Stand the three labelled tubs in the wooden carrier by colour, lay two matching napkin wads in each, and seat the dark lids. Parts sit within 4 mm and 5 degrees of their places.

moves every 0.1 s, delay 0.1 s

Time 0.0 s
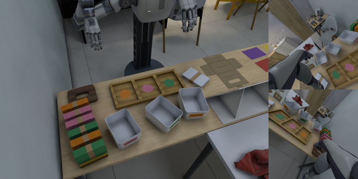C550 R445663478500600500532500405096t515488623i521606624m504606625r487607622l472604602e404672549 L552615449500600500468500595096t515512623i521394624m504394625r487393622l472396602e595605528

hold
R500498500 L500498500
R500494500e500494500 L500494500e500494500
R500488500e500488500 L500488500e500488500
R500482500e500482501 L500482500e501482500
R500478500e500478500 L500478500e500478500
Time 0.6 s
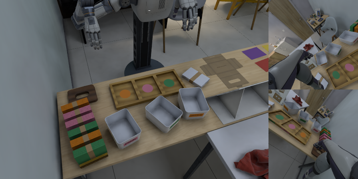C550 R445660478500600500532500405096t515488623i521606624m504606625r487607622l472604602e404669549 L552613449500600500468500595096t515512623i521394624m504394625r487393622l472396602e594602528

R500473500e499474498 L500473500e498475501
R500473500e499475498 L500473500e497475501
R500476500e500477499 L500476500e499477500
R500477500e500477500 L500477500e500477500
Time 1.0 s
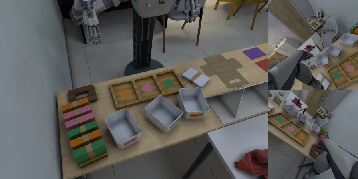C550 R445649478500600500532500405096t515488623i521606624m504606625r487607622l472604602e403657548 L552601449500600500468500595096t515512623i521394624m504394625r487393622l472396602e594590528

R500477500e500477500 L500477500e500477500
R500477500e500477500 L500477500e500477500
R500477500e500477500 L500477500e500477500
R500477500e500477500 L500477500e500477500
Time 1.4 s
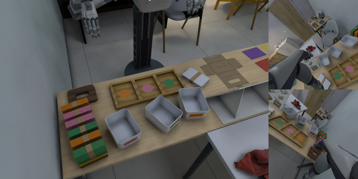C550 R445639478500600500532500405096t515488623i521606624m504606625r487607622l472604602e403648548 L552592449500600500468500595096t515512623i521394624m504394625r487393622l472396602e594581528

R500478500e500478500 L500478500e500478500
R500479500e500479500 L500479500e500479500
R500479500e500479500 L500479500e500479500
R500480500e500480501 L500480500e501479500
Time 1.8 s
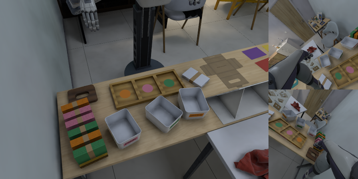C550 R445631478500600500532500405096t515488623i521606624m504606625r487607622l472604602e403641548 L552584449500600500468500595096t515512623i521394624m504394625r487393622l472396602e593574528

R500480500e500479501 L500480500e501479500
R500479500e500479500 L500479500e501479500
R500479500e500479500 L500479500e500479500
R500480500e500480501 L500480500e501480499
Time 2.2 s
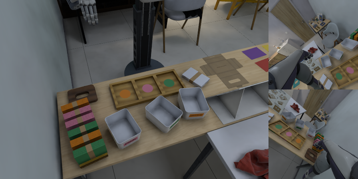C550 R445623478500600500532500405096t515488623i521606624m504606625r487607622l472604602e403632548 L552575449500600500468500595096t515512623i521394624m504394625r487393622l472396602e594565528

R500485500e501483503 L500485500e504482498
R500490500e501489502 L500490500e504488499
hold
R500500500
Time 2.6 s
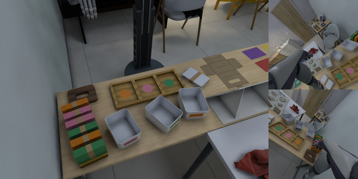C550 R445616478500600500532500405096t515488623i521606624m504606625r487607622l472604602e404625549 L552569449500600500468500595096t515512623i521394624m504394625r487393622l472396602e595558528

hold
hold
hold
B500499502
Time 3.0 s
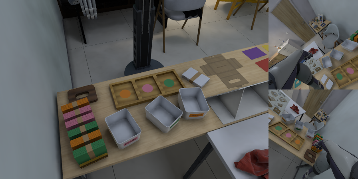C550 R445616478500600500532500405096t515488623i521606624m504606625r487607622l472604602e404625549 L552569449500600500468500595096t515512623i521394624m504394625r487393622l472396602e595558528

B500492513
B500481530
B499469547
B498461559
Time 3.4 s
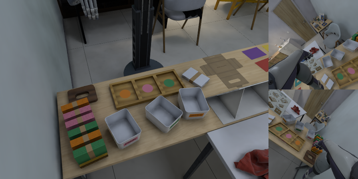C550 R448616475500600500536500407096t515488623i521606624m504606625r487607622l472604602e403625543 L556568450500600500465500593096t515512623i521394624m504394625r487393622l472396602e594558530

B497456566
B495458564
B494464556
B494474542
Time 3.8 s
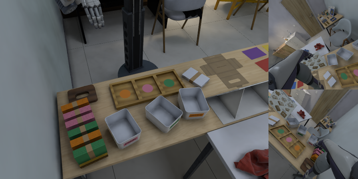C550 R455616457500600500552500414096t515488623i521606624m504606625r487607622l472604602e399625517 L565569451500600500449500586096t515512623i521394624m504394625r487393622l472396602e590558538

B496485525
hold
hold
hold
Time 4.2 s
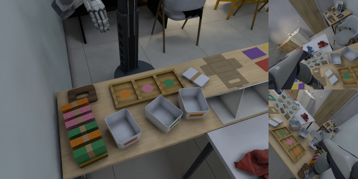C550 R459616450500600500559500419096t515488623i521606624m504606625r487607622l472604602e399625505 L570568455500600500441500581096t515512623i521394624m504394625r487393622l472396602e587558542

hold
hold
L498500500
hold
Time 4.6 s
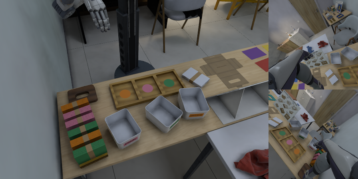C550 R460616451500600500558500419096t515488623i521606624m504606625r487607622l472604602e399625506 L570569455500600500442500581096t515512623i521394624m504394625r487393622l472396602e588558542

hold
hold
R501504496t500511501i500489501m500488500r500488500l500491504
R502510490499500499500
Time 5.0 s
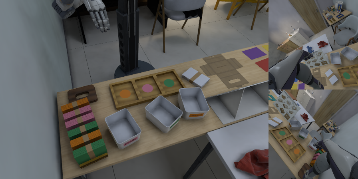C550 R460616451500600500558500419096t515488623i521606624m504606625r487607622l472604602e399625506 L570569455500600500442500581096t515512623i521394624m504394625r487393622l472396602e588558542

R504520481498499498500t500513501i500487501m500488500r500489500
R506528473497499497500t500512500i500489500m500488500r500489500l501493503
R508535466496499497500t500512500i500489500m500488500r500488500l501482503
R509538463495499497500t500512500i500490500m500488500r500488500l500480503
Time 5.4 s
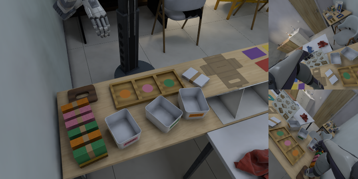C550 R461623444503600498559497419073t515503625i521590626m504591625r488592622l472595607e400628507 L570569455500600500442500581096t515512623i521394624m504394625r487393622l472396602e588558542

R509539462495499497500t500511500i500489500m500488500r500488500
R508539462495499497500t500510500i500488500m500488500r500488500l500489500
R508539462495499497500t500509500i500488500m500488500r500488500l500496500
R509539462495499496500t500509500i500494500m500495500r500495500l500495500
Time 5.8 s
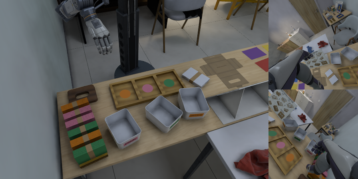C550 R465639428507599492560490421044t515517625i521576626m504576625r488576622l472574610e401631507 L570569455500600500442500581096t515512623i521394624m504394625r487393622l472396602e588558542

R509540461495499496500t500508500i500494500m500495500r500495500
R509540461495499496500t501509498i500493498m500496499r500497500
R509539461495499497500t500503500i500497500m500497500
R509539461495499497500t501511497i500493498m500497499
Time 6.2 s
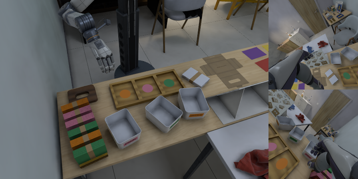C550 R469655413512598487561482423025t515527624i521567625m504568625r488569622l472569610e406634504 L570569455500600500442500581096t515512623i521394624m504394625r487393622l472396602e588558542

R509539461495499496500t500498500i500502500m500501500r500499500
R509539461495499496500t500498500i500502500m500501500
R509539461495499496500i500504501m500501500
R509538462495499497500t499498501
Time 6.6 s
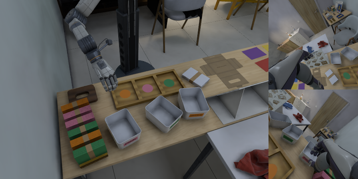C550 R473673395517597480561474425023t516529623i521566625m504567625r488567622l472569610e420642495 L570569455500600500442500581096t515512623i521394624m504394625r487393622l472396602e588558542

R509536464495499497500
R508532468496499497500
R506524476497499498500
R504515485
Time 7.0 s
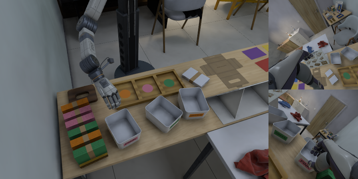C550 R476686382521595476561468428024t515528624i521567625m504567625r488567622l472569610e433645489 L570569455500600500442500581096t515512623i521394624m504394625r487393622l472396602e588558542

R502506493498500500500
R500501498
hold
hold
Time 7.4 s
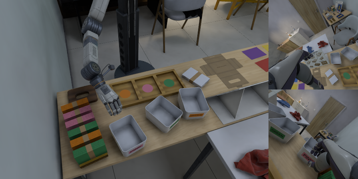C550 R477690378522594474561466429024t515528624i521567625m504567625r488567622l472569610e438645486 L570569455500600500442500581096t515512623i521394624m504394625r487393622l472396602e588558542

R500497499t500499500r500501500
R500493499
R500491500
R500492501
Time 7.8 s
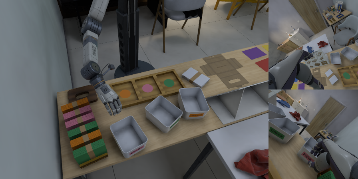C550 R477689378522594474561466429025t515527624i521567625m504567625r488567622l472569610e438645486 L570569455500600500442500581096t515512623i521394624m504394625r487393622l472396602e588558542

R500495500
hold
hold
R500500500
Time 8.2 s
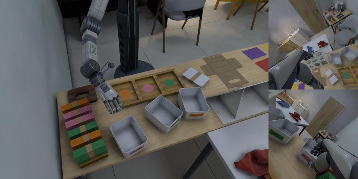C550 R477687378522594474561466429025t515527624i521567625m504567625r488568622l472569610e437644486 L570569455500600500442500581096t515512623i521394624m504394625r487393622l472396602e588558542

R500499499t500501500m500501500r500499500
R503495496m500500501
R507491490
R512485482m500499500
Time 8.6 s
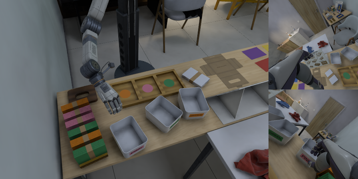C550 R478685377522594474561466429024t515528624i521567625m504567625r488567622l472569610e438644485 L570569455500600500442500581096t515512623i521394624m504394625r487393622l472396602e588558542

R516480476
R515481478
R511487485 L500500500
R504494493
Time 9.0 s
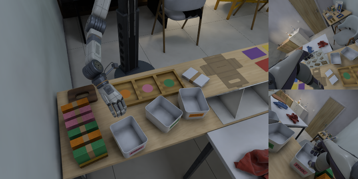C550 R484678368522594474561466429024t515528624i521567625m504566625r488567622l472569610e446637478 L570569454500600500442500581096t515512623i521394624m504394625r487393622l472396602e588558542

hold
hold
hold
hold
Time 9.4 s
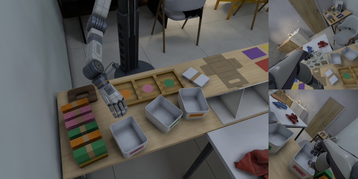C550 R484677367522594474561466429024t515528624i521567625m504566625r488567622l472569610e448635476 L570569455500600500442500581096t515512623i521394624m504394625r487393622l472396602e587558542

R501505500e500505500 L500506500e500505500
R500513500e500514500 L500514500e500514500
R500522500e500521500 L500522500e501522500
R500525499e500523500 L501525499e501524500
R500524499e500523500 L500523499e500523500
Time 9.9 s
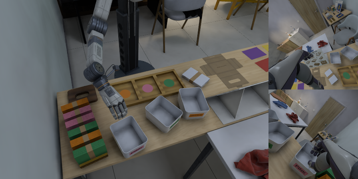C550 R484684368522594474561466429024t515528624i521566625m504566625r488567622l472569610e448642476 L570575455500600500442500581096t515512623i521394624m504394625r487393622l472396602e588565542

R500517500e499520500 L500518500e498519500
R500508501e499512500 L500508501e498510500
hold
hold
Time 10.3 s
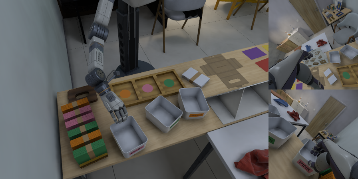C550 R485690367522594474561466429024t515528624i521566625m504566625r488567622l472569610e448648476 L570581454500600500442500581096t515512623i521394624m504394625r487393622l472396602e587570542

R500501500
hold
hold
R500506500
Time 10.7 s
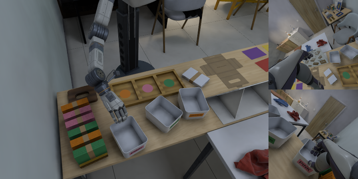C550 R484690367522594474561466429024t515528624i521567625m504566625r488567622l472569610e448648476 L570581455500600500442500581096t515512623i521394624m504394625r487393622l472396602e587570542

R500513500500500499500
R500521500
R500525499
R500524500
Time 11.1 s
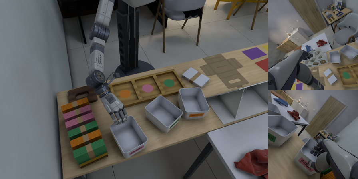C550 R484696367523594474561465429024t515528624i521566625m504566625r488567622l472569610e452648475 L570581455500600500442500581096t515512623i521394624m504394625r487393622l472396602e588570542

R501519500
R500511500
hold
R500500500
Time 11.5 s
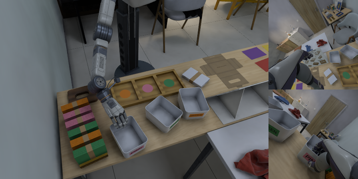C550 R485702367523594474561465429024t515528624i521566625m504566625r488567622l472569610e455646474 L570581455500600500442500581096t515512623i521394624m504394625r487393622l472396602e588570542

Rt500504500i500496500m500496500r500495500l500494500
hold
Rt500504500i500495500m500496500r500494500l501494500
Rt500504500i500495500m500495500r500494500l501493500
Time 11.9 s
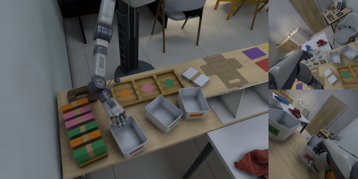C550 R485702367523594474561465429017t515531624i521563625m504563625r488562622l472564610e455646474 L570581455500600500442500581096t515512623i521394624m504394625r487393622l472396602e587570542

Rt500504500i500495500r500494500l500494500
Rt500504500i500495500m500495500r500494500l500494499
Rt500504500i500495500m500495500r500494500l500494499
Rt500504500i500495500m500495500r500495500
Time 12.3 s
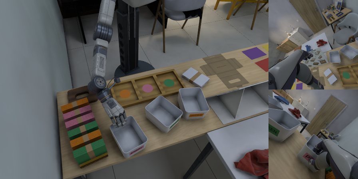C550 R485702367523594474561465429007t515535624i521557625m504558625r488555622l472557609e455646474 L570581455500600500442500581096t515512623i521394624m504394625r487393622l472396602e587570542

Rt500504500i500495500m500495500l500497500
Rt500504500i500500499m500495500
Rt500503499i500497499m500500499r500497500l500498500
Rt501509497i499494498m500500499
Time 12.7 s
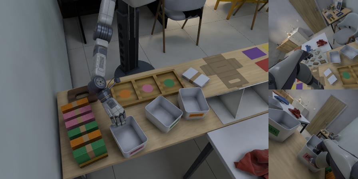C550 R485702367523594474561465429001t515538625i521555626m504552626r488551622l472553609e455646474 L570581455500600500442500581096t515512623i521394624m504394625r487393622l472396602e587570542

Rt502515494i499490497m500498498
Rt502516493i499490496m500497498r501496498
Rt501516494i500489496m500496498l500498500
hold
hold
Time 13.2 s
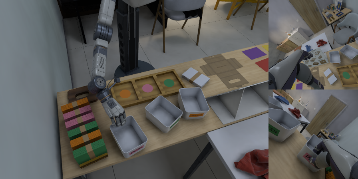C550 R485702367523594474561466429000t516540624i521554626m504552624r488549622l472551609e455646474 L570581455500600500442500581096t515512623i521394624m504394625r487393622l472396602e588570542

R500494500r500498499
R500486500
R499475500
R499468500
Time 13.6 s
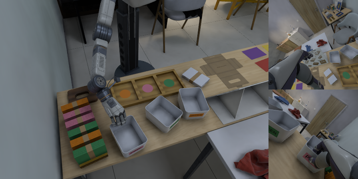C550 R485700367523594474561466429000t516539624i522554626m504552624r488549622l472550609e453647475 L570581454500600500442500581096t515512623i521394624m504394625r487393622l472396602e588570542

R500470500
R500480500
R500490500
hold
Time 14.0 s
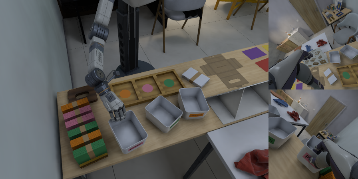C550 R484689367523594474561466429000t516540624i522554626m504552624r487549622l472550609e448648476 L570581455500600500442500581096t515512623i521394624m504394625r487393622l472396602e587570542

hold
Rm501498500l502499500
R500498500
R500494500e498494500 L500495500e500495500
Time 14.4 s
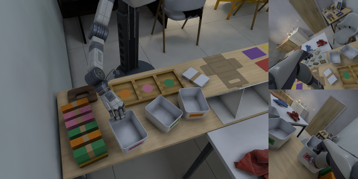C550 R484688367523594474561466429000t516540624i522554626m504552625r487549622l473550609e448648476 L570581455500600500442500581096t515512623i521394624m504394625r487393622l472396602e588570542

R500486500e498486500 L500487500e500486500
R500478500e498480500 L499478501e499479500
R500474501e499479500 L499474501e498477500
R500475501e499478501 L500476501e499477500
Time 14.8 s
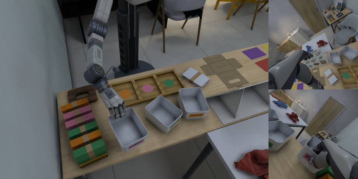C550 R485682367523594474561466429000t516540624i522554626m505552625r487549622l473550609e448643476 L570575455500600500442500581096t515512623i521394624m504394625r487393622l472396602e587565542

R500482500e501479500 L500483500e503480500
R500491500t500516494i498489495m500497498l499499500e501487500 L501491500e503489500
hold
R500501500
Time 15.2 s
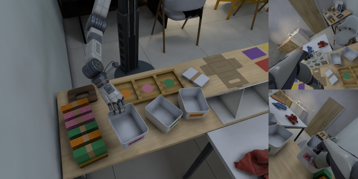C550 R484676367523594474561466429000t516540624i522554626m505552625r487549622l472550610e448635476 L570569455500600500442500581096t515512623i521394624m504394625r487393622l472396602e588558542

hold
L499499500
R500499501m500498499l502500499
R502498505
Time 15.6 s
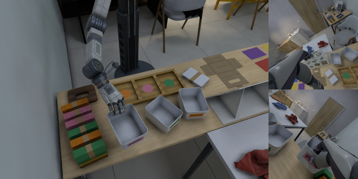C550 R484676367523594474561466429000t516540624i521554625m505552625r487549622l472549610e448635476 L570569455500600500442500581096t515512623i521394624m504394625r487393622l472396602e588558542

R504496512500501500500
R509494525500503500500
R514492537500504500500
R518493548500504500500
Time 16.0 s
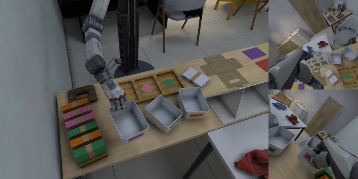C550 R487675374522594474559466427000t516540624i521554626m504552625r487549622l473550609e442639480 L570569454500600500442500581096t515512623i521394624m504394625r487393622l472396602e587558542

R520493552500504500500t499515494l499500500
R522496554501504500500
R522497554501505500500e485519530
R522499554501505500500
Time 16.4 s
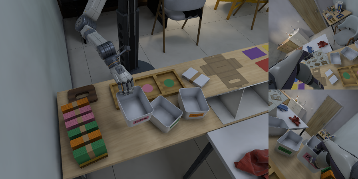C550 R496673398519595473554467423000t515540624i521554626m504552625r487549622l472550609e427649496 L570569455500600500442500581096t515512623i521394624m504394625r487393622l472396602e587558542

R521500554501505500500
R521500553501505500500
R521500554501505500500
R521502554500505500500
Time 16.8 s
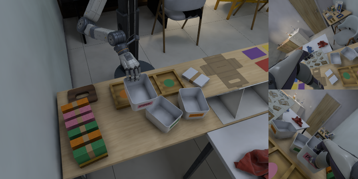C550 R503673417517595473549468419000t515540624i521554625m504552625r487549622l472550609e426655505 L570569455500600500442500581096t515512623i521394624m504394625r487393622l472396602e587558542

R520505553500504500500
R520512552501504500500
R519518549501504500500
R518526544501504501500
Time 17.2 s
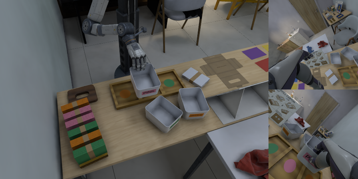C550 R511676439515595472543468416000t515540624i521554625m504552625r487549622l472550609e430664519 L570569455500600500442500581096t515512623i521394624m504394625r487393622l472396602e587558542

R514529536501503501500
R510525525500502500500
R506517514500501500500
R502509506
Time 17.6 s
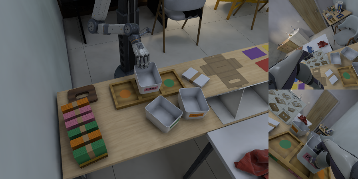C550 R516687453513595472540469414000t515540624i521554625m504552625r487549622l472550609e435671535 L570568455500600500442500581096t515512623i521394624m504394625r487393622l472396602e587558542

hold
hold
hold
R500504500497498499500
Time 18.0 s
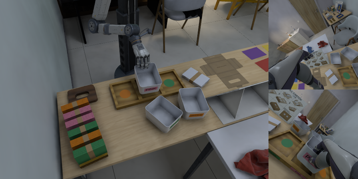C550 R516688453513595473540470413000t515540624i521554625m504552625r487549622l472550609e435672535 L570569455500600500442500581096t515512623i521394624m504394625r487393622l472396602e587558542

R500510501495496498500
R499517501493494498500
R499521501493494498500
R499521501495496498500i499489496l502499500
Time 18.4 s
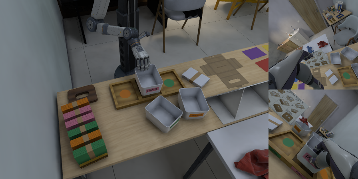C550 R516693453517593467544463418000t515540624i521554625m504552625r487549622l472550609e432671538 L570569455500600500442500581096t515512623i521394624m504394625r487393622l472396602e587558542

R500518501
R500514501499500500500
R500511500
R500507500
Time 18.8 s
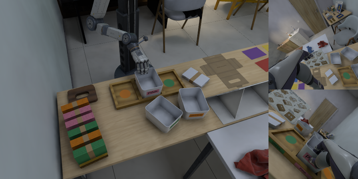C550 R516700453519592465546460421000t515540624i521554626m504552625r487549622l473550609e431671542 L570569455500600500442500581096t515512623i521394624m504394625r487393622l472396602e587558542

Rm500497498l499499500
hold
hold
R500501500t499511496i500491497m500498499
R500500500t500504499i500497499m500499500r500499500
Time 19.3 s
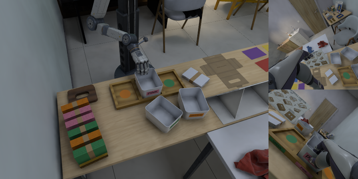C550 R516701453519591464546460421000t515540624i521554626m504552624r487549622l472549609e432671543 L570568455500600500442500581096t515512623i521394624m504394625r487393622l472396602e587558542

Rt500499500i500501500m500501500r500501500l500501500
Rt500497500i499503500m500503500r500504500l500503500
Rt500495500i499505500m500505500r500504499l500504500
Rt500490500i500509499m500510500r500513500l500514500
Rt500493500i500507499l500512500
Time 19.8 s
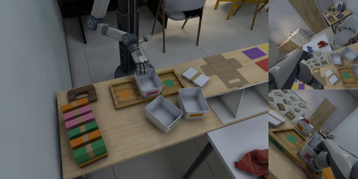C550 R516701453519592464546460421007t515536624i520559626m504556625r487553621l472553609e432671543 L570569455500600500442500581096t515512623i521394624m504394625r487393622l472396602e587558542

Ri501504499l500508500
R500499500l501505500
R500493500i500499500r500501500
R500485500m500500501
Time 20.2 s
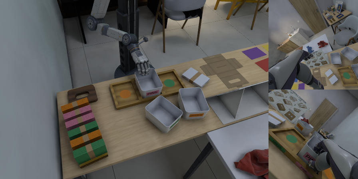C550 R516701453519592464546460421018t515530624i521564625m504563625r487563622l472563609e432671543 L570569455500600500442500581096t515512623i521394624m504394625r487393622l472396602e587558542

R501472499
R505464497t500497500i500503500m500503500r500503500l500503500
R520468488501502500500e520506474
R536480480501505500500r500503500e542512470
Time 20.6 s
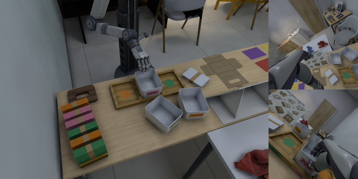C550 R517689453518591464546460421021t515529624i521565625m504565625r487565622l473567609e433671536 L570568455500600500442500581096t515512623i521394624m504394625r487393622l472396602e587558542

R548492474502506500500e558513471
R551499472502506501500
R551502472501505501500
R550503473501505500500e551496469
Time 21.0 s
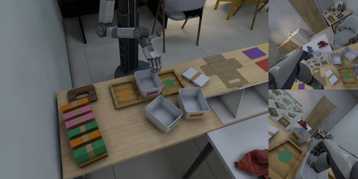C550 R534686443516593465540462416024t515527624i521566625m504566625r487567622l473568609e452675528 L570569454500600500442500581096t515512623i521394624m504394625r487393622l472396602e587558542

R550504473501506500500e543489462
R550505472501506500500e538482457
R552506472501506500500e538476455
R549506472501506500500e538471456
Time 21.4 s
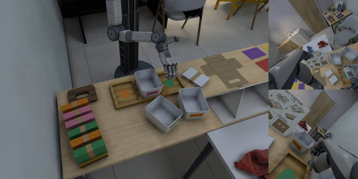C550 R555687432512593466533464413024t515527624i521566625m504566625r487567622l473568609e472671513 L570568455500600500442500581096t515512623i521394624m504394625r487393622l472396602e587558542

R546505473501506500500e541470465
R541504476501505500500e545473479
R532503483e537480490
R520502490500502499500
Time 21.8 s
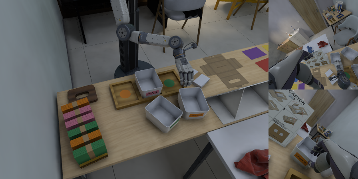C550 R574689421509594466526465410024t515527624i521566625m504566625r487567622l473568609e489659499 L570569455500600500442500581096t515512623i521394624m504394625r487393622l472396602e587558542

R509502495
hold
hold
hold
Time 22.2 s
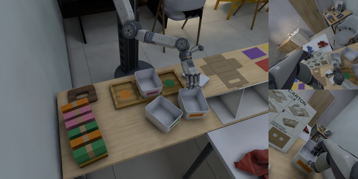C550 R579690418509594466524465409024t515527624i521566625m504566625r487567622l473568609e496656498 L570569455500600500442500581096t515512623i521394624m504394625r487393622l472396602e587558542

R500506500
R500514500
R500522501
R500525501
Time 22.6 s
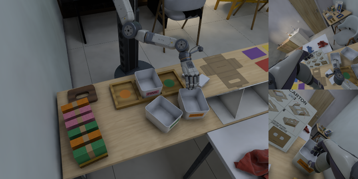C550 R579692418509594466524465410024t515527624i521566625m504566625r487567622l473568609e496656498 L570569455500600500442500581096t515512623i521394624m504394625r487393622l472396602e587558542

R500523500
R500517499
R500510500
hold
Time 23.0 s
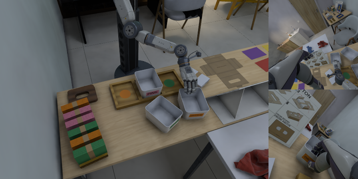C550 R579702418509594466524465409024t515527624i521566625m504566625r487567622l473568609e497656500 L570569455500600500442500581096t515512623i521394624m504394625r487393622l472396602e587558542

hold
Rt500504500i500497500m500496500r500494500l500495500
hold
Ri500496500m500496500r500494500l500495500
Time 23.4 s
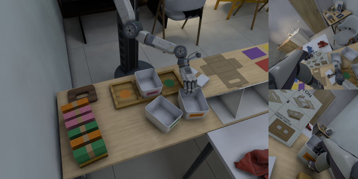C550 R579702419509594466524465410023t515528624i521566625m504566625r487566622l473568609e497657500 L570569455500600500442500581096t515512623i521394624m504394625r487393622l472396602e587558542

Rt500503500i500496500m500496500r500494500l500495500
Ri500496500m500496500r500494500l500495500
Rt499503500i500496500m500496500r500494500l500494500
Rt499503500i500496500m500495500r500494500l500494500
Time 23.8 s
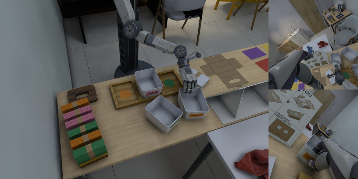C550 R579702419509594466524465410013t516532624i521560625m504560625r487557622l473560609e497657500 L570569455500600500442500581096t515512623i521394624m504394625r487393622l472396602e587558542

Rt500503500i500496500m500496500r500495500l500494500
Rt500503500i500496500m500495500
Rt500504500i500496500m500495500
Ri500496500m500495500
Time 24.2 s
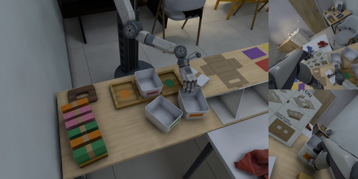C550 R579702418509594466524465410005t515536624i521556625m504555625r487551622l473554610e497657500 L570569455500600500442500581096t515512623i521394624m504394625r487393622l472396602e587558542

Rt500504500i500495500m500497500
Rt500503499i500498499m500500499r500497500l500497500
Rt501509497i500496498m500498499
Rt502515494i499493496m500497498
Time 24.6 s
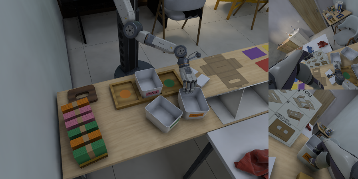C550 R579702418509594466524465410000t515537624i521554626m504552626r487550622l473552610e497656500 L570569455500600500442500581096t515512623i521394624m504394625r487393622l472396602e587558542

Rt502516494i499492497m500496498r501497499
Ri499491497m500495498r501496498l500499500
hold
Rt501515495
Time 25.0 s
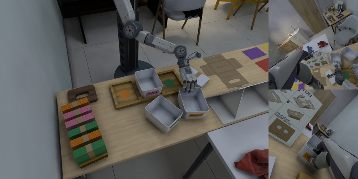C550 R579702419509594466524465410000t515539624i521554625m504551625r487549622l473550610e497656500 L570569455500600500442500581096t515512623i521394624m504394625r487393622l472396602e587558542

Ri500491496
Rr500498499
R500499500
R500494500
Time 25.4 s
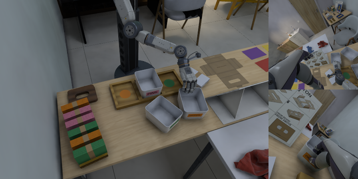C550 R579702418509594466524465410000t516539624i521554625m503551625r487548622l473549610e497656500 L570569455500600500442500581096t515512623i521394624m504394625r487393622l472396602e587558542

R500486500
R500474500
R499463500
R495455501e491497491
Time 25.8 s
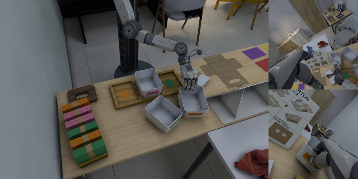C550 R579695419509594467524465409000t516539624i521554625m503551625r487548622l473550610e496657499 L570569454500600500442500581096t515512623i521394624m504394625r487393622l472396602e587558542

R489453502e485497489
R480455505500499501500e474497483
R470459508501498501500
R459472510501498501500
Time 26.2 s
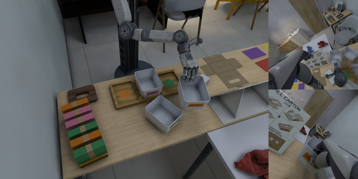C550 R572675420509594467526466410000t516539624i521554625m503551625r487548622l473550610e486656493 L570569455500600500442500581096t515512623i521394624m504394625r487393622l472396602e587558542

R452485512501498500500
R447495512501497500500
R445498513501497500500t500515494i499490496r501497499
R445500513501497500500
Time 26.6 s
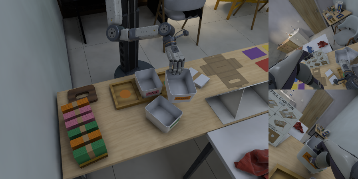C550 R551670425510594468529467410000t516539624i521554625m503551625r487548622l473550610e466660495 L570569455500600500442500581096t515512623i521394624m504394625r487393622l472396602e587558542

R447500513
R446500512500498501500
R446500513501497501500
R447500513501497500500
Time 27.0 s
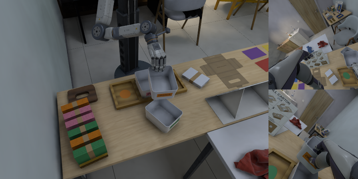C550 R532670430511594469532467411000t516539624i521554625m503551625r487548622l473550610e449661498 L570569455500600500442500581096t515512623i521394624m504394625r487393622l472396602e587558542

R446501512501497500500
R446502512
R446503513501498501500
R447504513501497500500
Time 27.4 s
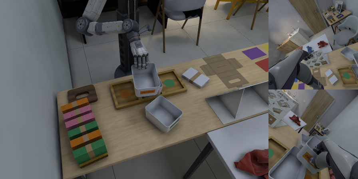C550 R507671436512595471535469412000t516539624i521554625m503551625r487548622l473550610e419652508 L570569455500600500442500581096t515512623i521394624m504394625r487393622l472396602e587558542

R448505513500497500500t499515494i499489496r501498499
R451506512500497500500
R457507511501498501500
R468506507
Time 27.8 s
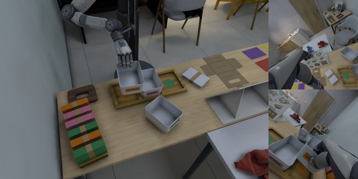C550 R489673440513595472539469413000t515539624i521554625m503551625r488548622l473550610e403642516 L570569455500600500442500581096t515512623i521394624m504394625r487393622l472396602e587558542

R481504505500499501500e486487514
R491502502
hold
hold
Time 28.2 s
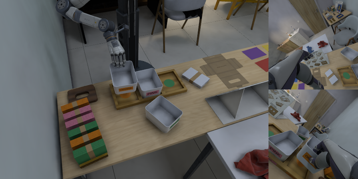C550 R482675442513595473540470414000t515539624i521554625m503551625r488548622l473550610e396636523 L570569455500600500442500581096t515512623i521394624m504394625r487393622l472396602e587558542

hold
R500505500498499499500
R499511500496497499500
R498519501494495499500
R498525501492494498500
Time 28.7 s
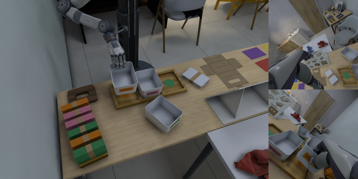C550 R482678442514594470542467416000t515539624i521554625m503551625r488548622l473550610e397638526 L570569455500600500442500581096t515512623i521394624m504394625r487393622l472396602e587558542

R499531501493495498500
R499533501496497499500
R500530500
R500527500499499500500
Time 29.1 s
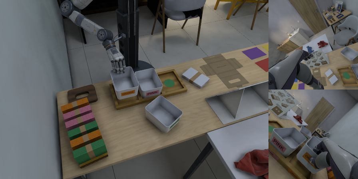C550 R481688442518592464546460421000t515539624i521554625m504551625r488548622l473550610e399643532 L570568455500600500442500581096t515512623i521394624m504394625r487393622l472396602e587558542

R500522500
R500518500
R500514500
R499511501
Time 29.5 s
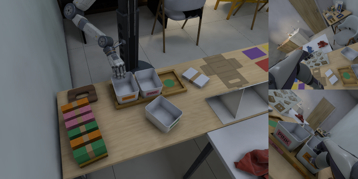C550 R481698442518591464547459422000t515539624i521554625m504550625r488548622l473550610e402648534 L570569455500600500442500581096t515512623i521394624m504394625r487393622l472396602e587558542

R500506501
R500502500
hold
hold
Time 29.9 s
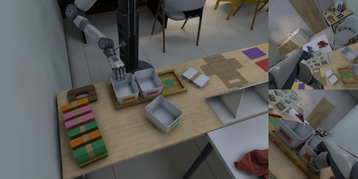C550 R481701442518591463547459422000t515539624i521554625m504551625r488548622l473550610e403650535 L570568455500600500442500581096t515512623i521394624m504394625r487393622l472396602e587558542

Rt499511496i499492497r500498499
R500501499t499504499i500497499m500499499r500499500
Rt500499500i500501500m500501500r500501500l500501500
Rt500497500i500503500m500503500r500503500l500504500
Rt500495500i500505500m500505500r500504500l500505500
R500500500t500490500i500509500m500512500r500515500l499517501
Rr500513500l500514500
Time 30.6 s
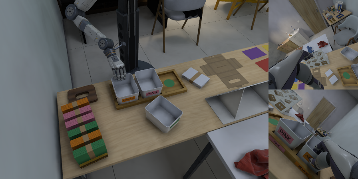C550 R481701442518591464547459422006t515535624i521558626m503555625r488552622l473554610e403650535 L570569455500600500442500581096t515512623i521394624m504394625r487393622l472396602e587558542

Rt500497500i500504500l499509500
R499499500m501502500l500502499
R500494500
R500486500
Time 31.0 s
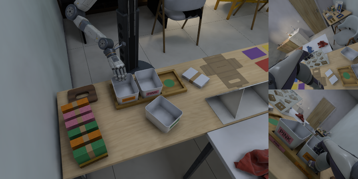C550 R481701442518591463547459422019t515530624i521564626m504564625r488563622l472566610e403650535 L570569455500600500442500581096t515512623i521394624m504394625r487393622l472396602e587558542

R500473500
R501463499501500500500t500497500i500503500m500503500r500503499l500503500e486478487
R507459494501499501500e487473474
R514464486502497502500e492472461
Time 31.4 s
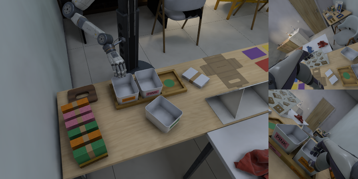C550 R481691442518591464547460421019t515530624i521564626m504564625r488564622l472566609e400645533 L570568455500600500442500581096t515512623i521394624m504394625r487393622l472396602e587558542

R524480476504494503500e503476447
R532495467506492503500e515481439
R534503461506491504500e526493444
R534504461505491505500e535508456
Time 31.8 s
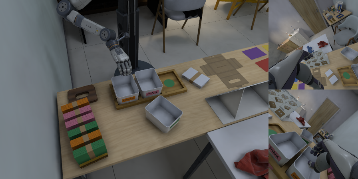C550 R490682433517594470554465423024t515527624i522566626m504567625r488566621l472568609e401635513 L570568455500600500442500581096t515512623i521394624m504394625r487393622l472396602e587558542

R536505462506490505500e542515461
R539506461506490504500
R540507459506490504500
R541508458506490504500
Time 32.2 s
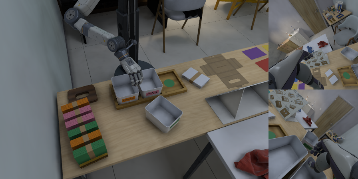C550 R505684418514597480566476429024t515527624i521566626m504567625r488566621l472568609e417639495 L570568455500600500442500581096t515512623i521394624m504394625r487393622l472396602e587558542

R539509460506490504500
R536509464505491504500
R528508472503493503500
R519506481502495502500
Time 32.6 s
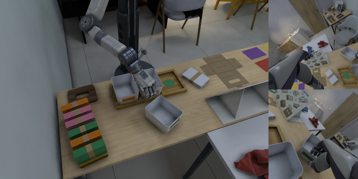C550 R520688402510599491577487437024t515527624i521566626m504567625r488566621l472568609e441640481 L570569454500600500442500581096t515512623i521394624m504394625r487393622l472396602e587558542

R509504490
R503501496
hold
hold
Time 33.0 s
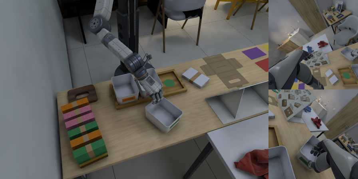C550 R526690397508599494580489440024t515527624i521566626m504567625r488566621l472568609e452639478 L570569455500600500442500581096t515512623i521394624m504394625r487393622l472396602e587558542

R500501500
R500507500
R500513500
R500521500
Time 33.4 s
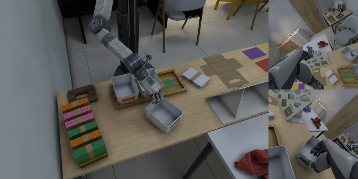C550 R526691397509599493579489440024t515527624i522566626m504567625r488566621l472568609e452640478 L570569455500600500442500581096t515512623i521394624m504394625r487393622l472396602e587558542

R500525500
R500523500
R500517500
R500510500
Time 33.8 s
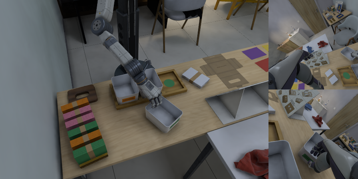C550 R526700397509599493579489440024t515527624i521566626m504567625r488566621l472568609e455642479 L570569455500600500442500581096t515512623i521394624m504394625r487393622l472396602e587558542

hold
R500500500
Rt500505500i500494500m500495500r500496500l500494500
hold
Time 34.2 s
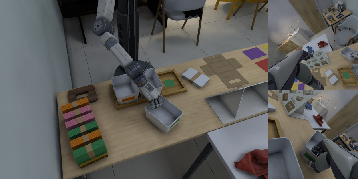C550 R526702397509599493579489440024t515527624i522566626m504567625r488566621l472568609e456643479 L570569455500600500442500581096t515512623i521394624m504394625r487393622l472396602e587558542

Ri499494500m500495500r500496500l500494500
Rt500504500i499494500m500495500r500496500l500494500
Ri500494500m500495500r500496500l500494500
Rt500503500i500493499m500495500r500496500l500494500
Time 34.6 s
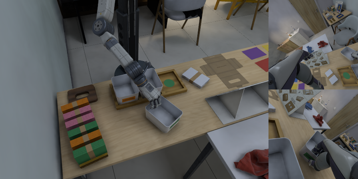C550 R526702397509599493579489440011t515533624i521558626m504560625r488561621l472560609e456643479 L570569455500600500442500581096t515512623i521394624m504394625r487393622l472396602e587558542

Rt500504500i500493499m500495500r500496500l501494500
Ri500499500m500495500r500496500
Rt499504500m500495500r500496500
Rt500503499i500498499m500500499r500492500l500497500
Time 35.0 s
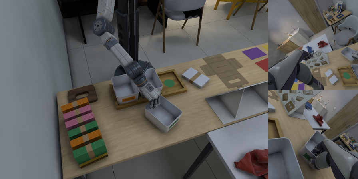C550 R526702397509599493579489440003t516536624i521554626m504554626r488556621l473553610e456643479 L570569455500600500442500581096t515512623i521394624m504394625r487393622l472396602e587558542

Rt501509497i499493498m500500499
Rt501514494i499490496m500498498
Rt501515494i499490496
Ri500489496m500497499r500498499l500498500
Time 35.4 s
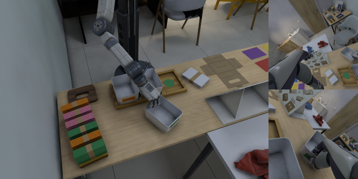C550 R526702397509599493579489440000t516539623i521553625m504552624r487549622l473551610e456643479 L570569455500600500442500581096t515512623i521394624m504394625r487393622l472396602e587558542

hold
Ri499489496
Rr501498499
R500499500
R500493500
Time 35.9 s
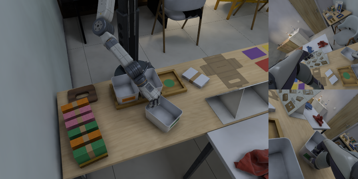C550 R526702397509599493579489440000t516539623i521553626m504552624r487549621l473549610e456643479 L570569455500600500442500581096t515512623i521394624m504394625r487393622l472396602e587558542

R500485500
R500472500
R500462501
R503454506500501500500
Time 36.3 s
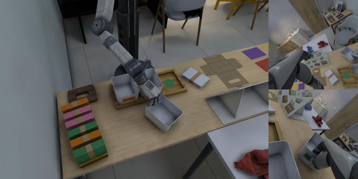C550 R526694397508599493579489440000t516539623i520553626m504552624r488549621l473549610e452640478 L570569454500600500442500581096t515512623i521394624m504394625r487393622l472396602e587558542

R505453513499503500500
R509455525498505499500
R513461535497507498500
R517474545496509497500
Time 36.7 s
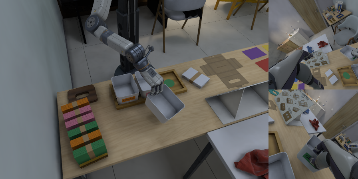C550 R528678402508599491577488437000t516539623i520553626m504552624r488549621l472549610e446638478 L570569454500600500442500581096t515512623i521394624m504394625r487393622l472396602e587558542

R519486551496510497500
R520497554496511497500
R521499555496511497500
R521501555495511497500
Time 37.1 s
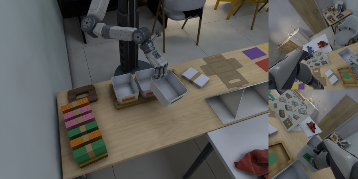C550 R535671421510598484567481428000t516539623i520553626m504552624r488549621l472549610e440642483 L570569455500600500442500581096t515512623i521394624m504394625r487393622l472396602e587558542

R521502554495511497500
R521505555495511497500t500513496m500497499l500499499
R521505554495511497500
R519506551496511497500e524527523
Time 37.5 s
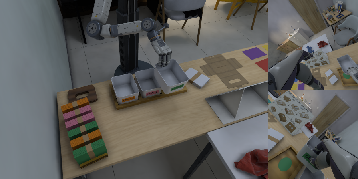C550 R543672444512596476554474420000t516539623i520553626m504552624r488549621l472549610e445654492 L570569455500600500442500581096t515512623i521394624m504394625r487393622l472396602e587558542

R517507545496510497500
R513506533497507498500
R508505521498504499500
R504502509499502500500
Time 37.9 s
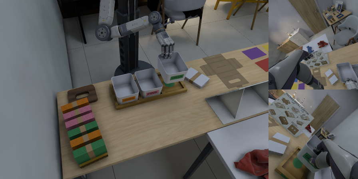C550 R550674462512594469542467415000t516539624i520553626m504551625r488549621l472549609e454664501 L570569455500600500442500581096t515512623i521394624m504394625r487393622l472396602e587558542

R501501503
hold
hold
R499506500499498500500
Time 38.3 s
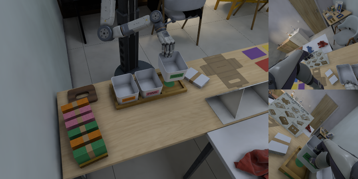C550 R551675464511594469540467415000t516539624i520553626m504551625r488549621l472549609e456665503 L570569455500600500442500581096t515512623i521394624m504394625r487393622l472396602e587558542

R499514500499496500500
R499525500498494500500
R499532499498493500500
R499537499e486500506
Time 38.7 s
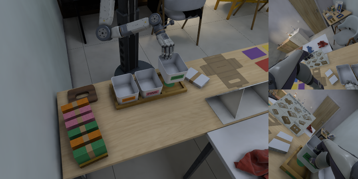C550 R551680464513594468544466417000t516539624i520553626m504551625r488549621l472549609e452665504 L570569455500600500442500581096t515512623i521394624m504394625r487393622l472396602e587558542

R499537500e492502507
R500532501
R500525500
R500517500
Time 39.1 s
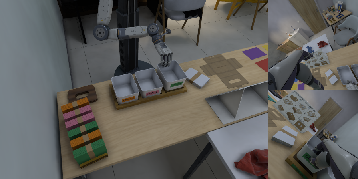C550 R550695464514594468547465419000t516539624i520553626m504551625r488549621l472549609e448666507 L570569455500600500442500581096t515512623i521394624m504394625r487393622l472396602e587558542

R500514501t499513495m500497497r500499500l501500500
R500508501
hold
hold
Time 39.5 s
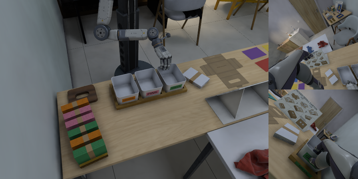C550 R550701464514593467547465419000t515539624i520553626m504551624r488549622l473549609e448667509 L570568455500600500442500581096t515512623i521394624m504394625r487393622l472396602e587558542

R500502499 L501501499
Rt500509497i500491497m501497499
Rt500503499i500497499m500499500r500499500
R499501499t500499500i500501500m500501500r500501500l500501500
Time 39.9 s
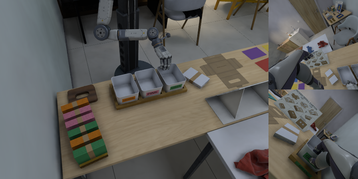C550 R550700464514593467547465419000t515539624i521554626m504552624r488549622l473549609e448667509 L570569455500600500442500581096t515512623i521394624m504394625r487393622l472396602e587558542

Rt500497500i499503500m499503500r500504500l500502500
Rt500495500i499505500m500505500r500505500l500505500
R500501500t499490500i500511499m500509500r500513500l500515500
Ri501508499m500508501l500515500
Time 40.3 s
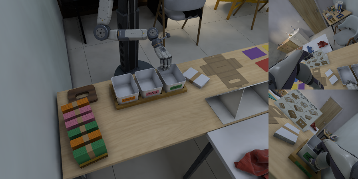C550 R550701464514594467547465419006t515535624i520557626m503555624r488553622l473553609e448667509 L570569455500600500442500581096t515512623i521394624m504394625r487393622l472396602e587558542

Rt500496501i501505500m500506501r500509500l500510500
R500499500t500497501i500503500m500506501r500507500l500507500
R500494500i500502500r500504500
R500489500
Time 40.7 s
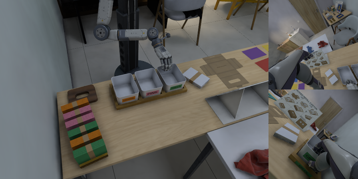C550 R550701464514594467547465419022t515528625i521565625m503564625r488565622l472567609e448667509 L570569455500600500442500581096t515512623i521394624m504394625r487393622l472396602e587558542

R500486500
R500486500
R500491500
hold
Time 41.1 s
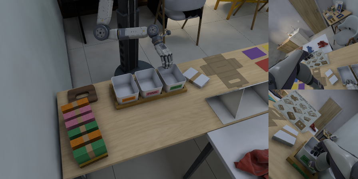C550 R550695464514593467547465419024t515527625i521566625m503566625r488567622l472569609e448666507 L570569455500600500442500581096t515512623i521394624m504394625r487393622l472396602e587558542

hold
R500500500
R500495500e499493497 L500495500e500494500
R500488500e499485497 L500487500e500487500
R500481500e500480499 L500481500e501481500
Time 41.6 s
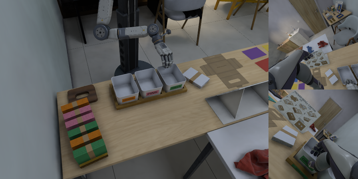C550 R550693464514593467547465419024t515527625i521566625m503566625r488567622l472569609e448664507 L570566454500600500442500581096t515512623i521394624m504394625r487393622l472396602e587555542

R500483500e500482501 L500482501e501482500
R500489500e500488500 L500489501e501488500
Re499495500 L500496500
hold
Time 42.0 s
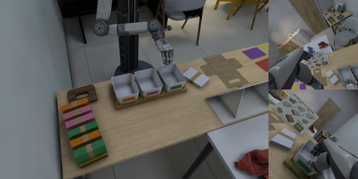C550 R550688464514593467547465419024t515527625i521566625m503566625r488567622l472569609e448659507 L570561455500600500442500581096t515512623i521394624m504394625r487393622l472396602e588551542

hold
R500499500
hold
R497498499t500492500i500508500m501508500r500508500l500508500
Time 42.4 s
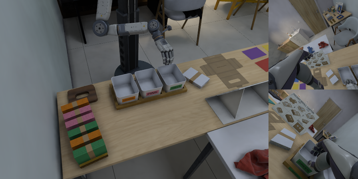C550 R550688464514594467547465419024t515527625i521566625m503566625r488567622l472569609e448658507 L570561455500600500442500581096t515512623i521394624m504394625r487393622l472396602e588550542

R492497495
R481496488l500506500
R468494481m500502500
R458493476
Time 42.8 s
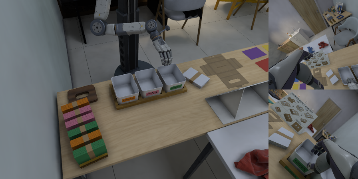C550 R545686461514593467547465419039t515520625i521574625m504574625r487574622l472576609e445657506 L570561455500600500442500581096t515512623i521394624m504394625r487393622l472396602e588550542

R453494472500501499500e456473490
R451496471
R450497470
R450498470500501499500
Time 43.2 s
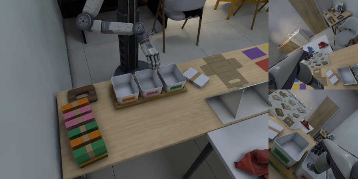C550 R526684449514593467546464419040t515520625i521574625m504574625r487574622l472576609e427647502 L570561455500600500442500581096t515512623i521394624m504394625r487393622l472396602e588550542

R449499470
R450499471e466460496 L500500500
R449498470500501500500
R450498470
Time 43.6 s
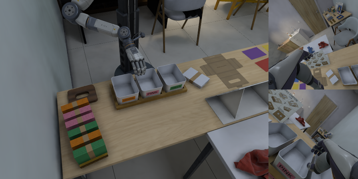C550 R503683436515593467545464418040t515520625i521574625m504574625r487574622l472576609e409627501 L570561455500600500442500581096t515512623i521394624m504394625r487393622l472396602e588550542

R450499470500501499500
R450499470
R449499470500501500500
R450499471500501500500
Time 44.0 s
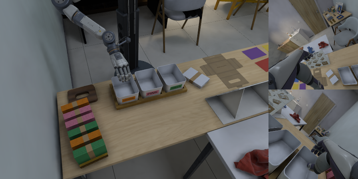C550 R485683425516593467544464418040t515520625i521574625m504574625r487574622l472576609e402616501 L570561455500600500442500581096t515512623i521394624m504394625r487393622l472396602e588550542

R450499471e491474499
R450499470500501500500e494479499
R450498469500501500500e496486500
R450499470500501499500e497494502
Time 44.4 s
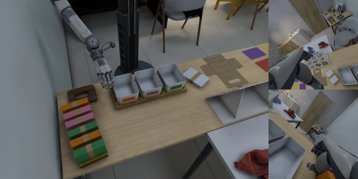C550 R464683412515593467543464417040t515520625i521574625m504574625r487574622l472576609e398605500 L570561455500600500442500581096t515512623i521394624m504394625r487393622l472396602e587550542

R450499471
R449500470500501500500
R450500470499501500500
R452502471
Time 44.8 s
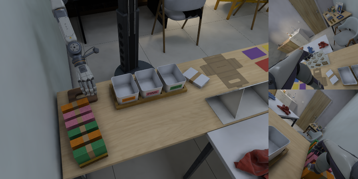C550 R441682398516593467542463417040t515520625i521574625m504574625r487574622l472576609e398605500 L570561455500600500442500581096t515512623i521394624m504394625r487393622l472396602e587550542

R454503473500501500500
R463503478
R474503485500501500500
R486502492
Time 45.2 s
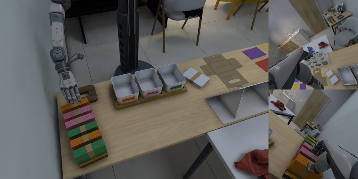C550 R427683390516593467541463417040t515520625i521574625m504574625r487574622l472576609e402608497 L570561455500600500442500581096t515512623i521394624m504394625r487393622l472396602e587550542

R494500497
hold
hold
hold
R500506499
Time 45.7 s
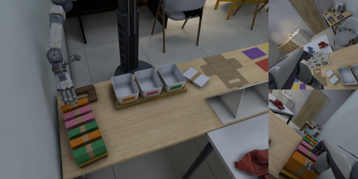C550 R424683389516593467541463417040t515520625i521574625m504574625r487574622l472576609e403610496 L570561455500600500442500581096t515512623i521394624m504394625r487393622l472396602e587550542

R500513500
R500521500
R500524500
R500521500
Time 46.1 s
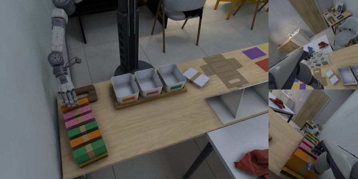C550 R424691388516593467541463417040t515520625i521574625m504574625r487574622l472576609e407617495 L570561455500600500442500581096t515512623i521394624m504394625r487393622l472396602e587550542

R500516500
R500509500
hold
hold
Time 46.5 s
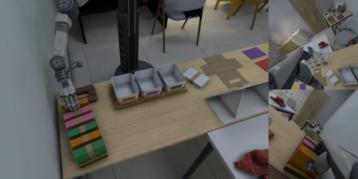C550 R424695388516593466541463417040t515520625i521574625m504574625r487574622l472576609e409621495 L570561455500600500442500581096t515512623i521394624m504394625r487393622l472396602e587550542

Rt500507500i500495500m500495500r500495500l500495500
hold
Ri500495500m500495500r500495500l500495500
Rt500504499i500499500m500500499r500499500l500495500
Rt501509498i500497499m500499499r500498499
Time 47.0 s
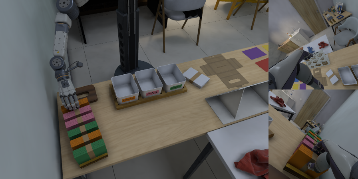C550 R424695388516593466541463417034t515522625i521571626m504571626r487571622l472572609e409621495 L570561455500600500442500581096t515512623i521394624m504394625r487393622l472396602e587550542

R500501500t501511497i500496499
Rm500498500
Rt500509498i500495499m500497499
hold
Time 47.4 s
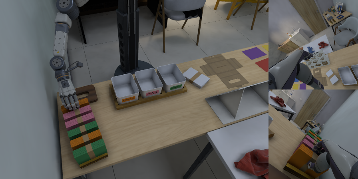C550 R424695388516593466541463417032t516524624i521571625m504571625r487571621l472568609e409621495 L570561455500600500442500581096t515512623i521394624m504394625r487393622l472396602e587550542

hold
R500493500m500498500
R501485501
R505472503501497501500
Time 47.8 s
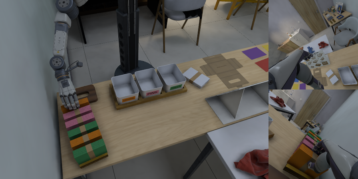C550 R424694388516593466541463417031t516524624i521570625m504570625r487571621l472568609e409620495 L570561455500600500442500581096t515512623i521394624m504394625r487393622l472396602e587550542

R512464506502493503500
R520463510502488506500
R527469514503484507500
R529473515504482508500
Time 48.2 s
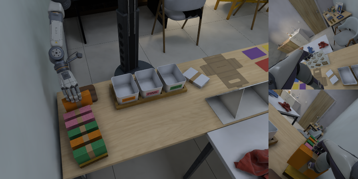C550 R431679392514595471555468423031t516524624i521570625m504570625r487571621l472568609e401603495 L570561455500600500442500581096t515512623i521394624m504394625r487393622l472396602e587550542

R528476515504482508500
R528479515504482508500
R528483516504482508500t498508498
R528488516504482508500
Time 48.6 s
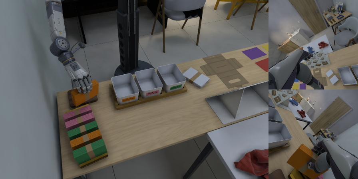C550 R441671398510597479574479436031t516524624i521570625m504570625r487571621l472568609e401595494 L570561455500600500442500581096t515512623i521394624m504394625r487393622l472396602e587550542

R528493515504482508500
R529497515504483508500
R529498515504483508500
R529499515504482508500
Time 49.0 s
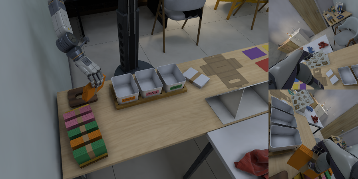C550 R454668406501599486591493458031t514524624i521570625m504570625r487571621l472568609e403596492 L570561455500600500442500581096t515512623i521394624m504394625r487393622l472396602e587550542

R529499515504482508500
R529499515503483508500
R529500516503483508500
R529502516504482508500
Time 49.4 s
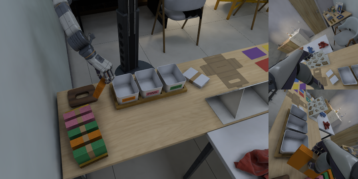C550 R466668412493599490598505482031t514524624i521570625m504570625r487571621l472568609e407602488 L570561455500600500442500581096t515512623i521394624m504394625r487393622l472396602e587550542

R529503516504482508500t501508498m500498499
R529504515504482508500
R529504515504483508500
R529505516504483508500
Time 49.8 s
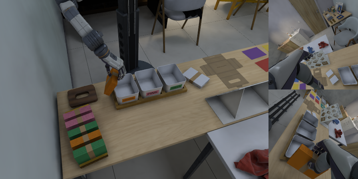C550 R475669418485598492599516505031t515524624i521570625m504570625r487571621l472568609e413607485 L570561455500600500442500581096t515512623i521394624m504394625r487393622l472396602e587550542

R529505516504483508500
R523505513503486506500
R517504509502490504500
R508503505501494502500
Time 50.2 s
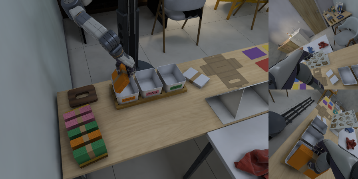C550 R486671424476597492593525527031t515524624i521570625m504570625r487571621l472568609e422612479 L570561455500600500442500581096t515512623i521394624m504394625r487393622l472396602e587550542

R503501502501498501500
hold
hold
R500505501500499500500
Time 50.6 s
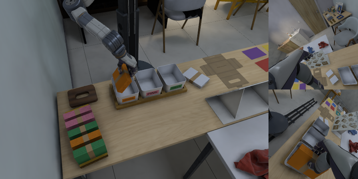C550 R487672425475597492592526530031t515524624i521570625m504570625r487571621l472568609e425613478 L570561455500600500442500581096t515512623i521394624m504394625r487393622l472396602e587550542

R501511501500498500500
R501520501501498500500
R501527500501498500500
R500534500t499508499
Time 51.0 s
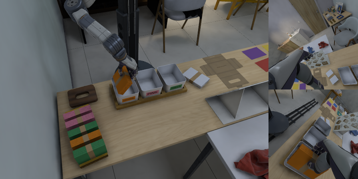C550 R487677425476597492591526532031t515524624i521570625m504570625r487571621l472568609e426614478 L570561455500600500442500581096t515512623i521394624m504394625r487393622l472396602e587550542

R500535500
R499531500
R500526500
R500518500
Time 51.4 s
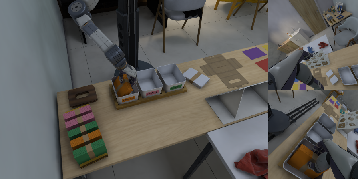C550 R487691425476597493591525533031t515524624i521570625m504570625r487571621l472568609e429620479 L570561455500600500442500581096t515512623i521394624m504394625r487393622l472396602e587550542

R500513501t500506499m500498500r500499500
R499507500t500502500i500499500m500499500
Rt500499500i500501500m500501500r500501500l500501500
R500500500t500497500i500504500m500504500r500504500l500504500
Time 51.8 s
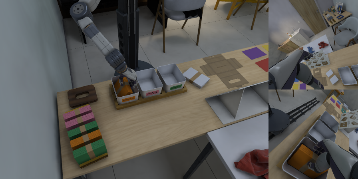C550 R487695425476597492591525533032t515523625i521570625m504570625r487571621l472568609e431622479 L570561455500600500442500581096t515512623i521394624m504394625r487393622l472396602e587550542

Rt500495500i500505500m500506500r500506500l500506500
Rr500504500
Ri500501500m500504500
Rm500503500
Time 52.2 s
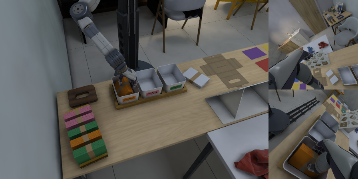C550 R487695425476597492591525533041t515519625i521575625m504574625r487576621l472573609e430622479 L570561455500600500442500581096t515512623i521394624m504394625r487393622l472396602e587550542

Rm500503500
R499500499501501497500
R498499499502502493500
R498497499503502488500
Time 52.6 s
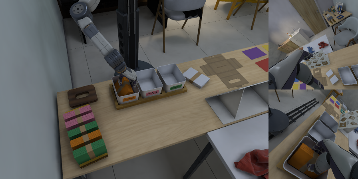C550 R487695425480598494592521532042t515518625i521574625m504576624r487576621l472574609e430622480 L570561455500600500442500581096t515512623i521394624m504394625r487393622l472396602e587550542

R499496500504502484500
R500493500505501482500m500498500
R502491500506501483500t500499500l500502500
R504491501505500486500i500501500l500505500
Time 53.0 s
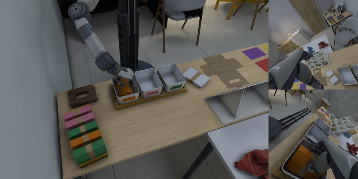C550 R488693425503600501595497531042t515518625i521574625m504575625r487576621l472574609e427624482 L570561455500600500442500581096t515512623i521394624m504394625r487393622l472396602e587550542

R504493501503500489500
R503496501502500494500m500501501
Rt501500500
R500500500
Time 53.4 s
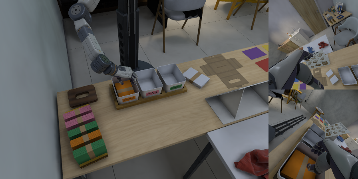C550 R490691425513599504594486531043t515517625i521575625m504575625r487576621l472579609e428625482 L570561455500600500442500581096t515512623i521394624m504394625r487393622l472396602e587550542

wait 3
R500496500
R500493500
R500491500
R500491501
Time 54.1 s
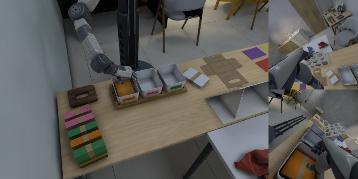C550 R489689425513599504594486531043t515517625i521575625m504576625r487576621l472579609e427624482 L570561455500600500442500581096t515512623i521394624m504394625r487393622l472396602e587550542

hold
R500498500
hold
hold
R496497497500502499500t500504499i500499500m500499499r500499500l501498500
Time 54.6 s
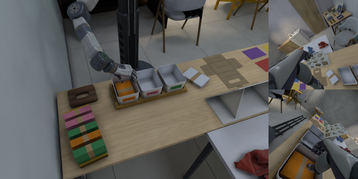C550 R489687426513599504594486531043t515517625i521575625m504576625r487576621l472579609e426623482 L570561455500600500442500581096t515512623i521394624m504394625r487393622l472396602e587550542

R491493493500505499500t500509499i500497500m500498500
R482489486499511498500t500503500i500499500m500499500
R476487481498516498500t500505499i500497500m500498500
R472487479498518497500t500496500i500501500m500499500
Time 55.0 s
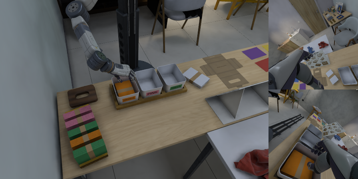C550 R486684423515599503596485524036t515523624i521573625m504574625r487575621l473577609e424622483 L570561455500600500442500581096t515512623i521394624m504394625r487393622l472396602e587550542

R472488479499518497500
R472488478499519497500
R472488478498519497500m500501500
R473488480498519497500
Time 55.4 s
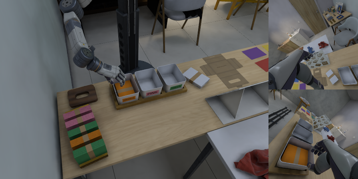C550 R473679412519598496598481495039t515520624i521574625m504574625r487575621l473577609e415616487 L570561455500600500442500581096t515512623i521394624m504394625r487393622l472396602e587550542

R473488480498519497500
R473488479498519496500
R474489480498518496500
R474489479499519497500
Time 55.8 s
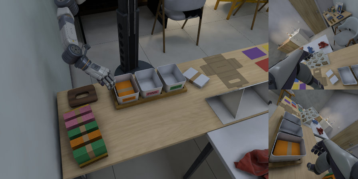C550 R462674404522597488592475470040t515520624i521574625m504574625r487575621l473577609e409612490 L570561455500600500442500581096t515512623i521394624m504394625r487393622l472396602e587550542

R474488479499519497500e492493505
R474489480498519497500e492494506
R473489480498519497500
R474488480498519497500
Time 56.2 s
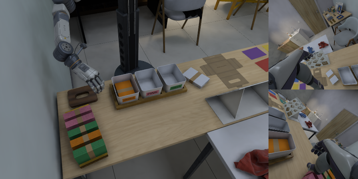C550 R453670396522596481581471449040t515520624i521574625m504574625r487575621l473577609e407610492 L570561455500600500442500581096t515512623i521394624m504394625r487393622l472396602e588550542

R473488479498519497500
R474488479498518497500
R473488478499519497500
R472487478499519497500
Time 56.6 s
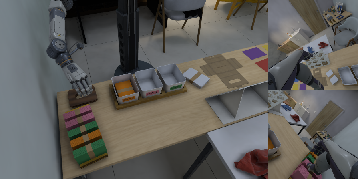C550 R442665387521594474564467431040t515520624i521574625m504574625r487575621l473577609e405606492 L570561455500600500442500581096t515512623i521394624m504394625r487393622l472396602e588550542

R473488479498518498500
R480491484498513498500
R486494488499509499500
hold
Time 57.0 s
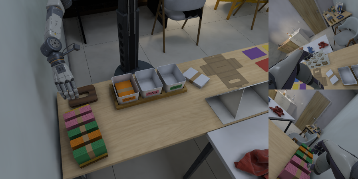C550 R431660379517593467544463418040t515520624i521574625m504574625r487575621l473577609e405604492 L570561455500600500442500581096t515512623i521394624m504394625r487393622l472396602e588550542

R498499498500502500500
hold
R500500500
hold
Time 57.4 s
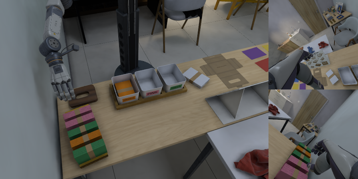C550 R430659377516593467540463416040t515520624i521574625m504574625r487575621l473577609e405604491 L570561455500600500442500581096t515512623i521394624m504394625r487393622l472396602e588550542

R500501500
R500504500e499505501 L500504500e500505500
R500511500e500512501 L500512500e500512500
R500520500e500519500 L500520500e501519500
R500526500e501524500 L500526499e502524500
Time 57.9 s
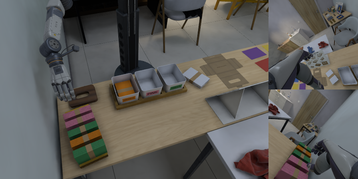C550 R430662377516593467540463416040t515520624i521574625m504574625r487575621l473577609e405608491 L570564455500600500442500581096t515512623i521394624m504394625r487393622l472396602e588555542

R500528500e501526500 L500527499e503525500
R500525500e501523500 L500524500e502523500
R500520500e500520500 L500520500e500521500
R500517500e499519500 L500518501e499520500
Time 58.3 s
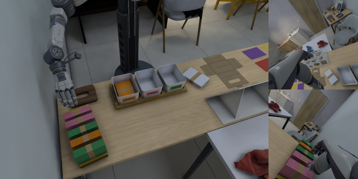C550 R430672377516593467540463416040t515520624i521574625m504574625r487575621l473577609e406616491 L570574454500600500442500581096t515512623i521394624m504394625r487393622l472396602e589562542

R500520500e500521500 L500520501e499521500
R500522500e500522500 L500522500e500521500
R500521500e500521500 L500520499e499520500
R500515500e498516501 L500515500e497517500
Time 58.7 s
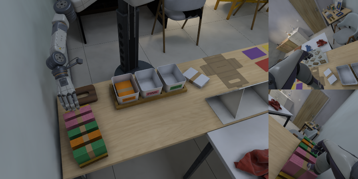C550 R430680377516593467540463416040t515520624i521574625m504574625r487575621l473577609e406624491 L570582455500600500442500581096t515512623i521394624m504394625r487393622l472396602e589571542

R500506500 Le496509501
L500501501
hold
hold
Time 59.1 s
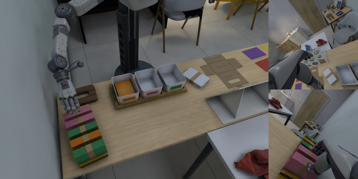C550 R430684377516593467540463416040t515520624i521574625m504574625r487575621l473577609e405629491 L570586455500600500442500581096t515512623i521394624m504394625r487393622l472396602e587575542

hold
R500508499
R500515500
R500522500
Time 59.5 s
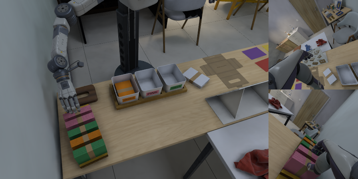C550 R430685377516593467540463416040t515520624i521574625m504574625r487575621l473577609e405629491 L570586455500600500442500581096t515512623i521394624m504394625r487393622l472396602e587575542

R499524500
R500522500
R500517500
R500510500
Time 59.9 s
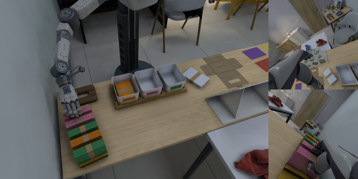C550 R430695377516593467540463416040t515520624i521574625m504574625r487575621l473577609e409637490 L570586455500600500442500581096t515512623i521394624m504394625r487393622l472396602e587575542

R500504500
hold
Rt500504500i500496500m500495500r500495500l500495500
Rl500491500
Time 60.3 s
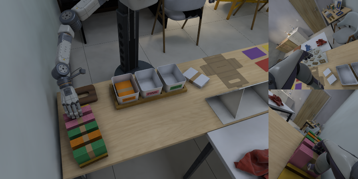C550 R430696377516593466540463416040t515520624i521574625m504575625r487575621l473577609e409638490 L570586455500600500442500581096t515512623i521394624m504394625r487393622l472396602e587575542

Rt500504500i500496500m500495500r500495500l500496500
Rt500503500i500496500m500495500r500495500l500495500
Rt500503500i500496500m500495500r500495500
Rt499504500i500496500
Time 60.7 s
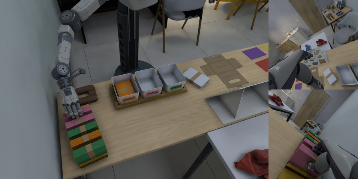C550 R430696377516593467540463416032t516523624i521570625m504569625r487569621l473570609e409638490 L570586455500600500442500581096t515512623i521394624m504394625r487393622l472396602e587575542

Ri500496500
Rt500505500
Rt500505499m500498499r500495500l500495500
Rt501509498i500496499m500496499r500494500
Rt501510498i500495499l500495500
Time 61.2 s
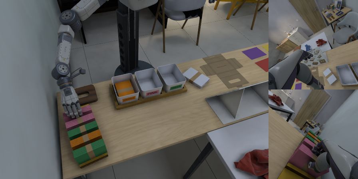C550 R430696377516593467540463416026t515525625i521566626m504566625r487565622l473566609e409638490 L570586455500600500442500581096t515512623i521394624m504394625r487393622l472396602e587575542

Rt500508498
Rm500498500r500498500
Rt500506499m500498500r500497500l500499500
Rt500504499l500499500
R500499500t500503500i500498500
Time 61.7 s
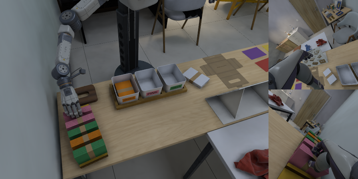C550 R430696377516593467540463416019t516530624i521563625m504563625r487560622l472561609e409638490 L570586455500600500442500581096t515512623i521394624m504394625r487393622l472396602e587575542

R500493500t499502500l500498500
R500485500t499502500i500499500r500498500
R500472500m500498500 L500500500
R500461500t500502500
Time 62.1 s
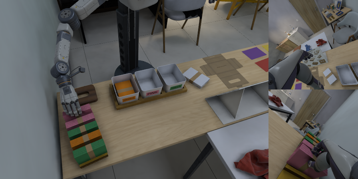C550 R430692377516593467540463416020t516528625i521563625m504562625r487559622l472559609e408636490 L570586455500600500442500581096t515512623i521394624m504394625r487393622l472396602e587575542

R500453500r501498499
R502452501l500499500
R509456506500496502500i500498500
R519463511501492504500
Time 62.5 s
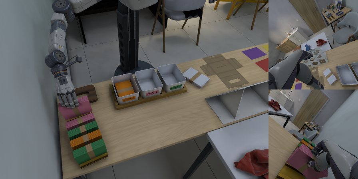C550 R430674377516593466541463417020t516527625i521563625m504561625r488557622l472559609e403623492 L570586455500600500442500581096t515512623i521394624m504394625r487393622l472396602e587575542

R529478517503488506500
R536492521504485508500t499504499m500498500r500498500l500499500
R538500523504483509500
R537500523504482509500
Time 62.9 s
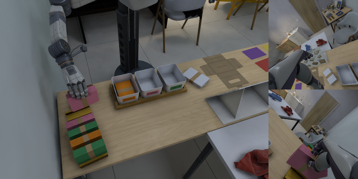C550 R444666386511596474561472426019t516527625i521562626m504561626r488556622l472557609e401615493 L570586455500600500442500581096t515512623i521394624m504394625r487393622l472396602e587575542

R537501523504482509500
R537501522504483508500
R537501522504483508500
R537501522504482509500
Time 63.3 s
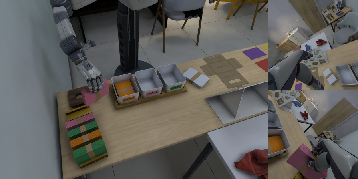C550 R457667395506598480578483440019t516528625i521562626m504560626r488556622l472557609e402617492 L570586455500600500442500581096t515512623i521394624m504394625r487393622l472396602e587575542

R536501521504483509500
R537501522504483509500
R537501523504483509500
R536501522504483509500
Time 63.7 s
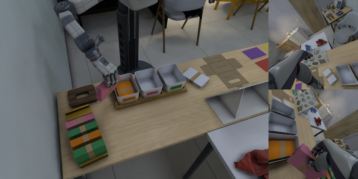C550 R473667405496599486593499464019t516528625i521562626m504560626r488556622l472557609e408625487 L570586455500600500442500581096t515512623i521394624m504394625r487393622l472396602e587575542

R537501522504483509500
R537501522505482509500
R537501523505483508500
R538501523504483508500
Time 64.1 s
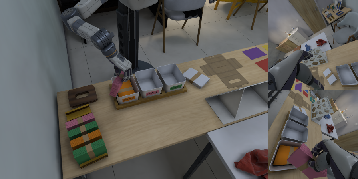C550 R488668415486599490598512488019t516528625i521562626m504560626r488556622l472557609e419631480 L570586455500600500442500581096t515512623i521394624m504394625r487393622l472396602e587575542

R539502524504483509500
R540502525504482509500
R539503524504483509500
R539504524504483509500
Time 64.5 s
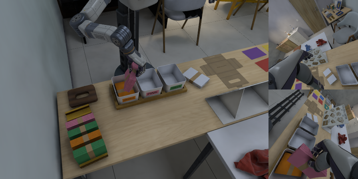C550 R502668423478597490597523510019t516528625i521562626m504560626r488556622l472557609e428634475 L570586455500600500442500581096t515512623i521394624m504394625r487393622l472396602e587575542

R538505524504483509500
R537505523504484508500
R529504518503488506500
R519503512502492504500
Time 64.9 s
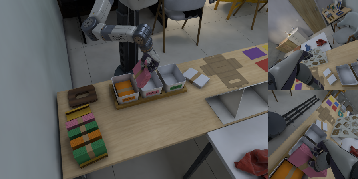C550 R517670433468594489588534533019t516528625i521562626m504560626r488556622l472557609e444637470 L570586455500600500442500581096t515512623i521394624m504394625r487393622l472396602e587575542

R508502506501496502500
R502501502
R499500500500500500500
R500500500
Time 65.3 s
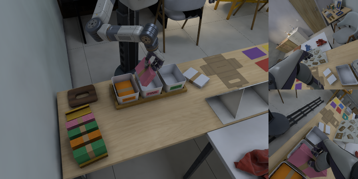C550 R520671435466593488585536538019t516528625i521562626m504560626r488556622l472557609e450637468 L570586455500600500442500581096t515512623i521394624m504394625r487393622l472396602e587575542

hold
hold
hold
hold
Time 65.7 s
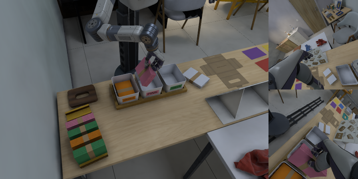C550 R520671435466593488585536538019t516528625i521562626m504560626r488556622l472557609e450637468 L570586455500600500442500581096t515512623i521394624m504394625r487393622l472396602e587575542

hold
R500505501499500499500
R501511501499499497500
R501520502499499495500
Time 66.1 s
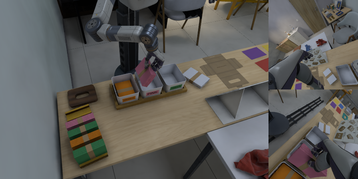C550 R520673435468594487586535538019t516528625i521562626m504560626r488556622l472557609e449638469 L570586455500600500442500581096t515512623i521394624m504394625r487393622l472396602e587575542

R501527501500499495500
R500534501
R500536500500500499500
R500533500
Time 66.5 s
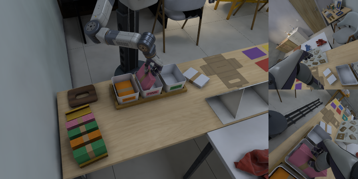C550 R521686436472595487587531539019t516528625i521562626m504560626r488556622l472557609e446643472 L570586455500600500442500581096t515512623i521394624m504394625r487393622l472396602e587575542

R500526500
R500519500
R500513500
R500507500t499500500i500502500m500503500r500504500l500505500
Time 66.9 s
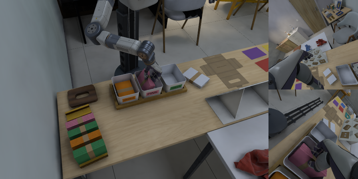C550 R521695436472595487587531539019t516528625i521562626m504560626r488556622l472557609e446646473 L570586455500600500442500581096t515512623i521394624m504394625r487393622l472396602e587575542

Rt499495500i500508500m500510500r500510500l498513501
Rt499491500i500512500m500514500r500514500l498517500
Rt500491500i500511500m500512500l500514500
Rr500511500l501509499
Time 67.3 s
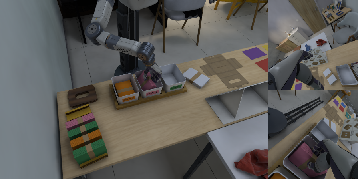C550 R521695436472595487587531539035t515522625i521572626m504571626r488567622l470571610e446646473 L570586455500600500442500581096t515512623i521394624m504394625r487393622l472396602e587575542

Rm500504500l502505499
hold
Rl501501500
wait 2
R500501500501502498500
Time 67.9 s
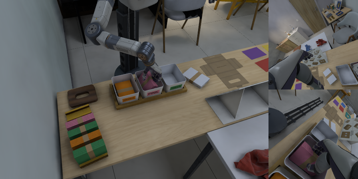C550 R521695436472595487587531539044t515517625i521576626m504576626r488576622l473578609e446646473 L570586455500600500442500581096t515512623i521394624m504394625r487393622l472396602e587575542

R500501499502504495500t500501499m500502499
R499501498504506491500
R499502498505507488500
R500500499506506486500m500500501
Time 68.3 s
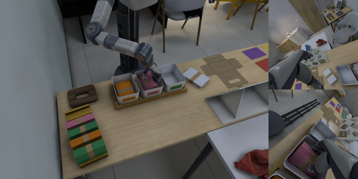C550 R521695435480598492591521534044t515518624i521576626m504577625r488576622l473578609e442648475 L570586455500600500442500581096t515512623i521394624m504394625r487393622l472396602e587575542

R501496500506504485500m500499501
R502492500505502484500
R503491501505501484500m500499500
R503492501504500487500
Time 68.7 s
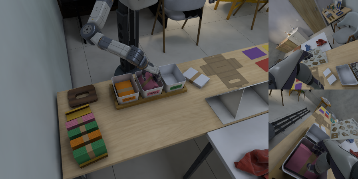C550 R522694436499600500595501531043t515518624i521576626m504577626r488576622l473578609e438649477 L570586455500600500442500581096t515512623i521394624m504394625r487393622l472396602e587575542

R503494500503500491500
R502497500501500495500
hold
hold
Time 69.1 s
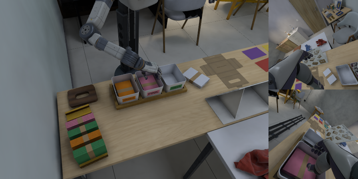C550 R524692436513599504594486530043t515518624i521576626m504576625r488576622l473578609e436651479 L570586455500600500442500581096t515512623i521394624m504394625r487393622l472396602e587575542

hold
hold
R498503499499500504500
R496507498498500509500
R495513497497500512500
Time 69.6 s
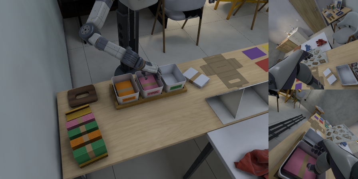C550 R523693436507600502595492530043t515518624i521576626m504576625r488576622l473578609e437650478 L570586455500600500442500581096t515512623i521394624m504394625r487393622l472396602e587575542

R495519496496500512500
R496523497497500508500
R498523499
R499521500
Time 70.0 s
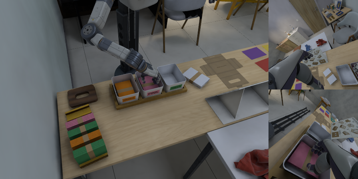C550 R521700434496600499595504530043t515518624i521576626m504576625r488576622l473578609e439650477 L570586455500600500442500581096t515512623i521394624m504394625r487393622l472396602e587575542

R500517500
R501510500
hold
R498502500
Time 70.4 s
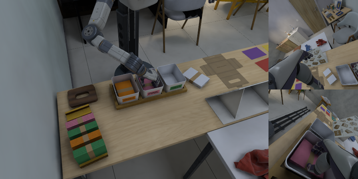C550 R520705434497600499595504530043t515518624i521576626m504575625r488576622l473578609e440652478 L570586455500600500442500581096t515512623i521394624m504394625r487393622l472396602e587575542

R496502499t499500501
R494501499r500501500
R493500498500500501500
Ri500499499
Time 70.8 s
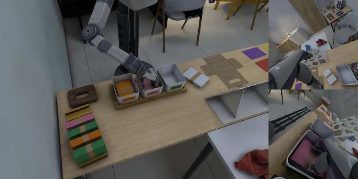C550 R519706434497600499595504531043t515518625i521576626m504576625r488576622l473578609e439652478 L570586455500600500442500581096t515512623i521394624m504394625r487393622l472396602e587575542

R497500499
R499495499t500499500
R500489500
R500486500i500500501
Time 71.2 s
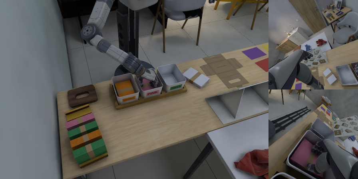C550 R518704434496600499595504530043t515518625i521575625m504576625r488577622l473578609e438652478 L570586455500600500442500581096t515512623i521394624m504394625r487393622l472396602e587575542

R500486500
R500491500
hold
hold
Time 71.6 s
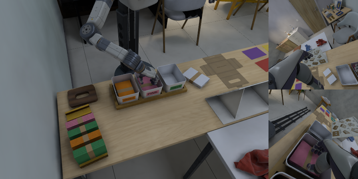C550 R518700434496600499595504530043t514518625i521575626m504576625r488577622l473578609e437650478 L570586455500600500442500581096t515512623i521394624m504394625r487393622l472396602e587575542

hold
R500494500
R500486500
R499474498
R496466496500502499500t501502500i500498500r500498500l500498500
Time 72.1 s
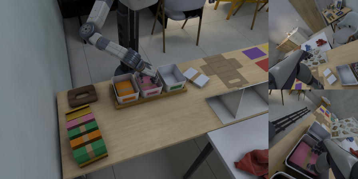C550 R518696434496600499595504530043t514518625i521575626m504576625r488577622l473578609e437649477 L570586455500600500442500581096t515512623i521394624m504394625r487393622l472396602e587575542

R484469488499507498500i500499500m500498500
R472479478498512496500l500499500
R464490472498516495500
R462497470498518495500
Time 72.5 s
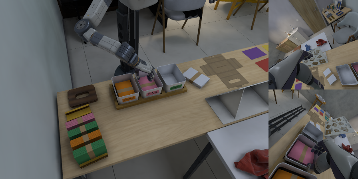C550 R508685426500600497599500516040t515519625i521574626m504574625r488575622l473577609e429643478 L570586455500600500442500581096t515512623i521394624m504394625r487393622l472396602e587575542

R462500470498518495500
R463500470497518495500
R463500471497518495500
R464500472497518495500
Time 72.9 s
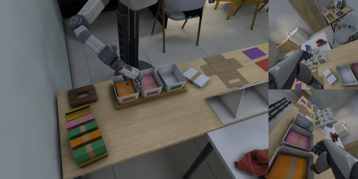C550 R495685415506600493600494493040t515519625i521574626m504574625r488575622l473577609e421640481 L570586455500600500442500581096t515512623i521394624m504394625r487393622l472396602e587575542

R464500472497517494500
R464500472497517494500e488498509
R465500472498518495500
R466500473498518495500
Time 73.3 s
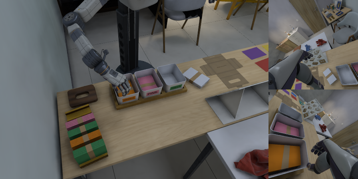C550 R479685401512598487593484466040t515519625i521574626m504574625r488575622l473577609e414638486 L570586455500600500442500581096t515512623i521394624m504394625r487393622l472396602e588575542

R465500472497518495500
R465500472497518495500
R464500472497518495500
R465499473497517495500
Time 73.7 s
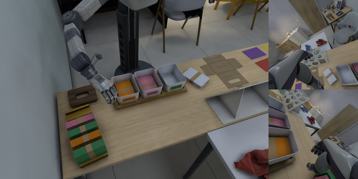C550 R466685391515597481582477447040t515519625i521574626m504574625r488575622l473577609e412637487 L570586455500600500442500581096t515512623i521394624m504394625r487393622l472396602e588575542

R464500472497518495500
R465500471498518495500
R464500471498518495500
R464500471497517495500
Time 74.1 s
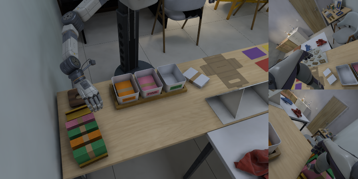C550 R452684379517595474564470429040t515519625i521574626m504574625r488575622l473577609e413638487 L570586455500600500442500581096t515512623i521394624m504394625r487393622l472396602e588575542

R465500472497517495500
R468500474497515496500
R476500480498512497500
R484500487499508499500
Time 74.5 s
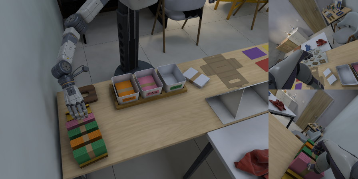C550 R438684368517593467544463418040t515519625i521574626m504574625r488575622l473577609e418639483 L570586455500600500442500581096t515512623i521394624m504394625r487393622l472396602e588575542

R493500494
hold
hold
R500506499
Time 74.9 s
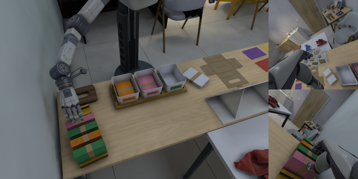C550 R435684365516593466540463416040t515519625i521574626m504574625r488575622l473577609e421639481 L570586455500600500442500581096t515512623i521394624m504394625r487393622l472396602e588575542

R501513498
R501520498500500499500
R501523499
R500521499
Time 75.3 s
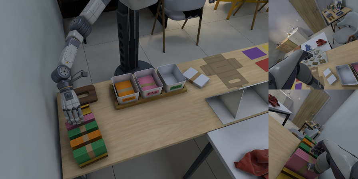C550 R435691365516593466540462416040t515519625i521574626m504574625r488575622l473577609e426642480 L570586455500600500442500581096t515512623i521394624m504394625r487393622l472396602e588575542

R500516500
R500509500
hold
hold
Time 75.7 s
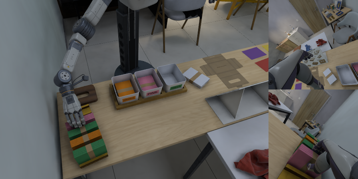C550 R435696365516593466540462416040t515519625i521574626m504574625r488575622l473577609e429643478 L570586455500600500442500581096t515512623i521394624m504394625r487393622l472396602e588575542

Rt500506500i500494500m500495500r500495500l500495500
hold
Rt500506500i500494500m500495500r500495500l500495500
Rt500505499i500497499m500499499r500499500l500493500
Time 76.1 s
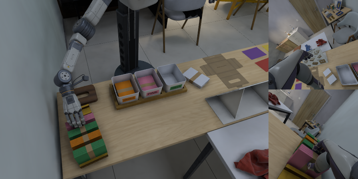C550 R435696365516593466540462416035t515521625i521570626m504571626r488572622l472572609e429643478 L570586455500600500442500581096t515512623i521394624m504394625r487393622l472396602e588575542

Rt500510498i500494499m500497499r500498499l500493500
R500501500t500513497i500493498m500497499
hold
Rr500499500
hold
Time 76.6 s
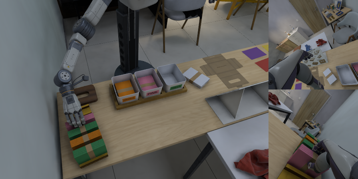C550 R435696365516593466540462416030t515523625i521568625m504569625r488571621l472567609e429643478 L570586455500600500442500581096t515512623i521394624m504394625r487393622l472396602e588575542

hold
R500495500
R500488500
R500477500
R500470500
R500473501
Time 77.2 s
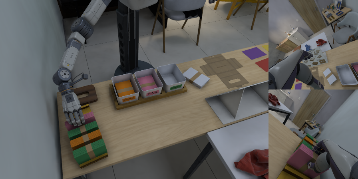C550 R436689365516593466540462416030t516524625i521568625m504569625r488570621l472566609e424640480 L570586454500600500442500581096t515512623i521394624m504394625r487393622l472396602e588575542

R500482501
R500491500
hold
hold
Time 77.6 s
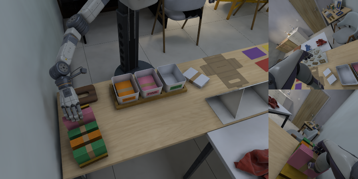C550 R435683365516593466540462416030t516524625i521568625m504569625r488570621l472566609e421639481 L570586455500600500442500581096t515512623i521394624m504394625r487393622l472396602e588575542

R500499500
hold
R500499500
R500496500e501498500 L500495500e500496500
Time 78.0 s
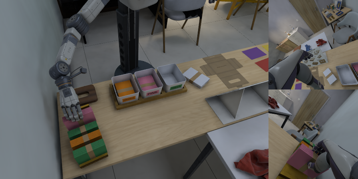C550 R436683365516593466540462416030t516524625i521568625m504569625r488570621l472566609e421638481 L570586455500600500442500581096t515512623i521394624m504394625r487393622l472396602e588575542

R500488500e501490500 L500487500e500488500
R500479500e500481500 L500479500e499480500
R500473501e498476500 L500473501e497475500
R500473501e498476500 L499474501e497476500
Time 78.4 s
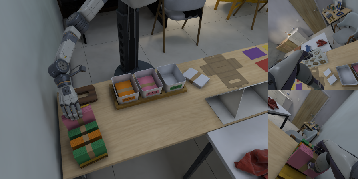C550 R436677365516593466540462416030t516524625i521568625m504569625r488570621l472566609e421632481 L570580454500600500442500581096t515512623i521394624m504394625r487393622l472396602e587568542

R500476500e499477500 L499476500e499477500
R500479499e501478500 L500479499e501479500
R500483499e502480499 L501483499e504481500
R500490500e502488500 L501491500e504488500
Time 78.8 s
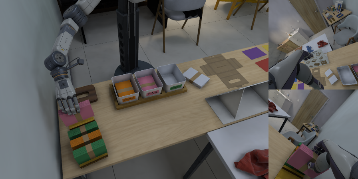C550 R435667365516593466540462416030t516524625i521568625m504569625r488570621l472566609e421623481 L570570454500600500442500581096t515512623i521394624m504394625r487393622l472396602e587559542

hold
hold
hold
R500500500
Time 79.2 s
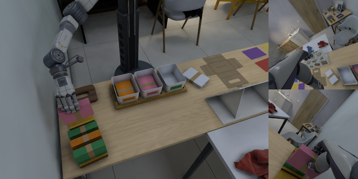C550 R436665365516593466540462416030t516524625i521568625m504569625r488570621l472566609e422622481 L570569455500600500442500581096t515512623i521394624m504394625r487393622l472396602e587558542

hold
B499496506
B495486518
B491473535
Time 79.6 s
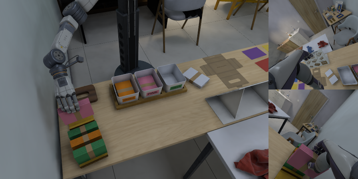C550 R437665364517593466541462417030t516524625i521568625m504569625r488570621l472566609e422622479 L571569455500600500441500581096t515512623i521394624m504394625r487393622l472396602e586558543

B487461549
L495500498 B483452561
B478445570
B474443575
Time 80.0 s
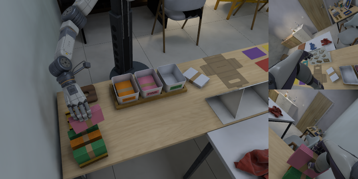C550 R455666351521593469552462424030t516524625i521568625m504569625r488570621l472566609e423622461 L574569461500600500430500571096t515512623i521394624m504394625r487393622l472396602e575558552

B470444577
B468448573
B469454566
B473463555
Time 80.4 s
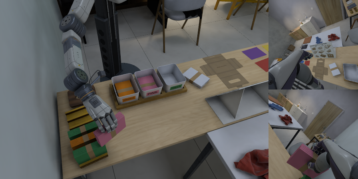C550 R482666343527593475568463437030t516524625i521568625m504569625r488570621l472566609e427622444 L574569475500600500416500554096t515512623i521394624m504394625r487393622l472396602e556558565

B478474543
B485484528
B494493512
hold
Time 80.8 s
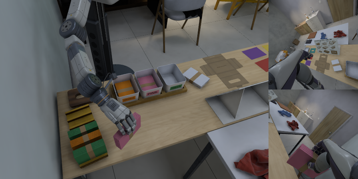C550 R495666342530593478574462444030t516524625i521568625m504569625r488570621l472566609e429622439 L572569484500600500411500545096t515512623i521394624m504394625r487393622l472396602e548558570

hold
hold
hold
hold
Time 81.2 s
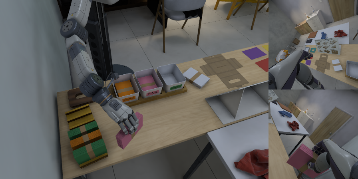C550 R496666342530593478574463444030t516524625i521568625m504569625r488570621l472566609e429622439 L574569484500600500411500545096t515512623i521394624m504394625r487393622l472396602e548558570

hold
hold
hold
R502500506500498502500
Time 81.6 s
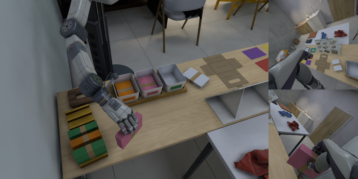C550 R495665342530593478574462444030t516524625i521568625m504569625r487570621l472566609e429622439 L573569484500600500411500545096t515512623i521394624m504394625r487393622l472396602e548558570

R504500513501496504500
R508500525501493507500
R512500536502490509500
R515502545502488512500
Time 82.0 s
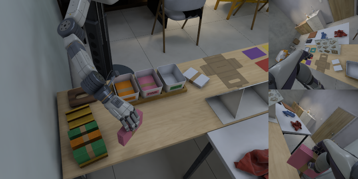C550 R497666347526594480579467448030t516524625i521568625m504569625r487570621l472566609e425621439 L573569484500600500411500545096t515512623i521394624m504394625r487393622l472396602e548558570

R516502548502487513500
R516502548503487513500
R516502549503486513500
R517501548503486514500
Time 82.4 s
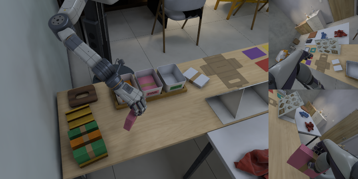C550 R503667367512598486591483462030t516524625i521568625m504569625r487570621l472566609e417615439 L573569484500600500411500545096t515512623i521394624m504394625r487393622l472396602e548558570

R517502548503487514500
R517502549503487513500
R517503550503486513500
R517503550503486513500
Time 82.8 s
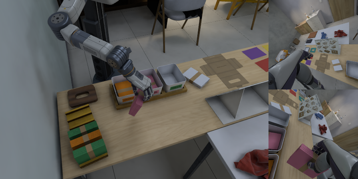C550 R509668389493599490598505483030t516524625i521568625m504569625r487570621l472566609e419614438 L573569484500600500411500545096t515512623i521394624m504394625r487393622l472396602e548558570

R517504549503486513500
R517505549503487514500
R516506549502487514500
R517507549502487513500
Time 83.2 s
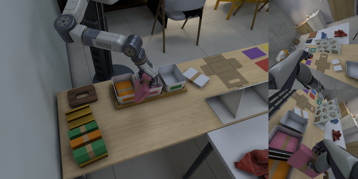C550 R515669407478597490598522500030t516524625i521568625m504569625r487570621l472566609e425617438 L573569484500600500411500545096t515512623i521394624m504394625r487393622l472396602e548558570

R516508549503487513500
R515509547503487513500
R514510542502488512500
R511508531502492509500
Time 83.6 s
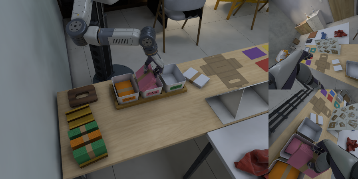C550 R520672427462592488590539519030t516524625i521568625m504569625r487570621l472566609e437622438 L573569484500600500411500545096t515512623i521394624m504394625r487393622l472396602e548558570

R507506520501495505500
R503503509
R500501503501499501500
hold
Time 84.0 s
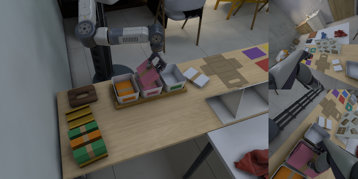C550 R523675437456588485584547527030t516524625i521568625m504569625r487570621l472566609e444625440 L573569484500600500411500545096t515512623i521394624m504394625r487393622l472396602e548558570

hold
R500505500499499500500
R499510500
R499519500499498499500
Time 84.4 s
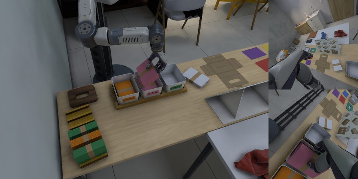C550 R523675436455588485584547527030t516524625i521568625m504569625r487570621l472566609e444625440 L573569484500600500411500545096t515512623i521394624m504394625r487393622l472396602e548558570

R498524500498498499500
R499526500
R500523500
R500517500
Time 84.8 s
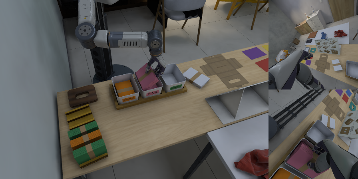C550 R523684436456588482583547528030t516524625i521568625m504569625r487570621l472566609e443628441 L573569484500600500411500545096t515512623i521394624m504394625r487393622l472396602e548558570

R500512500t500508499i500496500
R500506500t500503500i500499500m500499500l500499500
Rt500499500i500501500m500501500r500501500l500501500
Rt500497500i500503500m500503500r500504500l500504500
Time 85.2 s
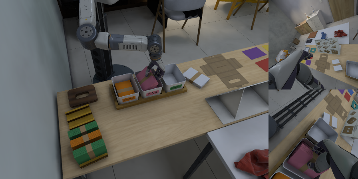C550 R523690436456588482583547529031t516523625i521569626m504569625r487570621l472566609e444630442 L573569484500600500411500545096t515512623i521394624m504394625r487393622l472396602e548558570

Rt500495500i500505500m500506500r500506500l500505500
Rt500495499i500506500m500506500l500512500
Rt500497499m500504500l500509500
Rm500501500
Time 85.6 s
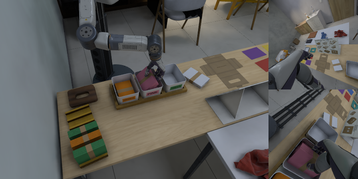C550 R523690436456588482584547528041t516519625i521574626m504574625r487576622l472572610e444630442 L573569484500600500411500545096t515512623i521394624m504394625r487393622l472396602e548558570

hold
hold
Rt499500500
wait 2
R503500501502501498500
R506499501504502495500
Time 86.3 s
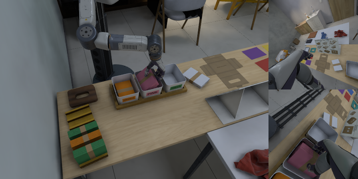C550 R523690436457589483584546528043t515517624i521576626m504575625r487577622l472578609e443630442 L573569484500600500411500545096t515512623i521394624m504394625r487393622l472396602e548558570

R508499501505502492500
R507499501504502492500m500501500
R504500501502501495500
hold
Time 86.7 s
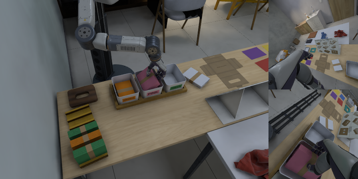C550 R526690437465593489589536528044t515517624i521576626m504576625r487577622l472578609e441631442 L573569484500600500411500545096t515512623i521394624m504394625r487393622l472396602e548558570

hold
hold
R500500501501500495500
R500501501503500491500
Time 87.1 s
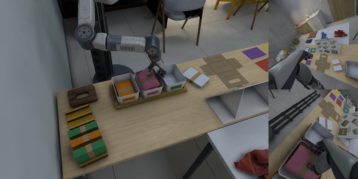C550 R526690437466593489589536529044t515517624i521576626m504576625r487577622l472578609e441631442 L573569484500600500411500545096t515512623i521394624m504394625r487393622l472396602e548558570

R496503499503500490500
R493504497503500491500
R490505497502500493500
R491504497502500495500
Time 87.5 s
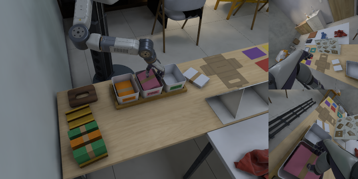C550 R525691437479598493593522530044t515517624i521576626m504576625r487577622l472578609e434631442 L573569484500600500411500545096t515512623i521394624m504394625r487393622l472396602e548558570

R494503498
hold
R503498501
R506496502500500499500
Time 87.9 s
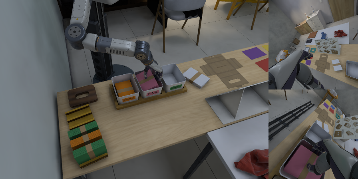C550 R523692437482598494593519530044t515517624i521576626m504576625r487577622l472578609e430630442 L573569484500600500411500545096t515512623i521394624m504394625r487393622l472396602e548558570

R507493502501500497500
R506491501501500495500
R503493501
hold
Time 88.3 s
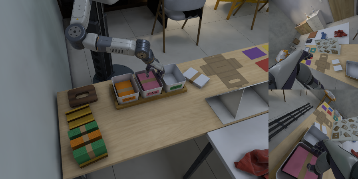C550 R526689437487599495594514530044t515517624i521576626m504576625r487577622l472578609e430630442 L573569484500600500411500545096t515512623i521394624m504394625r487393622l472396602e548558570

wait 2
R500499500l500501500
R500496500
R500495500
R500495500
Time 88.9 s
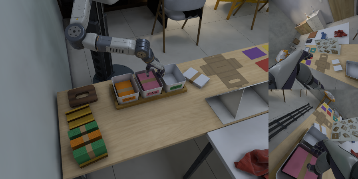C550 R526688437487599495594514530044t515517624i521576626m504576625r487577622l472579609e430629442 L573569484500600500411500545096t515512623i521394624m504394625r487393622l472396602e548558570

R500497500
hold
hold
hold
Re500509504
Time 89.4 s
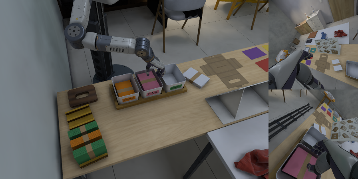C550 R526687437487599495594514530044t515517624i521576626m504576625r487577622l472579609e430629441 L573569484500600500411500545096t515512623i521394624m504394625r487393622l472396602e548558570

Re501520510
Re503528515
R500500500e505530517
Re507530518
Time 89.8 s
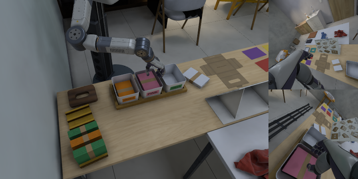C550 R526687437487599495594514530044t515517624i521576626m504576625r487577622l472579609e431639447 L573569484500600500411500545096t515512623i521394624m504394625r487393622l472396602e548558570

Re509530520
R501500500e512529522
Re514529524
Re516528525
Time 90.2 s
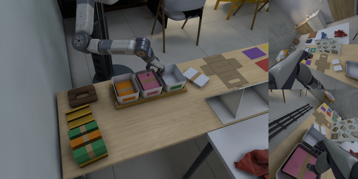C550 R526687437487599495594514530044t515517624i521576626m504576625r487577622l472579609e434648453 L573569484500600500411500545096t515512623i521394624m504394625r487393622l472396602e548558570

R500500500e518526526
R500500500e517521523
Re510511513
R500500500
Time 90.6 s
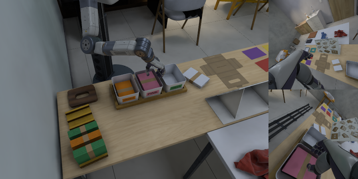C550 R526687437487599496594514530044t515517624i521576626m504576625r487577622l472579609e440658463 L573569484500600500411500545096t515512623i521394624m504394625r487393622l472396602e548558570

R500499500500500500500
hold
hold
R496498496500501499500t500503500i500498500r500498500l500498500
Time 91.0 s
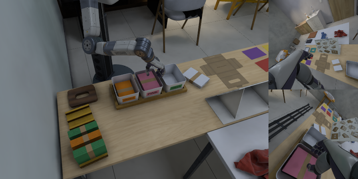C550 R526687437487599496594514530044t515517624i521576626m504576625r487577622l472579609e441659464 L573569484500600500411500545096t515512623i521394624m504394625r487393622l472396602e548558570

R491497491499504498500t501507500i499496500m500498500
R480497481498508497500t500502500i500498500m500499500
R471498473498512496500t500506500i500496500m500497500
R464498466498516494500t500498500i500501500m500499500
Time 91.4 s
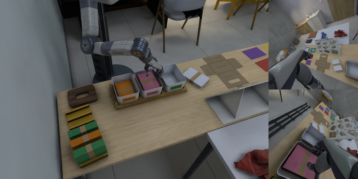C550 R521686432489599495597512523038t515522624i521573626m504575625r487575622l472577609e434659464 L573569484500600500411500545096t515512623i521394624m504394625r487393622l472396602e548558570

R462499464498517494500
R461500464497517494500
R462500465497517494500e475504513
R463500466497518494500
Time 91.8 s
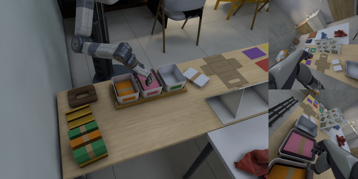C550 R507685419496600494600504502039t515520624i521574626m504574625r487575622l472577609e424659466 L573569484500600500411500545096t515512623i521394624m504394625r487393622l472396602e548558570

R464500466497518494500
R464499465496517494500
R464499466496517494500
R464500466497518493500
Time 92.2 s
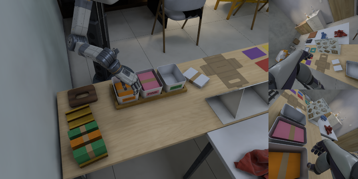C550 R493685405503599490597494477039t515520624i521574626m504574625r487575622l472577609e416661471 L573569484500600500411500545096t515512623i521394624m504394625r487393622l472396602e548558570

R464500467497518493500
R464500466497517494500
R464500466497517494500
R464500466497518494500
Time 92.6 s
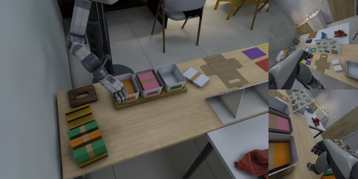C550 R476685388510598483586483451039t515520624i521574626m504574625r487575622l472577609e412662475 L573569484500600500411500545096t515512623i521394624m504394625r487393622l472396602e548558570

R464500466497518494500
R464499466496517494500
R464499465496517494500
R462499464497518494500
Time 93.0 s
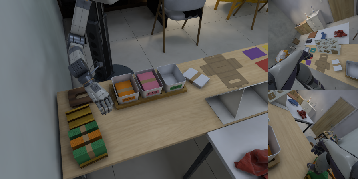C550 R463685376514596477571474435039t515520624i521574626m504574625r487575622l472577609e413663476 L573569484500600500411500545096t515512623i521394624m504394625r487393622l472396602e548558570

R462499464497518494500
R464499466497516494500
R468500469497515495500
R476500477498511497500
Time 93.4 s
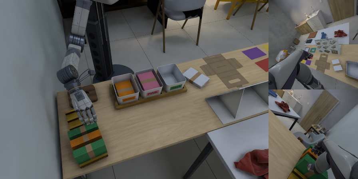C550 R448684361516594470551466421039t515520624i521574626m504574625r487575622l472577609e415661473 L573569484500600500411500545096t515512623i521394624m504394625r487393622l472396602e548558570

R486500486498507498500
R493498493
hold
hold
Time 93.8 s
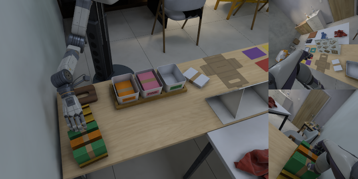C550 R441684354517593466540462417039t515520624i521574626m504574625r487575622l472577609e416660470 L573569484500600500411500545096t515512623i521394624m504394625r487393622l472396602e548558570

hold
R501507500
R501514500
R500521500
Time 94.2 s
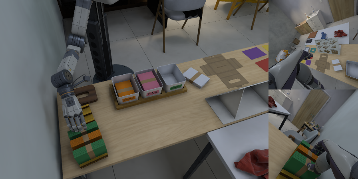C550 R441686354516593466540462417039t515520624i521574626m504574625r487575622l472577609e416660470 L573569484500600500411500545096t515512623i521394624m504394625r487393622l472396602e548558570

R500523500
R500521500
R500516500
R500509500
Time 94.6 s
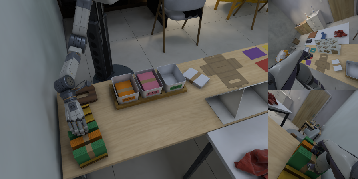C550 R441694354516593466540462417039t515520624i521574626m504574625r487575622l472577609e417661471 L573569484500600500411500545096t515512623i521394624m504394625r487393622l472396602e548558570

hold
hold
Rt500504500i500494500m500495500r500495500l500495500
Rl500490500
Ri500494500m500495500r500495500l500496500
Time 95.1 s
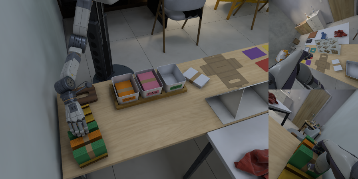C550 R441696354516593466540462417038t515521624i521573626m504573625r487574622l472576609e418661471 L573569484500600500411500545096t515512623i521394624m504394625r487393622l472396602e548558570

Rt500504500i500495500m500495500r500495500l500495500
hold
Rt500504500r500497500
Rt500505500
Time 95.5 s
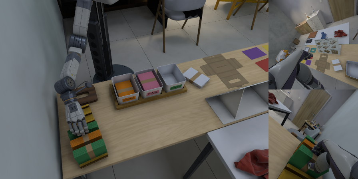C550 R441696354516593466540462417029t515523624i521567626m504567625r487567622l472568610e418661471 L573569484500600500411500545096t515512623i521394624m504394625r487393622l472396602e548558570

Rt500503499i500496499r500493500l500494500
Rt500508498i500494498m500497499r500493500
Rt500510498i500493498r500493500l500494500
Rt500509498
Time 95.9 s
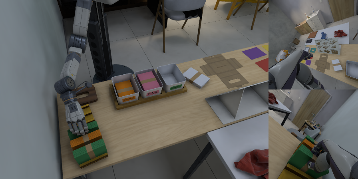C550 R441696354516593466540462417023t516526624i521563625m504564625r487561622l472562610e418661471 L573569484500600500411500545096t515512623i521394624m504394625r487393622l472396602e548558570

hold
Rm500498500
hold
Rt500506499i500496500
R500499500
R500493500t500505499r500498500l500499500
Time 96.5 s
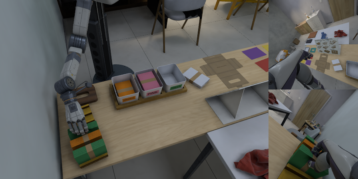C550 R441696354516593466540462417019t516529624i521562625m504563625r487560622l472561610e418661471 L573569484500600500411500545096t515512623i521394624m504394625r487393622l472396602e548558570

R500485500t500504499r500497500l500498500
R500473500t499503499
R500461500t499502500i500498499
R499454500i500498500e490493494
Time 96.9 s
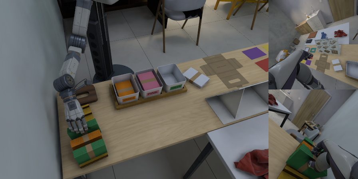C550 R441690354516593466540462417019t516528624i521561625m504563625r487558622l472559610e417661471 L573569484500600500411500545096t515512623i521394624m504394625r487393622l472396602e548558570

R500453501t499502500
R506455505501498501500
R514460510501495502500m500499500r500498499l500499500
R527475520502491505500
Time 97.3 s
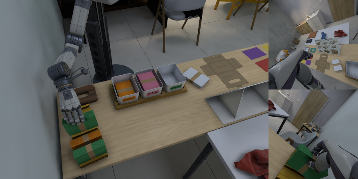C550 R442671355516593466541462417021t515526625i521561626m504562625r487557622l473559610e414658468 L573569484500600500411500545096t515512623i521394624m504394625r487393622l472396602e548558570

R538489530503487507500
R545499535504484508500
R546501536504484508500
R546502535504483508500e499498499
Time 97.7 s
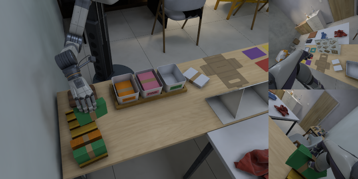C550 R458665367512595473560471425020t515526625i521561626m504562625r487557622l473558610e413658469 L573569484500600500411500545096t515512623i521394624m504394625r487393622l472396602e548558570

R545502535504483508500e499496496
R545501535504483509500
R545501535504483509500
R546501535504483508500
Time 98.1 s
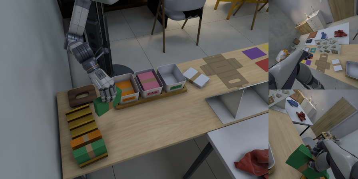C550 R473666381506598479577482438020t515526625i521561626m504562625r487557622l473558610e413657467 L573569484500600500411500545096t515512623i521394624m504394625r487393622l472396602e548558570

R546502535505482508500
R545501535504482509500
R544501535504483509500
R545501535504483509500
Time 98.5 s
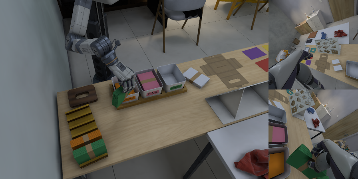C550 R494666397497599485592497462020t515526625i521561626m504562625r487557622l473558610e420654461 L573569484500600500411500545096t515512623i521394624m504394625r487393622l472396602e548558570

R546501535504483508500
R545502535504483508500
R545502536505483508500
R546501536504483508500
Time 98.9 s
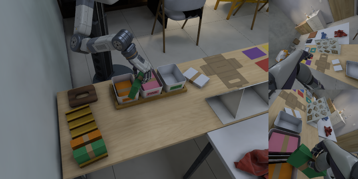C550 R510667410489599488598509482020t515526625i521561626m504562625r487557622l473558610e429651457 L573569484500600500411500545096t515512623i521394624m504394625r487393622l472396602e548558570

R546501536504484508500
R545501536504484508500
R546502537504484508500
R546503536503484508500
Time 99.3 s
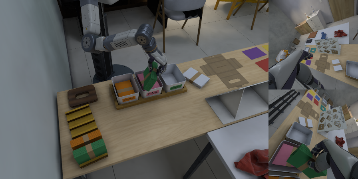C550 R528667425479597490597522506020t515526625i521561626m504562625r487557622l473558610e447648454 L573569484500600500411500545096t515512623i521394624m504394625r487393622l472396602e548558570

R545505536503485508500
R543506534504485508500
R538506530503487507500
R528504523502490505500
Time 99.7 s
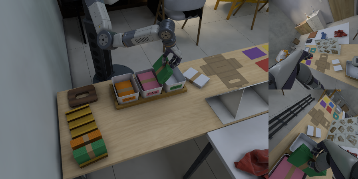C550 R548669441469594489589533531020t515526625i521561626m504562625r487557622l473558610e472643459 L573569484500600500411500545096t515512623i521394624m504394625r487393622l472396602e548558570

R517503514501494502500
R508502506501497501500
hold
hold
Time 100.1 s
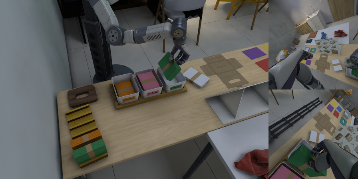C550 R555671446466593488585536538020t515526625i521561626m504562625r487557622l473558610e477641460 L573569484500600500411500545096t515512623i521394624m504394625r487393622l472396602e548558570

R500500500500500499500
hold
hold
hold
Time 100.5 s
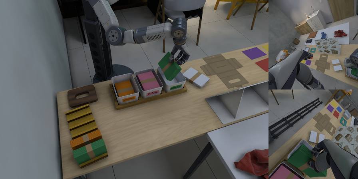C550 R555671446467593488585536538020t515526625i521561626m504562625r487557622l473558610e477641460 L573569484500600500411500545096t515512623i521394624m504394625r487393622l472396602e548558570

hold
hold
hold
R501505502498499500500
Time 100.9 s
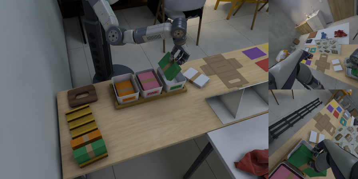C550 R555671446467593488585536538020t515526625i521561626m504562625r487557622l473558610e477642460 L573569484500600500411500545096t515512623i521394624m504394625r487393622l472396602e548558570

R503511503496499499500
R504521503496499499500
R503529502497499500500e498511508
R501535501499499500500e497513509
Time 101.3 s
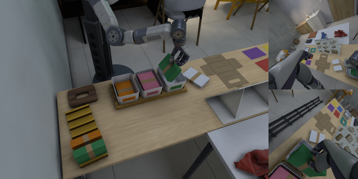C550 R556675447468593484585536538020t515526625i521561626m504562625r487557622l473558610e476643461 L573569484500600500411500545096t515512623i521394624m504394625r487393622l472396602e548558570

R500537500
R500532500
R499528501
R500520500
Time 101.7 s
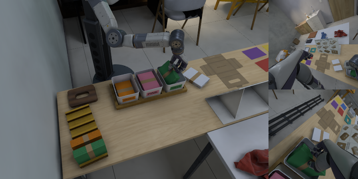C550 R556690447468593483585537538020t515526625i521561626m504562625r487557622l473558610e475648465 L573569484500600500411500545096t515512623i521394624m504394625r487393622l472396602e548558570

R500514500
R500507500t500501500i500502500m500503501r500504500l499504500
R500502500t500495500i500509500m500509501r500513500l499512501
Rt500492500i500514500m500511501r500518500l500514500
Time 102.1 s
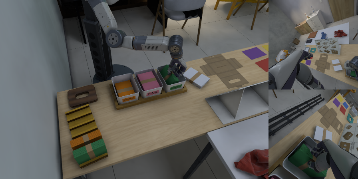C550 R556696447468593483585536538022t515526625i521562626m504563625r487559622l472560610e475649466 L573569484500600500411500545096t515512623i521394624m504394625r487393622l472396602e548558570

Rm500512500l499515500
Rm500510500r501508500l501509499
Rm500509500l501506499
Rm501506500
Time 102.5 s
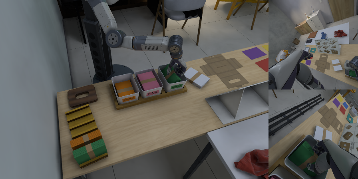C550 R556695447468593483585536538042t515519625i521575626m504575625r487575622l472576610e475649466 L573569484500600500411500545096t515512623i521394624m504394625r487393622l472396602e548558570

Rr500501500
hold
hold
R500500499501502497500m500500499
R499500499503504494500
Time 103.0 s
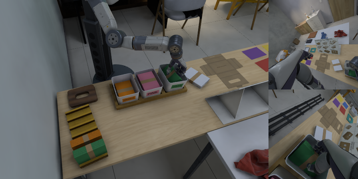C550 R556695447468593483585536538044t515518625i521576626m505579625r488576622l473578609e474650466 L573569484500600500411500545096t515512623i521394624m504394625r487393622l472396602e548558570

R497501498505506490500m499499500
R497501498507506486500
R498499498508506484500
R499496499507505484500
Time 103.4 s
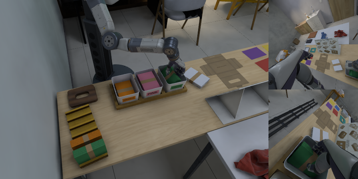C550 R555696447483598492592519533043t515518625i521576626m504577625r488576622l473578609e465655466 L573569484500600500411500545096t515512623i521394624m504394625r487393622l472396602e548558570

R502494500506503483500m500499500
R503492501506501483500
R504491501505500486500
R503492501503500489500
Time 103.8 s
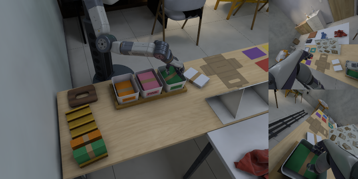C550 R557693447503600501595497530043t515518625i521576626m504576625r488576622l473578609e459658467 L573569484500600500411500545096t515512623i521394624m504394625r487393622l472396602e548558570

R502496501502500494500
hold
hold
hold
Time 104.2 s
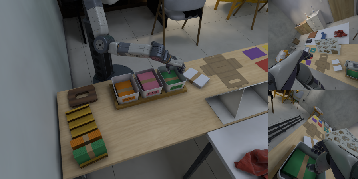C550 R558691448513599504594486530043t515518625i521576626m504576625r488576622l473578609e457660469 L573569484500600500411500545096t515512623i521394624m504394625r487393622l472396602e548558570

R498503498498500504500
R496507497497500508500
R494513496496500512500
R494519496496500512500
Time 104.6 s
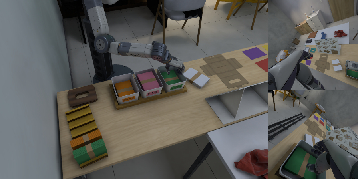C550 R556694447504600501595496531043t515518625i521576626m504576625r488576622l473578609e459658467 L573569484500600500411500545096t515512623i521394624m504394625r487393622l472396602e548558570

R496523497498500509500
R498523499
R500521500
R500517501
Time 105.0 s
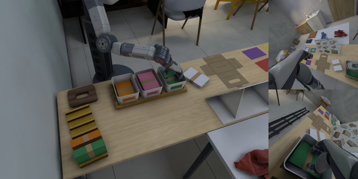C550 R555703446496600499595505530043t515518625i521576626m504576625r488576622l473578609e460658468 L573569484500600500411500545096t515512623i521394624m504394625r487393622l472396602e548558570

R500510501
hold
R498502500
R496502499
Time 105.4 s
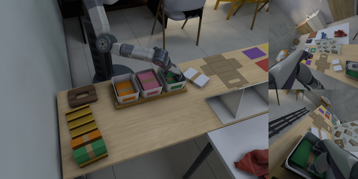C550 R555705446496600499595504530042t515518625i521576626m504575625r488576622l473578609e460659468 L573569484500600500411500545096t515512623i521394624m504394625r487393622l472396602e548558570

R494501498i500500499
R494501498t500500499
R495501498i499500499
R498500499m501501501
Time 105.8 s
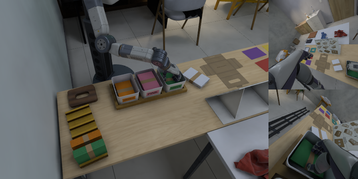C550 R553705445496600499595504531042t515519624i521576625m504576625r488577622l473578609e458659468 L573569484500600500411500545096t515512623i521394624m504394625r487393622l472396602e548558570

R499495499t499499500m501500501
R500489500i500500501r499499499
R500485500
R500485500t500500501
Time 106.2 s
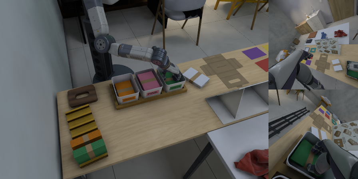C550 R552703445496600499595504531044t515518624i520576625m505576626r487576621l473578609e458659467 L573569484500600500411500545096t515512623i521394624m504394625r487393622l472396602e548558570

R500491500r500501501
Rm499500499
hold
hold
hold
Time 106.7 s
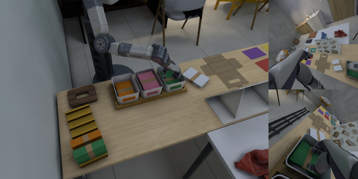C550 R552700445496600499595504531043t515518625i521576626m504576625r487577622l473578609e458658466 L573569484500600500411500545096t515512623i521394624m504394625r487393622l472396602e548558570

R503502501
R505504501
R506509502
R505513501
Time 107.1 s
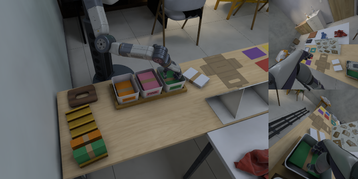C550 R554701445496600499595504531043t515518625i521576626m504576625r487577622l473578609e459658467 L573569484500600500411500545096t515512623i521394624m504394625r487393622l472396602e548558570

R503513501
R502510500
R501506501
R500503501m500500501
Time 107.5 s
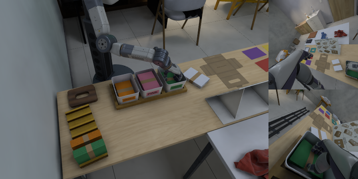C550 R555705446496600499595504530043t515518625i521576626m504575625r487577622l473578609e460658468 L573569484500600500411500545096t515512623i521394624m504394625r487393622l472396602e548558570

R498502500
R497501499m501501501r501499499e498502503
R495501499t501500499
R495501499
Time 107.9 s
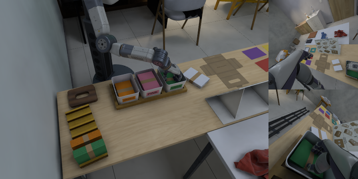C550 R554705445496600499595504530043t515518625i521576626m504576626r488576621l473578609e459659468 L573569484500600500411500545096t515512623i521394624m504394625r487393622l472396602e548558570

hold
R498500499
R499495500m500500499
R500489500
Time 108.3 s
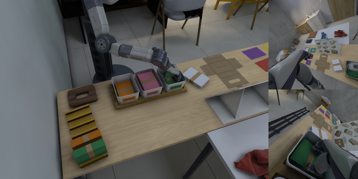C550 R552705445496600499595504531043t515518624i521576626m505576626r488576621l473578609e458659469 L573569484500600500411500545096t515512623i521394624m504394625r487393622l472396602e548558570

R501485500
R500485499
R500491500t500500501
hold
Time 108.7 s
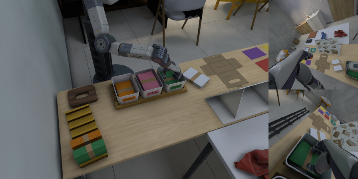C550 R552700445496600499595504531043t515518624i521576626m505576625r488576621l473578609e458658467 L573569484500600500411500545096t515512623i521394624m504394625r487393622l472396602e548558570

R500500500
hold
R500499500
R500494500
R500486500
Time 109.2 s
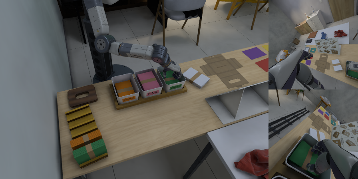C550 R553699445496600499595504531043t515518625i521576626m505576625r488576621l473578609e458658467 L573569484500600500411500545096t515512623i521394624m504394625r487393622l472396602e548558570

R499474498
R496466496499501499500t500502499i500499499r500499501l500499500
R485470485499505498500t500506499i500496499m499499500
R472479474499510497500t500501500i500499500m499501501
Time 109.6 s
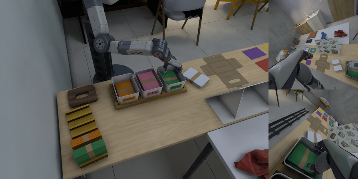C550 R552688444497600498595504530041t516519624i521575625m505576625r488575622l473578609e458656465 L573569484500600500411500545096t515512623i521394624m504394625r487393622l472396602e548558570

R463490466499513497500t500504500i500498500m500499500
R460497463498514496500t499498500i500501500m500498500
R459500462498515496500e462504500
R459500462498515495500m500499500
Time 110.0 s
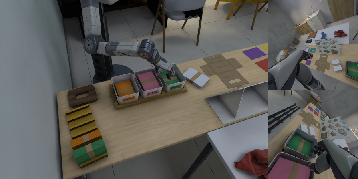C550 R537685430501600496599499511038t515521624i521574625m504575625r488575622l473577609e444656462 L573569484500600500411500545096t515512623i521394624m504394625r487393622l472396602e548558570

R460500462498515495500t500499500
R460500462498515496500
R459500462498515496500
R460500463498515496500
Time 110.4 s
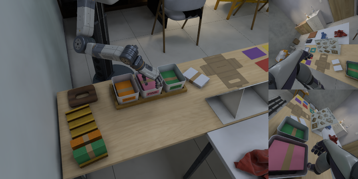C550 R518684412508599492599491487040t515520624i521574625m504574625r488575622l473577609e427657463 L573569484500600500411500545096t515512623i521394624m504394625r487393622l472396602e548558570

R460501463497516496500
R460500462497516495500
R460500462498516495500
R460500463498516496500
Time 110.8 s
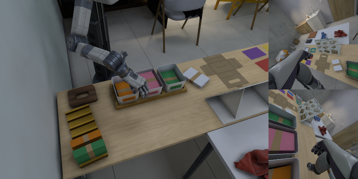C550 R502684396512598487593484466040t515520624i521574625m504574625r488575622l473577609e418657466 L573569484500600500411500545096t515512623i521394624m504394625r487393622l472396602e548558570

R460501463498516496500
R460500463497516496500
R460500462497516495500
R460500463497516495500
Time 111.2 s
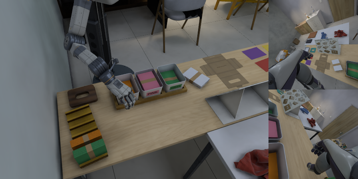C550 R486684381515597481581477447040t515520624i521574625m504574625r488575622l473577609e414658468 L573569484500600500411500545096t515512623i521394624m504394625r487393622l472396602e548558570

R460500463498516495500
R460500463498516496500
R460500462498515496500
R461500462497515496500
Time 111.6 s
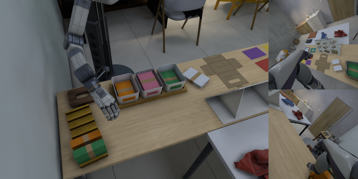C550 R469684365517595475566470431040t515520624i521574625m504574625r488575622l473577609e413657467 L573569484500600500411500545096t515512623i521394624m504394625r487393622l472396602e548558570

R460500462497515496500
R461500463498515496500
R464499465498513496500
R468499469498512497500
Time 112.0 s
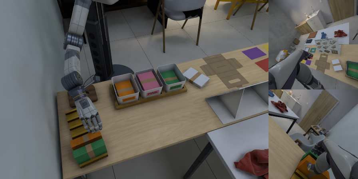C550 R455684351517594470550465421040t515520624i521574625m504574625r488575622l473577609e414654464 L573569484500600500411500545096t515512623i521394624m504394625r487393622l472396602e548558570

R476499477498509498500
R485500486499506499500
R493500494
hold
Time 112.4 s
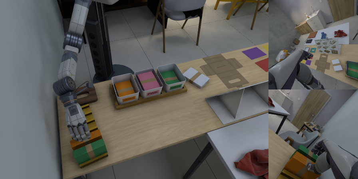C550 R446684343517593466540463416040t515520624i521574625m504574625r488575622l473577609e416650459 L573569484500600500411500545096t515512623i521394624m504394625r487393622l472396602e548558570

R500500500
hold
R501501500
R500506500
R500513500
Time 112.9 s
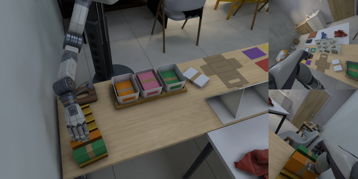C550 R446685342516593466540462416040t515520624i521574625m504574625r488575622l473577609e416650459 L573569484500600500411500545096t515512623i521394624m504394625r487393622l472396602e548558570

R500520500
R501523500
R500521500
R500517500
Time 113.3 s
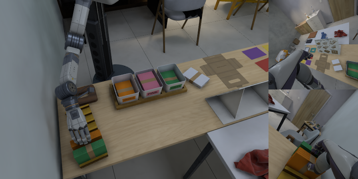C550 R446693343516593466540463416040t515520624i521574625m504574625r488575622l473577609e418651459 L573569484500600500411500545096t515512623i521394624m504394625r487393622l472396602e548558570

R500509500
R500503500
hold
Rt500504500i500495500m500495500r499494500l499495500
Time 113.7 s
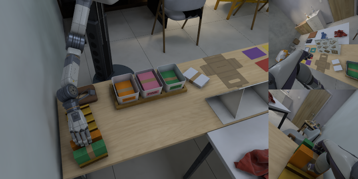C550 R446696343516593466540462416040t515520624i521574625m504574625r488575622l473577609e419651459 L573569484500600500411500545096t515512623i521394624m504394625r487393622l472396602e548558570

Ri500491500
Rt500504500i500496500m500495500r500494500l500495500
Rt500504500i500496500m500495500r500495500l500494500
Rt500504500i500497500m500496500
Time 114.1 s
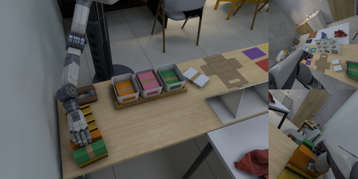C550 R446696342516593466540462416032t515523624i521569625m504569625r487569622l472572609e419651459 L573569484500600500411500545096t515512623i521394624m504394625r487393622l472396602e548558570

Rt500504500
Rt500501500i501500500m500499500r500497499l500497500
Rt500506499i500498500m500498500r500495499l500495500
Rt500510498i500495499m500497499
hold
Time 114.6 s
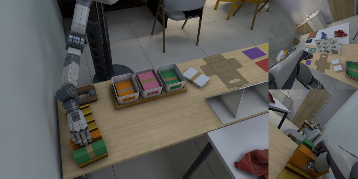C550 R446696342516593466540462416028t515524625i521567625m504566625r487564622l472566609e419651459 L573569484500600500411500545096t515512623i521394624m504394625r487393622l472396602e548558570

Rt500509498i500495499m500497499r500497500l500498500
hold
hold
Rt500507499m500498500r500498500l500499500
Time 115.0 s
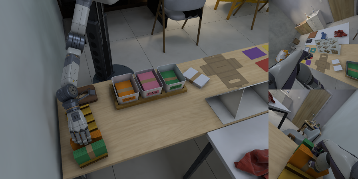C550 R446696342516593466540462416020t516529624i521564625m504564625r487561622l472562609e419651458 L573569484500600500411500545096t515512623i521394624m504394625r487393622l472396602e548558570

Rt500506499
R500499500t500504499r500498500l500499500
R500493500m500498500r501497500l500498500
R500485500t500502500i500498500
R500472500t500502500i500499500m500499500
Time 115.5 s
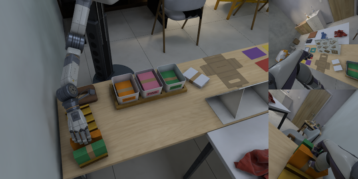C550 R446694342516593466540463416019t516529624i521563625m504563625r487559622l472560609e419651459 L573569484500600500411500545096t515512623i521394624m504394625r487393622l472396602e548558570

R500460500
R500453500m500499500
R501452502t499503500
R505457509501496503500
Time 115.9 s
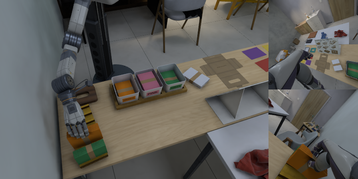C550 R446678343516593466540462417020t516528625i521564625m504562625r488558622l472559609e415650459 L573569484500600500411500545096t515512623i521394624m504394625r487393622l472396602e548558570

R510466518503491506500r500498500l500499500
R514479525504487508500i500498500m500498500
R516492530504484509500
R517499532505483510500r500498499l500499500e485496504
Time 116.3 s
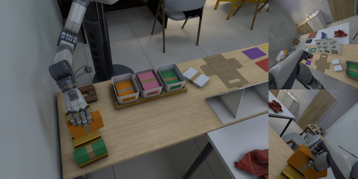C550 R451666352511595472557471423020t516528625i521563625m504561626r488557622l472559609e409647459 L573569484500600500411500545096t515512623i521394624m504394625r487393622l472396602e548558570

R518501532505483510500t500504499i500498500l500499500e486494502
R518500532505483510500i500498500r500498499
R518500532505483510500m500498500l500499500
R517500532505483510500t499504499
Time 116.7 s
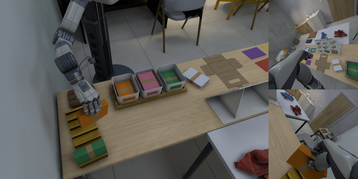C550 R458666366503598480577485438019t516528625i521563626m504561626r488556622l473558609e404645459 L573569484500600500411500545096t515512623i521394624m504394625r487393622l472396602e548558570

R517501532505483510500i500498499m500498499
R517501532505483510500r500498500l500499500
R518500531505483510500
R518500532505483510500i500498500
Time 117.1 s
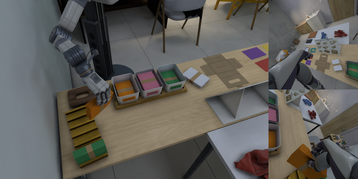C550 R465666379492599486591501458018t516528625i521562625m504560625r487556622l473557609e402642458 L573569484500600500411500545096t515512623i521394624m504394625r487393622l472396602e548558570

R518500532505483510500
R518501533505483510500
R518501533505484510500
R518502534505484510500
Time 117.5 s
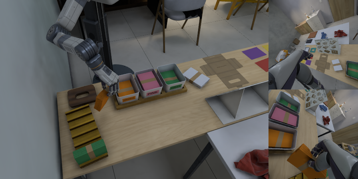C550 R471667391482598488596515478018t516528625i521562626m504560625r487555622l473556609e401639456 L573569484500600500411500545096t515512623i521394624m504394625r487393622l472396602e548558570

R518502534505484510500
R518503533505483510500
R518504533505483510500
R518505533504483509500
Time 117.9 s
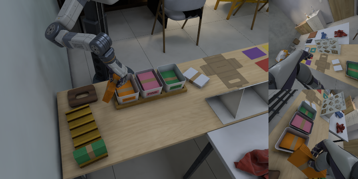C550 R477668405470595489595530502018t516528625i521562626m504560625r487555622l473556609e403634452 L573569484500600500411500545096t515512623i521394624m504394625r487393622l472396602e548558570

R517506533505484509500
R517506533505484510500
R517507532505484510500
R514506526503487508500
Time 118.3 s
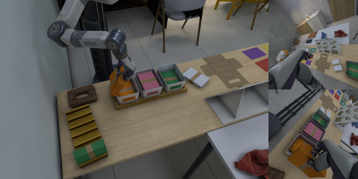C550 R485670420459590486585543529018t516528625i521562626m504560625r487555622l473556609e411630446 L573569484500600500411500545096t515512623i521394624m504394625r487393622l472396602e548558570

R510504519503491505500
R505502509
R502501503501499501500
hold
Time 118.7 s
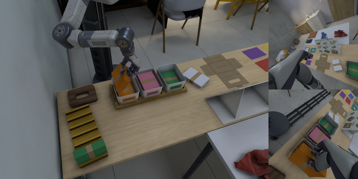C550 R488671425456588484580547537018t516528625i521562626m504560625r487555622l473556609e415632446 L573569484500600500411500545096t515512623i521394624m504394625r487393622l472396602e548558570

R500500500500500500500
hold
hold
hold
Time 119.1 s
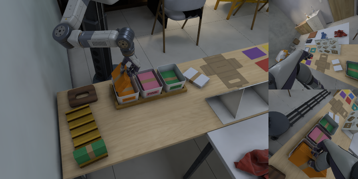C550 R488671425456588484580547537018t516528625i521562626m504560625r487555622l473556609e415632446 L573569484500600500411500545096t515512623i521394624m504394625r487393622l472396602e548558570

hold
hold
hold
hold
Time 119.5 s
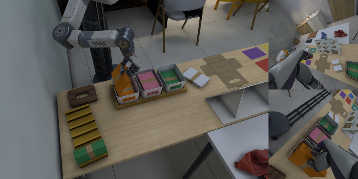C550 R488671425456588484580547537018t516528625i521562626m504560625r487555622l473556609e415632446 L573569484500600500411500545096t515512623i521394624m504394625r487393622l472396602e548558570

hold
R501505501500499500500
R502511501499498500500
R502520502499498500500
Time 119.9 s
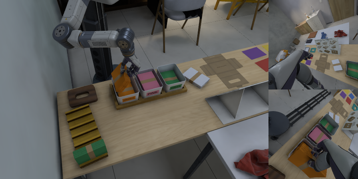C550 R488674425456588484580547538018t516528625i521562626m504560625r487555622l473556609e415632446 L573569484500600500411500545096t515512623i521394624m504394625r487393622l472396602e548558570

R503526501499498499500
R502528501
R501526500
R500519500e501510506
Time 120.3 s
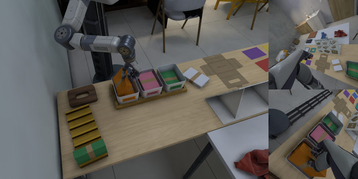C550 R489684425457588482580547539018t516528625i521562626m504560625r487555622l473556609e415636448 L573569484500600500411500545096t515512623i521394624m504394625r487393622l472396602e548558570

R500514501
R500507501t499501499i500502500m500503500r500505500l499505501
Rt499495499i500509500m500510500r500513500l499513501
Rt499491500i500513500m500514500r500516500l499518501
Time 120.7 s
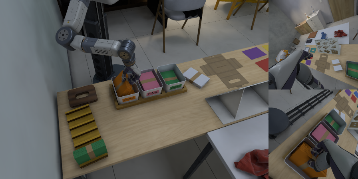C550 R489688426457588482580547539021t516527625i521563626m504562625r487558622l472559610e416638449 L573569484500600500411500545096t515512623i521394624m504394625r487393622l472396602e548558570

Rt500491500i500512500m500512500l501516500
Rt500494500i500506500r500510500l501510499
hold
hold
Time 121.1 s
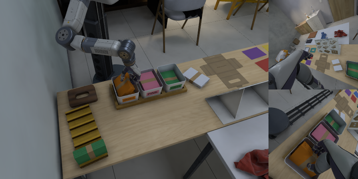C550 R489688426457588482580547539042t515518624i521576626m504575625r487574622l473577610e416638449 L573569484500600500411500545096t515512623i521394624m504394625r487393622l472396602e548558570

hold
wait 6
R501501500500502499500
R503503500500505498500
R505504500500508496500
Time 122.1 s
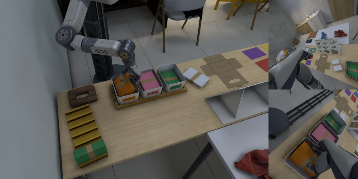C550 R489688426457589482580546538043t515518624i521576626m504576625r487576622l473578609e415638449 L573569484500600500411500545096t515512623i521394624m504394625r487393622l472396602e548558570

R506504500500509495500
R508502502501507493500
R509500502502504491500
R508499503502501492500
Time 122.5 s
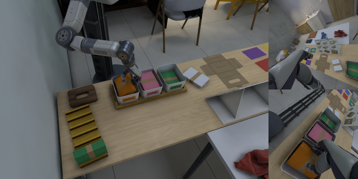C550 R492689426462592487587540529043t515518624i521576626m504576625r487576622l473578609e414640451 L573569484500600500411500545096t515512623i521394624m504394625r487393622l472396602e548558570

R506499502502500494500
R503500501501500496500
R501500500
hold
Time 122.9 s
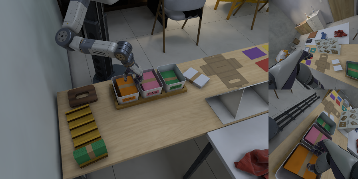C550 R494689427470595490591531529043t515518624i521576626m504576625r487576622l473578609e413642453 L573569484500600500411500545096t515512623i521394624m504394625r487393622l472396602e548558570

hold
R497502499501500497500
R494503498503499493500
R489505496504499489500
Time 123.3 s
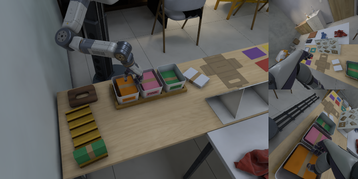C550 R494689427472595491591530529043t515518624i521576626m504576625r487576622l473578609e412642453 L573569484500600500411500545096t515512623i521394624m504394625r487393622l472396602e548558570

R486506494504500486500
R486511494504500486500
R488514495504500488500
R493515497502500493500
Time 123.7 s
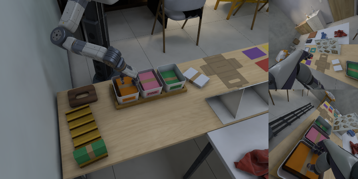C550 R490692425489599496594511531043t515518624i521576626m504576625r487576622l473578609e404644458 L573569484500600500411500545096t515512623i521394624m504394625r487393622l472396602e548558570

R498512498
R500507499
R500503500501500500500
R496502499
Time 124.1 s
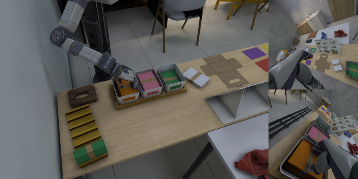C550 R488697424496600498595504531042t515518624i521576626m504574625r487576622l473578609e403647462 L573569484500600500411500545096t515512623i521394624m504394625r487393622l472396602e548558570

R493502497m500502500
R490501495
R489501495m501501500
R492501497i500500499r500500499
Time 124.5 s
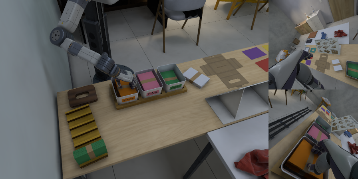C550 R486697423496600499595504531043t515518624i521576626m504576625r487576622l473578609e401646462 L573569484500600500411500545096t515512623i521394624m504394625r487393622l472396602e548558570

R497500498
R500495499
R500489500
R500485500
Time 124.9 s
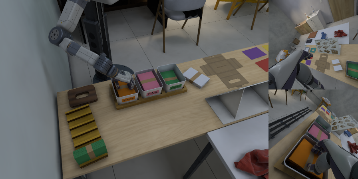C550 R484696422496600499595504531043t515518624i521576625m505577625r487576621l473578609e400645462 L573569484500600500411500545096t515512623i521394624m504394625r487393622l472396602e548558570

R500484500m499499500
R500490500
hold
hold
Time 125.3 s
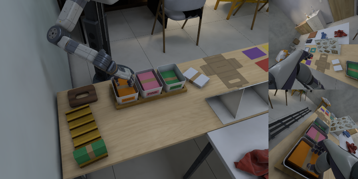C550 R484691422496600499595504531043t515518624i521576625m504576625r487576621l473578609e399643461 L573569484500600500411500545096t515512623i521394624m504394625r487393622l472396602e548558570

hold
R499494498499501500500t500503500r500498501l500499500
R498489494499503499500t500507499i500497500m500498500
R494487483499507498500t500502500i500500501m500499500
R489491471499512496500t500505499i500497500m500498500
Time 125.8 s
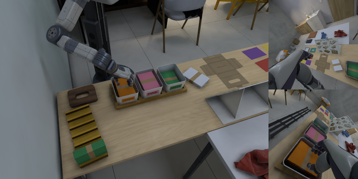C550 R484688421497600498596504528038t515522624i521574625m504575625r487575622l473577609e398642461 L573569484500600500411500545096t515512623i521394624m504394625r487393622l472396602e548558570

R486494463498516495500t500497500i500500501m500499500
R484498460498517495500i500499500
R485499460497517495500e501506504
R485499461497518495500e503507504
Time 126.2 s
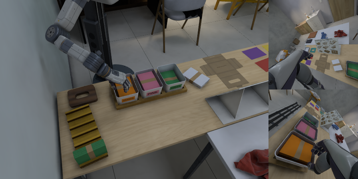C550 R478686405503600496600498507038t515521624i521574626m504574625r487574622l473577609e398643462 L573569484500600500411500545096t515512623i521394624m504394625r487393622l472396602e548558570

R486499461497518495500
R486499461497518495500
R486499462497518495500
R486499463497518494500
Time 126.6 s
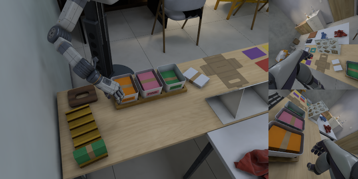C550 R472686389508599491598490481039t515520624i521574625m504574625r487574622l473577609e399645462 L573569484500600500411500545096t515512623i521394624m504394625r487393622l472396602e548558570

R485499463497517495500
R486500464497517495500
R486499463497518495500
R486500463497518495500
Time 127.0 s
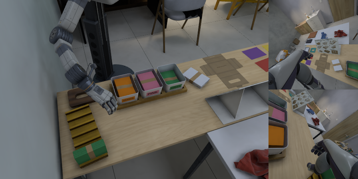C550 R467685374513598485589482458039t515520624i521574625m504574625r487574622l473577609e402645461 L573569484500600500411500545096t515512623i521394624m504394625r487393622l472396602e548558570

R486499462497518495500
R487499462497518495500
R486499463497518495500
R486499463497517495500
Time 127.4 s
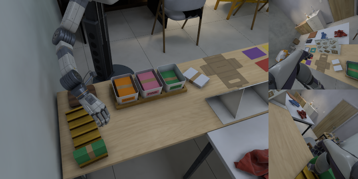C550 R462685360516597479576475440039t515520624i521574625m504574625r487574622l473577609e406645459 L573569484500600500411500545096t515512623i521394624m504394625r487393622l472396602e548558570

R486499461497518495500
R486498460497518495500
R486499461497517495500
R487499463497516495500
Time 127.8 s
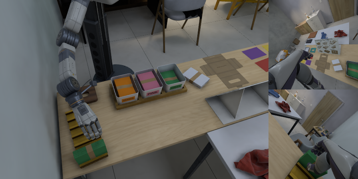C550 R455684342517594471554467423039t515520624i521574625m504574625r487574622l473577609e416641451 L573569484500600500411500545096t515512623i521394624m504394625r487393622l472396602e548558570

R490499471498512497500
R494499481499508498500
R497499491
hold
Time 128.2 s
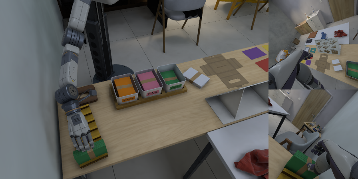C550 R452684332517593467541463417039t515520624i521574625m504574625r487574622l473577609e422637447 L573569484500600500411500545096t515512623i521394624m504394625r487393622l472396602e548558570

hold
hold
R500507499
R501513498
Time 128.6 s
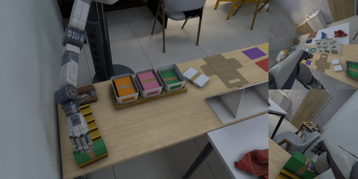C550 R452684331516593466540463416039t515520624i521574625m504574625r487574622l473577609e423637447 L573569484500600500411500545096t515512623i521394624m504394625r487393622l472396602e548558570

R501520498
R500522499
R500522500500501500500
R502517501
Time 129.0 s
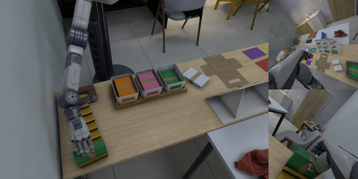C550 R452692330517593466540463416039t515520624i521574625m504574625r487574622l473577609e429634444 L573569484500600500411500545096t515512623i521394624m504394625r487393622l472396602e548558570

R502510501
R501504501
hold
Rt500504500i500495500m500495500r500494500l500495500
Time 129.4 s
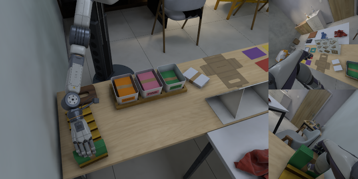C550 R453696331516593466540462416039t515520624i521574625m504574625r487575622l473577609e433630442 L573569484500600500411500545096t515512623i521394624m504394625r487393622l472396602e548558570

hold
Ri500495500m500495500r500494500l500495500
Rt500501500i500499500m501500500r500498499l500494500
Rt500506499i500498499r500498499
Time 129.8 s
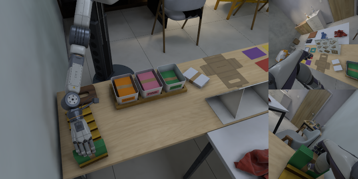C550 R453695331516593466540462416034t515521624i521570626m504570625r487570622l473572609e433630442 L573569484500600500411500545096t515512623i521394624m504394625r487393622l472396602e548558570

Rt501509499i500497499m500500499
Rm500499499r500499500
Rt500508499i500496500m500497500l500499500
Ri500495499m500497500l500498500
Rt500508499i500494499
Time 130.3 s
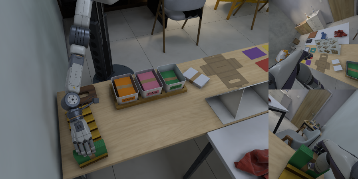C550 R452696331516593466540463416032t515523624i521570626m504570625r487570622l473568609e433630442 L573569484500600500411500545096t515512623i521394624m504394625r487393622l472396602e548558570

Rr500498499l500497500
Rt500509498l500498500
hold
R499497499
R498490498
R499479500499499501500m500498499r501500500
R504469505500498501500
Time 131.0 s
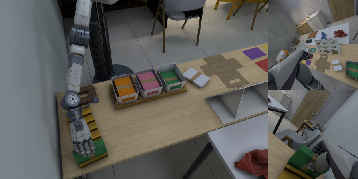C550 R452694330516593466540463416030t515523624i521568625m504569625r487569621l472566609e432631442 L573569484500600500411500545096t515512623i521394624m504394625r487393622l472396602e548558570

R513466513501496502500
R525471525502492504500e470513515
R535481536503488507500
R539486541504487508500
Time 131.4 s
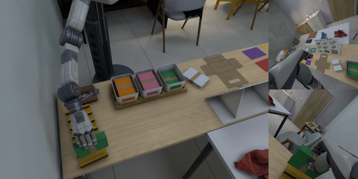C550 R457682336514594468547465419030t516523624i521568625m504568625r488570621l472566609e418638449 L573569484500600500411500545096t515512623i521394624m504394625r487393622l472396602e548558570

R541486542505486509500
R540488542505486509500
R540488541504485508500e504507503
R540488541504485508500e508507502
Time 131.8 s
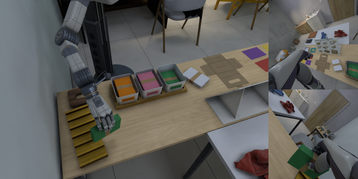C550 R474677355506597477567479429030t516523624i521568625m504568625r488570621l472566609e412642453 L573569484500600500411500545096t515512623i521394624m504394625r487393622l472396602e548558570

R541487541505486508500
R540487541505486509500
R540488541504485509500
R540488541504485509500
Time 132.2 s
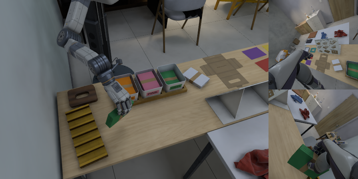C550 R488673371499598482580490441030t516523624i521568625m504568625r488570621l472566609e415642452 L573569484500600500411500545096t515512623i521394624m504394625r487393622l472396602e548558570

R541489542505486509500t498509498m500498500l501499500
R541491543505486509500
R541494543505486509500
R541497543504486509500
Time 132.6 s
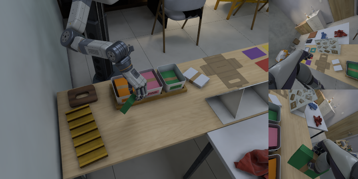C550 R504668388489598486591505458030t515523624i521568625m504568625r488570621l473566609e422640449 L573569484500600500411500545096t515512623i521394624m504394625r487393622l472396602e548558570

R541499543504486508500
R541502543505486509500
R541503543505485509500
R540504543504486509500
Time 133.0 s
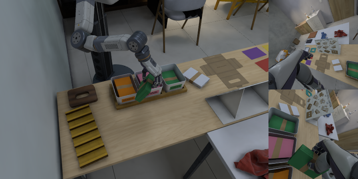C550 R522668408477597489596521481030t515523624i521568625m504568625r488570621l473566610e441640447 L573569484500600500411500545096t515512623i521394624m504394625r487393622l472396602e548558570

R540505543504486509500
R540505543504486509500
R540505543505486509500
R540507543505486509500
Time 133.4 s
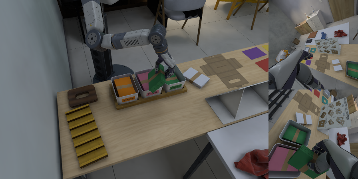C550 R536670424468594489595532499030t515523624i521568625m504568625r488570621l473566610e455641450 L573569484500600500411500545096t515512623i521394624m504394625r487393622l472396602e548558570

R539509542504486508500
R537510540504487508500
R531510534503489507500
R522507524502492505500
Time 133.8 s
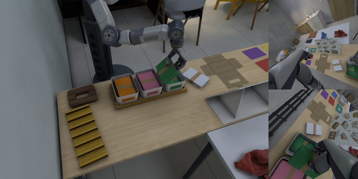C550 R553673443458590487587544522030t515523624i521568625m504568625r488570621l473566610e478638458 L573569484500600500411500545096t515512623i521394624m504394625r487393622l472396602e548558570

R512505514501496502500t500509498l500499500
hold
hold
R500500499500500500500
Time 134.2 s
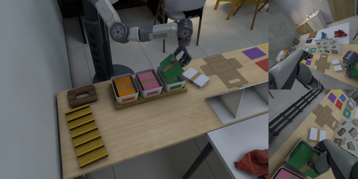C550 R558675448455588485584547527030t515523624i521568625m504568625r488570621l473566610e482637460 L573569484500600500411500545096t515512623i521394624m504394625r487393622l472396602e548558570

R500500500
hold
R500501500
R499505500500499500500
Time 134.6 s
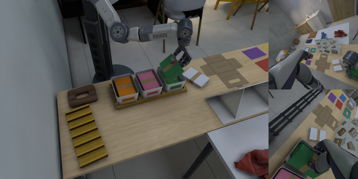C550 R558675448455588485584547527030t515523624i521568625m504568625r488570621l473566610e482637460 L573569484500600500411500545096t515512623i521394624m504394625r487393622l472396602e548558570

R499512501500498500500
R499520502500497500500
R499525502
R499525501
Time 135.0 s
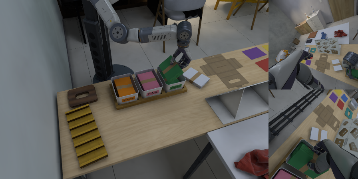C550 R558681448456588484583547529030t515523624i521568625m504568625r488570621l473566610e481640461 L573569484500600500411500545096t515512623i521394624m504394625r487393622l472396602e548558570

R500521500
R500515500
R499510501t500505499i500498500m500499500
R500504501t500501500i500499500m500499500l500499500
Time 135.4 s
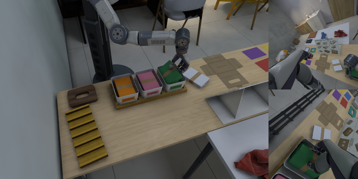C550 R557688448456588484583547530030t515523624i521568625m504568625r488570621l473566610e480641463 L573569484500600500411500545096t515512623i521394624m504394625r487393622l472396602e548558570

Rt500498500i500502500m500502500r500502500l500502500
Rt500496500i500504500m500504500r500504500l500504500
Rt500495500i500507500m500507500r500506500l500510500
Rl500511500
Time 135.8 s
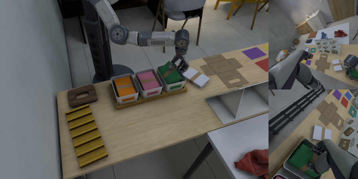C550 R557690449456588484583547530035t515521624i521570625m504570625r488572621l473568610e480642463 L573569484500600500411500545096t515512623i521394624m504394625r487393622l472396602e548558570

R500500499t500498500i500503500
hold
hold
hold
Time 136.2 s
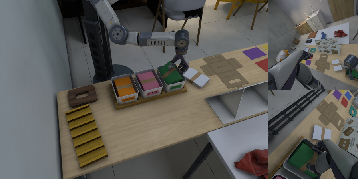C550 R557690449456588484583547529043t515518624i521576626m504576625r488576621l473578610e480642463 L573569484500600500411500545096t515512623i521394624m504394625r487393622l472396602e548558570

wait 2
R501500500500500499500
R504500499501502497500
R507501499502503494500
R508501500503502492500
R506500501503501492500
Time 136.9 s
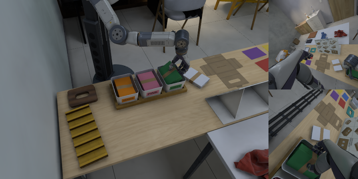C550 R559690448459590486586543528043t515518624i521576626m504575625r488576621l473579610e480642463 L573569484500600500411500545096t515512623i521394624m504394625r487393622l472396602e548558570

hold
R501500500
hold
hold
hold
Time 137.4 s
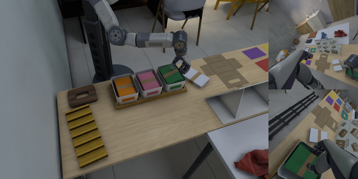C550 R561690449466593489589536529043t515518624i521576626m504576625r488576621l473579610e478643463 L573569484500600500411500545096t515512623i521394624m504394625r487393622l472396602e548558570

R499500500501500496500
R498501499503500491500
R495503498503500490500
R492505497503500491500
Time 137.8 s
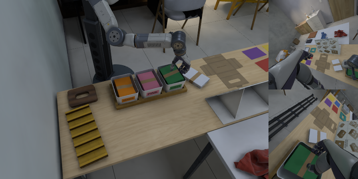C550 R561690448473596491591528529043t515518624i521576626m504576625r488576621l473579610e473646462 L573569484500600500411500545096t515512623i521394624m504394625r487393622l472396602e548558570

R490505497502500493500
R490504497501500495500
R494502498
R498501499
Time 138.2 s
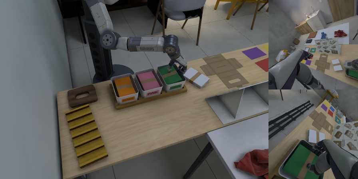C550 R558692448481598494593520530043t515518624i521576626m504576625r488576621l473579610e467649461 L573569484500600500411500545096t515512623i521394624m504394625r487393622l472396602e548558570

R503499501501500500500
R506496502501500499500
R507493502501500497500
R505492502501500496500
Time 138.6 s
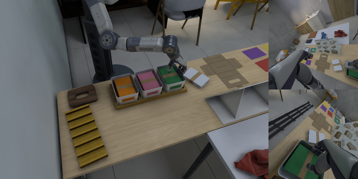C550 R558691448482598494594518530044t515518624i521576626m504576625r488576621l473579610e467649461 L573569484500600500411500545096t515512623i521394624m504394625r487393622l472396602e548558570

R503494501501500497500
hold
hold
hold
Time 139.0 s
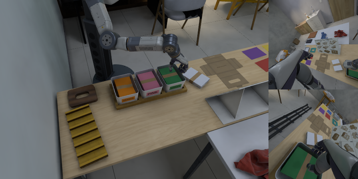C550 R560689448486599495594514530044t515518624i521576626m504576625r488576621l473579610e467649461 L573569484500600500411500545096t515512623i521394624m504394625r487393622l472396602e548558570

R498502499501500497500
R494503498502500493500
R490504495503500489500
R488505494505500487500
R487509493505500486500
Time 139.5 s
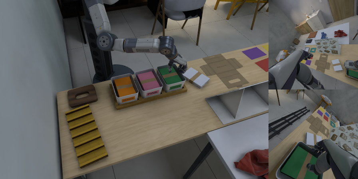C550 R558690447497600499595503531044t515518624i521576626m504576625r488576621l473579610e459653461 L573569484500600500411500545096t515512623i521394624m504394625r487393622l472396602e548558570

R488512494504500487500
R492512495502500491500
R496511497
R499507499501500499500
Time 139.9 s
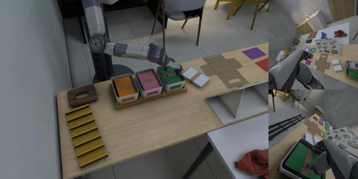C550 R554694445512599503594488530044t515518624i521576626m504576625r488576621l473579610e451656462 L573569484500600500411500545096t515512623i521394624m504394625r487393622l472396602e548558570

R500504501
R502503501t500501500
R505503502
hold
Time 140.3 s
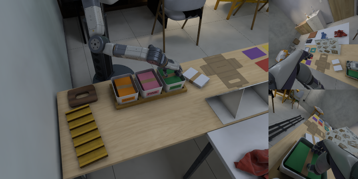C550 R554695445513599504594486530044t515517624i521576626m504576625r488576621l473579610e451657463 L573569484500600500411500545096t515512623i521394624m504394625r487393622l472396602e548558570

R502502501
R500498501
R500492501
R500489500t500501501
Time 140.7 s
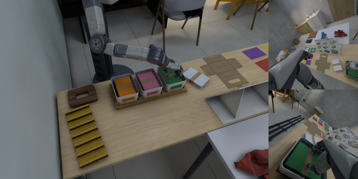C550 R555694446513599504594487530043t515518624i521576626m504576625r488576621l473579610e452656463 L573569484500600500411500545096t515512623i521394624m504394625r487393622l472396602e548558570

R501488499
R500492500
hold
Rt500500499
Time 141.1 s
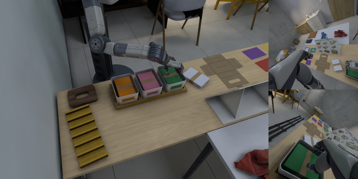C550 R555690445513599504594486530043t515518625i521576626m504576625r488576621l473579610e452655462 L573569484500600500411500545096t515512623i521394624m504394625r487393622l472396602e548558570

hold
R501499500
R500493500t500499500
R498486500t500494500i500505500m500505500r500505500l500505500
R487478498500504500500
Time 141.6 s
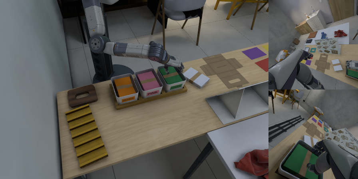C550 R555689445513599504594487530043t515518624i521576626m504576625r488576621l473579610e452655462 L573569484500600500411500545096t515512623i521394624m504394625r487393622l472396602e548558570

R473476497501508500500
R457485495501513501500
R446496494502516501500
R442502494502518501500
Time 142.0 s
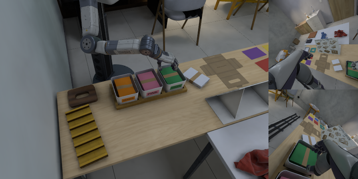C550 R543681444513599503598487517053t515513624i521581626m504581625r488581621l473583610e441655459 L573569484500600500411500545096t515512623i521394624m504394625r487393622l472396602e548558570

R442503493502518501500
R444503494502518501500e450510526
R444503494502518502500e463523543
R443504494502518502500e474530555
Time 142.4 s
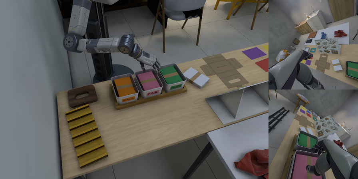C550 R519682441513599503599487491053t515513624i521581626m504581625r488581621l473583610e416656464 L573569484500600500411500545096t515512623i521394624m504394625r487393622l472396602e548558570

R442503493502519502500e483529559
R441504493502519502500e492527561
R441504493502519502500e499523559
R442505493502518502500e503517553
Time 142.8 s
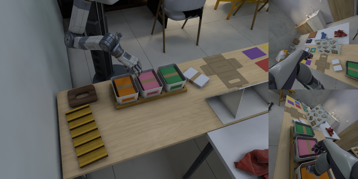C550 R495683438512599502593489465053t515513624i521581626m504581625r488581621l473583610e407667488 L573569484500600500411500545096t515512623i521394624m504394625r487393622l472396602e548558570

R442505493503518502500e501511546
R442505494503518502500
R443505494502518502500
R443508494502518502500
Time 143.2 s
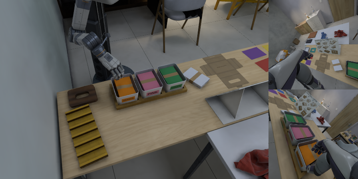C550 R471685435511599503581493441053t515513624i521581626m504581625r488581621l473583610e406672507 L573569484500600500411500545096t515512623i521394624m504394625r487393622l472396602e548558570

R444511493502518502500
R444516493502517502500
R446520494502516502500
R448525494502516501500e493496523
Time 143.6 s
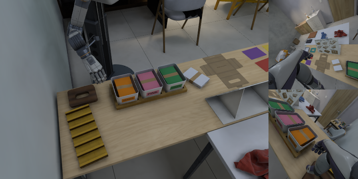C550 R448690432509600503564496423053t515513624i521581626m504581625r488581621l473583610e401670519 L573569484500600500411500545096t515512623i521394624m504394625r487393622l472396602e548558570

R450528494502516501500e496497520
R452529494501515502500e498498516
R458526495501513502500e500499512
R469520497501510501500
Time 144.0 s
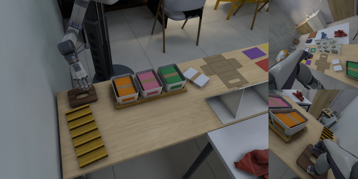C550 R425702429508600503544499410053t515513624i521581626m504581625r488581621l473583610e399669528 L573569484500600500411500545096t515512623i521394624m504394625r487393622l472396602e548558570

R481512498501506501500
R491506498500503501500
R497502499
hold
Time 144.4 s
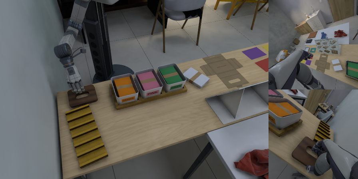C550 R420705429508600503538500408053t515513624i521581626m504581625r488581621l473583610e399669529 L573569484500600500411500545096t515512623i521394624m504394625r487393622l472396602e548558570

hold
R500505500
R500510501
R500513501
R500513500
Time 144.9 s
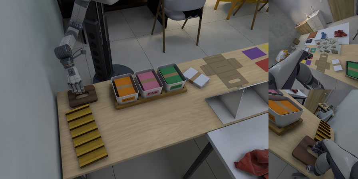C550 R420709429508600503539500408053t515513624i521581626m504581625r488581621l473583610e400669529 L573569484500600500411500545096t515512623i521394624m504394625r487393622l472396602e548558570

R500513500
R501510500
R500506500
hold
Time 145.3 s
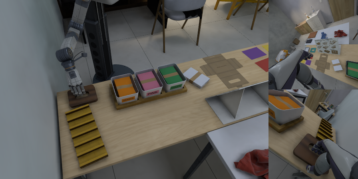C550 R420713429508600503539500408053t515513624i521581626m504581625r488581621l473583610e401670530 L573569484500600500411500545096t515512623i521394624m504394625r487393622l472396602e548558570

hold
Rt500507500i500494500m500494500r500494500l500496500
Rt500503500i500499500m500499500l500494500
Rt500507500i500497500m500498500l500494499
Ri500494500m500495500r500495500l500494499
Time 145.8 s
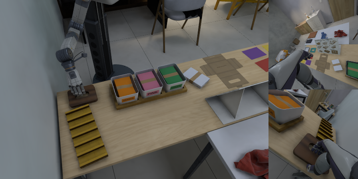C550 R420713429508600503539500408047t515517624i521578626m504578625r488576621l473579610e401670530 L573569484500600500411500545096t515512623i521394624m504394625r487393622l472396602e548558570

Ri500495500m500495500r500495500
Rt500499500i500498500m500495500r500499500l500496500
Rt500499500i500501500m500494500r500502500
Rt500504499i500497499m500499499r499500500l500496500
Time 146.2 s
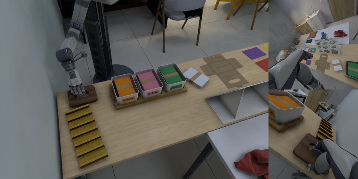C550 R420713429508600503539500408042t515517624i521575626m504574626r488573622l472573609e401670530 L573569484500600500411500545096t515512623i521394624m504394625r487393622l472396602e548558570

Rt500510499i500494499m500499499r500499500
Rt501515498i500492499m500499499
Rt501513498r500499500
Rm500496499r500498500
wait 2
R501494500
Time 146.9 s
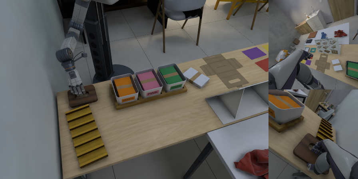C550 R420713429508600503539500408040t515519624i522574626m504574625r488573622l472570609e401670530 L573569484500600500411500545096t515512623i521394624m504394625r487393622l472396602e548558570

R501487500
R500480500
R501477500
R504476500500499500500e492496496
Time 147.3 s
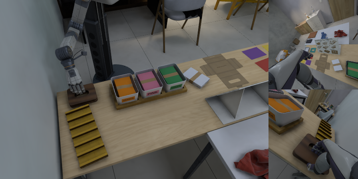C550 R420708429508600503539500408040t516519624i522574626m504574625r488573622l472570609e400670529 L573569484500600500411500545096t515512623i521394624m504394625r487393622l472396602e548558570

R508476501500497500500
R517473502500494500500
R527470503500491500500
R538469504500487500500
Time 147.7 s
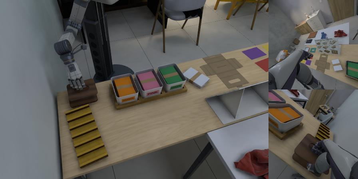C550 R424698429507600503542500409040t516519624i522574626m504574625r488573622l472570609e398668527 L573569484500600500411500545096t515512623i521394624m504394625r487393622l472396602e548558570

R546472505500484500500
R553478506500481499500e499500473
R555485506501480499500
R556492506501480500500e516507471
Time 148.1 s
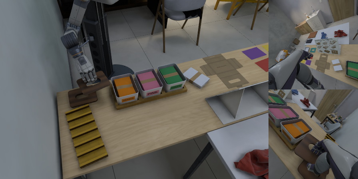C550 R444686432507600505564500423040t516519624i522574626m504574625r488573622l472570609e397668515 L573569484500600500411500545096t515512623i521394624m504394625r487393622l472396602e548558570

R557495506500480500500e529512473
R558497506500480499500t499511498m500497499r500498499
R557498506500480499500
R557499507500480500500
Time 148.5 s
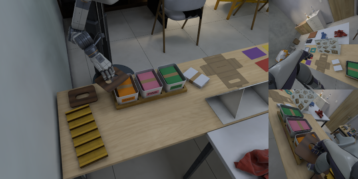C550 R468684434505600507583500444040t515519624i522574626m504574625r488573621l472570609e408672503 L573569484500600500411500545096t515512623i521394624m504394625r487393622l472396602e548558570

R555500506500481500500
R555500506500481499500
R556500506500480499500
R556500507500480499500
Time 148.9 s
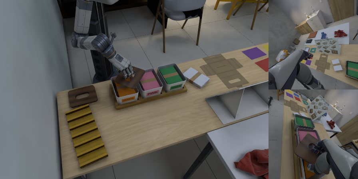C550 R488684437502600508594501466040t515519624i522574626m504574625r487573621l472570609e415672494 L573569484500600500411500545096t515512623i521394624m504394625r487393622l472396602e548558570

R556500506500480499500
R555500506500481499500
R556500506500481500500
R556502507500480500500
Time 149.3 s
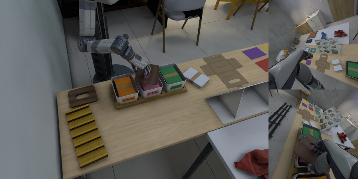C550 R511684440500600509600500494040t515519624i522574626m504574625r487573621l472570609e430670481 L573569484500600500411500545096t515512623i521394624m504394625r487393622l472396602e548558570

R557503507500480499500
R554504506500481499500e543484481
R550503506500483499500
R536503504500488499500
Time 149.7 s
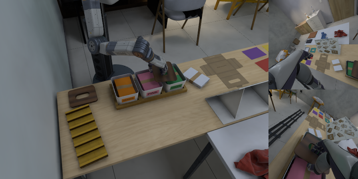C550 R534686442497600509598501522040t515519624i522574626m504574625r487573621l472570609e448664472 L573569484500600500411500545096t515512623i521394624m504394625r487393622l472396602e548558570

R523502504500492499500
R510501502
hold
hold
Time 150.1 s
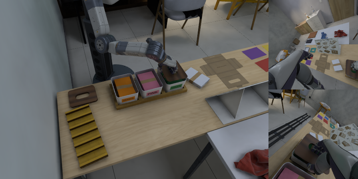C550 R545687444496600508594501535040t515519624i522574626m504574625r487573621l472570609e458660469 L573569484500600500411500545096t515512623i521394624m504394625r487393622l472396602e548558570

hold
R499504500501500499500
R499508500502499498500
R498510500502499499500t501512498i499492498r500499500
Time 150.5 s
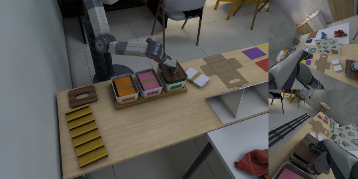C550 R544688444497600509594499535040t515519624i522574626m504574625r487573621l472570609e458661470 L573569484500600500411500545096t515512623i521394624m504394625r487393622l472396602e548558570

R499509500502499499500
R499509501
R500508500
R500507500
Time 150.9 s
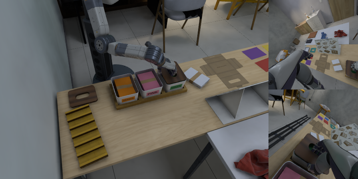C550 R544692444498599511593497536040t515519624i521574625m504574625r487573621l472570609e457661471 L573569484500600500411500545096t515512623i521394624m504394625r487393622l472396602e548558570

R500506500
hold
R500502500
hold
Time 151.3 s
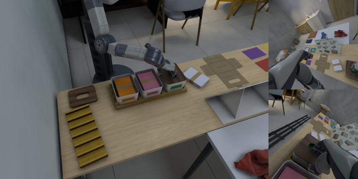C550 R544693444499599511593497536040t515519624i521574625m504573625r487573621l472570609e457661471 L573569484500600500411500545096t515512623i521394624m504394625r487393622l472396602e548558570

hold
R501502501
hold
hold
R500502501
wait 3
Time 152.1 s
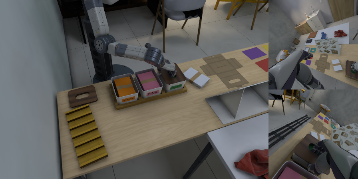C550 R544693444499599511593497536040t515519624i521573625m504573625r487573621l472570609e457661471 L573569484500600500411500545096t515512623i521394624m504394625r487393622l472396602e548558570

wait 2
R500501499
R500501498
Rt500509499i500495499m500498500
Rt500503500i500498500m500499500
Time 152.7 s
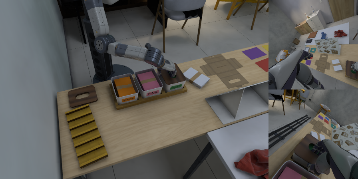C550 R544694444499599511593497536041t515518624i521574625m504574625r487573621l472570609e457661471 L573569484500600500411500545096t515512623i521394624m504394625r487393622l472396602e548558570

Rt500499500i500501500m500501500r500501500l500501500
R501500499t500497500i500503500m500503500r500504500l500504500
R501500500t500496500i500504500m500504500r500505500l500505500
hold
Rm500502500r500503500l500508500
Ri500501500m500502500r500502500
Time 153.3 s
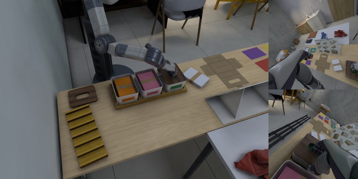C550 R544694444498599511593497536048t515515624i521578625m504577625r487577621l472574609e457661471 L573569484500600500411500545096t515512623i521394624m504394625r487393622l472396602e548558570

Rl500506500
R500499500
R500493500
R499486500t500499500i500502500m500502500r500502500l500502500
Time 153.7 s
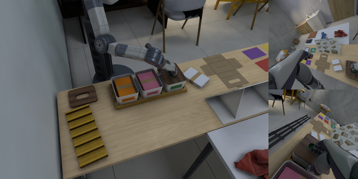C550 R544693444499599511593497536050t515514624i521579625m504579625r487579621l472581609e457661471 L573569484500600500411500545096t515512623i521394624m504394625r487393622l472396602e548558570

R495474499500502500500
R488467498500504500500m500501500
R471474496500510501500e476506501
R454488495500516501500e460514509
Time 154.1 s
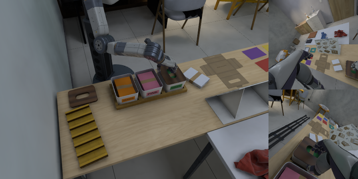C550 R541683443499599511595497532052t515513624i521580625m504581625r487581621l472583609e453661469 L573569484500600500411500545096t515512623i521394624m504394625r487393622l472396602e548558570

R444499494500519501500e449517516
R444502493500519500500e449515518
R444504494500520501500e451512521
R446504494500520501500e455510524
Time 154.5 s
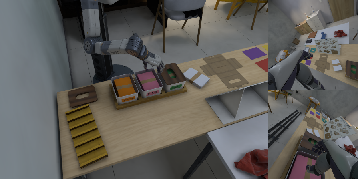C550 R522681441501599510600498509053t515513624i521580625m504581625r487581621l472583609e437666474 L573569484500600500411500545096t515512623i521394624m504394625r487393622l472396602e548558570

R446503494500520501500
R446503494500519501500
R446504494500519501500
R446504494500519501500
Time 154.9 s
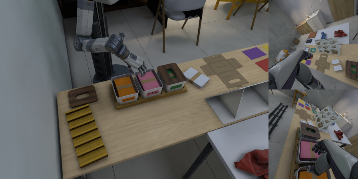C550 R497683438504599510597499478053t515513624i521580625m504581625r487581621l472583609e416670488 L573569484500600500411500545096t515512623i521394624m504394625r487393622l472396602e548558570

R446504494500520501500
R446503494500520501500
R445504494500520501500
R445506493500519501500
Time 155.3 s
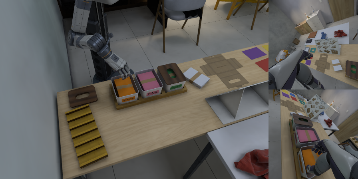C550 R475684435506599508587499451053t515513624i521580625m504581625r487581621l472583609e405671502 L573569484500600500411500545096t515512623i521394624m504394625r487393622l472396602e548558570

R445510494500519501500
R445513494500519501500
R447518494500518501500
R448523494500518501500
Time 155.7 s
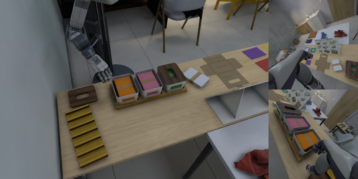C550 R455688433507600507573499431053t515513624i521580625m504581625r487581621l472583609e400670513 L573569484500600500411500545096t515512623i521394624m504394625r487393622l472396602e548558570

R449528494500518501500
R451530495499517501500e499498526
R455529495499516501500e500498521
R459526496500515501500
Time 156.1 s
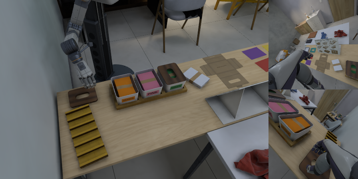C550 R431700430508600504551500414053t515513624i521580625m504581625r487581621l472583609e399669527 L573569484500600500411500545096t515512623i521394624m504394625r487393622l472396602e548558570

R470519496500511500500
R481513498500507500500
R492506499
R498502500
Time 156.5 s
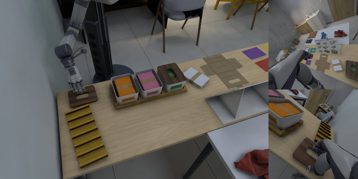C550 R420707429509600504538500408053t515513624i521580625m504581625r487581621l472583609e400669529 L573569484500600500411500545096t515512623i521394624m504394625r487393622l472396602e548558570

hold
hold
R501505500500501500500
R501510501
R501513501500501500500
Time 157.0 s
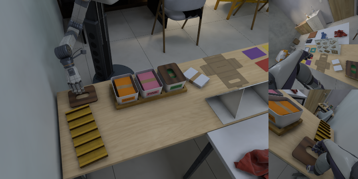C550 R420708429508600503538500407053t515513624i521580625m504581625r487581621l472583609e400669529 L573569484500600500411500545096t515512623i521394624m504394625r487393622l472396602e548558570

R500513501
R500512500
R500511500
hold
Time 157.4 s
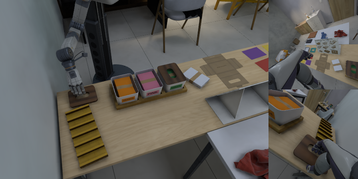C550 R420713429508600503537500407053t515513624i521580625m504581625r487581621l472583609e402670530 L573569484500600500411500545096t515512623i521394624m504394625r487393622l472396602e548558570

R500502500
hold
Rt500511500i500489500m500488500r500489500l500488500
Rt500505500i500498500m500499500r500494500l500494500
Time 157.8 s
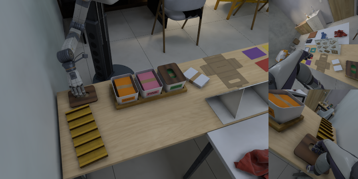C550 R421714429508600503537500407052t515513624i521580625m504581625r487581621l472583609e403670530 L573569484500600500411500545096t515512623i521394624m504394625r487393622l472396602e548558570

Rt500504500i500497500m500497500r500497500l500496500
Ri500499500m500499500r500495500l500496500
Rt500505499i500495499m500496499
Rt500510498i500493499m500495499l500495500
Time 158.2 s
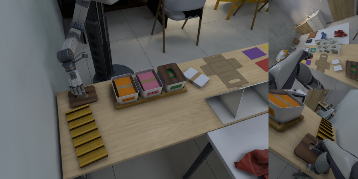C550 R421714429508600503537500407042t515518625i521575625m504575625r487572622l472573609e403670530 L573569484500600500411500545096t515512623i521394624m504394625r487393622l472396602e548558570

Rt501513498i500494499r500499500
Rr500499500
Rt500512498i500494499
hold
Rr501498499
R500497500
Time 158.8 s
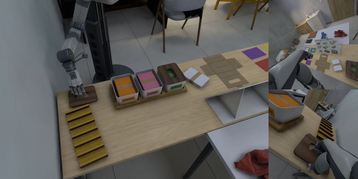C550 R420715429508600503537500407040t516519624i521574625m504574625r487573622l472571609e403670530 L573569484500600500411500545096t515512623i521394624m504394625r487393622l472396602e548558570

R500491500
R500485500
R500479500
R501477500500499500500e491496497
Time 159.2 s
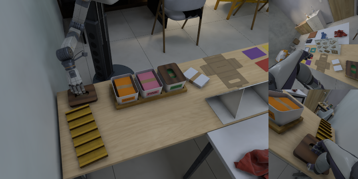C550 R420711429508600503537500407040t516519624i521574625m504574625r488573622l472571609e402670530 L573569484500600500411500545096t515512623i521394624m504394625r487393622l472396602e548558570

R504476500500498500500
R510475500500495500500
R517471500500492500500
R525469500500488500500
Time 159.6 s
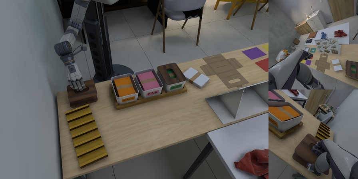C550 R424699429508600504543500410040t516519624i521574625m504574625r488573622l472571609e398669527 L573569484500600500411500545096t515512623i521394624m504394625r487393622l472396602e548558570

R533468501500484500500
R537473501500481500500
R540479501500480500500e492496471
R539486500500481500500
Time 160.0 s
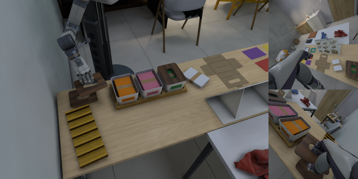C550 R438688430506600505564500423040t516519624i521574625m504574625r488573622l472571609e395667517 L573569484500600500411500545096t515512623i521394624m504394625r487393622l472396602e548558570

R539491500500481499500
R539495501500481499500
R539497501500481500500
R540497501500480500500
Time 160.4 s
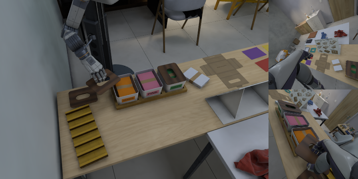C550 R455685430504600507582500443040t516519624i521574625m504574625r488573622l472571609e396667505 L573569484500600500411500545096t515512623i521394624m504394625r487393622l472396602e548558570

R539498500500480499500
R539498501500481499500
R538499501500481500500t499511498r500499500
R538499501500481500500
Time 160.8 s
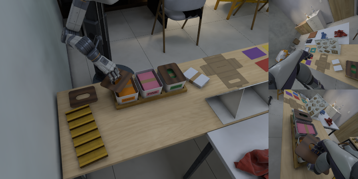C550 R471684431502600508595500468040t516519624i521574625m504574625r488573622l472571609e401666492 L573569484500600500411500545096t515512623i521394624m504394625r487393622l472396602e548558570

R539500501500481500500
R539500501500481500500
R539501501500481499500
R539502501500481499500
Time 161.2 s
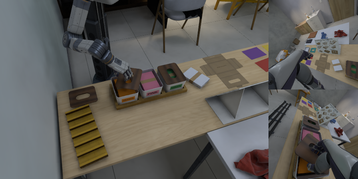C550 R484684431500600508600501492040t515519624i521574625m504574625r488573622l472571609e406664483 L573569484500600500411500545096t515512623i521394624m504394625r487393622l472396602e548558570

R538502501500481499500
R538502501500481500500
R538503501500481500500
R534503501500484500500
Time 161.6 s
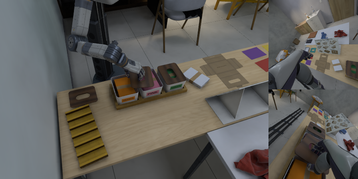C550 R500686432498600508598501520040t515519624i521574625m504574625r488573622l472571609e418661471 L573569484500600500411500545096t515512623i521394624m504394625r487393622l472396602e548558570

R525503500500488499500
R515501500500493499500
hold
hold
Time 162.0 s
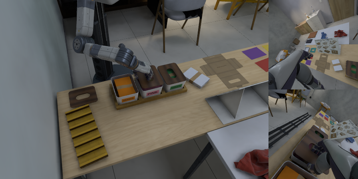C550 R510686432497600508594500534040t515519624i521574625m504574625r488573622l472571609e428659465 L573569484500600500411500545096t515512623i521394624m504394625r487393622l472396602e548558570

R499500501
hold
R500503501500499500500
R500506501500498499500
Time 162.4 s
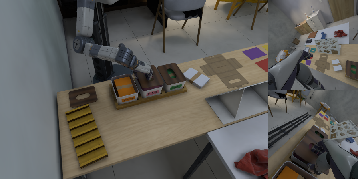C550 R509687432497600508594500534040t515519624i521574625m504574625r488573622l472571609e428659465 L573569484500600500411500545096t515512623i521394624m504394625r487393622l472396602e548558570

R499509501
R499509501500499499500
R499509501500499499500
R500508501
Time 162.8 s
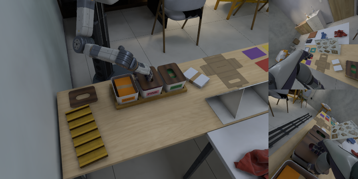C550 R509690432498600508593499536040t515519624i521574625m504574625r488573622l472571609e427660466 L573569484500600500411500545096t515512623i521394624m504394625r487393622l472396602e548558570

R500508500
R500507500
R500505500
hold
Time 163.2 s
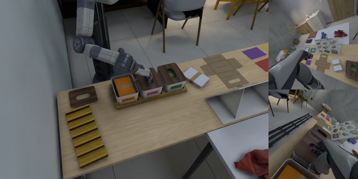C550 R509693432498600508593499537040t515519624i521574625m504574625r488573622l472571609e427660467 L573569484500600500411500545096t515512623i521394624m504394625r487393622l472396602e548558570

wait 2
Rt500505499i500497500m500498500
Rt500501500i500500501m500499500r500500501
Rt500498500i500502500m500502500r500502500l500502500
Rt500496500i500504500m500505500r500505500l500505500
R501501500i500504499
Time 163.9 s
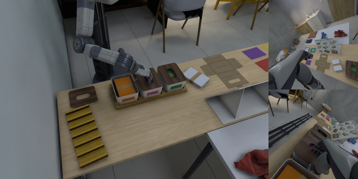C550 R509693432498600508593499537043t515517624i521576626m504575625r488574622l472572609e427660467 L573569484500600500411500545096t515512623i521394624m504394625r487393622l472396602e548558570

Ri500502500
Ri500501500r500503500l500507500
hold
hold
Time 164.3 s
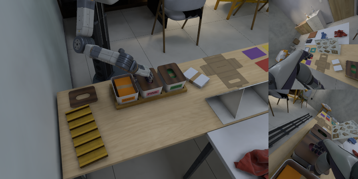C550 R509694432498600508593499537049t515515624i521579625m504579625r488579622l472579609e427661467 L573569484500600500411500545096t515512623i521394624m504394625r487393622l472396602e548558570

R500499500
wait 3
R500494500
R500489501
R500485500
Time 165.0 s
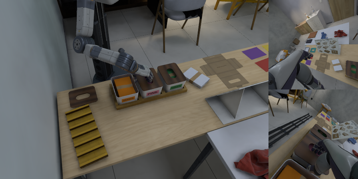C550 R509692432498600508593499537049t515515624i521579625m504579625r488580622l472582609e427660466 L573569484500600500411500545096t515512623i521394624m504394625r487393622l472396602e548558570

R500486500e503499498
R500491500
hold
hold
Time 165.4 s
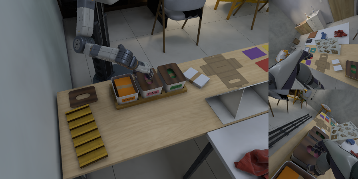C550 R509687433499600508593499537049t515515624i521579625m504579625r488580622l472582609e428660466 L573569484500600500411500545096t515512623i521394624m504394625r487393622l472396602e548558570

hold
Rt500497501i499504501m500496498r500499499
R500500500t500489501i498513501m501480488r500486494l501494500
Rt500480500i495520500m502467468r501466476l504474493
Rt500478498i495521498m502472458r502463458l507459473
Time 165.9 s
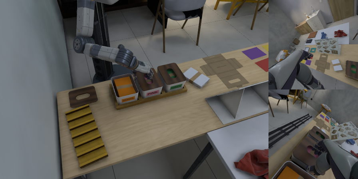C550 R509688433498600508593499537054t515508625i520587627m504566618r487571618l473578609e428660466 L573569484500600500411500545096t515512623i521394624m504394625r487393622l472396602e548558570

Rt500483498i496514497m502485467r504476456l506465456
Rm501497480r502493472l505484462
Rm500499491r500500486l501498477
Rl500502493
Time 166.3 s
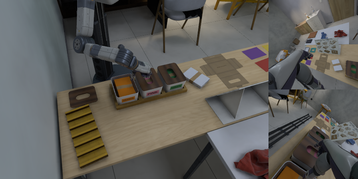C550 R509688433498600508593499537072t515488623i515605624m506544577r490540571l479538566e428660466 L573569484500600500411500545096t515512623i521394624m504394625r487393622l472396602e548558570

Rr500501497l500501497
Rr500500498l500500498
hold
Rl500500499
hold
R499495500
R498489500500501500500t500507501i500494501
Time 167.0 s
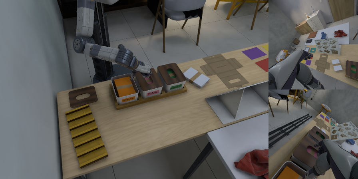C550 R509687433498600508593499537072t515487623i515605624m506543574r490540566l479539560e428660466 L573569484500600500411500545096t515512623i521394624m504394625r487393622l472396602e548558570

R490484499500505500500t500516501i500483499
R479484499500511501500t500516499i500484498
R469489499499515501500t500513494i500486490
R464497499499517500500t501512486i501489484
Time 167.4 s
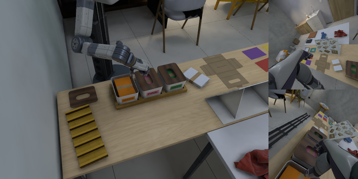C550 R505682432498600508595499530050t515501624i515590624m506543574r490540566l479539560e424659466 L573569484500600500411500545096t515512623i521394624m504394625r487393622l472396602e548558570

R463502499499518500500t501511491i500496497
R464504499499519501500t500506498i500496499m500500498r500500498l500500498
R464504499499519501500t500502495i500499496m500501500r499500500l501500500e476508529
R464503499499518501500t499501496i500498497
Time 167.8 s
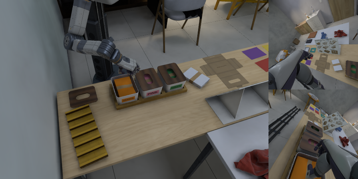C550 R490682432500600506600500505033t516515614i515581616m506543574r490540566l479539559e410662475 L573569484500600500411500545096t515512623i521394624m504394625r487393622l472396602e548558570

R464503499499518501500t500503496i500498499m500500499r500500499l500500499
R464504498499519501500t500499499i500501500m500499500r501500500l500500501
R464504498500519501500t500500501i500498498r500500499l500500499
R464504498499518501500t500502500i501496497m500500497r500501498l500501498
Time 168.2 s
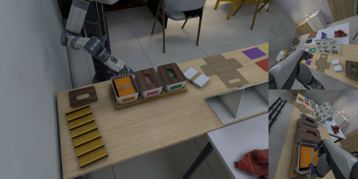C550 R474683431501600505597501475030t516516610i516578611m506543573r490540565l479539559e400665491 L573569484500600500411500545096t515512623i521394624m504394625r487393622l472396602e548558570

R464505499499518501500t500499499i500501497m500500501r500500501l500500501
R464507499499519501500t500499499i500501500m500500501r500500501l500500501
R464510499499519501500t500498498i499503499
R463513499499518501500i500501499
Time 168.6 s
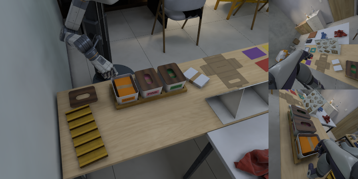C550 R461685430501600504588501453030t515516609i516578609m506543574r490540566l478539559e396666501 L573569484500600500411500545096t515512623i521394624m504394625r487393622l472396602e548558570

R463516499499518501500i500501499
R464519498499518501500
R464523498499519501500
R463526498499519501500
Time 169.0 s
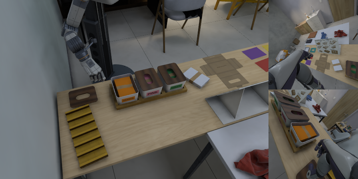C550 R444693429501600502571501429031t516515608i516579608m506543574r490540566l478539559e395668517 L573569484500600500411500545096t515512623i521394624m504394625r487393622l472396602e548558570

R463529499499519501500
R464529499499518501500
R465529499499518501500e508502522
R467527499499517501500
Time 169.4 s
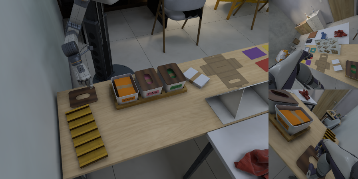C550 R429704429501600501550501413031t516515608i516579608m506543574r490540566l478539559e399669528 L573569484500600500411500545096t515512623i521394624m504394625r487393622l472396602e548558570

R474521499499513501500
R484513499499508500500
R491507499499504500500
hold
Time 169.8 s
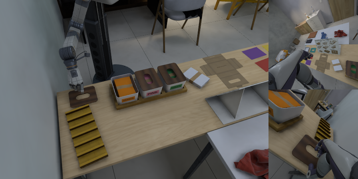C550 R420712428500600500535500406031t516515608i516579608m506543574r490540566l478539559e401670531 L573569484500600500411500545096t515512623i521394624m504394625r487393622l472396602e548558570

hold
hold
R501505500500501501500
R501510500
R501513501500501500500
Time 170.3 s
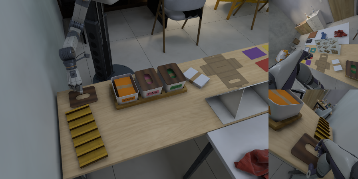C550 R419714428500600500533500406031t516515608i516579608m506543574r490540566l478539559e403670532 L573569484500600500411500545096t515512623i521394624m504394625r487393622l472396602e548558570

R501513500
R500512500
R500510500
R500506500
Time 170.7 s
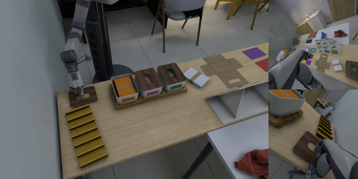C550 R419718428500600500533500406031t516515608i516579608m506543574r490540566l478539559e404671532 L573569484500600500411500545096t515512623i521394624m504394625r487393622l472396602e548558570

hold
hold
hold
Rt501504499i501495499
Rt501505499
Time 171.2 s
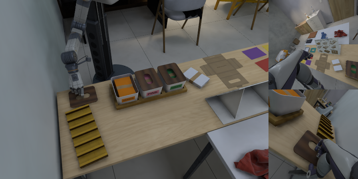C550 R419719428500600500533500406031t515515607i516579608m506543574r490540566l478539559e404671532 L573569484500600500411500545096t515512623i521394624m504394625r487393622l472396602e548558570

hold
R500500500t501505500i500495501
Rt500502500i500498500
Rt500505499i500495499m500500498r500500498l501500498
R500502500t500508498i501492497m500500497r500500497
Rl501501497
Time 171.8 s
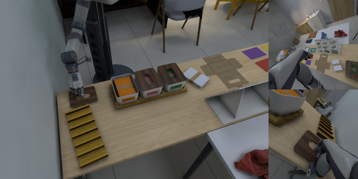C550 R419720428500600500533500406024t516519607i516574608m506543573r490540565l479539558e404671532 L573569484500600500411500545096t515512623i521394624m504394625r487393622l472396602e548558570

R500501500t501509498i501491497m500500497r500500497
Rm500500497r500500497l501500498
Rt501508498m500500497l500500498
Rm501500497r500500497l500500498
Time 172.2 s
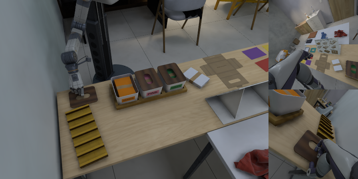C550 R419720428500600500533500406024t516520606i516574607m506543568r490540561l479540555e404671532 L573569484500600500411500545096t515512623i521394624m504394625r487393622l472396602e548558570

hold
Rm500500497r500501497l500501498
hold
R500500500m500500497l500501498
R500495500m500501498r500501498
R500488500
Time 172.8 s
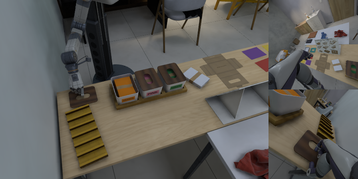C550 R419720429500600500533500406024t516520606i516574607m506543565r490541558l478541552e404671532 L573569484500600500411500545096t515512623i521394624m504394625r487393622l472396602e548558570

R501481499
R502478499500498500500m500501499r499502499l500501499
R506476499500495500500
R510475498500492500500
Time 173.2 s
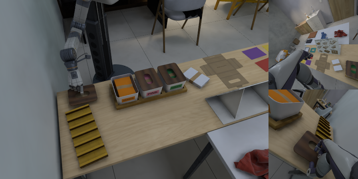C550 R420712428500600500535500406024t516520606i516574607m506545563r490543556l478542551e402670531 L573569484500600500411500545096t515512623i521394624m504394625r487393622l472396602e548558570

R516474497500488500500e484494487
R521475496500484500500
R524476496500481500500
R525478496500480499500
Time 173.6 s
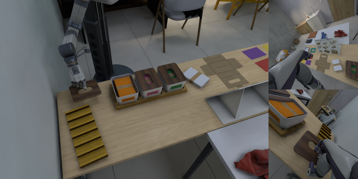C550 R425703427499600500548500412024t516520606i516574607m506545563r490543556l478542551e397668527 L573569484500600500411500545096t515512623i521394624m504394625r487393622l472396602e548558570

R525480496501480499500
R525483496501480500500
R525485496500481500500
R525487496500481499500
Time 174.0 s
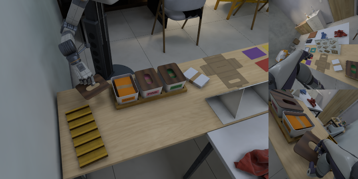C550 R436695426500600500571500430024t516520606i516574607m506545563r490543556l478542551e392666516 L573569484500600500411500545096t515512623i521394624m504394625r487393622l472396602e548558570

R525489495500481499500
R525491495500480500500
R525493496500480500500
R525494496500481499500
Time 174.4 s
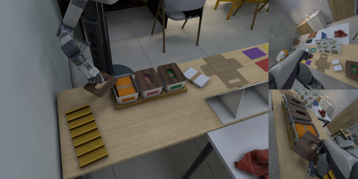C550 R447690424500600500589500455024t516520606i516574607m506545563r490543556l478542551e391663501 L573569484500600500411500545096t515512623i521394624m504394625r487393622l472396602e548558570

R524495496500481499500
R525496496500480500500
R525498496500480500500
R525499495500481500500
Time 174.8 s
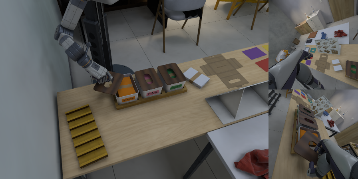C550 R456688422500600500598500478024t516520606i516574607m506545563r490543556l478542551e392661492 L573569484500600500411500545096t515512623i521394624m504394625r487393622l472396602e548558570

R525501496500481499500
R525502496500480499500
R524503496500481500500
R523504496500482500500
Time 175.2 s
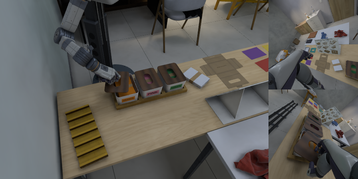C550 R468689420500600500600500509024t516520606i516574607m506545563r490543556l478542551e398657477 L573569484500600500411500545096t515512623i521394624m504394625r487393622l472396602e548558570

R520504496500484500500
R516504497500488499500
R509502499500493500500
hold
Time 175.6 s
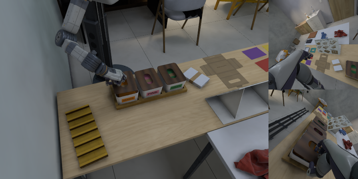C550 R475690419500600500595500530024t516520606i516574607m506545563r490543556l478542551e403655470 L573569484500600500411500545096t515512623i521394624m504394625r487393622l472396602e548558570

hold
R499499500500501499500
hold
hold
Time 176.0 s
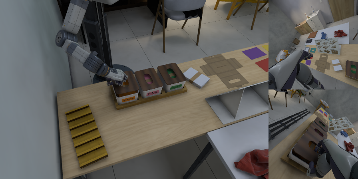C550 R476690419500600500595500531024t516520606i516574607m506545563r490543556l478542551e403655470 L573569484500600500411500545096t515512623i521394624m504394625r487393622l472396602e548558570

R500504500502499500500
R499507500503499499500
R499509500503499499500
R499509500502500499500t499508499
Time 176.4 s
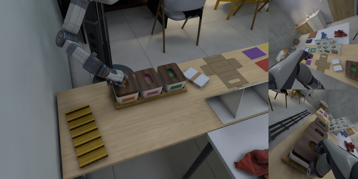C550 R475692419501600502595499531024t516520606i516574607m506545563r490543556l478542551e404655470 L573569484500600500411500545096t515512623i521394624m504394625r487393622l472396602e548558570

R500508500
R500507500
R500507500
R500506500
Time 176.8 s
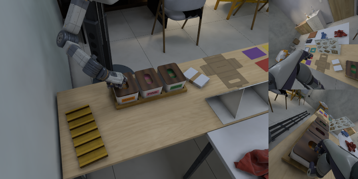C550 R475695419502600504595497531024t515520607i516574607m506545563r490543556l478542551e404656471 L573569484500600500411500545096t515512623i521394624m504394625r487393622l472396602e548558570

R500503500
R500502500t501505499i501493497
Rt501504500i501494498m500500501r500499501l501499501
Rt501502500i501495498m500499503r500499503l501499502
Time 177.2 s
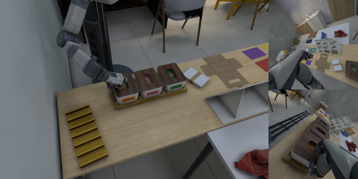C550 R475696419502600504595497531024t515520606i516574607m506545563r490543556l478542551e405656471 L573569484500600500411500545096t515512623i521394624m504394625r487393622l472396602e548558570

hold
R499502501m500499504r500499503l501499503
R499502502501501500500
R499502502
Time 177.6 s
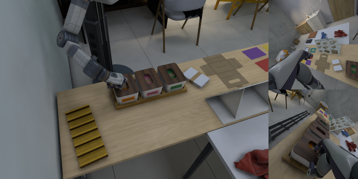C550 R475696419501600504595498531024t515520606i517574607m506544566r490542559l479541553e405656471 L573569484500600500411500545096t515512623i521394624m504394625r487393622l472396602e548558570

R499502502500501500500
hold
hold
hold
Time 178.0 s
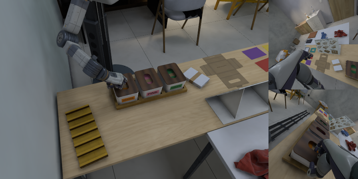C550 R475696420501600504595498530024t515520606i517574607m506544568r490541560l479540554e404656471 L573569484500600500411500545096t515512623i521394624m504394625r487393622l472396602e548558570

R501502499
hold
R502502499
R502502499i500496499m500500501r500500501
R501502499t500501500i500499500m500500501r500500501
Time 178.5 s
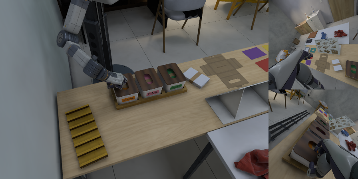C550 R475696420501600504595498530024t516520606i517574607m506544568r490541560l479540554e404656471 L573569484500600500411500545096t515512623i521394624m504394625r487393622l472396602e548558570

R499502500t499499500i500501500m500500499r500500499
Rt498497501i500503500m500500499r500500499
Rt499495502i499504500
Ri500503500
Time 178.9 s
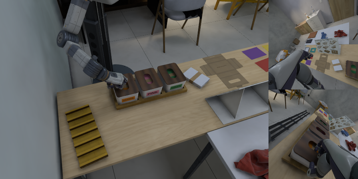C550 R475696420501600504595498530025t515519606i516576608m506544567r490541560l479540555e404656471 L573569484500600500411500545096t515512623i521394624m504394625r487393622l472396602e548558570

Rt500496502
Rt500496502
hold
hold
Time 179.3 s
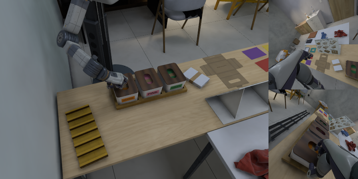C550 R476696420501600504595498530029t515517607i516579608m506544567r490541560l479540555e404656471 L573569485500600500411500545096t515512623i521394624m504394625r487393622l472396602e548558570

Rt500496502
R499502500
R499496499
R500488500t500496505i499505508m500500502r500500501l500500501
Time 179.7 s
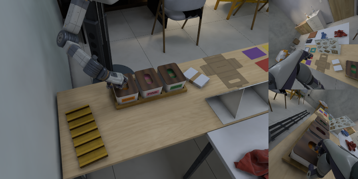C550 R475696420501600504595498530033t515513609i516579608m506544567r490541560l479540555e404656471 L573569484500600500411500545096t515512623i521394624m504394625r487393622l472396602e548558570

R502476502500501499500t501494511i499514517m500500504r500500502l500500502
R504469506498502498500t499489514i499511516m500500505r500500503l500500503
R510465515495504496500t499491510m500500504r500500503l500500502
R516465523492506494500t501493505i500503502m500500503l500500502e494510518
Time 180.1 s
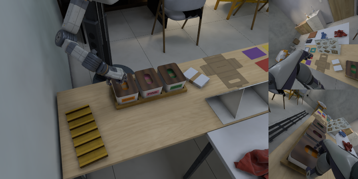C550 R477686421503600502596496528049t515504622i515592625m506544572r490541562l478540557e403655470 L573569484500600500411500545096t515512623i521394624m504394625r487393622l472396602e548558570

R519465528490507492500t501497501r500500502
R520466528490507491500i500502500
R515475522492506493500l500499501
R510484514495504496500r500499501
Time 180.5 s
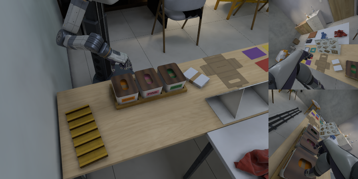C550 R485672432514598487597489520054t515500624i515594625m506544574r490541564l478540558e400659478 L573569484500600500411500545096t515512623i521394624m504394625r487393622l472396602e548558570

R505493506
R502498502500500499500r500499501l501500501
hold
hold
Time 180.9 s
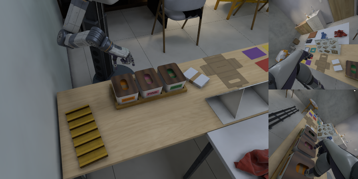C550 R486669434516598484598487518054t515500624i515594625m506544574r490540566l479539559e400660481 L573569484500600500411500545096t515512623i521394624m504394625r487393622l472396602e548558570

R506501501500500501500t500495500i500505500
R514503503500500503500t500488499i501512498
R527505506501499505500
R538508509501498507500i500506499
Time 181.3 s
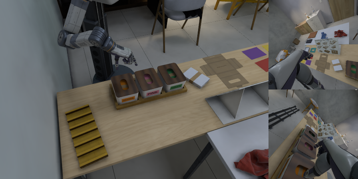C550 R490670435513598485598490518067t515491624i515602625m506544574r490540566l479539560e402660479 L573569484500600500411500545096t515512623i521394624m504394625r487393622l472396602e548558570

R548509511501498509500
R552510512501498510500
R554510513501498511500
R554511513501498511500
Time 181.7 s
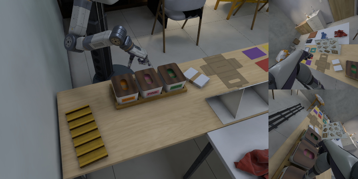C550 R509674440500599486598502521071t515488623i515604624m506544574r490540566l479539560e415659468 L573569484500600500411500545096t515512623i521394624m504394625r487393622l472396602e548558570

R554511513502498510500
R554511513502497510500e563499496
R554511513501497510500
R554511513501498510500
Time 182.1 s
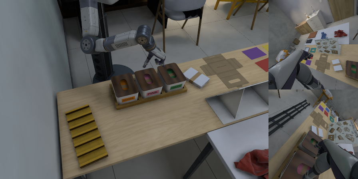C550 R530679445485598489595517524071t515488623i515604624m506544574r490540566l479539560e440657462 L573569484500600500411500545096t515512623i521394624m504394625r487393622l472396602e548558570

R554511513501498510500
R552511513501498509500
R545512511501498507500
R535515509501498506500
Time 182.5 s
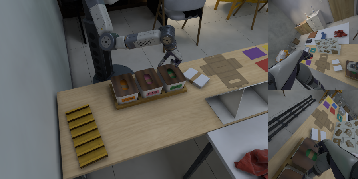C550 R552683450471595490591530527071t515488623i515604624m506544574r490540566l479539560e466653464 L573569484500600500411500545096t515512623i521394624m504394625r487393622l472396602e548558570

R519520505
R507524502500500501500
R501523500
R500517499
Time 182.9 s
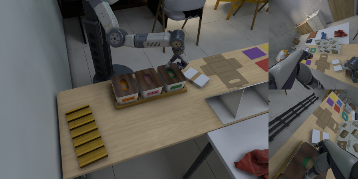C550 R559691452467594490589535529071t515488623i515604624m506544574r490540566l479539560e477650468 L573569484500600500411500545096t515512623i521394624m504394625r487393622l472396602e548558570

R500509500
hold
hold
R499500500
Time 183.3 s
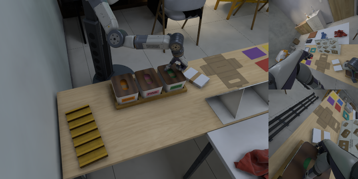C550 R559695452467594490589534529071t515488623i515604624m506544574r490540566l479539560e476651469 L573569484500600500411500545096t515512623i521394624m504394625r487393622l472396602e548558570

hold
R498500499
R497500498
R496500497
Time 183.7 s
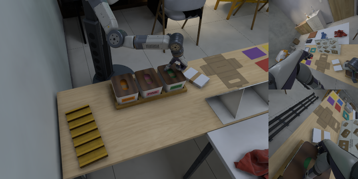C550 R558695452467594490590534529071t515488623i515604624m506544574r490540566l479539560e475651469 L573569484500600500411500545096t515512623i521394624m504394625r487393622l472396602e548558570

R496500497
hold
Ri500502499
Ri500503499
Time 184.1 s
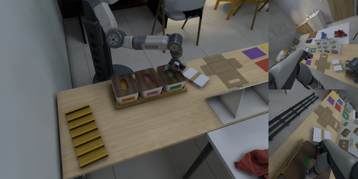C550 R557695451467594490590534529071t515488623i515604624m506544574r490540566l479539560e475651468 L573569484500600500411500545096t515512623i521394624m504394625r487393622l472396602e548558570

hold
hold
R502501500i500501500
R503503501i500499500
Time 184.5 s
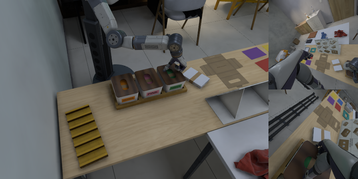C550 R557695451467594490590534529073t515488623i515607623m506544574r490540566l479539560e475651468 L573569484500600500411500545096t515512623i521394624m504394625r487393622l472396602e548558570

R503505501
R502507501
hold
R500505500m500500501
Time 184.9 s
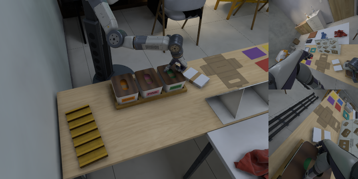C550 R558696451468594490590534529072t515488623i515605623m506543573r490540566l479539560e476651469 L573569484500600500411500545096t515512623i521394624m504394625r487393622l472396602e548558570

R500504500
R501504501m500501502
R501504501
hold
Rm499502502
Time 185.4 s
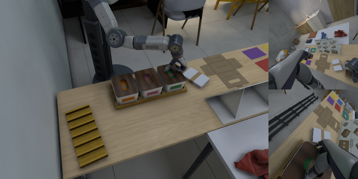C550 R559696451468594490590533529072t515487623i515605623m507543573r490540566l479539560e476651469 L573569484500600500411500545096t515512623i521394624m504394625r487393622l472396602e548558570

hold
Rt500501500m499502502
hold
hold
hold
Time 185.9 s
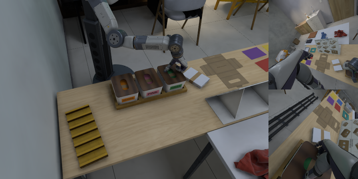C550 R559696451468594490590533528072t515487623i515605623m506544574r490540566l479539560e476651469 L573569484500600500411500545096t515512623i521394624m504394625r487393622l472396602e548558570

Rm500501502
hold
Rm501501502
hold
Rt500501500
hold
Rm500501501
hold
Rt501502500
Rm499501500
Rt501504500
Rt501504501
hold
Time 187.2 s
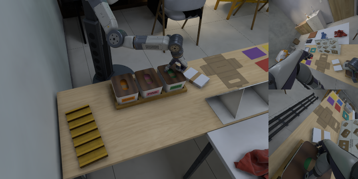C550 R559696451468594490590533529071t515489622i515605623m506544575r490540566l479539560e476651469 L573569484500600500411500545096t515512623i521394624m504394625r487393622l472396602e548558570

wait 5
Rm501501500
hold
hold
Rm500500501
hold
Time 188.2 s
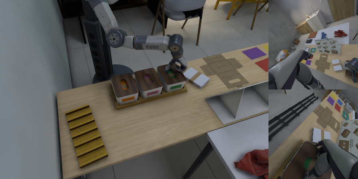C550 R559696452468594490590533529070t516490623i515605623m507544574r490540566l479539560e476651469 L573569485500600500411500545096t515512623i521394624m504394625r487393622l472396602e548558570

hold
hold
hold
hold
Rt500502500m499500501
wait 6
Rt499501500m500501500
hold
hold
hold
Rm501501501
hold
hold
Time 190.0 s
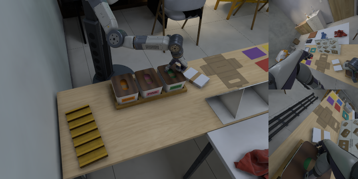C550 R559696451468594490590533528069t515491623i515605623m506544574r490540566l479539560e476651469 L573569484500600500411500545096t515512623i521394624m504394625r487393622l472396602e548558570

R500500500500500500500
R500496500501500498500
R500491499503500492500t500499501
R499488499505500486500t500497500m499499500
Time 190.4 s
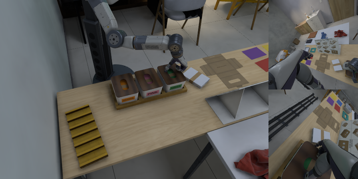C550 R559695452471595491591531529068t515492623i515605623m507544575r490540566l479539560e474652468 L573569484500600500411500545096t515512623i521394624m504394625r487393622l472396602e548558570

R497489499505500485500t500497500
R498492500504500488500t500498500
R500496500502500493500
R501499500
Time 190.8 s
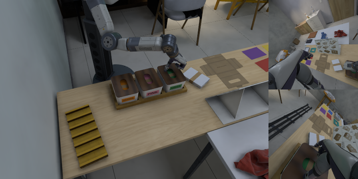C550 R559691452488599496594513530071t515489623i515605623m506543575r490540566l479539560e467655468 L573569484500600500411500545096t515512623i521394624m504394625r487393622l472396602e548558570

hold
hold
hold
hold
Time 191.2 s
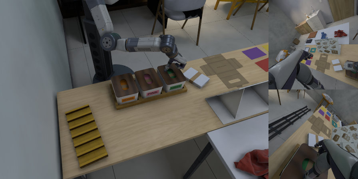C550 R559691452490599497595510530071t515488623i515605623m506543575r490540566l479539560e466656468 L573569484500600500411500545096t515512623i521394624m504394625r487393622l472396602e548558570

hold
hold
hold
hold
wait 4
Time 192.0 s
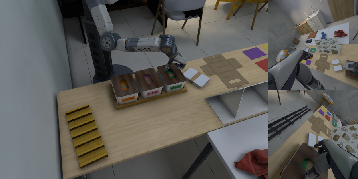C550 R559691452490599497595511530071t515488623i515605623m506543575r490540566l479539560e466656468 L573569484500600500411500545096t515512623i521394624m504394625r487393622l472396602e548558570

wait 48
R500495500
R500488500
R498479502500501499500
R496473505501502498500
R490468511501504496500e490506501
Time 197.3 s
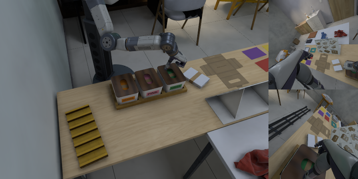C550 R559687452490599497595510530071t515488623i515605623m506543575r490540566l479539560e466655467 L573569484500600500411500545096t515512623i521394624m504394625r487393622l472396602e548558570

R485465516502506494500
R482466519502508493500
R483469518502507493500
R488478514501505495500
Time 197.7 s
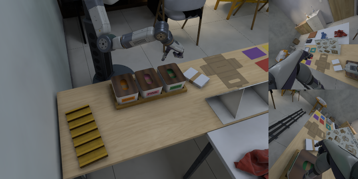C550 R554673458498600499597502522071t515488623i515605623m506543575r490540566l479539560e460658468 L573569484500600500411500545096t515512623i521394624m504394625r487393622l472396602e548558570

R493486508501503497500
R497494504501502499500
hold
hold
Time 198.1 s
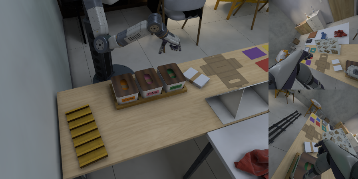C550 R550666462504600500599496517071t515488623i515605623m506543575r490540566l479539560e457660469 L573569484500600500411500545096t515512623i521394624m504394625r487393622l472396602e548558570

hold
hold
hold
hold
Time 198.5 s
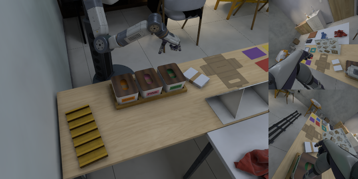C550 R550666462504600501599496517071t515488623i515605623m506543575r490540566l479539560e457660469 L573569484500600500411500545096t515512623i521394624m504394625r487393622l472396602e548558570

hold
hold
hold
hold
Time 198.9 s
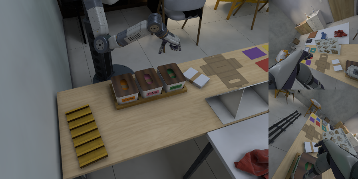C550 R550666462503600501599496517071t515488623i515605623m506543575r490540566l479539560e457660469 L573569484500600500411500545096t515512623i521394624m504394625r487393622l472396602e548558570

done
